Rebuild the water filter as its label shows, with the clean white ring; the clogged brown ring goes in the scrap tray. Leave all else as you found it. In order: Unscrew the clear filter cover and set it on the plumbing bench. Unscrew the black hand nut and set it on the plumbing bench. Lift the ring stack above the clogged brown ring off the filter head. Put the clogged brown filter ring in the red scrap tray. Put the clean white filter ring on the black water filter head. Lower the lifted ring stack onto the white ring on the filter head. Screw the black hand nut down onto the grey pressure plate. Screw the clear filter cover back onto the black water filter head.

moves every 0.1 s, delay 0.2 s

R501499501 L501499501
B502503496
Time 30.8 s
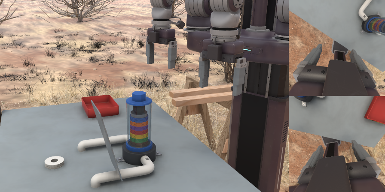C518 R517569550500600500430500572094e537449573 L551566465500600500430500572094e585456494

B507510486
B514520472
B521530459
B527538448
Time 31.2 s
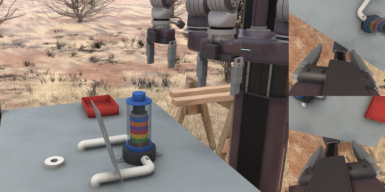C518 R517569549501600500435501576094e538449570 L545566462500600499435500576094e582456490

B532544440
B536549433
B538550430
B538550429
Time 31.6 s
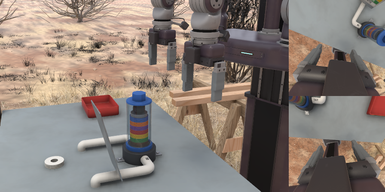C518 R517569539500600500450500587094e541449559 L528566449500600500450500587094e570456471

B536548432
B534545437
B529539446
B523532456
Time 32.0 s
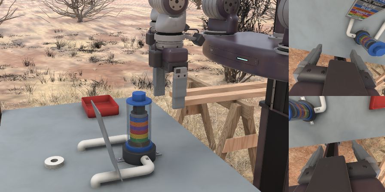C518 R514569532501600500467500594094e542449545 L509566440500600500467500594094e552456453

B516524468
B509514481
L502498503
hold
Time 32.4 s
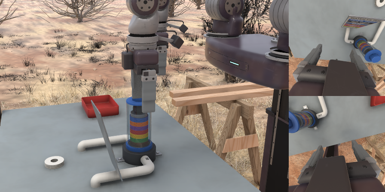C518 R512569527501600500477500597094e542449538 L498566437500600500477500597094e543455446

hold
hold
R499500498
hold
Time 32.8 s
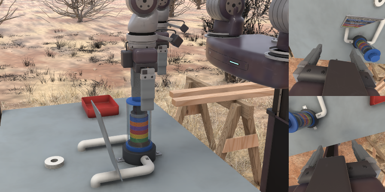C518 R513569529501600500477500597094e541449538 L498566438500600500477500597094e542456446

hold
hold
hold
hold
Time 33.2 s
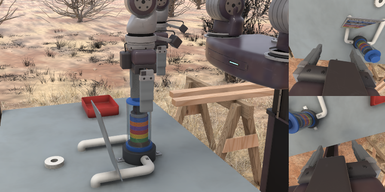C518 R512569528501600500477500597094e541449538 L498566438500600500477500597094e542456446

R499499504500502500500 L500500503500502500500
R498499509500504500500 L498500508500506500500
R498500511500505500500 L497500516500510500500
R499500511500505500500 L496500522500514500500
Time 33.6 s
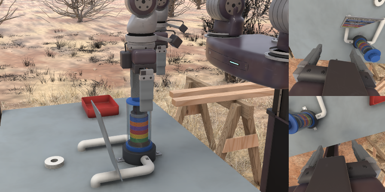C518 R511569530501600500480500598094e541449539 L497566440500600500483500598094e542456447

R500499507 L496501526500517500500
R501499503500501500500 L496501528500519500500
L497502529500519500500
L497501529500519500500
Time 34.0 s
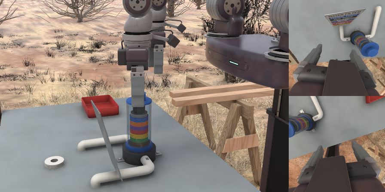C518 R511569533501600500484500599094e540449540 L495567450500600499505501600094e540457452

L498501529501519500500
L499501529501519500500
L501501529501519500500
L502501529500518500500
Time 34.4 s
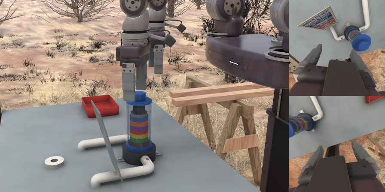C518 R511569533501600500484500599094e540449540 L494568463500600499534501594094e539458459

L503502529500518500500
L503501529501519500500
L504501528501518500500
R501499499 L505501525501516500500
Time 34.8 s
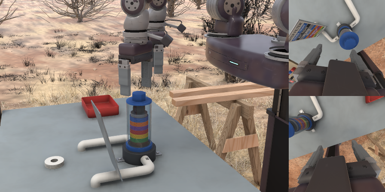C518 R511569533501600500484500599094e540449540 L495569478500600499562500578094e539459467

L504501518501511500500
L503500511500507501500
L502499505
L501499501501501500500
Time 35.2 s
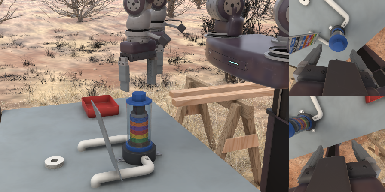C518 R511569533501600500484500599094e540449540 L496569485500600499573501568094e540460471

hold
hold
hold
hold
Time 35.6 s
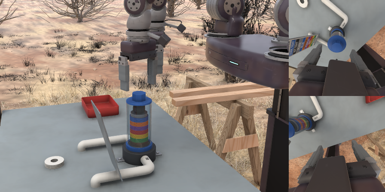C518 R511569533501600500484500599094e540449540 L496569485500600500574500568094e540460471

hold
R502498500 L503498499
hold
R502499499
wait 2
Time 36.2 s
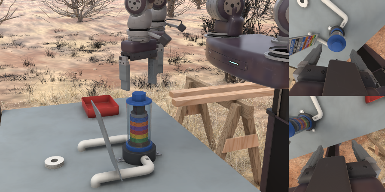C518 R511569533501600500484500599094e541449540 L496569485500600500574500568094e540459471

L501503500500500500495
L501508500500500500482
L501514499
L500518499500500500494
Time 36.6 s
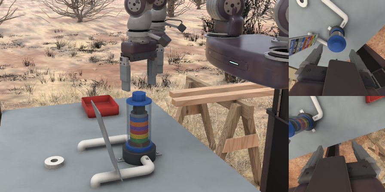C518 R511569533501600500484500599094e541449540 L496572485500600500574500568076e539461471

L500515500
L501510500
L502505500500500501500
hold
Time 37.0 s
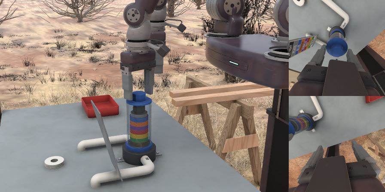C518 R511569533501600500484500599094e541449540 L496578485501600500574500568070e536465472

hold
L501499499500500500460
L501499499500500500460
L501499499500500500460
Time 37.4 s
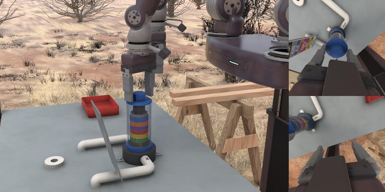C518 R511569533501600500484500599094e541449540 L496578485500600500574500568043e536465473

L501499500500500500490
L501499500500500500490
L501499500500500500490
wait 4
L501499500500493500500
L501499500500485500500
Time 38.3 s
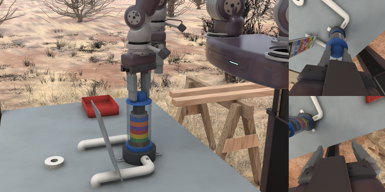C518 R511569533501600500484500599094e541449540 L496578485500600500574500568038e536465473

L501499500500475500500
L501499500500467500500
L501498500500459501500
L501498500499453501500
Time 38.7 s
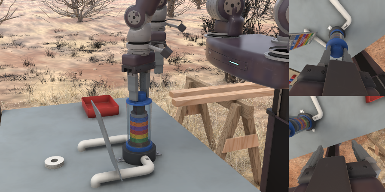C518 R511569533501600500484500599094e541449540 L496578485500600500553500585038e536465473

L501498500499451501500
L501498499499451501500
L501498499499451501500
L501498499499451500500
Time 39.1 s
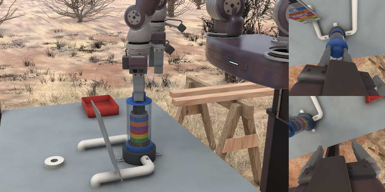C518 R511569533501600500484500599094e541449540 L496578485500600500476500597038e536465472

L501498499499451500500
L501498499499451500500
L501498499499451500500
L501498499499451500500
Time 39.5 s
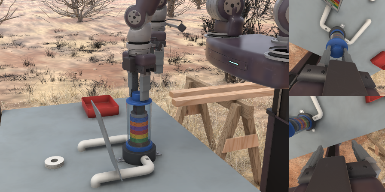C518 R511569533501600500484500599094e541449540 L496578485500600501416500555038e536465472

L501498499499450500500
L501498499499450500500
L501498499499451500500
L501498499499452500500
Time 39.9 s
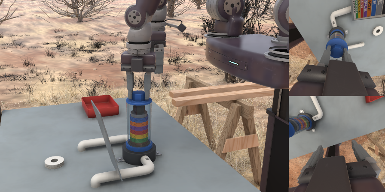C518 R511569533501600500484500599094e541449540 L496578485500600501402500482038e536465472

L501498499499458500500
L501498499499466500500
L501498499499481499500
L502499499499494499500
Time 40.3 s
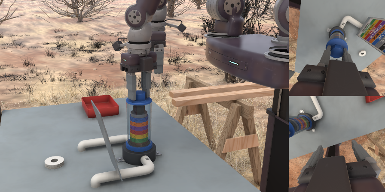C518 R511569533501600500484500599094e541449540 L496578485499600501431500427038e536465472

hold
hold
L501499499499506500516
L501499499499514500500
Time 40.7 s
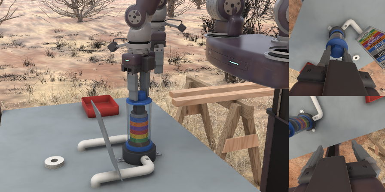C518 R511569533501600500484500599094e541449540 L496578485499600500435500424038e536465472

L502499499499530499500
L502499500500546499500
L501499500500553500500
L502499499500555500500
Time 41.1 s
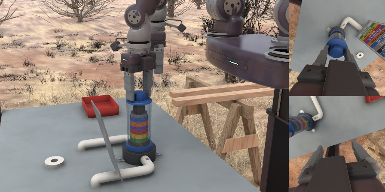C518 R511569533501600500484500599094e541449540 L496578485500600500414500449054e536465472

L502499499500555500500
L501499499500555500500
L501499500500554500500
L501499500500554499500
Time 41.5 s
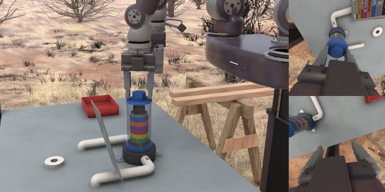C518 R511569533501600500484500599094e541449540 L496578485500600500404500530054e536465472

L501499500500555499500
L501499499500555500500
L501499499500555500500
L501499500500554500500
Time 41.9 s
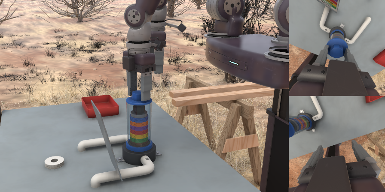C518 R511569533501600500484500599094e541449540 L496578485500600499467500595054e536465472

L501500500500554499500
L502500500500554499500
L501499499501555500500
L501499499501555500500
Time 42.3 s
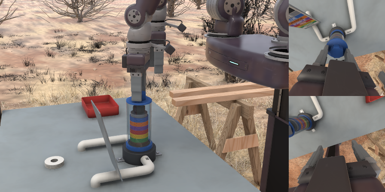C518 R511569533501600500484500599094e541449540 L496578485500600499538501592054e536465473

L502499500500554500500
L501499500500554500500
L501499500500555500500
L501499499500555500500
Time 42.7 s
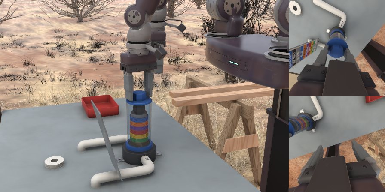C518 R511569533501600500484500599094e541449540 L496578485500600500597500525054e536465472

L501499499500555500500
L501499500500554500500
L501499500500554500500
L501499500500554500500
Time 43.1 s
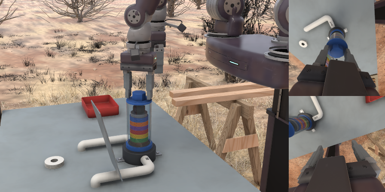C518 R511569533501600500484500599094e541449540 L496578485500600499583500445054e536465472

L501499499500555500500
L501499499501551500500
L501500500501532500500
L501500500500511500500
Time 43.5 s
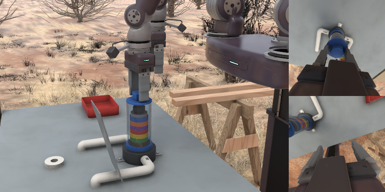C518 R511569533501600500484500599094e541449540 L496578485500600500518500402054e537465472

hold
hold
L502499499500498500460
L502499499500495500460
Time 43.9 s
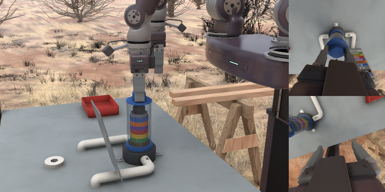C518 R511569533501600500484500599094e541449540 L496578485500600500508500400054e536465472

L501499500500485500460
L501499499500472500490
L501499499500459500490
L501499499500450501490
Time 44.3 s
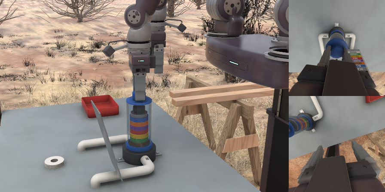C518 R511569533501600500484500599094e541449540 L496578485500600500531500405039e536465472

L501499499500446501500
L501499499500446501500
L501499499500445501500
L501499499499445501500
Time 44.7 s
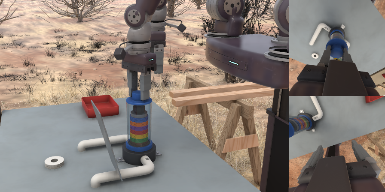C518 R511569533501600500484500599094e541449540 L496578485500600500589500455039e537465472

L501499499499446501500
L501499499500446501500
L501499499500446501500
L501499499499446501500
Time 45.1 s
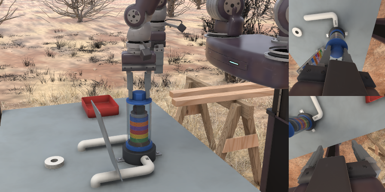C518 R511569533501600500484500599094e541449540 L496577485500600500593500536039e537465472

L501499499499445501500
L501499499499446501500
L501499499499446500500
Re501500500 L501499499499445500500e497498502
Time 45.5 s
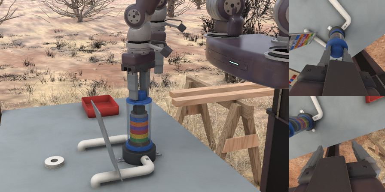C518 R511569533501600500484500599094e541449540 L496577485500600500537500593039e537465472

L501499499499445500500
L501499499499446500500
L501499499499446500500
L501499499499445500500
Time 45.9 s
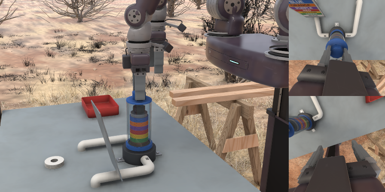C518 R511569533501600500484500599094e541449540 L496577485500600501466499594039e536464472

L501499500499445500500
L501499500499446500500
L501499500500446500500
L501499500500446500500
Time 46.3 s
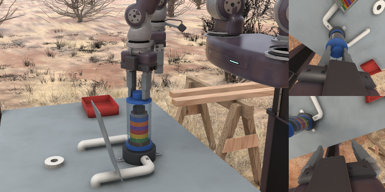C518 R511569533501600500484500599094e541449540 L496577485499600500407500538039e536464472

L501499500500446500500
L501499500500447500500
L501499500500454500500
L501499500500465500500
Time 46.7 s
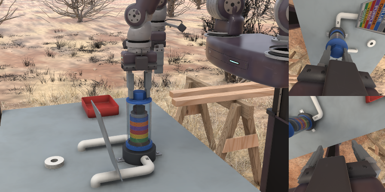C518 R511569533501600500484500599094e541449540 L496577485500600500414500449039e536464472

L501499500500480500500
hold
hold
hold
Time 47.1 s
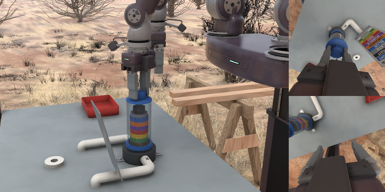C518 R511569533501600500484500599094e541449540 L496577485500600500436500424039e536464472

L501499500500506500515
L501499500500514500500
L501499499500531500500
L502499499500546500500
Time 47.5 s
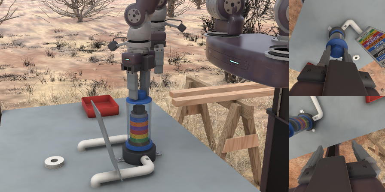C518 R511569533501600500484500599094e541449540 L496577485500600500428500430054e536464472

L502499500500553500500
L501499500500554500500
L501499499500555500500
L501500499500555499500
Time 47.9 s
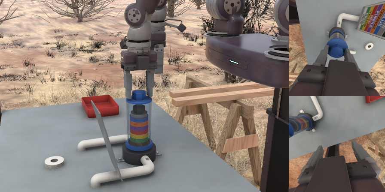C518 R511569533501600500484500599094e541449540 L496577485500600499400500498054e537464472

L501500500500555499500
L501499500501554500500
L501499500501555500500
L502499499500555500500
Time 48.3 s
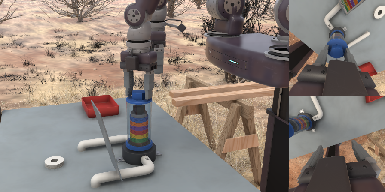C518 R511569533501600500484500599094e541449540 L496577485500600499425500566054e536464472

L502499499500554500500
L501499500500554500500
L501500500500554499500
L501500499500555499500
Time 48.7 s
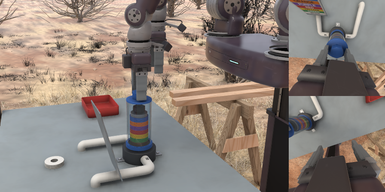C518 R511569533501600500484500599094e541449540 L496577485500600500497500600054e537464472

L501499499500555500500
L501499500500554500500
L502499500500554500500
L502499500500555500500
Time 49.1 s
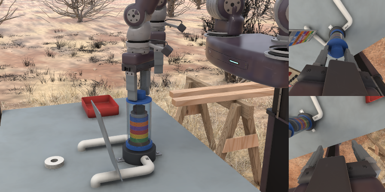C518 R511569533501600500484500599094e541449540 L496577485500600500572500569054e536465472

L501499500500555500500
L501499499501554500500
L501499499501554500500
L501499499500554500500
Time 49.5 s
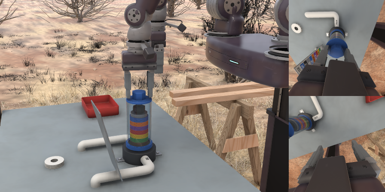C518 R511569533501600500484500599094e541449540 L496577485500600500599500483054e537465472

L501499500500555500500
L501499500500555500500
L501500500500554500500
L501500500500550500500
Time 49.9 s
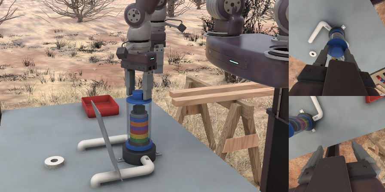C518 R511569533501600500484500599094e541449540 L496577485500600500554500416054e537465472

L502499499500532500500
hold
hold
L501499500500500500500
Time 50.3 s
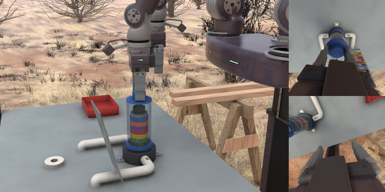C518 R511569533501600500484500599094e541449540 L496577485500600499508499400054e537464472

hold
L501500500500500500460
L501500500500498500460
L501499499500495500461
L501499499500485500500
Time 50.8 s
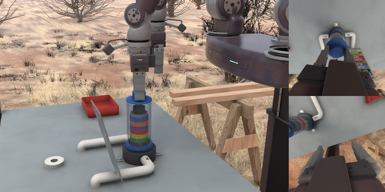C518 R511569533501600500484500599094e541449540 L496577485500600499508499400039e537465472

L501499500500472501500
L501499500500459501500
L501499500500450501500
L501499500500446501500
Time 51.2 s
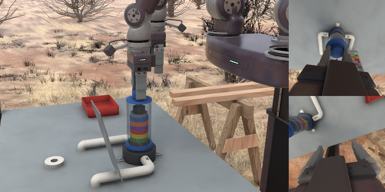C518 R511569533501600500484500599094e541449540 L496577485500600499539499408039e537465472

L501499500500445501500
L501499499500446501500
L501499499500446501500
L501499500500446501500
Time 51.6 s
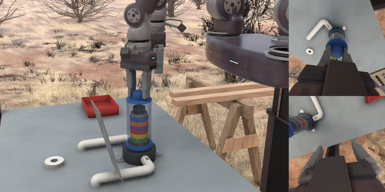C518 R511569533501600500484500599094e541449540 L496577485501600499594499465039e537465472

L501499499499445501500
L501499499499445501500
L501499499499446501500
L501499499499446501500
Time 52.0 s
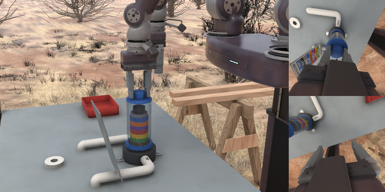C518 R511569533501600500484500599094e541449540 L496577485501600500584499555039e537465472

L501499499499446501500
L501499499499446501500
L501499499499445501500
L501499499499446500500
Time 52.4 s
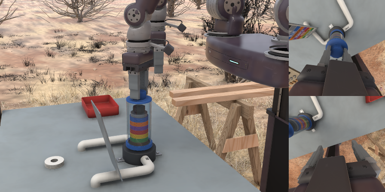C518 R511569533501600500484500599094e541449540 L496577485500600501516499599039e537464472

L501499499499446500500
L501499499499445500500
L501499499499446500500
L501499499499446500500
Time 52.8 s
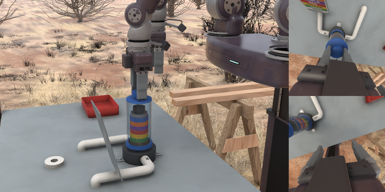C518 R511569533501600500484500599094e541449540 L496577485499600500438499578038e537464472

L501499499499446500500
L501499500500445500500
L501499500500445500500
L501499500500446500500
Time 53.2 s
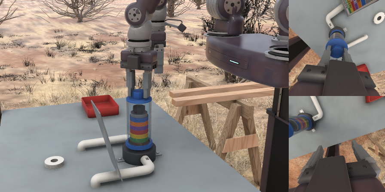C518 R511569533501600500484500599094e541449540 L496576485499600500400500507038e537464472

L501499499500447500500
L501499499500454500500
L501499500500465500500
L501499499500481500500
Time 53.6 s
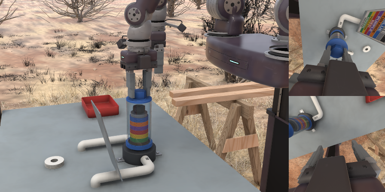C518 R511569533501600500484500599094e541449540 L496576485500600500419500442038e537464472

L501499499500494500500
hold
hold
L501499500500506500516
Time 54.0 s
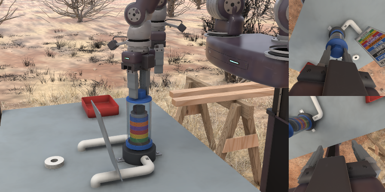C518 R511569533501600500484500599094e541449540 L496576485500600500435500424038e537464472

L501499500500514500500
L501499499500530500500
L502499499500546500500
L502499500500554500500
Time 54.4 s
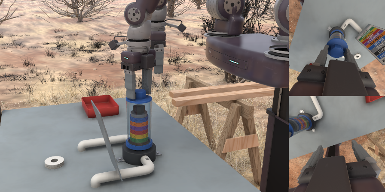C518 R511569533501600500484500599094e541449540 L496576485500600500424500435054e537464472

L501499500500555500500
L501499500500555500500
L501500499500555499500
L501500499500554499500
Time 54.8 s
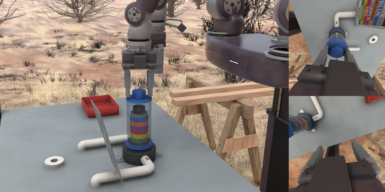C518 R511569533501600500484500599094e541449540 L496576485499600499402500519054e537464472

L501499500500554500500
L502499500501555500500
L502499500501555499500
L501499499500555500500
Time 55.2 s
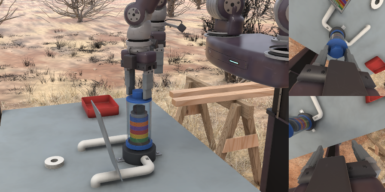C518 R511569533501600500484500599094e541449540 L496576485500600500448500585054e537464472

L501499499500554500500
L501499500500554500500
L501499500500554500500
L501499500500555500500
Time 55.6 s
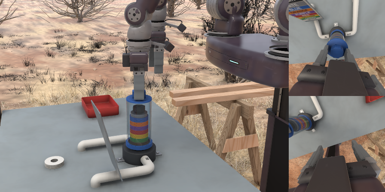C518 R511569533501600500484500599094e541449540 L496576485500600500518500598054e537464472

L501499500500555500500
L501499499500554500500
L501499499500554500500
L501500499500555500500
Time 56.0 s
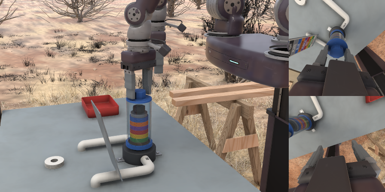C518 R511569533501600500484500599094e541449540 L496576485500600500590500544054e537464472

L502500500500555500500
L502499500500555500500
L501498500500554500500
L501499500500554500500
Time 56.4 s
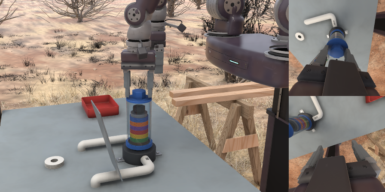C518 R511569533501600500484500599094e541449540 L496576485500600500593500463054e537464472

L501500499500554500500
L501499499500554500500
L501499500500551500500
L502499500500532500500
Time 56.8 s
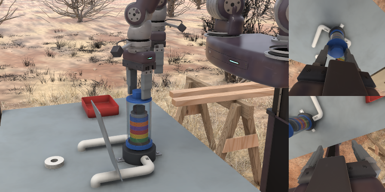C518 R511569533501600500484500599094e541449540 L496576485500600499545500411054e537464472

hold
hold
hold
L501499499500499500460
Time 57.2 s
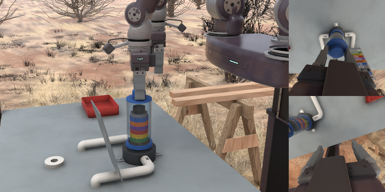C518 R511569533501600500484500599094e541449540 L496576485500600499508499400054e537464472

L501499500500496500460
L501499500500484500460
L501499499500472500500
L501499499500461500500
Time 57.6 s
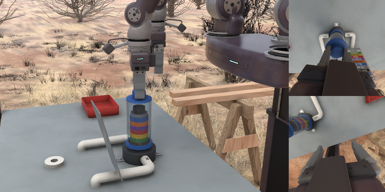C518 R511569533501600500484500599094e541449540 L496576485500600499514499401039e537464472

L501499499500453500500
L501499499500450500500
L501499499500450501500
L501499499500450501500
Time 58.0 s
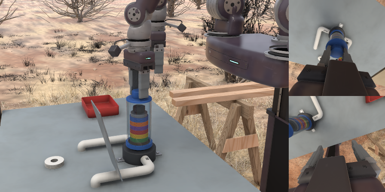C518 R511569533501600500484500599094e541449540 L496576485500600500576500435039e537464472

L501499499500449501500
L501499499499449501500
L501499499499450501500
L501499499499450501500
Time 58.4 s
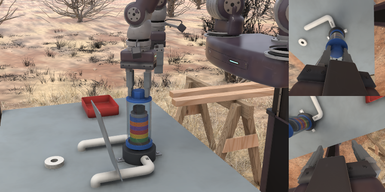C518 R511569533501600500484500599094e541449540 L496576485500600500600500496039e537464472

L501499499499450501500
L501499499499450501500
L501499499499450501500
L501499499499450501500
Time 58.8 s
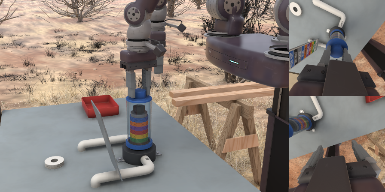C518 R511569533501600500484500599094e541449540 L496576485501600500574500567039e537464472

L501499499499450501500
L501499499499449501500
L501499499499449500500
L501499499499450500500
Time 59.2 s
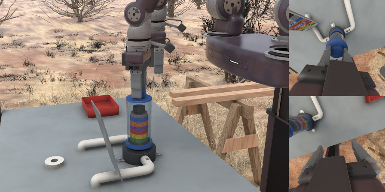C518 R511569533501600500484500599094e541449540 L496576485500600500507500600039e538464472

L501499499499450500500
L501498500499449500500
L501498500499449500500
L501497500499450500500
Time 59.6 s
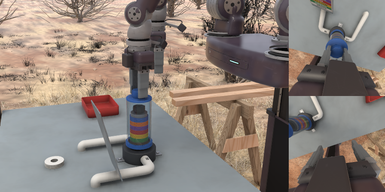C518 R511569533501600500484500599094e541449540 L496576485499600500429499570039e538464472

L501497500500451500500
L501496500500457500500
L501496500500466500500
L501496500500481500500
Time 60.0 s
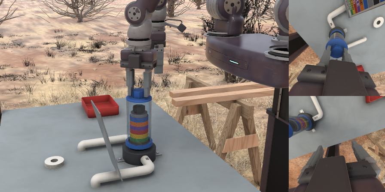C518 R511569533501600500484500599094e541449540 L496576485500600500400500506039e538464472

L502497500500493500500
hold
hold
L501493499
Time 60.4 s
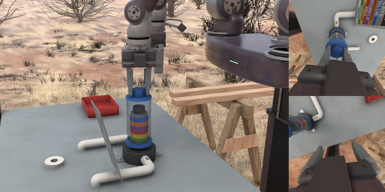C518 R511569533501600500484500599094e541449540 L496575485500600500401500488039e538464472

L501485499
L501474500
L501464500
L501458500
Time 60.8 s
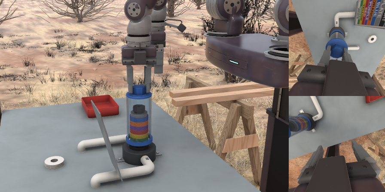C518 R511569533501600500484500599094e541449540 L496569485500600500401500488039e541460471

L501456499
L501457499
L501460500
L501471500
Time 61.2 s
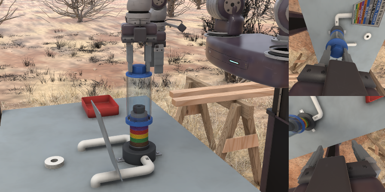C518 R511569533501600500484500599094e541449540 L496553485500600500401500488039e549452468

L501482500
L501490500
hold
hold
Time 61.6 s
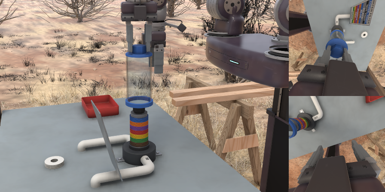C518 R511569533501600500484500599094e541449540 L496542485500600500401500488039e552448467

hold
hold
R500500498500503501500 L503499494500502500500
R498500496500506501500 L506498486500503500500
R496501492500510500500 L511498474500506499500
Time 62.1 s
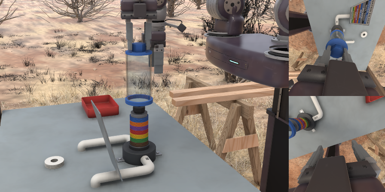C518 R511569533501600500486500599094e541449540 L496542484500600500401500489039e553448467

R494502489500514500500 L515500464500509499500
R493503486500517500500 L519507458500511499500
R492502485500518500500 L521514457500512499500
R492502485500518500500 L521523460500512499500
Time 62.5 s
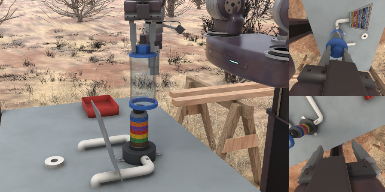C518 R508570528501600500506500600094e538450537 L502543470501600500400501502039e557446460

R492503485500518501500 L521530464499512500500
R493503485500519501500 L520533467499512501500
R494503484499519500500 L521535470500511500500
R494503484499518500500 L523536471500511500500
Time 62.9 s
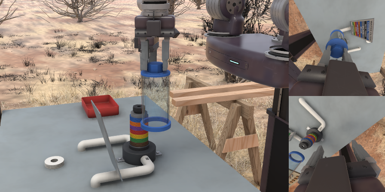C518 R504572522500600501534499594094e535453533 L510556454500600500402500520039e557447454

R494503484500518501500 L524537473499511500500
R494503483500519501500 L524537476499511500500
R494502482499519500500 L522536479500510500500
R495503482499519500500 L517532485500508500500
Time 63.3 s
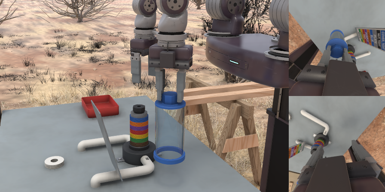C518 R501573514500600501559499581094e532455529 L519573442500600500407500536039e551454447

R496503483499518500500 L512528492500505500500
R496503483499518501500 L507522497
R497503482500519501500 L503514499
R497503482500519500500 L501506500
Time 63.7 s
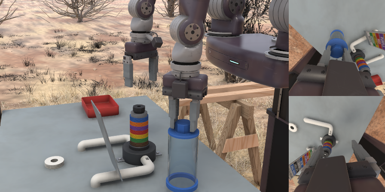C518 R499575506500600500579500561094e530458524 L524586437500600500410500543039e544462442

R497503481499518500500 L501502501500500500531
R498503481499518500500 L501500501
R499503481499519500500
R499503481499519500500
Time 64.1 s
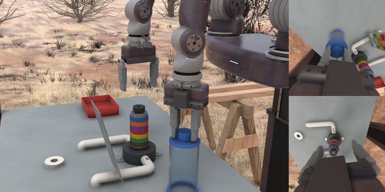C518 R497577498500600500593500536094e528461519 L524588437500600500410500543068e543463442

R499502480500518501500 L501499500
R500502481500517501500
R501502483499516500500
R501501488499512500500
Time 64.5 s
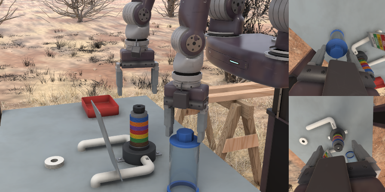C518 R496578489500600501600500508094e527464514 L524588437500600500410500543070e543463442

R501501493499507500500
hold
hold
R501499501500500500500
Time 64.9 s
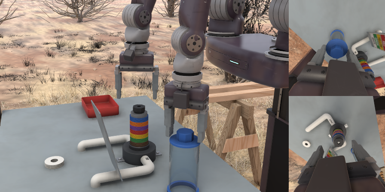C518 R496579485500600500600500496094e527465512 L525588437500600500410500543070e543463442

hold
hold
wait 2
R500499502 L500499502
hold
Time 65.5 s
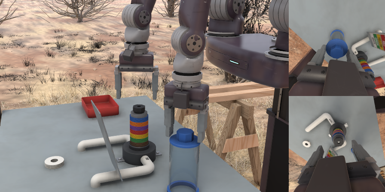C518 R496579485500600500600500496094e527465512 L524588437500600500410500543070e543463442

hold
hold
R502503500500500500495
R504508500500501501482
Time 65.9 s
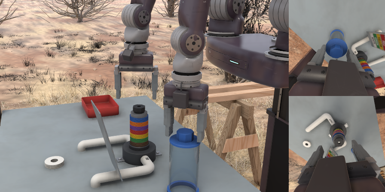C518 R496579485500600500600500496094e527465512 L524588437500600500410500543070e543463442

R505515500
R506519501500501500494
R504516501
R502511500
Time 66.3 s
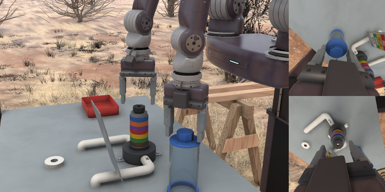C518 R498586485500600500600500494070e526468510 L524588437500600500410500543070e543463442

R501505500
hold
hold
R501499501500500500460
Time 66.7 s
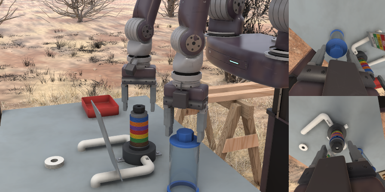C518 R498588485500600500600500494070e525471509 L524588437500600500410500543070e543463442

R501499501500500500460
R501499501500500500460
R501499501500500500466
hold
hold
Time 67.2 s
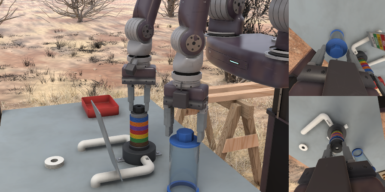C518 R498588485500600500600500494034e525471509 L524588437500600500410500543070e543463442

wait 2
R501499501500493500500 L501493501499500500504
R501499501500485500500 L501486500499501501511
R501499501500476500500 L499482496499502505500
R501499501500467500500 L497482491497503509500
R501499501500457500500 L496490485495504513500
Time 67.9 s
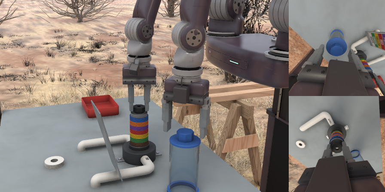C518 R498588485500600500598500522034e525471509 L524582435495600498411496545081e547459443

R501499501500452501500 L495499483494505514503
R501499501500460501500 L497502486494504512500
R501499501500470501500 L499502489494502509500
R501499501500475501500 L500502491495502507500
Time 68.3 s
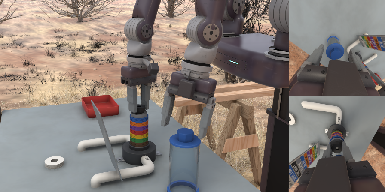C518 R498588485500600500571500571034e525471509 L522581430478597492415485551084e554459441

R501499501500476501500 L499502492496502507500
R502499501500468501500 L500503488494502509500
R502499501500457501500 L500504481490503512503
R502499501500450501500 L501505478487503513500
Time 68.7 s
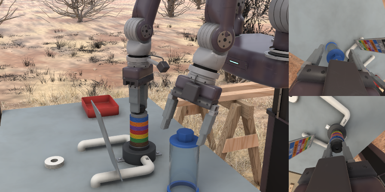C518 R498588485500600500527500596034e525471509 L521583424464592484420478556084e555461439

R502499502500447501500 L502505477486503513500
R502499502500446501500 L502505477486502512500
R502499502500447501500 L502504477485502511503
R502499502500447501500 L501504477484502510500
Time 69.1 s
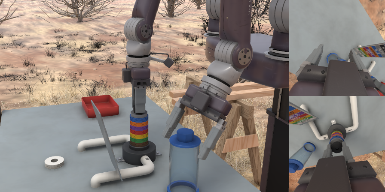C518 R498588485500600500459501591034e525471509 L521585414449581471426475563087e555470434

R502499502500447501500 L499504478484502510500
R501499503500446501500 L495504480484502509500
R501499503500447501500 L490504482483503508503
R501499503500447501500 L485505484483505507500
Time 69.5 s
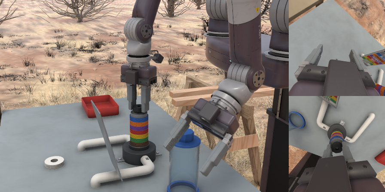C518 R498588485501600500403501523034e525471509 L519588403435562455433482572093e554482428

R501499503500447502500 L482505486483505507500
R501499503500447502500 L480505489484505506500
R500499503500447502500 L480504491485505506500
R500499503500446502500 L484503493488504505500
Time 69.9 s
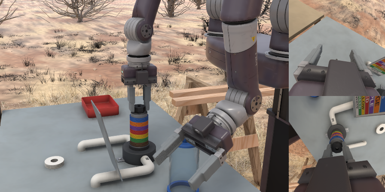C518 R498588485501600500416501446034e525471509 L510590397426543447440494580093e551496426

R500499503500447502500 L490502497492503503500
R500499503500447502500 L494501500
R500499502500447502500
R500499502500452501500 L500499501499500500500
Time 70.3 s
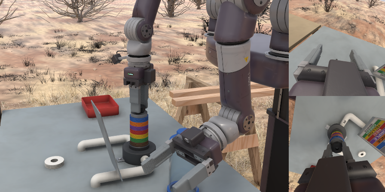C518 R498588485501600500471500404034e525470509 L506592395423534446443500582093e549503425

R500499502500461501500
R500499502499474501500 L501499501
R500499502499489501500
hold
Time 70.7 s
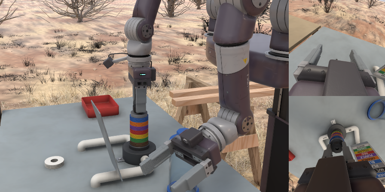C518 R498588485501600500529500404034e525470509 L506592395423534446443501582093e549503425

hold
R500499502499506501517
R500499502499514501500
R500499501499531501500
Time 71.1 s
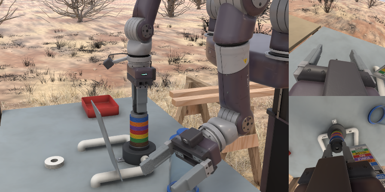C518 R498588485501600500528500404039e525470509 L506592395423534446443501582093e549503425

R500499501500547501500
R500499501500553500500
R501500500499554500500
R501500500499555500500
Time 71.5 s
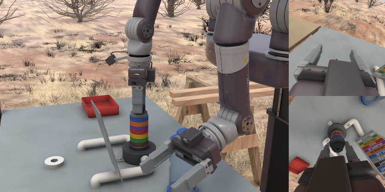C518 R498588485500600500467500406051e525470509 L506592395423534446443501582093e549503425

R501499501500555500500
R501499502500554500500
R501499501499554500500
R500499501499554500500
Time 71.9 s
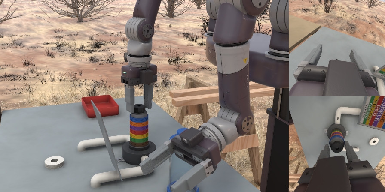C518 R498588485499600500404499470051e525470509 L506592395423534446443501582093e549503425

R501499501499555499500
R501499501499555499500
R501499501500555500500
R501500501500554500500
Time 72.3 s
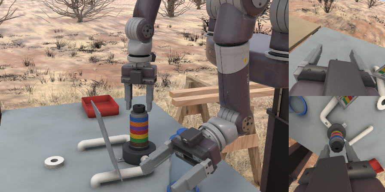C518 R498588485500600500414500551051e525470509 L506592395423534446443501582093e549503425

R501500501499554500500
R500499501499554500500
R500499501499554499500
R501499501499555499500
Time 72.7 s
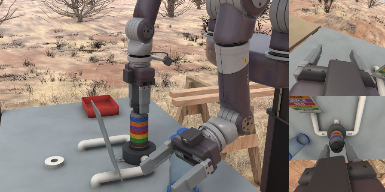C518 R498588485499600500469500595051e525470509 L506592395423534446443501582093e549503425

R501499501500555500500
R501499501500555500500
R501499501499554500500
R501499501499554500500
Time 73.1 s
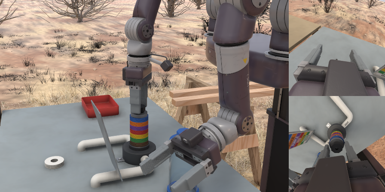C518 R498588485500600500550500587051e525470509 L506592395423534446443501582093e549503425

R501499501499555500500
R501499501500554500500
R501499501500554500500
R500500501499554500500
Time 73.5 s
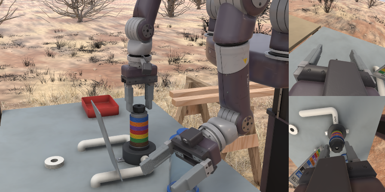C518 R498588485500600500599500512051e525470509 L506592395423534446443501582093e549503425

R500500501499551500500
R501499501500532500500
R501499501500511500500
hold
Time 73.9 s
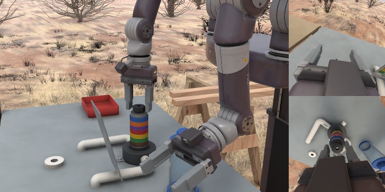C518 R498588485500600500589500454051e525470509 L506592395423534446443501582093e549503425

hold
R501499501500498500460
R501499501500495500460
R501499501500485500460
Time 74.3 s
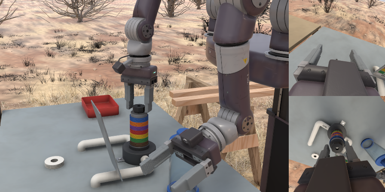C518 R498588485500600500590500456034e525470509 L506592395423534446443501582093e549503425

R500499501500472500500
R500499501500459501500
R500499501500450501500
R501499501500446500500
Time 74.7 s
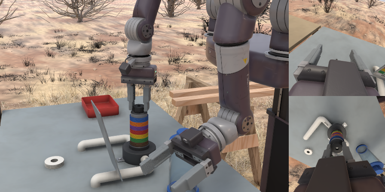C518 R498588485500600500600500503034e525470509 L506592395423534446443501582093e549503425

R501499501500446501500
R501499501500445501500
R501499501500445501500
R501499501500446501500
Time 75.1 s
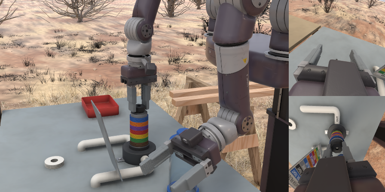C518 R498588485500600500565500576034e525470509 L506592395423534446443501582093e549503425

R501499501500445501500
R501499502500445501500
R502499502500446501500
R502499502500446501500
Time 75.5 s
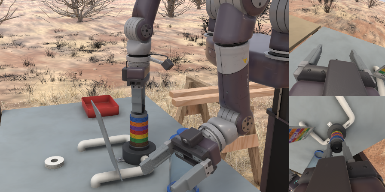C518 R498588485500600500498500600034e525470509 L506592395423534446443501582093e549503425

R502499502501445501500
R501499502501445501500
R501499502501446501500
R501499503501446501500
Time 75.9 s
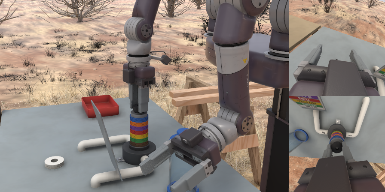C518 R498588485501600499419501558034e525470509 L506592395423534446443501582093e549503425

R501499503500445501500
R501499503500445502500
R501499503500445502500
R501499503500445502500
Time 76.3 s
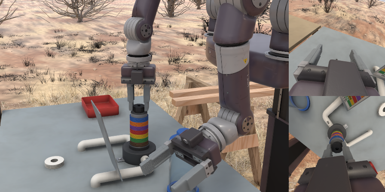C518 R498588485501600500401501490034e524470509 L506592395423534446443501582093e549503425

R500499503500445502500
R500499503500446502500
R500499502500446502500
R500499502500446501500
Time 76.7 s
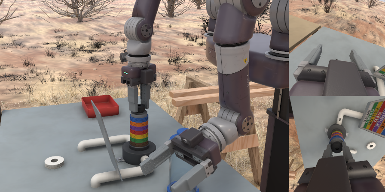C518 R498588485501600500449500414034e525470509 L506592395423534446443501582093e549503425

R500499502500447501500
R500499502500454501500
R500499502500465501500
R500499502500481501500
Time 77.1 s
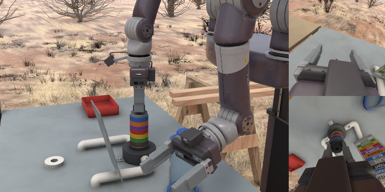C518 R498588485500600500514500401034e525470509 L506592395423534446443501582093e549503425

R500499502500494501500
hold
hold
R500499502500506501517
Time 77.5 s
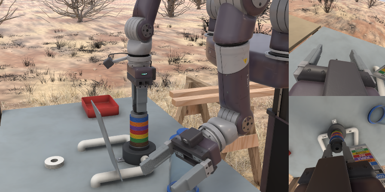C518 R498588485500600500531500405034e525470509 L506592395423534446443501582093e549503425

R500499502500514501500
R500499502500531501500
R500499501499547500500
R501499501499553500500
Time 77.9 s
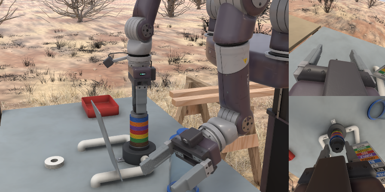C518 R498588485500600500506500400051e525470509 L506592395423534446443501582093e549503425

R501499501500554500500
R501499501500554500500
R501499501500554500500
R501500501500555500500
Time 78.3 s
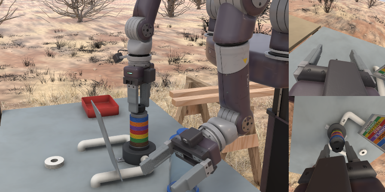C518 R498587485500600500425500434051e525470509 L506592395423534446443501582093e549503425

R500500501499555500500
R500499501499555500500
R501499501499554499500
R501499501499554499500
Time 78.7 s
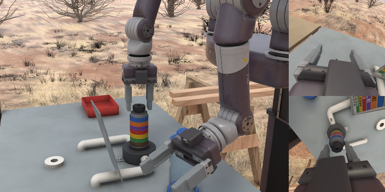C518 R498588485499600500400499501051e525470509 L506592395423534446443501582093e549503425

R501499501500555500500
R501499501500555500500
R501499501499554500500
R501499501499554500500
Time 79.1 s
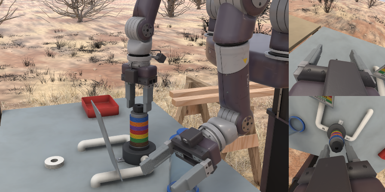C518 R498588485500600500442500581051e525470509 L506592395423534446443501582093e549503425

R501500501499555499500
R501500501500555499500
R500499501500554500500
R500499501499554500500
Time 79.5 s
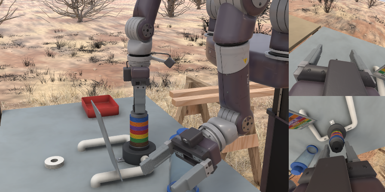C518 R498588485500600500511500599051e525470509 L506592395423534446443501582093e549503425

R501499501499555500500
R501499501500555500500
R501499501500554500500
R501499501499554500500
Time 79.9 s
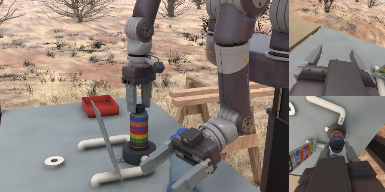C518 R498588485500600500586500551051e525470509 L506592395423534446443501582093e549503425

R501499501499554500500
R501499501499555500500
R501500501500551500500
R501500501500531500500
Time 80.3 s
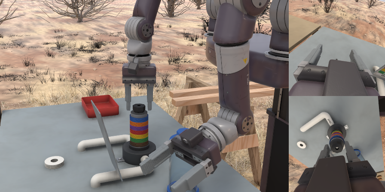C518 R498588485500600500596500471051e525470509 L506592395423534446443501582093e549503425

R500499501500511500500
hold
R501499501
R501499501500499500460
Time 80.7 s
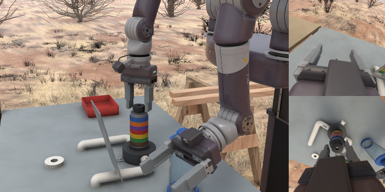C518 R498588485500600500589500454051e525470509 L506592395423534446443501582093e549503425

R501499501500499500460
R501499501500496500460
R501500501500484500500
R501499501500472501500
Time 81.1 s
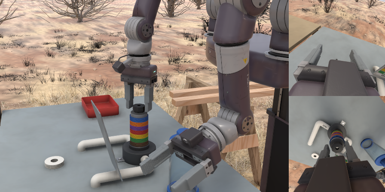C518 R498588485500600500592500460051e525470509 L506592395423534446443501582093e549503425

R501499501500459501460
R501499501500450500500
R501499501500446500500
R501499501500445501500
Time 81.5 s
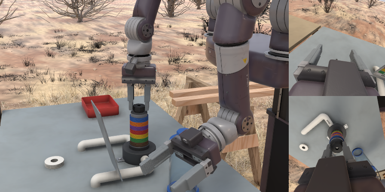C518 R498588485500600500599500513036e525470509 L506592395423534446443501582093e549503425

R501499501500446501500
R501499501500445501500
R501499501500445500500
R501499501500445500500
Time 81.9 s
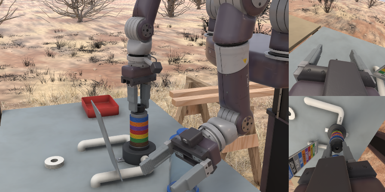C518 R498588485500600500548500588036e525470509 L506592395423534446443501582093e549503425

R501499502500446500500
R501499502501446500500
R501499502501446501500
R501499502501445501500
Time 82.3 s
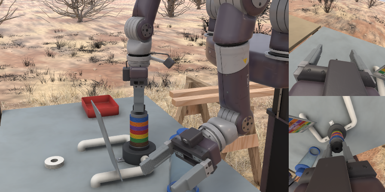C518 R498587485500600499478501598036e525470509 L506592395423534446443501582093e549503425

R501499502501445501500
R501499502501445501500
R501499502501446501500
R501499503501445501500
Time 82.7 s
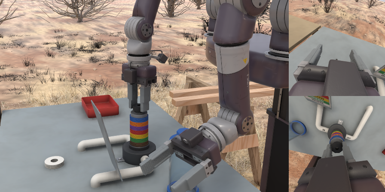C518 R498587485500600499409501540036e525470509 L506592395423534446443501582093e549503425

R501499503501445501500
R501499503501445501500
R501499503500445501500
R500499502500445501500
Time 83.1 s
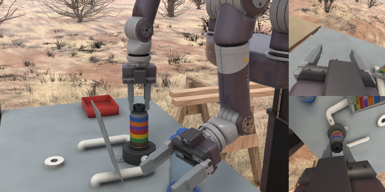C518 R498587485501600500408500460036e525470509 L506592395423534446443501582093e549503425

R500499502500445501500
R500499502500445501500
R500499502500446501500
R500499502500447501500
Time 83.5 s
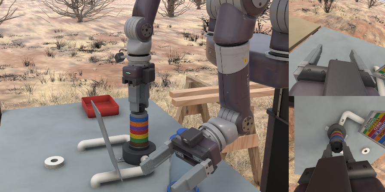C518 R498587485501600500458500409036e525470509 L506592395423534446443501582093e549503425

R500499502500454501500
R500499502500464501500
R500499502500480501500
hold
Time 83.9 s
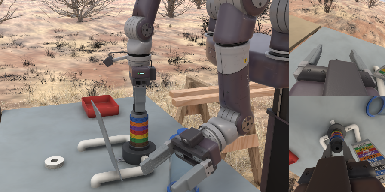C518 R498587485500600500525500403036e525470509 L506592395423534446443501582093e549503425

hold
R500499502500506501515
R500499502500514500500
R500499502500530500500
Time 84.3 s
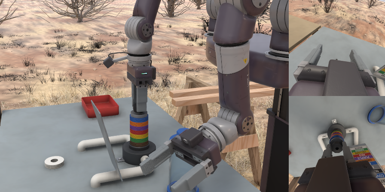C518 R498587485500600500528500404041e525470509 L506592395423534446443501582093e549503425

R500499501499545500500
R501499500499551500500
R501499501500552500500
R501499501500551500500
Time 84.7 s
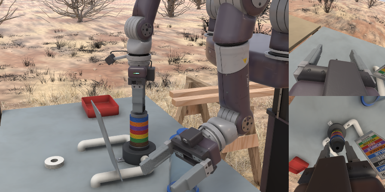C518 R498587485500600499469499405051e525470509 L506592395423534446443501582093e549503425

R501499501500551500500
R501499501500552500500
R500500501500552500500
R500500501499552500500
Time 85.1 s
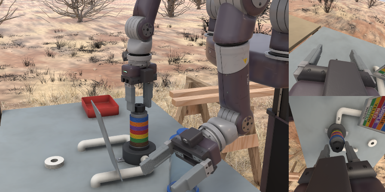C518 R498587485500600500407500464051e525470509 L506592395423534446443501582093e549503425

R501499501499552500500
R501499501500552500500
R501499501500552499500
R501499501499552499500
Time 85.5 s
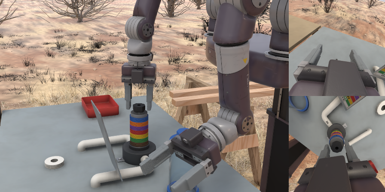C518 R498587485500600500409499541051e525470509 L506592395423534446443501582093e549503425

R501499501499552500500
R501499501500552500500
R501499501500552500500
R501500501499551500500
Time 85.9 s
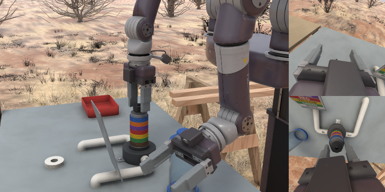C518 R498587485500600500456500590051e525470509 L506592395423534446443501582093e549503425

R501500501499552500500
R500499501499552500500
R500499501499551500500
R501499501500552500500
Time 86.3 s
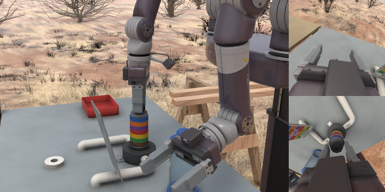C518 R498587485500600500533500594051e525470509 L506592395423534446443501582093e549503425

R501499501500552500500
R501499501499552500500
R501499501499552500500
R501499501499552500500
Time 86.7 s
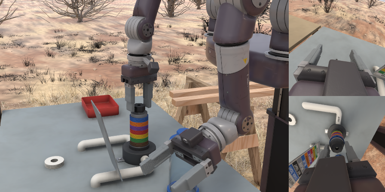C518 R498587485500600500590500543051e525470509 L506592395423534446443501582093e549503425

R501499501499552500500
R501500501500552500500
R501500501500548500500
R500499501500530500500
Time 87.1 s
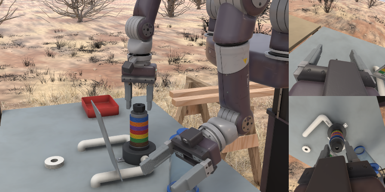C518 R498587485500600500591500458051e525470509 L506592395423534446443501582093e549503425

hold
R501499501499501500500
hold
R501499501500500500500
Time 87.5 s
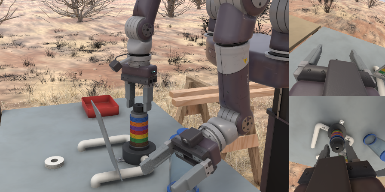C518 R498587485500600500582500442051e525470509 L506592395423534446443501582093e549503425

hold
hold
R501500501500499500460
R501500501500496500460
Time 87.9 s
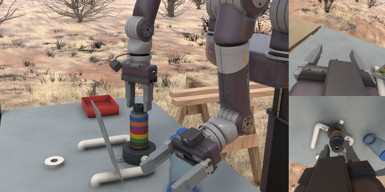C518 R498587485500600500582500442046e525470509 L506592395423534446443501582093e549503425

R500499501500484500465
R500499501500471500500
R500499501500460500500
R501499501500452501500
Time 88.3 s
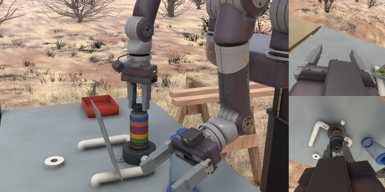C518 R498587485500600500593500463034e525470509 L506592395423534446443501582093e549503425

R501499501500449501500
R501499501500449500500
R501499501500448501500
R501499501500448501500
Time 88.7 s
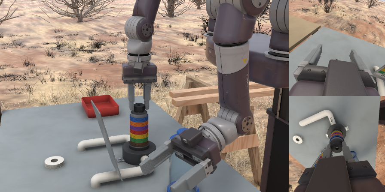C518 R498587485500600500589500545034e525470509 L506592395423534446443501582093e549503425

R501499501500448501500
R501499502500449501500
R501499502500448501500
R501499502501449501500
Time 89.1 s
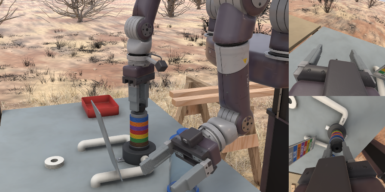C518 R498587485500600499531501595034e525470509 L506592395423534446443501582093e549503425

R501499502501448501500
R501499502501448500500
R501499502501448500500
R501499502501448501500
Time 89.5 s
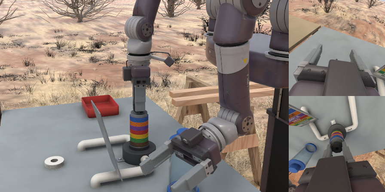C518 R498587485500600499463501593034e525470509 L506592395423534446443501582093e549503425

R501499502501449501500
R501499502501449501500
R501499502501448501500
R501499502501448502500
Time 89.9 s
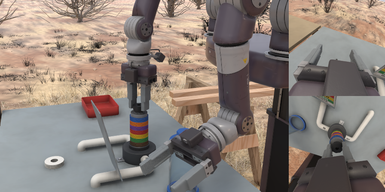C518 R498587485501600499405501531034e525470509 L506592395423534446443501582093e549503425

R501499503500448502500
R501499503500448501500
R501499502500448501500
R500499502500448501500
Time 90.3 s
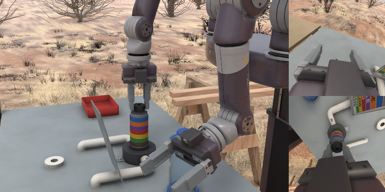C518 R498587485501600500411501454034e525470509 L506592395423534446443501582093e549503425

R500499502500448502500
R500499502500448502500
R500499502500448501500
R500499502500450501500
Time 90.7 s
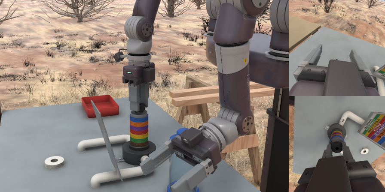C518 R498587485500600500461500408034e525470509 L506592395423534446443501582093e549503425

R500499502500457501500
R500499502500465501500
R500499502500480500500
hold
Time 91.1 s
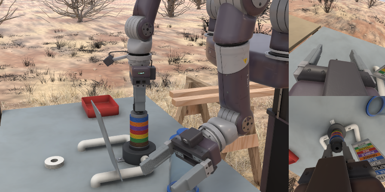C518 R498587485500600500525500403034e525469509 L506592395423534446443501582093e549503425

hold
hold
R500499502500506501517
R500499502500514501500
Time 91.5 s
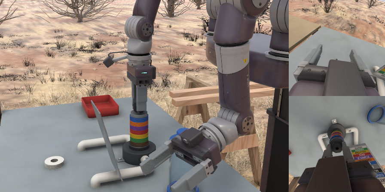C518 R498587485500600500530500405034e525469509 L506592395423534446443501582093e549503425

R500499502500531500500
R501499501499546500500
R501499500499553500500
R501499500500555500500
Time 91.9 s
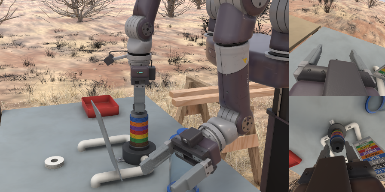C518 R498587485500600500487500401051e525469509 L506592395423534446443501582093e549503425

R501499501500555500500
R500500501499554500500
R500500501499554500500
R501499501500555499500
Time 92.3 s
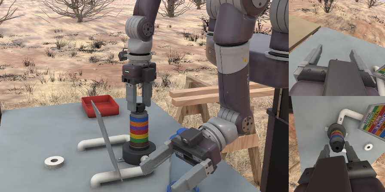C518 R498587485499600500418499443051e525469509 L506592395423534446443501582093e549503425

R501499501500554499500
R501499501499554500500
R501499501499555500500
R501499501500554500500
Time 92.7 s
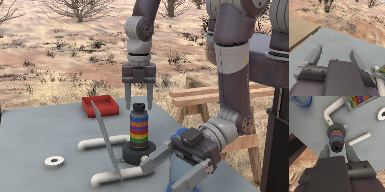C518 R498587485500600500402500522051e525469509 L506592395423534446443501582093e549503425

R501499501500554500500
R501499501499554500500
R501500501499554500500
R500500502499555500500
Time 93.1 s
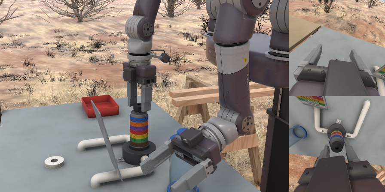C518 R498587485499600500460500591051e525469509 L506592395423534446443501582093e549503425

R500499501499555499500
R501499501499554499500
R501499501500554500500
R501499501500554500500
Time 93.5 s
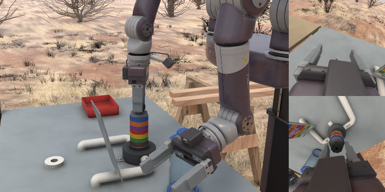C518 R498587485500600500531500595051e525469509 L506592395423534446443501582093e549503425

R501499501499555500500
R501499501499555500500
R501499501500555500500
R501500501500554500500
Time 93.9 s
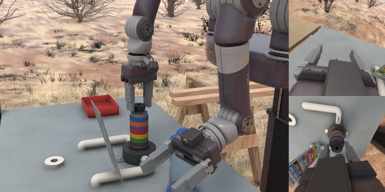C518 R498587485500600500591500541051e525469509 L506592395423534446443501582093e549503425

R501500501499554500500
R500499501499551500500
R500499501500532500500
R501499501
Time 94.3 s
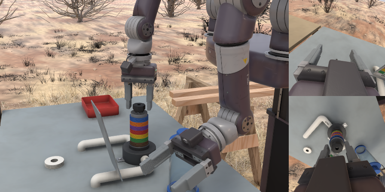C518 R498587485500600500590500457051e525469509 L506592395423534446443501582093e549503425

hold
hold
R501499501500499500460
R501499501500496500460
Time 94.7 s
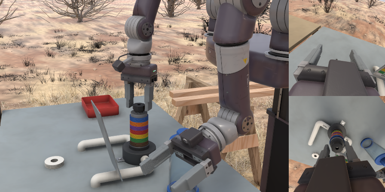C518 R498587485500600500589500454050e525469509 L506592395423534446443501582093e549503425

R500499501500484500463
R500499501500471500500
R500499501500460500500
R501499501500452500500
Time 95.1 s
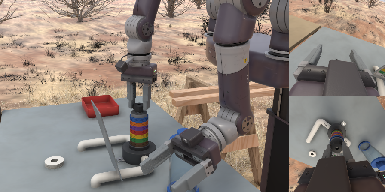C518 R498587485500600500599500484035e525469509 L506592395423534446443501582093e549503425

R501499501500448501500
R501499501500448500500
R501499501500447500500
R501499501500447500500
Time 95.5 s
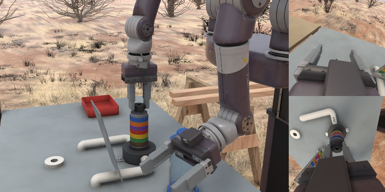C518 R498587485500600500582500558034e525469509 L506592395423534446443501582093e549503425

R501499501500447500500
R501499502500448500500
R501499502500448501500
R501499502501447501500
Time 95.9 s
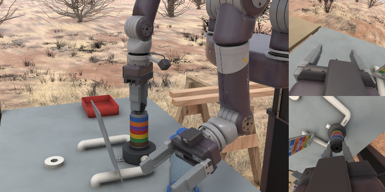C518 R498587485500600499516501599034e525469509 L506592395423534446443501582093e549503425

R501499502501447501500
R501499502501447500500
R501499502501447501500
R501498502501447501500
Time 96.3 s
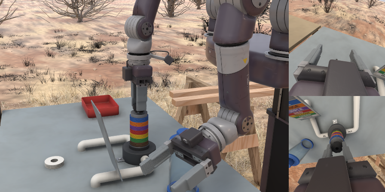C518 R498587485500600499440501580034e525469509 L506592395423534446443501582093e549503425

R501498502501448501500
R501497502501449501500
R501496503501456501500
R501496503501465501500
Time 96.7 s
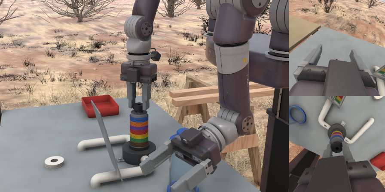C518 R498587485501600499403501523034e525469509 L506592395423534446443501582093e549503425

R501496503500480501500
R501496502500493501500
R501497502
hold
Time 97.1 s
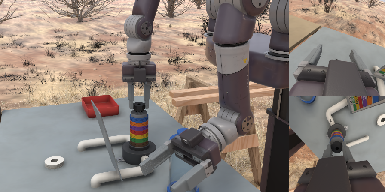C518 R498586485500600499401500490034e525468509 L506592395423534446443501582093e549503425

R501498502 L501498501
R501492502 L503494504501501499500
R502487504500502500500 L506489509502501498500
R506491511500507500500 L509480519503503496500
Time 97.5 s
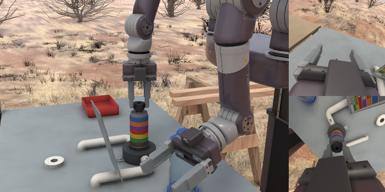C518 R498584485500600500400500490034e526468510 L507590396423536447443500582093e549502425

R510499519500513500500 L510473528504505494500
R512507523500517500500 L505472538504508493500
R512512524500518500500 L500474546504512493500
R511515522500518500500 L493480550503515494500
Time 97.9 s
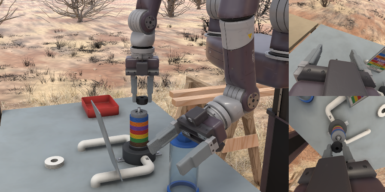C518 R502584492500600500400500508034e527465513 L510581407423544455449500586093e552487431

R510517521500519500500 L489486552502517495500
R509519519500519500500 L487490554501518496500
R508520518500518500500 L487493555501518497500
R508522517500518500500 L489496555501519497500
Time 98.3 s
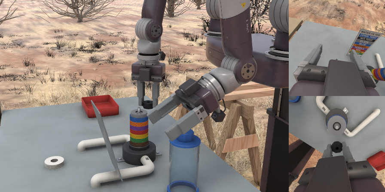C518 R506592501500600500407500536034e524468515 L506574429418552475471501596093e552475443

R508522517500519501500 L491499555501519497500
R508522517500519501500 L492500556501519497500
R508522516500518500500 L495502557501519497500
R509523516500519500500 L497506557500519497500
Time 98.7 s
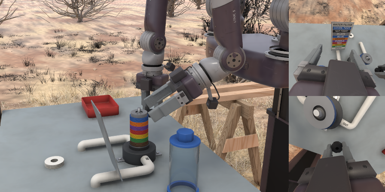C518 R509602508500600500420500561034e520476516 L502574452417556497497501600093e551472454

R509523516500519500500 L498511555500518497500
R510523516500518501500 L499521549501515501500
R511524515499518501500 L500531542502513505500
R509527512499515500500 L500540530503510509500
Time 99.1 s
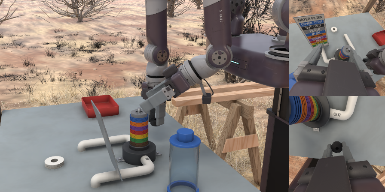C518 R513614516500600500444500583034e516485517 L500581477420557519524501597093e548477465

R507528509500511500500 L500544518504506512500
R504523505500506500500 L500544508504503513500
R502516502 L500540502504501512500
R502508500 L502530499503500509500
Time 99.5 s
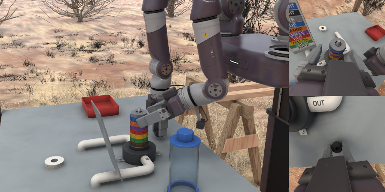C518 R515624519500600500456500590034e512497518 L499598484414544527531501595093e542504471

R502502500500500500535e499503499 L503518499502500506500e491533501
L502508500
hold
hold
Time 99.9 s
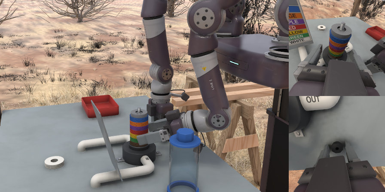C518 R516626519500600499456501590070e512499518 L499607484411534529531500595093e540520472

hold
hold
hold
hold
hold
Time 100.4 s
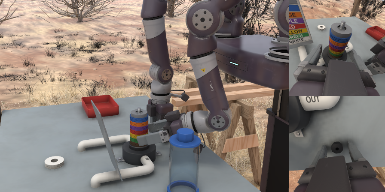C518 R516626519500600499456501590070e512499518 L499607484411535529531500595093e540520472

hold
R501499499 L501500499
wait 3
L496499501500500500494
L491499502500500500487
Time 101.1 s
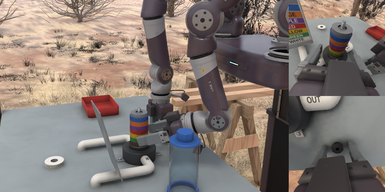C518 R516626519500600499456501590070e512499518 L499607484411535529531500595093e540520471

L489499503
L490499503
L495499502
hold
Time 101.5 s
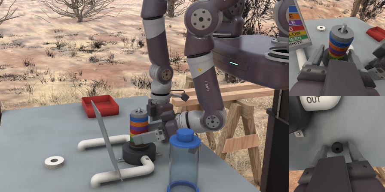C518 R516626519500600499456501590070e512499518 L494607485411534529531500595080e539519471

L501499500
L501499500500500501460
L501499500500500501460
L501500500500500500460
L501499499500500500460
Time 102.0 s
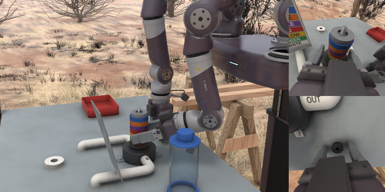C518 R516626519500600499456501590070e512499518 L494607485410534529531501595055e539519471

L501499499500500500490
L501499500500499500490
L501499500500499500490
hold
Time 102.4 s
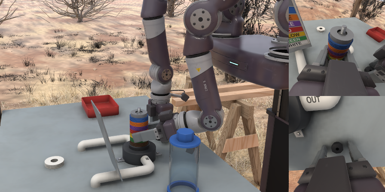C518 R516626519500600499456501590070e512499518 L494607485410534528530501595055e539519472

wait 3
R501493500500500501504 L501496500
R500485500500500501511 L501492500
R496477499498501504500 L501484500
R491472499496502508503 L501478500
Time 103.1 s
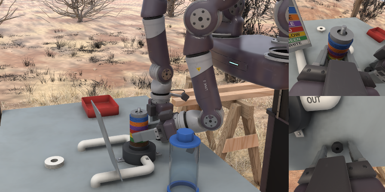C518 R515623519499600499456500590081e513496518 L494605485410534528530501595055e539518472

R486476500495502512500 L501471500
R482482500493503515500 L501466500
R481484500493504516500 L500465500
R480483500493504517505 L500465499
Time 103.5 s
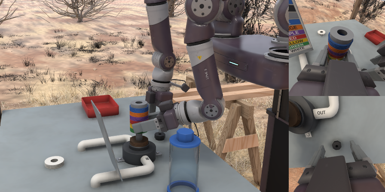C518 R510614519486599493458500591084e516487523 L495596485410535528530501595055e540506472

R481483501493503517500 L500469499
R481483502494503517500 L501475500
R481484503494504517500 L501482500
R481483503494504517504 L500489500
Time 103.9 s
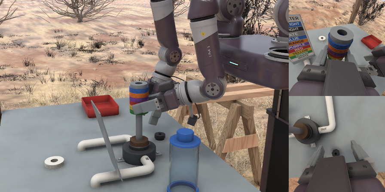C518 R500606519458589483464500593089e518485527 L495581485410535528530501595055e543492470

R483483503494503517500 L500495500
R485485504495503515500
R489489503497503511500
R494493502498502507500
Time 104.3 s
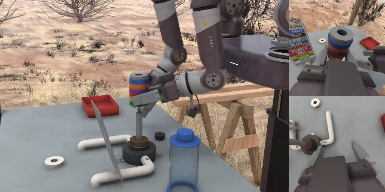C518 R493600520439577479468501595093e519488530 L495578485410534528530501595055e544490470

R498496500 L501498500
R500499500500500501500
hold
hold
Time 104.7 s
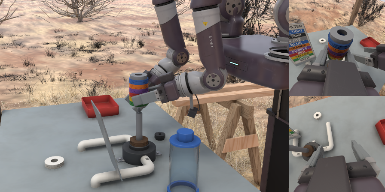C518 R490598521432571479470500595093e519489531 L494578485410534528530501595055e544490470

R503500494500498500500 L501499497
R505502486500495500500 L501499493500498500500
R509504475500491500500 L500499486500496500500
R514506465500488500500 L500499480500495500500
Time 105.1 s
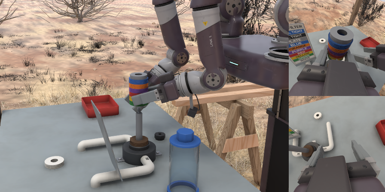C518 R491598519433570477468500595093e519489529 L494578484410534528530501595055e543490469

R518509458500485500500 L501499473500493501500
R520510454500483500500 L502499468500491501500
R516509455500484500500 L503499465500489500500
R511508459499487500500 L504499464500489500500
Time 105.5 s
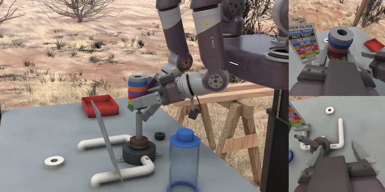C518 R497602504438571465451500587093e523493517 L494578475408534520521501598055e542490463

R507505470499491500500 L505499465500489500500
R504502481500494500500 L505498467500490501500
R502500492 L506498473500491501500
L506499479500493500500
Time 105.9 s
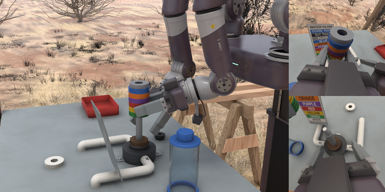C518 R500605488445570455437500578093e526496509 L495578459406534505505500600055e542490456

L504499486500495500500
L503499492500497500500
hold
R501499500
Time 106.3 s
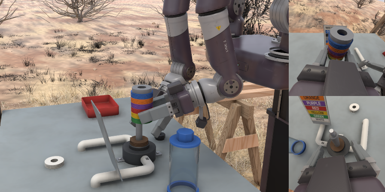C518 R501605487446571455436500577093e526496509 L497578450406534496496500600055e543490452

hold
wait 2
L501499500
hold
R500500501
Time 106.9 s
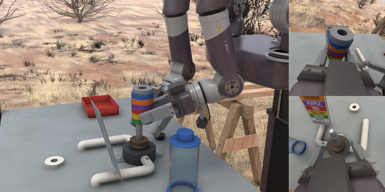C518 R501605487446571455436500577093e526496509 L497578450406534496495500600055e543490452

hold
R501499501
hold
hold
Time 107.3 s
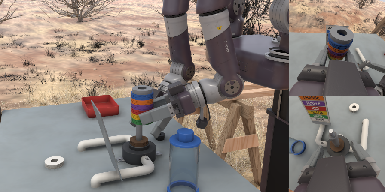C518 R501605487446571455436500577093e526496509 L497578450406534496495500600055e543490452

R499502498500499500500
R496505496500499500492
R493509494
R491512492499500500495
R493510493
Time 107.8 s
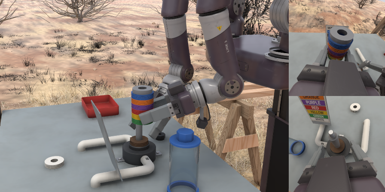C518 R498608485446571454435500576085e525498509 L497578450406534496495500600055e543490452

R496506496500500500500
R499503498
R500500500
R501499501
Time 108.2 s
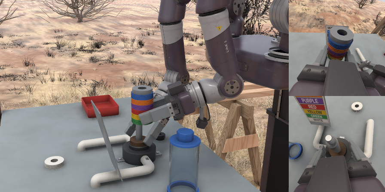C518 R496611483446570454435500576080e524502508 L497578450406534496495500600055e543490452

R501499501500500500460
R501499500500500500460
R501499500500500500460
R501499501500500500490
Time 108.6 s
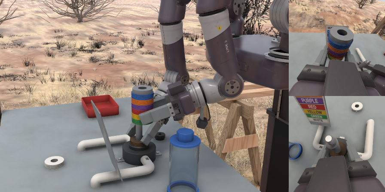C518 R496611483446570454435500576054e524501508 L497578450406534496495500600055e543490452

R501499501500500500490
R501499500500500500490
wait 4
R500494501
R501487501
R501477500
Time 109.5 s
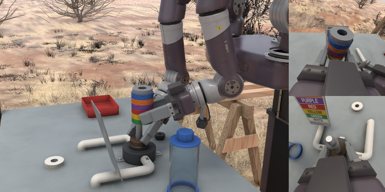C518 R496611483446571454435500576054e524500508 L497578450406534496495500600055e543490452

R501466500
R501457501
R500453501
R500456501
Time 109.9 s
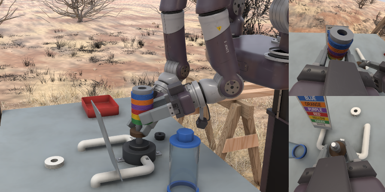C518 R496597483446571454435500576054e527487511 L497578450406534496496500600055e543490452

R500462500
R501473500
R501483500
R500492500
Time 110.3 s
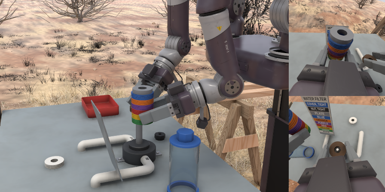C518 R496581483446571454435500576054e533471516 L497578450406534496496500600055e543490452

R500497500
hold
hold
R495499504500502500500
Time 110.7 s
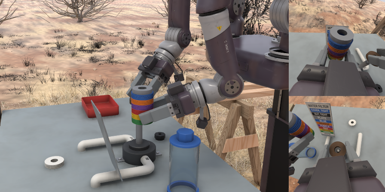C518 R496579483446571454435500576054e534470517 L497578450406534496495500600055e543490452

R487499510500505500500
R476499519500509501500
R467500528500512501500
R462502535500514500500
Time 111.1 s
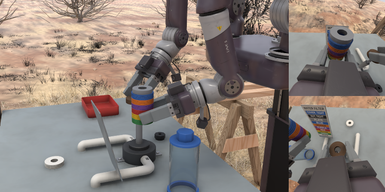C518 R488579489442570459442500582054e532470519 L497578450406534496496500600055e543490452

R460504540500515500500
R462505543501516500500
R465508545501516501500
R469511546500515501500
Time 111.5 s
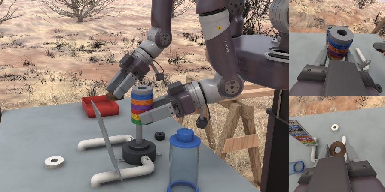C518 R471581506435571472462501592054e524472527 L497578450406534496496500600055e543490452

R472514547500514500500
R475515549501515500500
R477515551501515500500
R480515552501514500500
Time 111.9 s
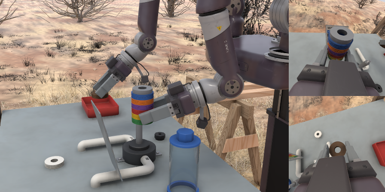C518 R458588526430571487482501598054e515479536 L497578450406534496496500600055e543490452

R483515552501513500500
R486515553500513500500
R488515554500514500500
R491514555501514501500
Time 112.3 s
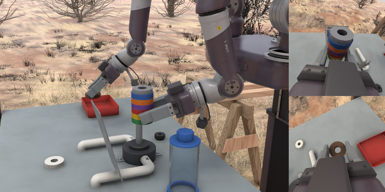C518 R451594546429571498499501600054e510486547 L497578450406534496496500600055e543490452

R493514555501513500500
R496514555500513500500
R500514555500513500500
R502513552501512500500
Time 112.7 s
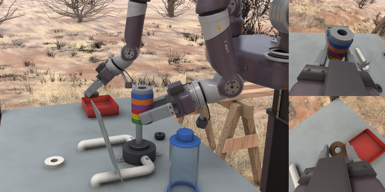C518 R447601569430571512518501598054e507493559 L497578450406534496496500600055e543490452

R503511546501511500500
R504508534501508500500
R504504521501505500500
R503501509500503500500
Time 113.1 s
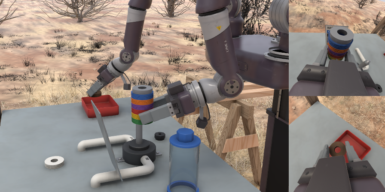C518 R447606589433571522532501595054e507499569 L497578450406534496496500600055e543490452

hold
hold
hold
hold
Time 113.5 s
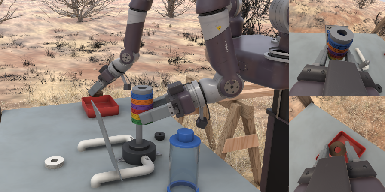C518 R448607591434571524535501594054e507500570 L497578450406534496495500600055e543490452

hold
hold
R502498499
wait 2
R501499499
hold
R501499499
R503502496
R505507493500499500500
R506517493
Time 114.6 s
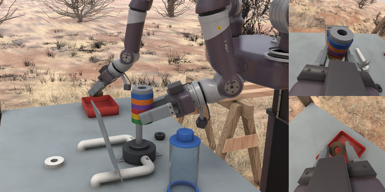C518 R449608590434571524535501594054e507500570 L497578450406534496495500600055e543490452

R506526494500499500500
R504527496
R502523499
R501516500
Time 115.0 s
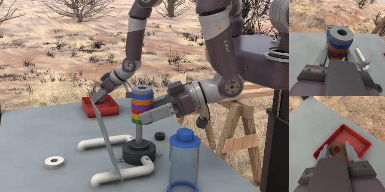C518 R450619588434571523533500594054e506509570 L497578450406534496496500600055e543490452

R502510499
R502504499
R501500500500500501513
hold
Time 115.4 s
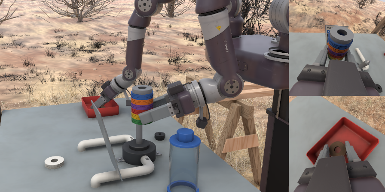C518 R450623588433571523533500594054e505515570 L497578450406534496495500600055e543490452

hold
R501499499
hold
hold
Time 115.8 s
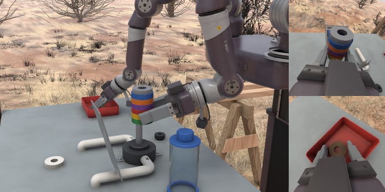C518 R450623588433571523533501594067e506515570 L497578450406534496495500600055e543490452

hold
R501492500
R501483500
R500469498500499500500
R497462493500498500503
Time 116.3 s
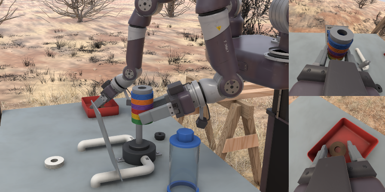C518 R450618588433571523533501594067e506512570 L497578450406534496495500600055e543490452

R487474476501494500500
R478491458501490500507
R475499449500488500500
R477501447499488500503
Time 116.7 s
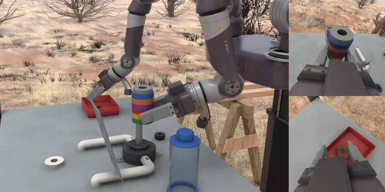C518 R443610576431571516523500597074e505503564 L497578450406534496495500600055e543490452

R481501445499487500500
R484501444500487501500
R486501444500488501500
R488502443500488500505
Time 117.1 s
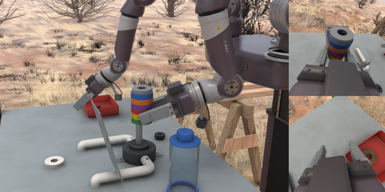C518 R435611552429571503505500600077e501505552 L497578450406534496495500600055e543490452

R491501442499487500500
R494501442499488500503
R496501442500488501500
R499502442500488501503
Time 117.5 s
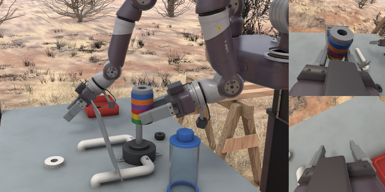C518 R431612530430571492489500599085e500508539 L497578450406534496495500600055e543490452

R502501442499488500500
R504501442499488500503
R507501443500488500500
R509501443500489500500
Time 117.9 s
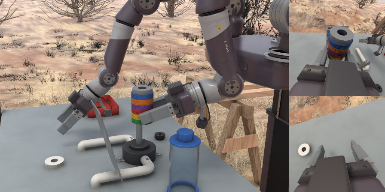C518 R431613505432571480472500596091e501511527 L497578450406534496495500600055e543490452

R511501446499489500500
R512501452499490500503
R510501465499493500500
R507499479499495500500
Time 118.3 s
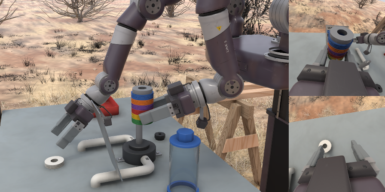C518 R436615480436571469456500590094e504514516 L497578450406534496495500600055e543490452

R504499491
hold
hold
hold
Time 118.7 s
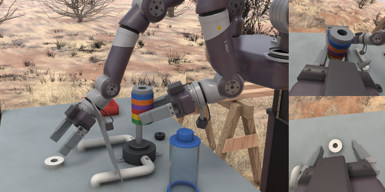C518 R437615477438571467454501589094e505514513 L497578450406534496495500600055e543490452

hold
R501499500
hold
R500503498
R498508494501499501491
R495514490
R492518489500499500495
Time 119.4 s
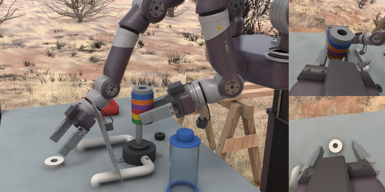C518 R437616476438571467453500589091e505517513 L497578450406534496495500600055e543490452

R493516491
R495510495
R498504499
hold
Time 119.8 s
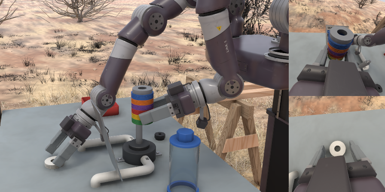C518 R433623471438571466452500588080e505527511 L497578450406534496495500600055e543490452

hold
R501499500500500500460
R501499500500500500460
R501499500500500500460
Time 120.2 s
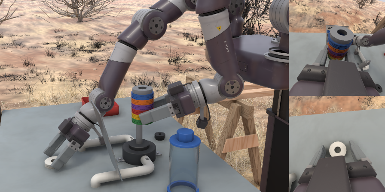C518 R433624471438571466452500588068e505527512 L497578450406534496495500600055e543490452

R501499501500500500490
R501498501500500500490
R501495501500500500490
R501491500
R500484500
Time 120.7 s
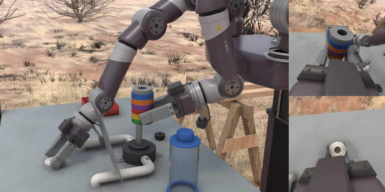C518 R433624471438571466452500588055e505526512 L497578450406534496495500600055e543490452

R501480500
R501482501
R501488501
hold
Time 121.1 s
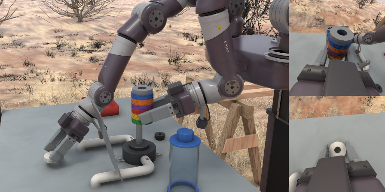C518 R433617471438571466452500588055e504519511 L497578450406534496495500600055e543490452

R500498500
hold
hold
hold
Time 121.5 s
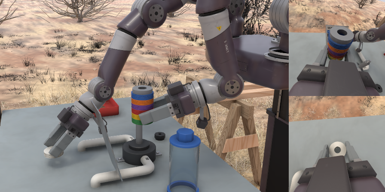C518 R433615471438571466452500588055e504518511 L497578450406534496495500600055e543490452

hold
R501498501
R501499502
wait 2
R501498500
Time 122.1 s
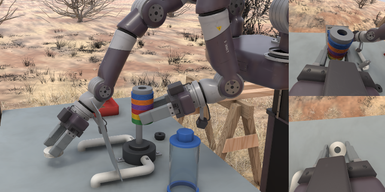C518 R433616472438571466452500588055e504518512 L497578450406534496495500600055e543490452

hold
R504497502
R508493505
R516486511
R527479517
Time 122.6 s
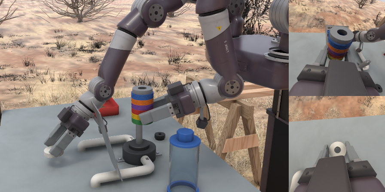C518 R434615472438571466452500588055e505516512 L497578450406534496495500600055e543490452

R534473519
R539470519500500500500
R542468516500499500500
R543467512500498500500
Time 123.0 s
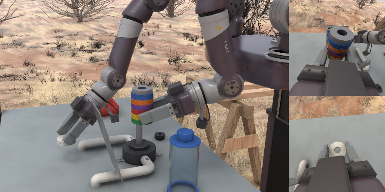C518 R446605479438570466452500588055e509499515 L497578450406534496496500600055e543490452

R543466507500497500500
R543465502500495500500
R546467498500494499500
R548472496500493499500
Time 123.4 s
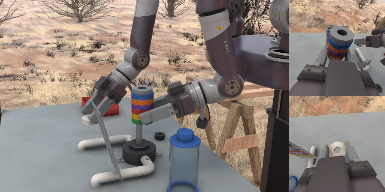C518 R464590484438570464449500586055e520482517 L497578450406534496496500600055e543490452

R550479496500492500500
R550488498500491500500
R542495500500492499500
R529499501499495499500
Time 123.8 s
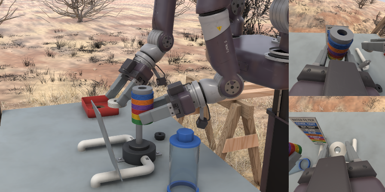C518 R485580483443570458440499580055e532471517 L497578450406534496496500600055e543490452

R516500501499497500500
R507500500
hold
hold
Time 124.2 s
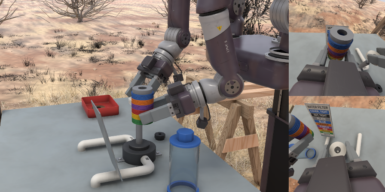C518 R496579483446570454435500576055e535470517 L497578450406534496495500600055e543490452

hold
hold
R500503501
R500509501
R501514500
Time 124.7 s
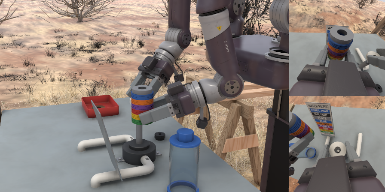C518 R496580483446570454435500576055e534471517 L497578450406534496495500600055e543490452

R501517500
R501519500
R501522501
R501528501
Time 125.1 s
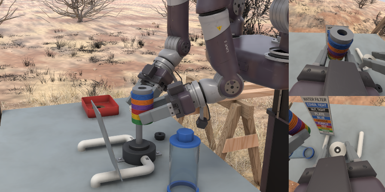C518 R496589483446570454435500576055e531478514 L497578450406534496495500600055e543490452

R501533500
R501534500
R501532500
R501525501
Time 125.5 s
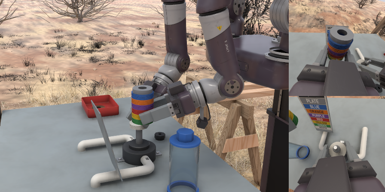C518 R496601483446570454435500576055e526492510 L497578450406534496495500600055e543490452

R501517501
R501511500
R501507500
R501503501
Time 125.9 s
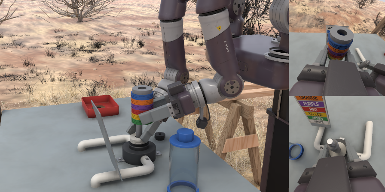C518 R496611483446570454435500576055e524501508 L497578450406534496495500600055e543490452

hold
hold
R501500501501500499536
hold
R500500500500500500500
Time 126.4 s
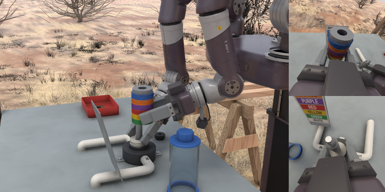C518 R496611483446570454435500576055e524501508 L497578450406534496495500600055e543490452

hold
hold
hold
R504497503 L501499502
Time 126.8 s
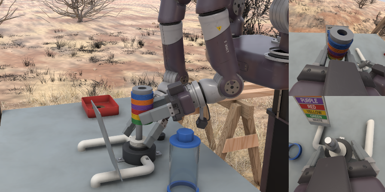C518 R495612483446571454435500576091e524502508 L497578450406534496495500600055e543490452

R507494506 L500499505499501500500
R510494512503499499503 L499498510499503500500
R512497519509497497500 L497498516500505501500
R511501523513495496500 L496499523500507501500
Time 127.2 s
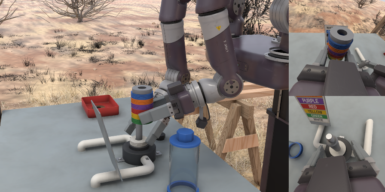C518 R499610487448573456434498575094e525499509 L497578453406534498498501600055e542490453

R509504524515494495500 L495499530500509500500
R509506524515493494500 L496499534500510500500
R510506524515492493500 L497499536500511500500
R510506523515492492500 L499498537500511500500
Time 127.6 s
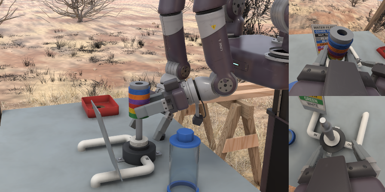C518 R502611496456584467427489568094e523494512 L495578464406534509510501600055e542490460

R511506523514492492500 L500498536500510500500
R512505522513491491500 L501499531501509500500
R512505522513491490500 L502499526501508500500
R512505521512491490500 L502499519500506500500
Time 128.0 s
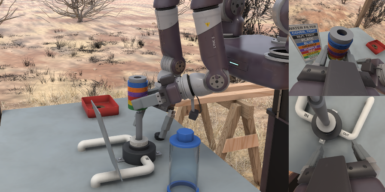C518 R507614507473595482416486553094e520491515 L494578480409534524526500597055e543490467

R514505521511490489500 L502499512
R514505520510490488500 L502499506500502500500
R514504518508491489500 L502499502
R512503514506493491500
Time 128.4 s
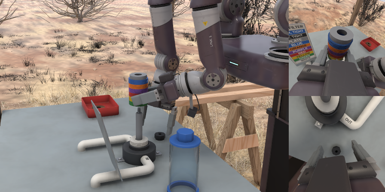C518 R512617515489599493409493540094e517490518 L494578485410534528530500595055e543490470

R508502509504495494500
R504500505503498497500
R502499502501499499500
hold
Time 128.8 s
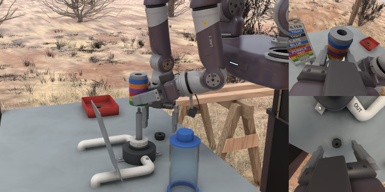C518 R516618519500600500405500532094e515490520 L494578485410534528530500595055e543490470

R501500500500500500500
hold
L501501500
L502504501
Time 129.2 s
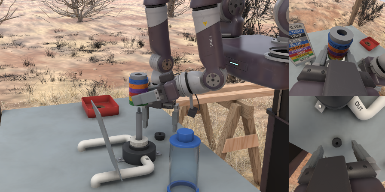C518 R516618519500600500405500532094e515491520 L494578485410534528530500595055e543490470

L502510501
L502516500
L501519500
L501520500
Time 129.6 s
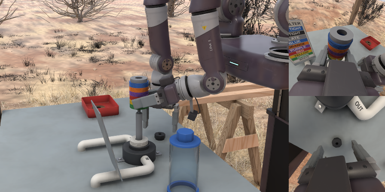C518 R516618519500600500405500532094e515491520 L495584485410534528530500595055e542495471

L502523500
L502526500
L502527499
L502528499
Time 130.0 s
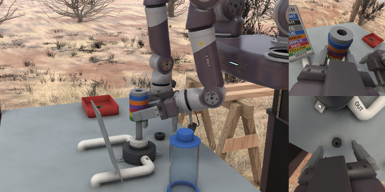C518 R516618519500600500405500532094e515491520 L494595485410534528530500595055e540506471

L502524499
L501518499
L501513499
L502509499
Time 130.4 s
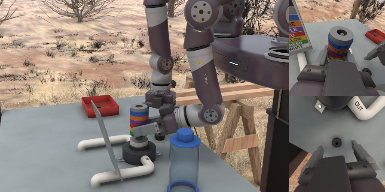C518 R516618519500600500405500532094e515491520 L494604485410534529531500595055e539517471

L502505499
L501502499
hold
hold
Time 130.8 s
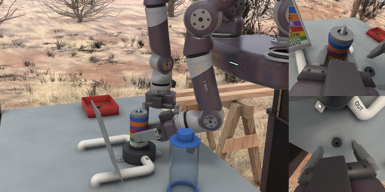C518 R516618519500600500405500532094e515491520 L495607485410534529531501595055e539519471

R501503499500500500494 L501500499500500500536
R501507500500500500481
R501512500
R501515500500500500495 L502499500500500500505
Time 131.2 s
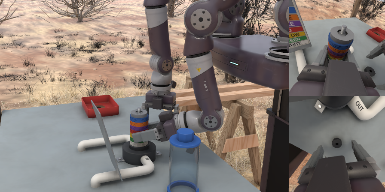C518 R516620519500600500405500532075e514492519 L494607485410534529531501595091e539520471

R502513500 L508499498
R501508500500500500460 L514498495500499498500
R501503500500500501460 L518493490499498493500
R501500500500500501460 L521488486497497489500
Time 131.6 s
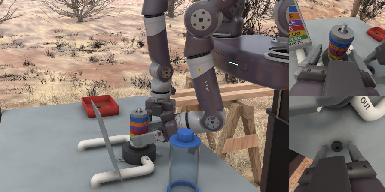C518 R516625519500600500405500532034e513498519 L498607483411537528530500596093e539519471

R501500500 L520485482496496486500
L516483481497495484500
L510482479497493483500
R501499500 L505480476497492484500
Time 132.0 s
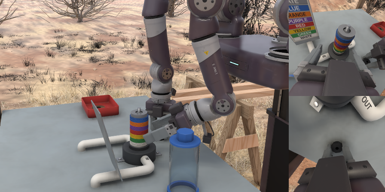C518 R516625519500600500405500532034e513498519 L506601477418554521524499597093e540503468

R501494500 L501479474498491484500
R501488500 L499478473498490484500
R501485500 L498478472498490485500
R501486500 L498479471499489485500
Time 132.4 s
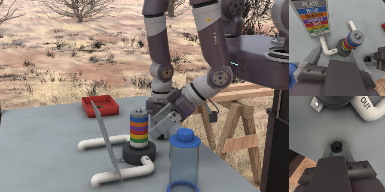C518 R516622519500600500405500532034e514496519 L506591464434575508509498600093e542482461

R501491500 L499481470500489485500
L501483470500489485500
L503486470500489485500
L505489471501489485500
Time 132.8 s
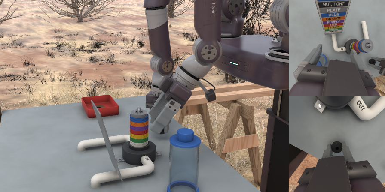C518 R516619519500600500405500532034e514492519 L506584451451587499493498600093e546466453

L510491474501489484500
L516492477502490484500
L521493483503492484500
L526494487503493484500
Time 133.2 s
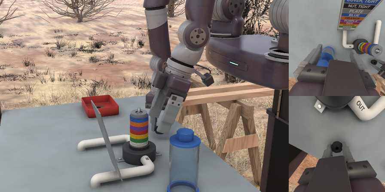C518 R516619519500600500405500532034e514492519 L510581441471596495479498598093e549460448

L528495490503493484500
L527496493503494485500
L521497497502496489500
L514498499501498493500
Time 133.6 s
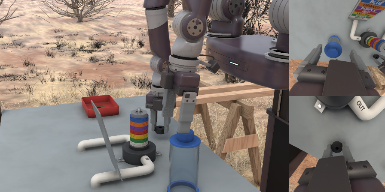C518 R516619519500600500405500532034e514492519 L521579437493600498469500595093e551457444

L508498500
hold
hold
hold
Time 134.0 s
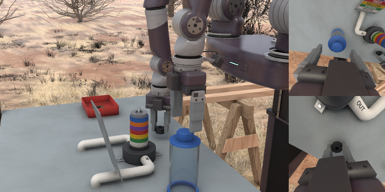C518 R516619519500600500405500532034e514492519 L524578437500600499467501594093e551457444

hold
hold
R500499500
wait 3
R499496499500498500500
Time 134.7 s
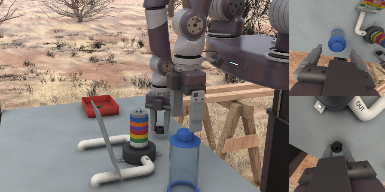C518 R516619519500600500405500532034e514492519 L524578437500600499467501594093e551457444

R497490497500496500500
R493481493500492500500
R490474489500488500500
R488468487500485500500
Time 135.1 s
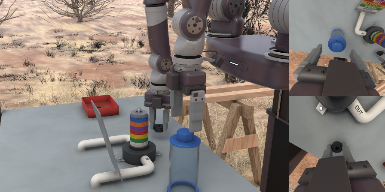C518 R513613517499600500403500523034e516488519 L524578437500600499467501594093e551457444

R487465486501483500500
R487464485501483499500
R487464483500483499500
R488465481500482500500
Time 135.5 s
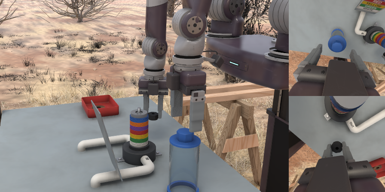C518 R508600511500600500400500501034e520475519 L524578437500600499467501594093e551457444

R489466480500482500500
R490471478500483500500
R490477476500483500500
R491484474500483500500
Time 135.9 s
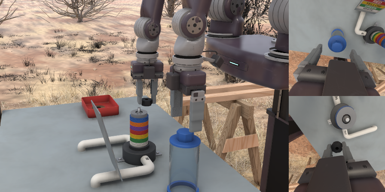C518 R502585501500600500404500472034e526465518 L524578437500600499467501594093e551457444

R492490473499483500500
R494495473499484500500
R496497476500486500500
R498499483500490500500
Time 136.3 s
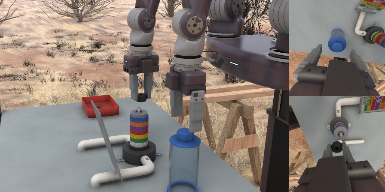C518 R499582490500600500413500451034e527465513 L524578437500600499467501594093e551457444

R500499489499494500500
hold
hold
R500500501
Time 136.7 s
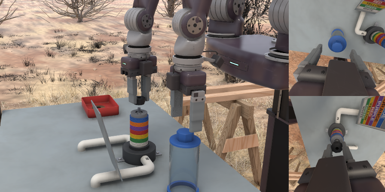C518 R498581485500600500419500442034e527466511 L524578437500600499467501594093e551457444

hold
hold
R501502501
R501505502
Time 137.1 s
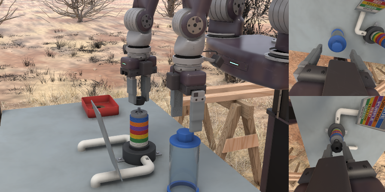C518 R498582485500600500418500442034e527466511 L524578437500600499467501594093e551457444

R501508501
R501509501
R501508501
R501507501500500501500
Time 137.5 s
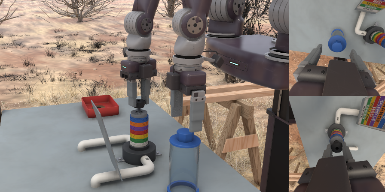C518 R498585485500600500418500442034e526468510 L524578437500600499467501594093e551457444

hold
hold
R500501501500514501500
R500501501500529501500
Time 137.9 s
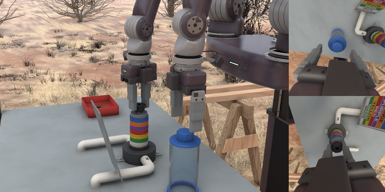C518 R498587485500600500417500445034e525470509 L524578437500600499467501594093e551457444

R500501501500541501500
R500501501499551501500
R500501501499555500500
R500501501499555500500
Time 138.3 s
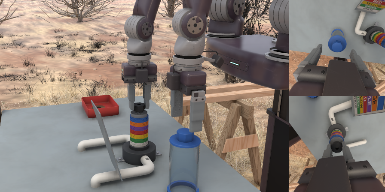C518 R498587485500600500400500497034e525470509 L524578437500600499467501594093e551457444

R500501501499555501500
R500501501499555500500
R500501501499555500500
R501501501499555500500
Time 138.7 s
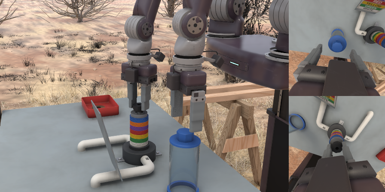C518 R498587485500600500438500578034e525470509 L525578437500600499467501594093e551457444

R501501501499555500500
R501501501499556500500
R501501501499555500500
R501501501499555500500
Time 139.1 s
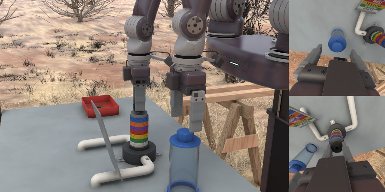C518 R498587485500600500516500599034e525470509 L524578437500600499467501594093e551457444

R501501501499556500500
R500501501499556500500
R500501501499555501500
R500501500499555501500
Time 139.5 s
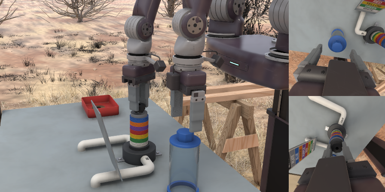C518 R498587485500600500578500563034e525470509 L524578437500600499467501594093e551457444

R500501500499555501500
R500501500499553501500
R500501501499546501500
R500501501499536501500
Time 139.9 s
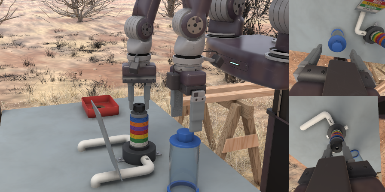C518 R498587485500600500598500479034e525470509 L524578437500600499467501594093e551457444

R500501501499521501500
hold
hold
R500501500499495501517
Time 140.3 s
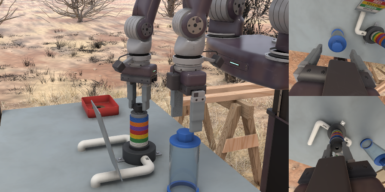C518 R498587485500600500589500455034e525470509 L524578437500600499467501594093e551457444

R500501500500486501500
R500501501500469501500
R501499501499454501500
R502498501499447500500
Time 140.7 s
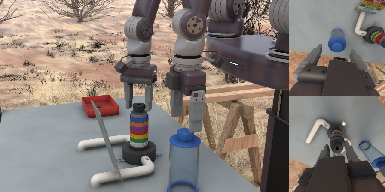C518 R498588485500600500599500487051e525470509 L524578437500600499467501594093e551457444

R501498500500446500500
R500499500500446501500
R501500501500445500500
R501499501501445500500
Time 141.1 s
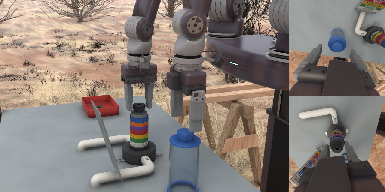C518 R498587485500600500577500564051e525470509 L524578437500600499467501594093e551457444

R500499501500446500500
R501499500500446500500
R501500501500445501500
R501499501500445501500
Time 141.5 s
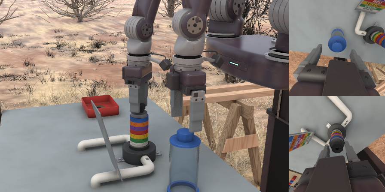C518 R498587485500600500515500599051e525470509 L524578437500600499467501594093e551457444

R501499501501445500500
R501499501501446500500
R501500500500446500500
R501499500500446500500
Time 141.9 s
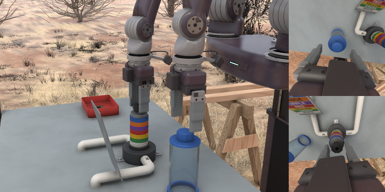C518 R498587485500600500437500578051e525470509 L524578437500600499467501594093e551457444

R500499501500446501500
R500499501500445501500
R501500501501445500500
R501499501501446500500
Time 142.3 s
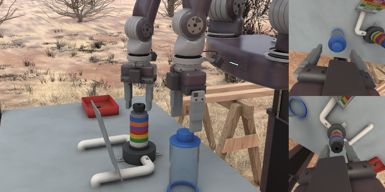C518 R498587485500600500400500495051e525470509 L524578437500600499467501594093e551457444

R501499501500446500500
R501499501500446500500
R501499501500445501500
R501499501500445501500
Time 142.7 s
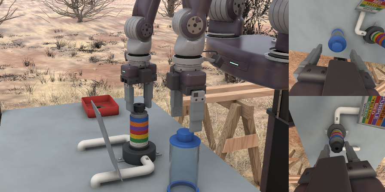C518 R498587485500600500428500431051e525470509 L524578437500600499467501594093e551457444

R501499501500446500500
R501499500500446500500
R501499500500449500500
R501499501500468501500
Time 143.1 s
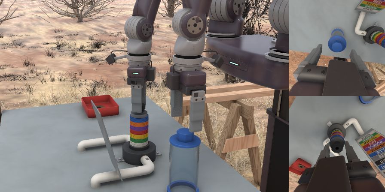C518 R498587485500600500503500400051e525470509 L524578437500600499467501594093e551457444

hold
R501499501500499500500
hold
hold
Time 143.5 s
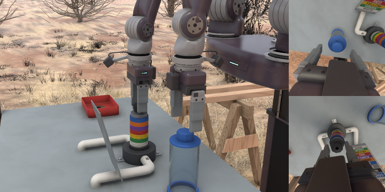C518 R498587485500600500531500405051e525470509 L524578437500600499467501594093e551457444

R500500501500501500460
R501500501500504500460
R501499500500516500460
R501499501500529500490
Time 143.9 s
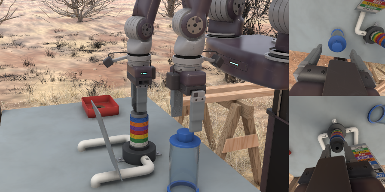C518 R498587485500600500528500404034e525470509 L524578437500600499467501594093e551457444

R501499501499541500490
R501499501499550500490
R501499501499553500500
R501499500499554500500
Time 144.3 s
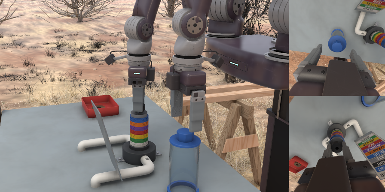C518 R498587485500600500461500408034e525470509 L524578437500600499467501594093e551457444

R501499500499554500500
R501499500499555500500
R501499500499555500500
R501499500499554500500
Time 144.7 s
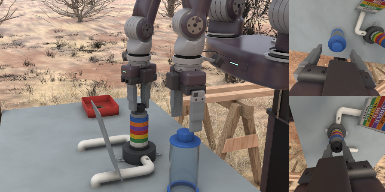C518 R498587485500600500410500457034e525470509 L524578437500600499467501594093e551457444

R501499500499554500500
R500499500499555500500
R500499500499555500500
R500499500499555500500
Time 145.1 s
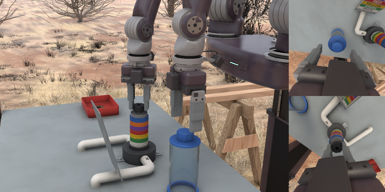C518 R498587485500600501412500547034e525470509 L525578437500600499467501594093e551457444

R500499500499554501500
R500499500499555501500
R500499500499555501500
R500499500499555501500
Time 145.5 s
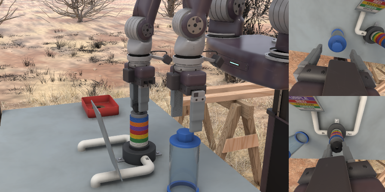C518 R498587485500600501465500594034e525470509 L524578437500600499467501594093e551457444

R500499500499554501500
R500499501499554501500
R500499501499555501500
R500499501499555501500
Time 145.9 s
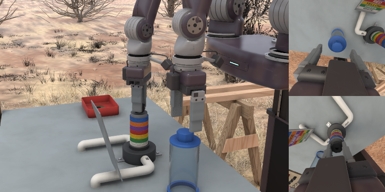C518 R498587485501600501554499584034e525470509 L524578436500600499467501594093e551457444

R500499501499555501500
R500499501499554501500
R500499501499554501500
R500499501500553501500
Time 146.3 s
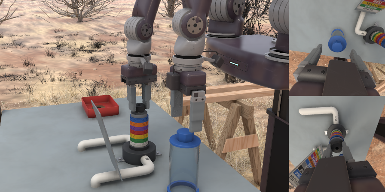C518 R498587485501600500596499527034e525470509 L524578436500600499467501594093e551457444

R500499501500546501500
R500499501500535501500
R501499501500520501500
hold
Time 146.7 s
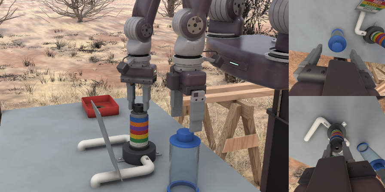C518 R498587485501600500590499457034e525470509 L524578437500600499467501594093e551457444

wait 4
R501499502
hold
R502499502
hold
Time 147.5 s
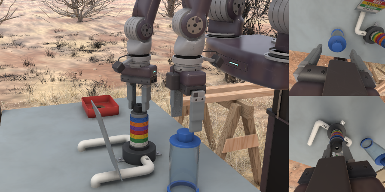C518 R498587485500600500589500454034e525470509 L524578436500600499467501594093e551457444

hold
R502499502500494500517
R502499502500486500500
R501499502500470501500
R500499501500454501500
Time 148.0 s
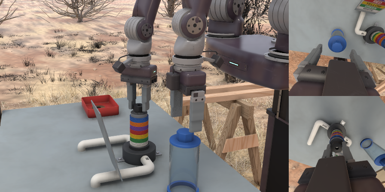C518 R498587485500600500593499463051e525470509 L524578437500600499467501594093e551457444

R500499500501447500500
R501499500501446500500
R501499501500445500500
R501499501500445500500
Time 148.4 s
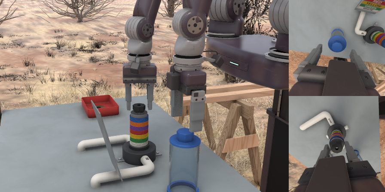C518 R498587485500600500596500527051e525470509 L524578437500600499467501594093e551457444

R501499501500446500500
R501500501500445500500
R500500501500445500500
R501499500500446500500
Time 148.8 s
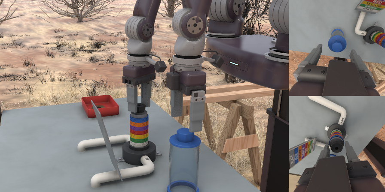C518 R498587485500600500534500594051e525470509 L524578437500600499467501594093e551457444

R501499500500446501500
R501499501500446501500
R501499501500445500500
R501499501501445500500
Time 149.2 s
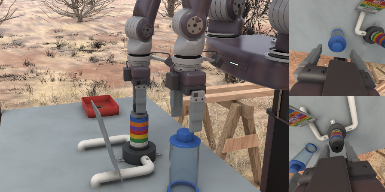C518 R498587485500600500464500593051e525470509 L524578437500600499467501594093e551457444

R500499501501446500500
R501499501500446500500
R501500501500445501500
R501499501500445501500
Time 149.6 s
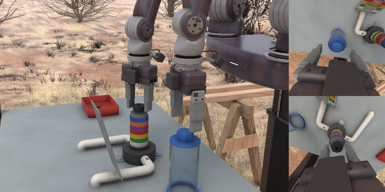C518 R498587485500600500407500536051e525470509 L524578437500600499467501594093e551457444

R501499500500446500500
R501499501500446500500
R500499501501446501500
R500499501501445501500
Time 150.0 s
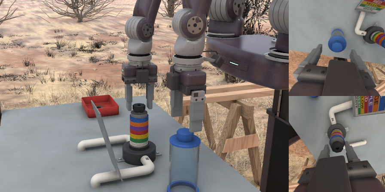C518 R498587485500600500410500456051e525470509 L524578437500600499467501594093e551457444

R501500500500445500500
R501500501500446500500
R501499501500445500500
R501499501500449500500
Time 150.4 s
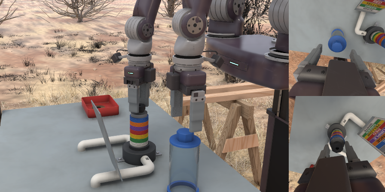C518 R498587485500600500482500402051e525470509 L524578437500600499467501594093e551457444

R501499500500469501500
R501499501500489501500
R501499501
hold
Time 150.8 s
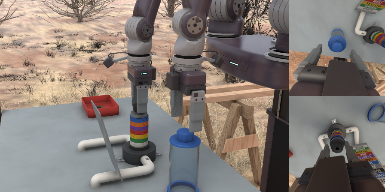C518 R498587485500600500531500405051e525470509 L524578437500600499467501594093e551457444

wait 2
R501499501500501500460
R501499501500505500460
R501499501499516500463
R501499501499528500500
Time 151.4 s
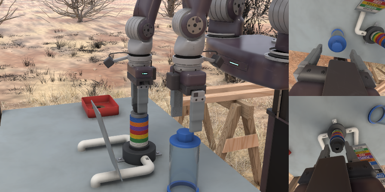C518 R498587485499600500530500404034e525470509 L524578437500600499467501594093e551457444

R501499501500541499500
R501499501499550500500
R501499501499554500500
R501499501499555500500
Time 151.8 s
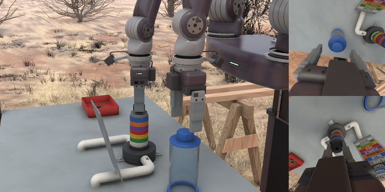C518 R498587485500600500481500402034e525470509 L524578436500600499467501594093e551457444

R501499502499555500500
R501499502499554500500
R501499502499554500500
R501499502499555500500
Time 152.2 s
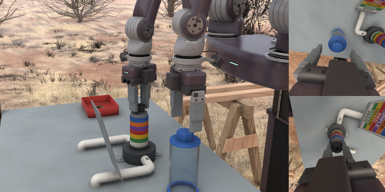C518 R498587485500600500410500457034e525470509 L524578436500600499467501594093e551457444

R501499502499555500500
R501499502499555500500
R501499502499555500500
R502499502499554500500
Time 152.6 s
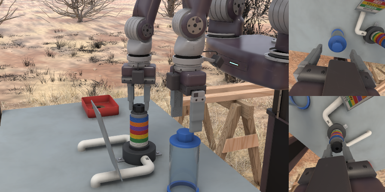C518 R498587485500600500407500538034e525470509 L524578436500600499467501594093e551457444

R502499502499554500500
R502499502499554500500
R502499502499555500500
R502499502499555500500
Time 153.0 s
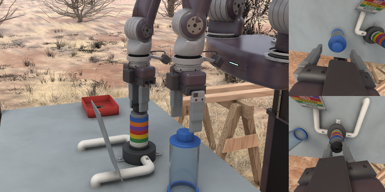C518 R498588485500600500456500590034e525470509 L524578436500600499467501594093e551457444

R502499501499555500500
R502499501499554501500
R502499501499554501500
R502499501499555501500
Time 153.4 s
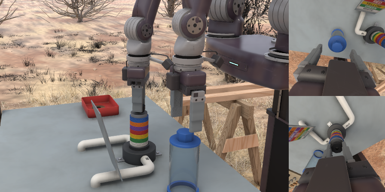C518 R498588485500600501546499589034e525470509 L524578437500600499467501594093e551457444

R502499501499555501500
R502499501499555501500
R502499501499555501500
R501499501499553501500
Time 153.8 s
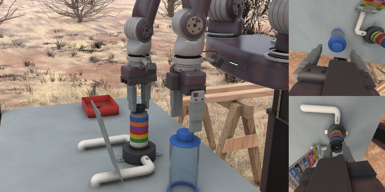C518 R498588485501600500596499526034e525470509 L524578437500600499467501594093e551457444

R501499501499545501500
R501499501499535501500
R501499501500520501500
hold
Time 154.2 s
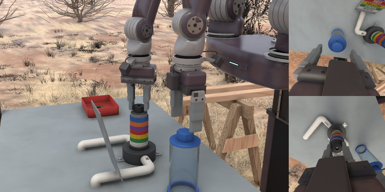C518 R498588485500600500592500460034e525470509 L524578437500600499467501594093e551457444

hold
hold
R501499501500495501517
R501499501500486501500
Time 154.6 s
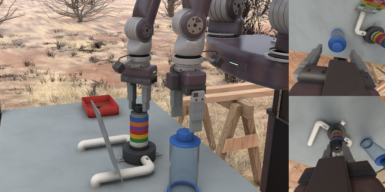C518 R498588485500600500589500455034e525470509 L524578437500600499467501594093e551457444

R501499501500469501500
R501499500500454500500
R501500500500447500500
R500500501500445500500
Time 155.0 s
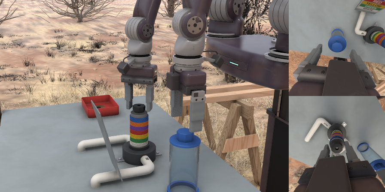C518 R498588485500600500600500497051e525470509 L525578437500600499467501594093e551457444

R500499501500446501500
R501499501500446501500
R501499501500446500500
R501499501501445500500
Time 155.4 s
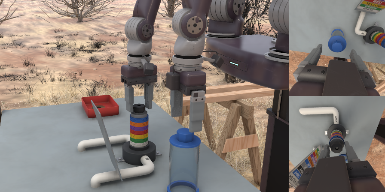C518 R498588485499600500570501572051e525470509 L524578437500600499467501594093e551457444

R501499501501445500500
R501499500500446500500
R500499500500446500500
R501499501500446500500
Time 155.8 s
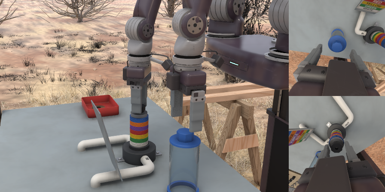C518 R498588485500600500504500600051e525470509 L524578437500600499467501594093e551457444

R501500501500446500500
R501500501500445501500
R501499501500445501500
R501499501501445500500
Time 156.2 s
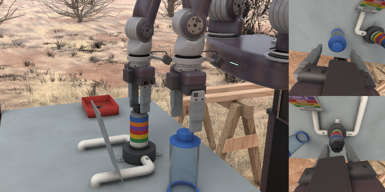C518 R498588485500600500430500571051e525470509 L524578437500600499467501594093e551457444

R501499501501446500500
R500499500500446501500
R500499500500446501500
R501499501500446500500
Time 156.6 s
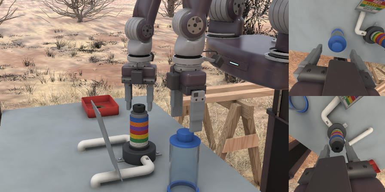C518 R498588485500600500400500495051e525470509 L524578437500600499467501594093e551457444

R501499501500445500500
R501499501500445501500
R501499501500445501500
R501499501501446500500
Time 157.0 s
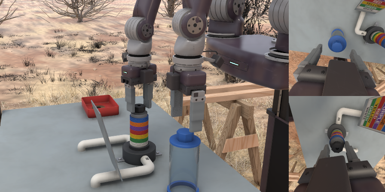C518 R498588485500600500444500417051e525470509 L524578437500600499467501594093e551457444

R501500501501446500500
R501500500500449500500
R501499501500469500500
R500499501500489500500
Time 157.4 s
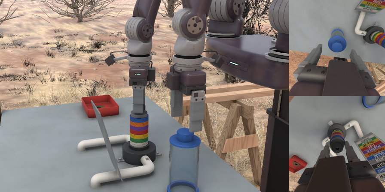C518 R498588485500600500513500401051e525470509 L524578437500600499467501594093e551457444

hold
hold
R501499501499502501460
R501499501499505501460
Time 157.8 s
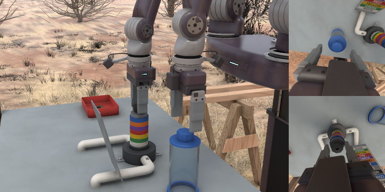C518 R498588485500600500531500405051e525470509 L524578437500600499467501594093e551457444

R501499501500516500463
R501499501500528500500
R501499501500541500500
R501499501500550499500
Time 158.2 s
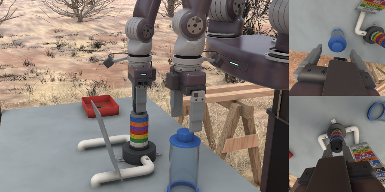C518 R498588485499600500508500400034e525470509 L524578436500600499467501594093e551457444

R501499501499553499500
R501499501499555499500
R501499501499555500500
R501499501499555500500
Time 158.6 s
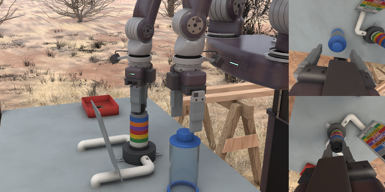C518 R498588485500600500435500424034e525470509 L524578436500600499467501594093e551457444

R501499501499555500500
R501499501499554500500
R501499501499554500500
R501499501499555500500
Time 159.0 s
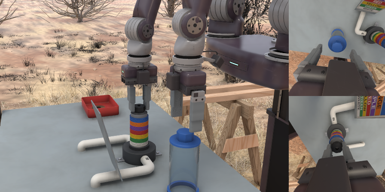C518 R498588485500600501401500487034e525470509 L524578436500600499467501594093e551457444

R501499501499555500500
R501499501499554500500
R501499501499554500500
R501499501499555501500
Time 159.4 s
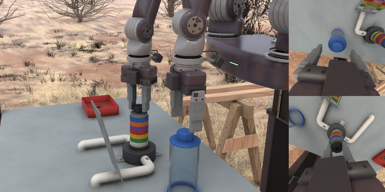C518 R498588485500600501423500564034e525471508 L524578436500600499467501594093e551457444

R501499501499555501500
R501499501499554501500
R501499501499555501500
R501499501499555501500
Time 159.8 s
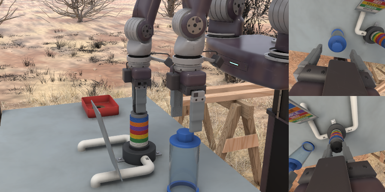C518 R498588485500600501495499600034e525471508 L524578437500600499467501594093e551457444

R501499501499555501500
R501499501499554501500
R501499501499554501500
R501499501499555501500
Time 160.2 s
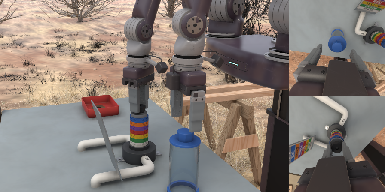C518 R498588485501600501577499563034e525471509 L524578437500600499467501594093e551457444

R501499501499555501500
R501499501499553501500
R501499501500545501500
R501499501500535501500
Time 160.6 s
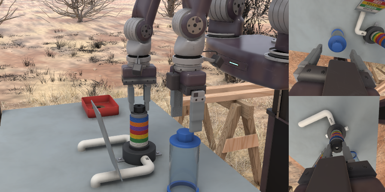C518 R498588485501600500600499496034e525471509 L524578437500600499467501594093e551457444

R501499501500520501500
hold
hold
R501499501500494501517
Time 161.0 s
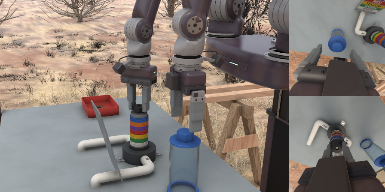C518 R498588485501600500589499454034e525471509 L524578437500600499467501594093e551457444

R501499501500486501500
R501499501500470501500
R501499501500454501500
R501499501500447500500
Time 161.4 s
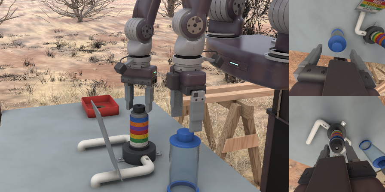C518 R498588485500600500595500469051e525470509 L524578437500600499467501594093e551457444

R500499501501445500500
R500500501500445500500
R501500500500446500500
R501499501500446501500
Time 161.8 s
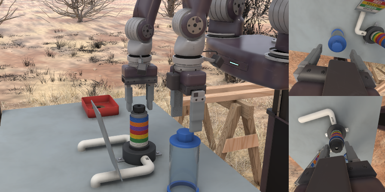C518 R498588485500600500588500547051e525471509 L524578437500600499467501594093e551457444

R501499501500445501500
R501499501500445500500
R501499501501446500500
R501499500501446500500
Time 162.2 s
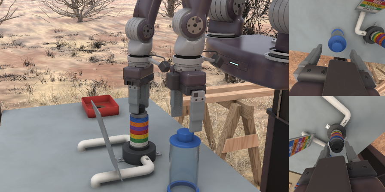C518 R498588485499600500525501597051e525470509 L524578437500600499467501594093e551457444

R501499500500446500500
R500499501500445500500
R500499501500445501500
R501499501500446501500
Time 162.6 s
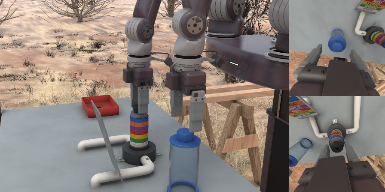C518 R498588485500600500437500578051e525470509 L524578437500600499467501594093e551457444

R501499501501446500500
R501500501501445500500
R501500500500445500500
R501499500500446501500
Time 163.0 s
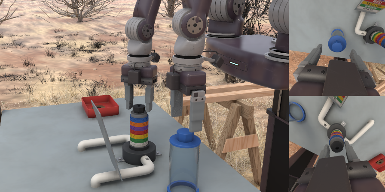C518 R498588485500600500401500516051e525471509 L524578437500600499467501594093e551457444

R501499501500446501500
R501499501500445500500
R501499501500445500500
R500499501500446501500
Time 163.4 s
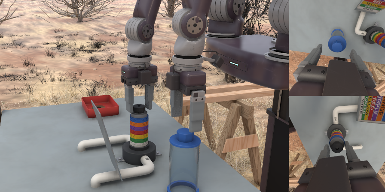C518 R498588485500600500422500438051e525470509 L524578437500600499467501594093e551457444

R500499501500446501500
R501499501501445500500
R501499501501449500500
R501500500500469500500
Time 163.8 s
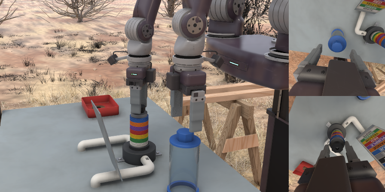C518 R498588485500600500493500400051e525470509 L524578437500600499467501594093e551457444

R501499500499489500500
R501499501
hold
R501499501500501501460
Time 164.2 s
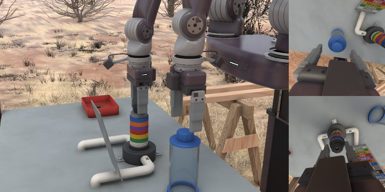C518 R498588485500600500531500405051e525470509 L524578437500600499467501594093e551457444

R501499501500502501460
R501499501500504500460
R501500501500515499490
R501500501500528499490
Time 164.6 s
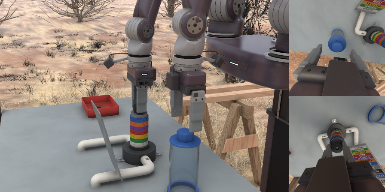C518 R498588485499600500529500404034e525470509 L524578436500600499467501594093e551457444

R501500501500541500490
R501500501500550499500
R501500501500553499500
R501500501499554500500
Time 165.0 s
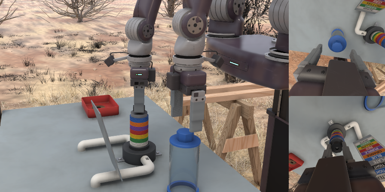C518 R498588485500600500471500404034e525470509 L524578437500600499467501594093e551457444

R501500501499554500500
R501500502499553500500
R501500502499554500500
R501500502499554500500
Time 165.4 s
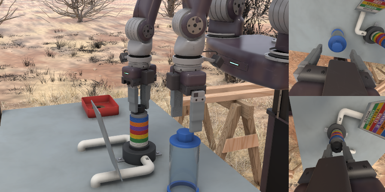C518 R498588485500600500415500447034e525471509 L524578436500600499467501594093e551457444

R501500502499554500500
R501500502499554500500
R501500502499554500500
R501500502499554500500
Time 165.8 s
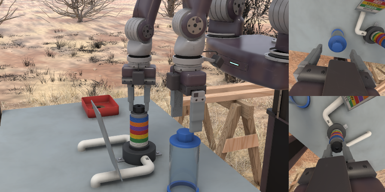C518 R498588485500600501406500535034e525471508 L524578436500600499467501594093e551457444

R501500502499554500500
R502500501499554501500
R502500501499554501500
R502500501499554501500
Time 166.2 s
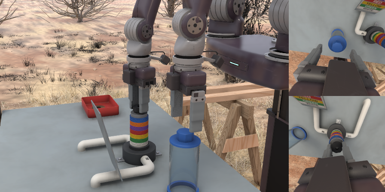C518 R498588485500600501453499588034e525471508 L524578436500600499467501594093e551457444

R502500501499554500500
R502500501499554501500
R502500501499554501500
R502500501499554501500
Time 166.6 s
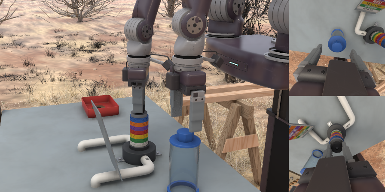C518 R498588485500600501542499591034e525471508 L524578437500600499467501594093e551457444

R502500501499553501500
R501500501499552501500
R501500501499545501500
R501500501499536501500
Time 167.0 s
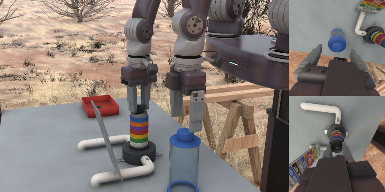C518 R498588485501600501595499532034e525471509 L524578437500600499467501594093e551457444

R501500501499527501500
R501500501499520501500
R501500501499515501500
R501500501500513500500
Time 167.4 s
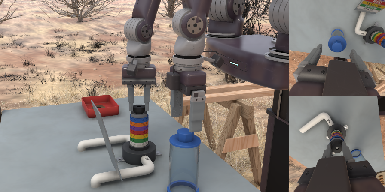C518 R498588485500600500600500495035e525471509 L524578437500600499467501594093e551457444

R501500501500508500500
hold
R501500501500503500500
hold
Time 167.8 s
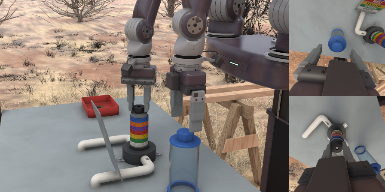C518 R498588485500600500598500482036e525471509 L524578437500600499467501594093e551457444

hold
R501500501500502500534 L501504501501501500496
L501509501501501500483
L501515501500501500500
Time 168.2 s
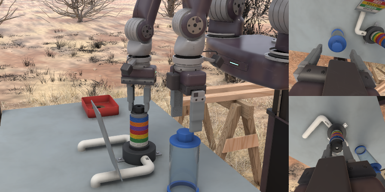C518 R498588485500600500598500481053e525471509 L524579437500600500468500595089e550457444

R501498500500501500504 L502519501500501500494
R501492501 L501516501
R499486502500500501508 L501510501500500500460
R491480508500499501500 L501504501499500500460
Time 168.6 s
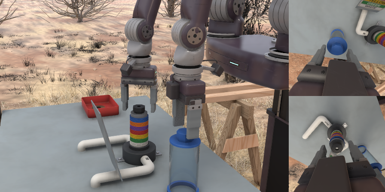C518 R498588485500600500598500480074e525470509 L525586437500600500469500595070e545463442

R480478516500497500503 L501500501499500501460
R470485526500496499500 L501500501
R463493533500496500503 L500500501500500500500
R461498537500495501500
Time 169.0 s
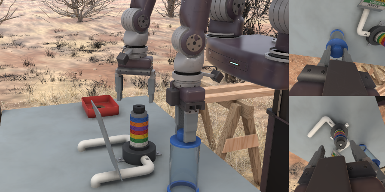C518 R490580491500600500599500484085e523466515 L525588437500600500469500595038e544464442

R464499540501495500503 L501499501
R467498542501495500500 L501494501
R469497544501495501500 L501488500
R474498543501495501500 L501484500
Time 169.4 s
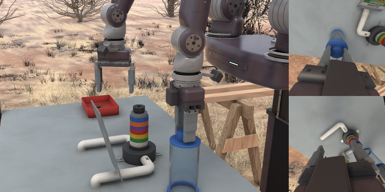C518 R474579508501600499600499491091e515468526 L525587437500600500469500595038e545463443

R478499539501496501503 L501485501
R485499530501497501500 L501490501
R491499519
R497499508
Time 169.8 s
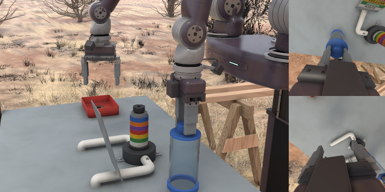C518 R464578523500600500600500496094e510470535 L525582437500600500469500595038e549459443

hold
hold
hold
hold
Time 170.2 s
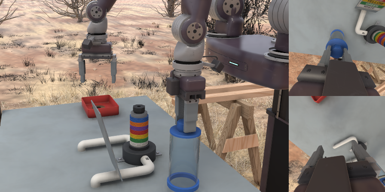C518 R463578526500600500600500497094e510470536 L525581437500600500469500595038e549459443

hold
L498494503
L494488506500501500500
L487478513500503501500
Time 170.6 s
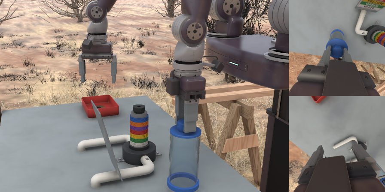C518 R463578526500600500600500497094e510470536 L524580438500600500469500595038e549458444

R501499501 L482470519500503501500
L479464524500503501500
L477462527500504501500
L477461529501504501500
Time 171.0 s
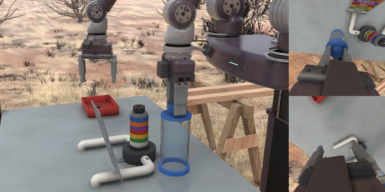C518 R463578526500600500600500497094e510470536 L517569445499600499473501596038e554452450

L479461530501504501500
L480461532501504501500
L481463534501503501500
L481469538501503501500
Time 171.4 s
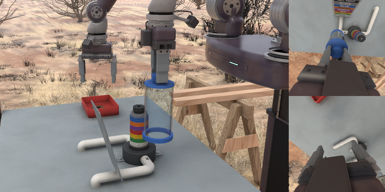C518 R463578526500600500600500497094e510470536 L506550460498600500480500598038e559447456

L481476541500504500500
L483486542500505499500
L485494541501504499500
L490499531501503499500
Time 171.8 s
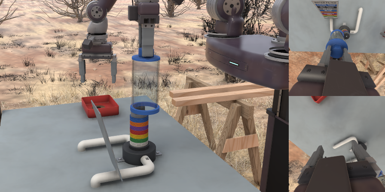C518 R463578526500600500600500497094e510470536 L498542478499600499485501599038e556447463

L496500519
L500500509
hold
hold
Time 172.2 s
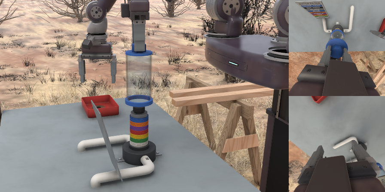C518 R463578526500600500600500497094e510470536 L496542485500600500487500599038e553449467

hold
L500503499
L501509499
L502516499
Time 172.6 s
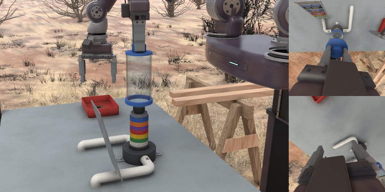C518 R463578526500600500600500497094e510470536 L496543485500600500487500599038e552450467

L502522499
L501527499
L501530499
L502534500
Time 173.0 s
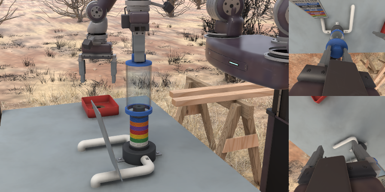C518 R463578526500600500600500497094e510470536 L496555485500600500487500599038e548453468

L502535500
L502530500
L502524499
L502518499
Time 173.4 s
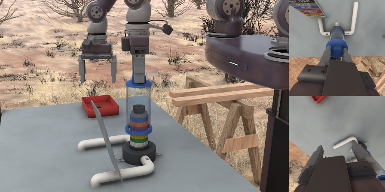C518 R463578526500600500600500497094e510470536 L496568485500600500487500599038e542460470

L501512499
L501509500
L502507500
L502504500
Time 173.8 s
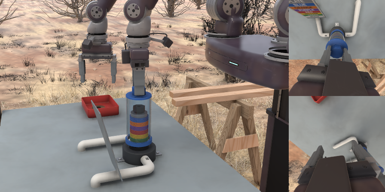C518 R463578526500600500600500497094e510470536 L496575485500600500487500599038e539464471

L501500499
hold
hold
L501500499500514500500
L501500499500529500500
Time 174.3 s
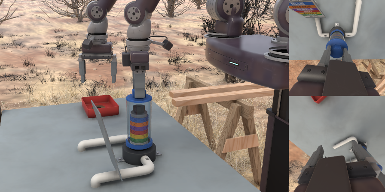C518 R463578526500600500600500497094e510470536 L496576485500600500487500599038e538465472

L501500499500540500500
L501500499500547500500
L501500499500551500500
L501500499500551500500
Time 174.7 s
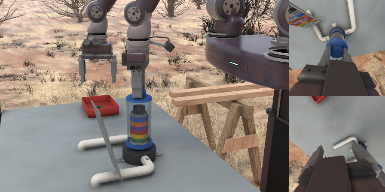C518 R463578526500600500600500497094e510470536 L496576485500600500542500591038e538465472

L501500498500551500500
L501500498500551500500
L501500498500551500500
L500500498500551499500
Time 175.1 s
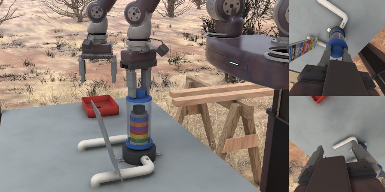C518 R463578526500600500600500497094e510470536 L496576485499600500593501536038e538465472

L500500498500551499500
L500500498500550499500
L500500498500551499500
L500500498500551499500
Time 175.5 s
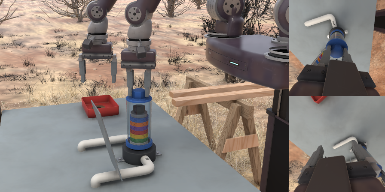C518 R463578526500600500600500497094e510470536 L496576485499600500592501461038e538465472

L500500498500551499500
L500500498500550499500
L500500498500543499500
L499500498500534499500
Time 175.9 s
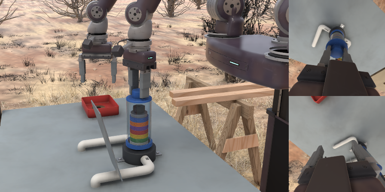C518 R463578526500600500600500497094e510470536 L496576485499600500540500408038e538465472

L499500499500520499500
hold
hold
hold
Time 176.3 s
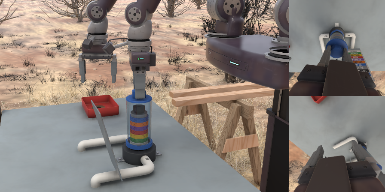C518 R463578526500600500600500497094e510470536 L496576485500600500509500400038e538465472

L499500499499495500516
L499500499499486500500
L500500499499469500500
L502499499500454500500
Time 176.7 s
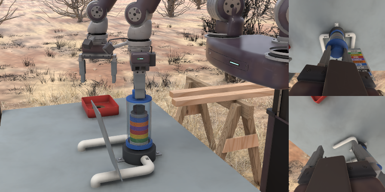C518 R463578526500600500600500497094e510470536 L496576485499600500514500401054e538465472

L503499499500447500500
L502499500500446500500
L501499500500446500500
L501499500499445500500
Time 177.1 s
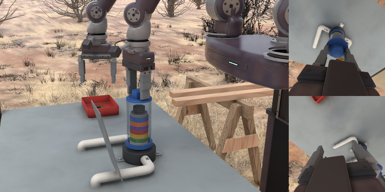C518 R463578526500600500600500497094e510470536 L496576485500600500581500441054e538465472

L501499499499445500500
L501499499500445500500
L501499500500446500500
L501500500500446500500
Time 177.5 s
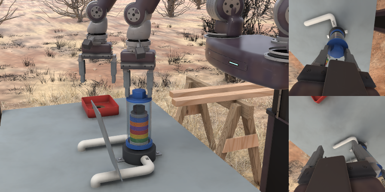C518 R463578526500600500600500497094e510470536 L496576485500600500598500520054e538465472

L501500500500446501500
L501499499500445501500
L502499499500445500500
L502499499500445500500
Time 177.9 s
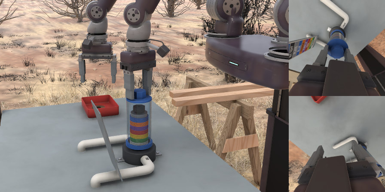C518 R463578526500600500600500497094e510470536 L496576485499600500551500586054e538465472

L501499500500446500500
L501499500500446500500
L501499500500446500500
L501499500500445500500
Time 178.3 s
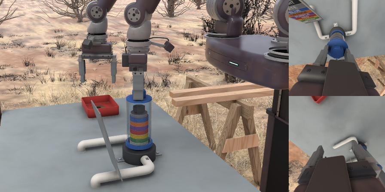C518 R463578526500600500600500497094e510470536 L496576485500600500472500596054e538465472

L501499499500445500500
L501499499500445501500
L501499500500445501500
L502499500500446500500
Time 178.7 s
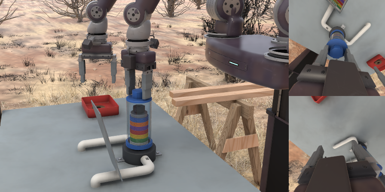C518 R463578526500600500600500497094e510470536 L496576485500600500410500543054e538465472

L502499499500446500500
L501499499500446500500
L501499500500445500500
L501499500499449500500
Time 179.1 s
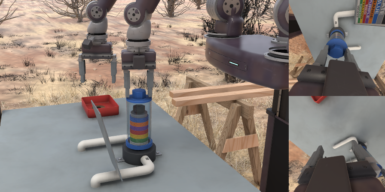C518 R463578526500600500600500497094e510470536 L496576485500600500407500463054e538465471

L501499500499469500500
L501499500500489501500
hold
hold
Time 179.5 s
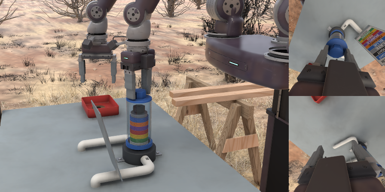C518 R463578526500600500600500497094e510470536 L496576485500600500435500424054e538465472

hold
hold
hold
L502499499
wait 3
L501500499500501500460
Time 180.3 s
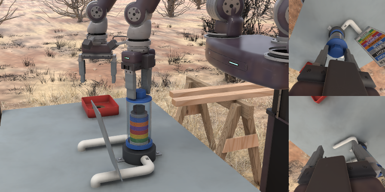C518 R463578526500600500600500497094e510470536 L496576485500600500436500423054e538465472

L501500499500504500460
L501499499500516500460
L500499499500529500490
L500499499500541500490
L500499499500550500490
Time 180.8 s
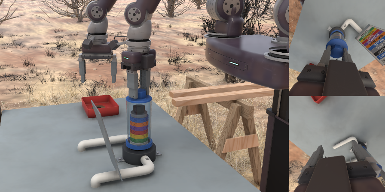C518 R463578526500600500600500497094e510470536 L496576485500600500424500435038e538465472

L500499499500554500500
L501499499500555500500
L501499499500555500500
L501499499500555500500
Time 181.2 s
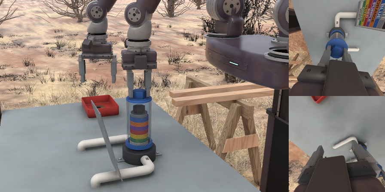C518 R463578526500600500600500497094e510470536 L496576485500600500401500515038e538465472

L501499499500555499500
L501499499500555499500
L501499499500555499500
L501499499500554499500
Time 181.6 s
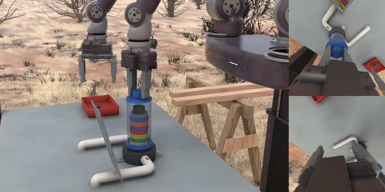C518 R463578526500600500600500497094e510470536 L496576485499600500436500577038e538465472

L501499498500554499500
L501499498500554499500
L501499498500554499500
L501499498500555499500
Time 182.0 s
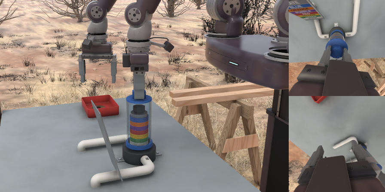C518 R463578526500600500600500497094e510470536 L496577485499600500524500597038e538465472

L501499498500555499500
L501499498500554499500
L501499498500554499500
L501499498500555499500
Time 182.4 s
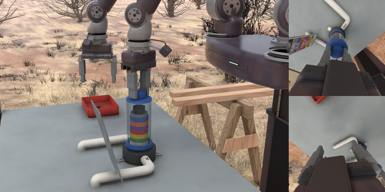C518 R463578526500600500600500497094e510470536 L496577485499600500588500548038e538465472

L501499498499555499500
L501499498499554500500
L501499498499554500500
L501499498499555500500
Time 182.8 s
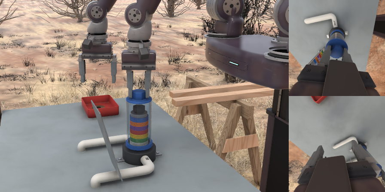C518 R463578526500600500600500497094e510470536 L496577485499600500595501467038e538465472

L500499498499554500500
L500499498499552500500
L500499498499545500500
L500499498499535500500
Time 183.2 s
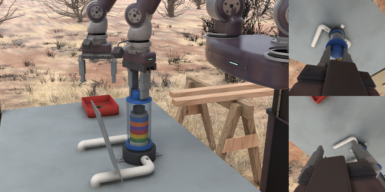C518 R463578526500600500600500497094e510470536 L496577485500600500541500409038e538465472

L500499498499520500500
hold
hold
hold
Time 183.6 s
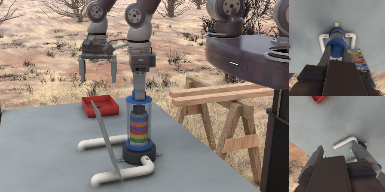C518 R463578526500600500600500497094e510470536 L496577485500600500508500400038e538465472

L500499498499494500516
L500499498499486500500
L500499498499469500500
L501499499500453500500
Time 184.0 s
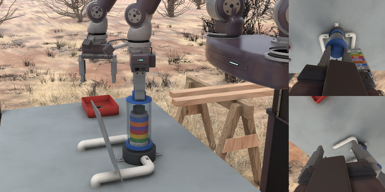C518 R463578526500600500600500497094e510470536 L496577485500600500514500401053e538465472

L502499500500447500500
L502499500499445500500
L502499500499445500500
L501499500500446500500
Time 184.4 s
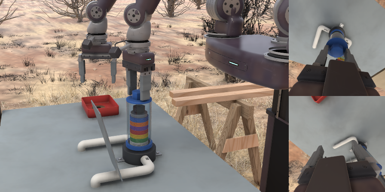C518 R463578526500600500600500497094e510470536 L496577485500600500581500441054e538465472

L501499499500446500500
L501499499500446500500
L501499500500445501500
L501499500500445501500
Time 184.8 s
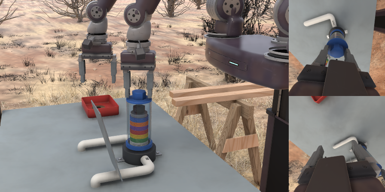C518 R463578526500600500600500497094e510470536 L496577485500600500600500509054e538465472

L502499500500446500500
L502500499500446500500
L501500499500445500500
L501499499500445500500
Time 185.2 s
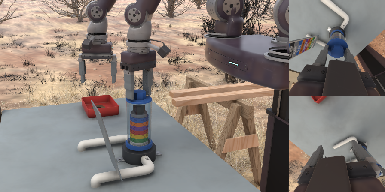C518 R463578526500600500600500497094e510470536 L496577485500600500560500580054e538465472

L501499500500446500500
L501499500500446500500
L501499500500446500500
L501499499500445500500
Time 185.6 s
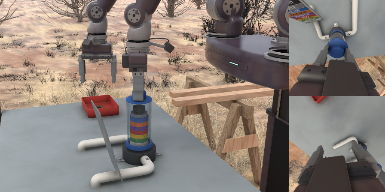C518 R463578526500600500600500497094e510470536 L496577485500600500472500596054e538465472

L502499499500445500500
L502499500500445501500
L501499500500446501500
L501499500500446500500
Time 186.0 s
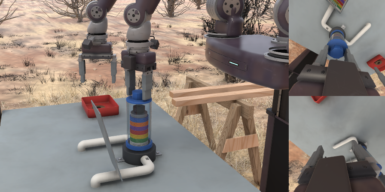C518 R463578526500600500600500497094e510470536 L496577485500600500410500543054e538465472

L501500499500445500500
L501500499500445500500
L501499500500446500500
L501499500499450500500
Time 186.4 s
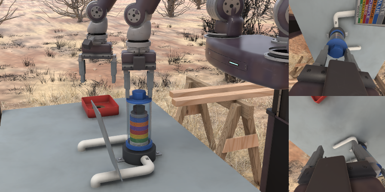C518 R463578526500600500600500497094e510470536 L496577485500600500407500463054e538466471

L502499500499468501500
L501499500500489501500
hold
hold
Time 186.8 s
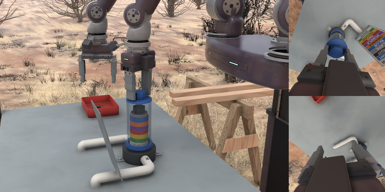C518 R463578526500600500600500497094e510470536 L496577485500600500436500423054e538465472

L501499499500501500460
L502499499500504500460
L501499499500516500460
L500499499500529500500
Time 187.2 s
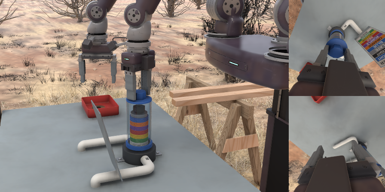C518 R463578526500600500600500497094e510470536 L496577485500600500435500424038e538466472

L500499499500541500500
L500499499500550500500
L500499499501555500500
L501499499501555500500
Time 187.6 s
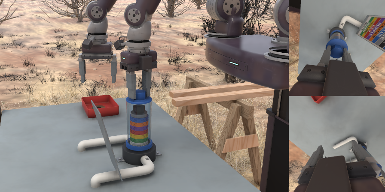C518 R463578526500600500600500497094e510470536 L496577485500600499404500474038e538466472

L501499499501555500500
L501499499500555500500
L501499499500555499500
L501499499500554499500
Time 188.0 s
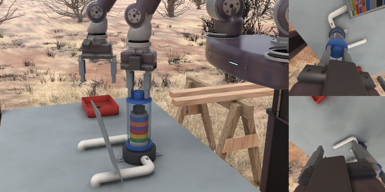C518 R463578526500600500600500497094e510470536 L496577485499600500411500545038e538466472

L501499499500554499500
L501499499500554499500
L501499499500555499500
L501499498500555499500
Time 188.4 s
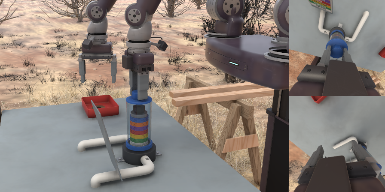C518 R463578526500600500600500497094e510470536 L496577485499600500483500598038e538466472

L501499498500554499500
L501499498500554499500
L501499498500555499500
L501499498499555499500
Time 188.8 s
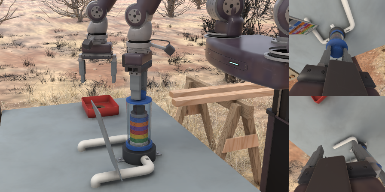C518 R463578526500600500600500497094e510470536 L496577485499600500561500579038e538466472

L501499498499554499500
L501499498499554499500
L501499498499555499500
L501499498499554499500
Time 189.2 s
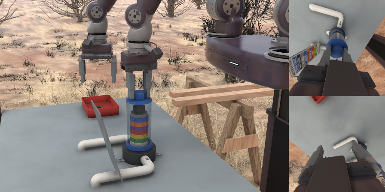C518 R463578526500600500600500497094e510470536 L496577485499600501598501519038e538466472

L501499498499554500500
L501499498499555500500
L500499498499555500500
L500499498499553500500
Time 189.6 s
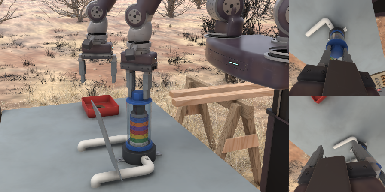C518 R463578526500600500600500497094e510470536 L496577485500600501580501440038e538466472

L500499498499545500500
L500499498499535500500
L500499498499520500500
hold
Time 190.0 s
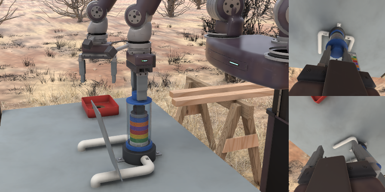C518 R463578526500600500600500497094e510470536 L496578485500600500514500401038e538466472

hold
L500499498499494500516
L500499498499486500500
L500499498499469500500
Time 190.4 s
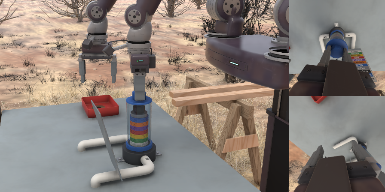C518 R463578526500600500600500497094e510470536 L496578485500600500512500401047e538466472

L501499499500453500500
L502499500500447500500
L502499500499446500500
L502499500499445500500
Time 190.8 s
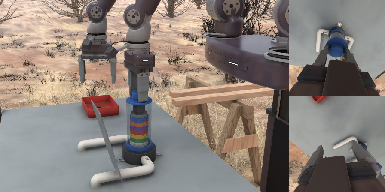C518 R463578526500600500600500497094e510470536 L496578485500600500567500426054e538466471

L501499500500446500500
L501499500500446500500
L501499499500445500500
L502499499500445500500
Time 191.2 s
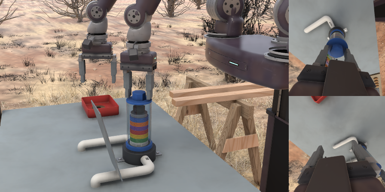C518 R463578526500600500600500497094e510470536 L496577485500600500599500488054e538466472

L502500500499446500500
L501500500499445500500
L501499500500445501500
L501499499500446501500
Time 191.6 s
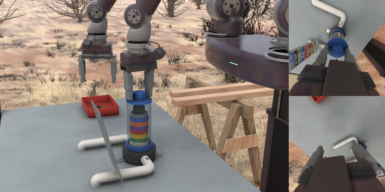C518 R463578526500600500600500497094e510470536 L496578485500600500568500573054e538466472

L501499499500446500500
L501499499500445500500
L501499500500445500500
L501499500500446500500
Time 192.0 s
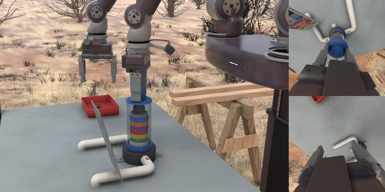C518 R463578526500600500600500497094e510470536 L496577485500600500491500600054e538466472

L501499500500446501500
L502499499500445501500
L502499499500446500500
L501499500500445500500
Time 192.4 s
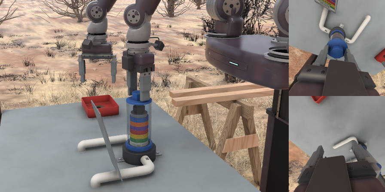C518 R463578526500600500600500497094e510470536 L496577485500600500421500561054e538466472

L501500500500445500500
L501500500500446500500
L501499499500446501500
L501499499500446501500
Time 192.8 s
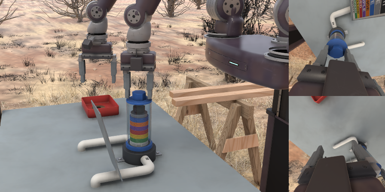C518 R463578526500600500600500497094e510470536 L496578485500600500402500483054e538466472

L502499500500449500500
L501499500500468500500
hold
hold
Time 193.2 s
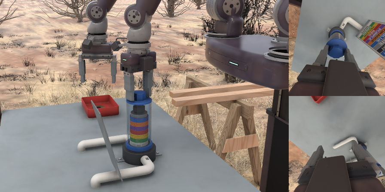C518 R463578526500600500600500497094e510470536 L496577485500600500433500426054e538466472

L502499499500500500500
hold
L501499500500500500460
L501499500500502500460
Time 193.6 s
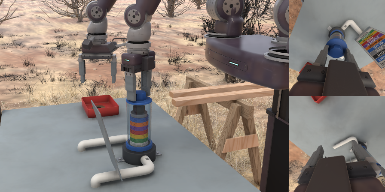C518 R463578526500600500600500497094e510470536 L496577485500600500436500423053e538466472

L501499499500505500460
L500499499500515501500
L500500499500528501500
L500500499500541500500
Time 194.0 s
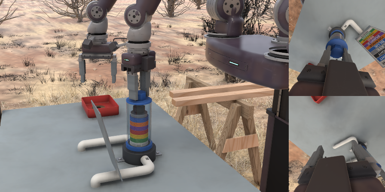C518 R463578526500600500600500497094e510470536 L496577485500600500428500431038e538466472

L500500499500550500500
L500500499500554500500
L500500499500555500500
L501500499500555500500
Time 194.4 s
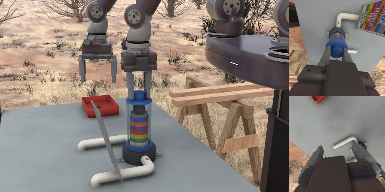C518 R463578526500600500600500497094e510470536 L496578485500600500400500494038e538466472

L501500499501555500500
L501500499501555500500
L501500499500555500500
L501500499500554500500
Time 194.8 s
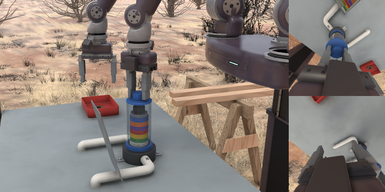C518 R463578526500600500600500497094e510470536 L496578485500600500429500570038e538466472

L501500499500554499500
L501500499500555499500
L501500498500555499500
L501500498500554499500
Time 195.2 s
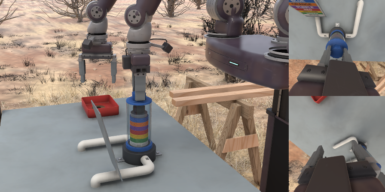C518 R463578526500600500600500497094e510470536 L496578485499600500504500600038e538466472

L501500498500554499500
L501500498500554499500
L501500498500555499500
L501500498500555499500
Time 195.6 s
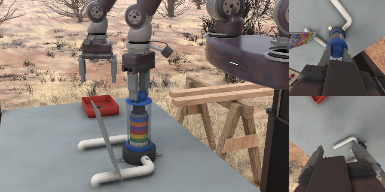C518 R463578526500600500600500497094e510470536 L496578485499600500576501565038e538466472

L501500498500554499500
L501500498500554499500
L501500498499553499500
L501500498499545499500
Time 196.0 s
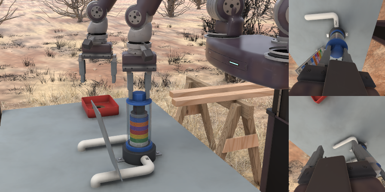C518 R463578526500600500600500497094e510470536 L496578485499600500598501478038e538466472

L501500498499536499500
L500500498499527499500
L500499498499521499500
L500499498499515500500
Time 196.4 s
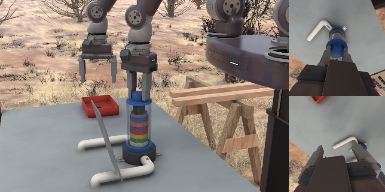C518 R463578526500600500600500497094e510470536 L496578485499600501578501437038e538466472

L500500498499513500500
L501500499500510500500
hold
hold
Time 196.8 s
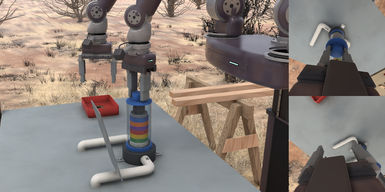C518 R463578526500600500600500497094e510470536 L496578485500600500568500427040e538466472

L502500499500504500530
hold
hold
L501499500
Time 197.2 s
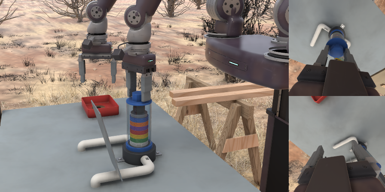C518 R463578526500600500600500497094e510470536 L496578485500600500566500425070e538466472

L501497500500500500504
L501492500
L501486499500499500507
L501480493500495500500
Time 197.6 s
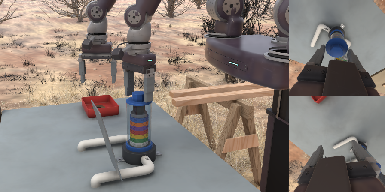C518 R463578526500600500600500497094e510470536 L496577485500600500566500425074e538465472

L501477486500490500503
L501482481500486500500
L501490477500483500500
L502494476499482500500
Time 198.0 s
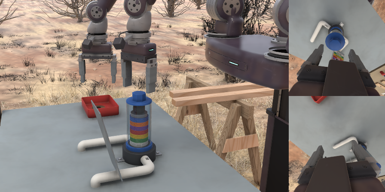C518 R463578526500600500600500497094e510470536 L496568479500600500578501437084e542460468

L502494476499482500505
L504494476500482500500
L505494477500481500500
L505495477499481500500
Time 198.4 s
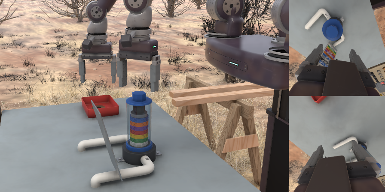C518 R463578526500600500600500497094e510470536 L497566468500600500592501462089e544458462

L505495477499482500504
L505494479500483500500
L505495481500485500500
L504496486500489500500
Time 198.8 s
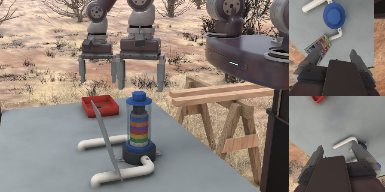C518 R463578526500600500600500497094e510470536 L498564458499600500599501488093e546456457

L503497492499493499500
hold
L501499499500499500500
L501500500
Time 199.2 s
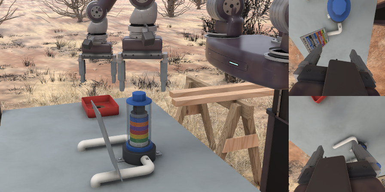C518 R463578526500600500600500497094e510470536 L499563455500600500600500497093e546455455

hold
hold
hold
hold
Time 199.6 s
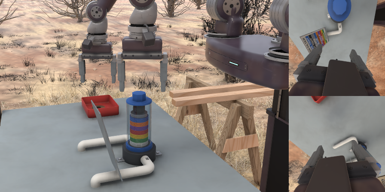C518 R463578526500600500600500497094e510470536 L499563455500600500600500497093e546455455

hold
hold
hold
hold
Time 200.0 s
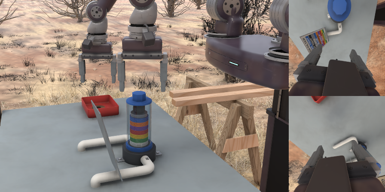C518 R463578526500600500600500497094e510470536 L499563455500600500600500497093e546455455

hold
hold
hold
hold
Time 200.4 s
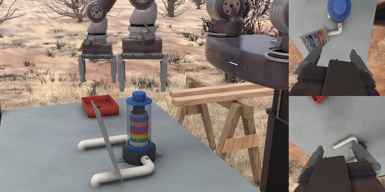C518 R463578526500600500600500497094e510470536 L499563455500600500600500497093e546455455

done
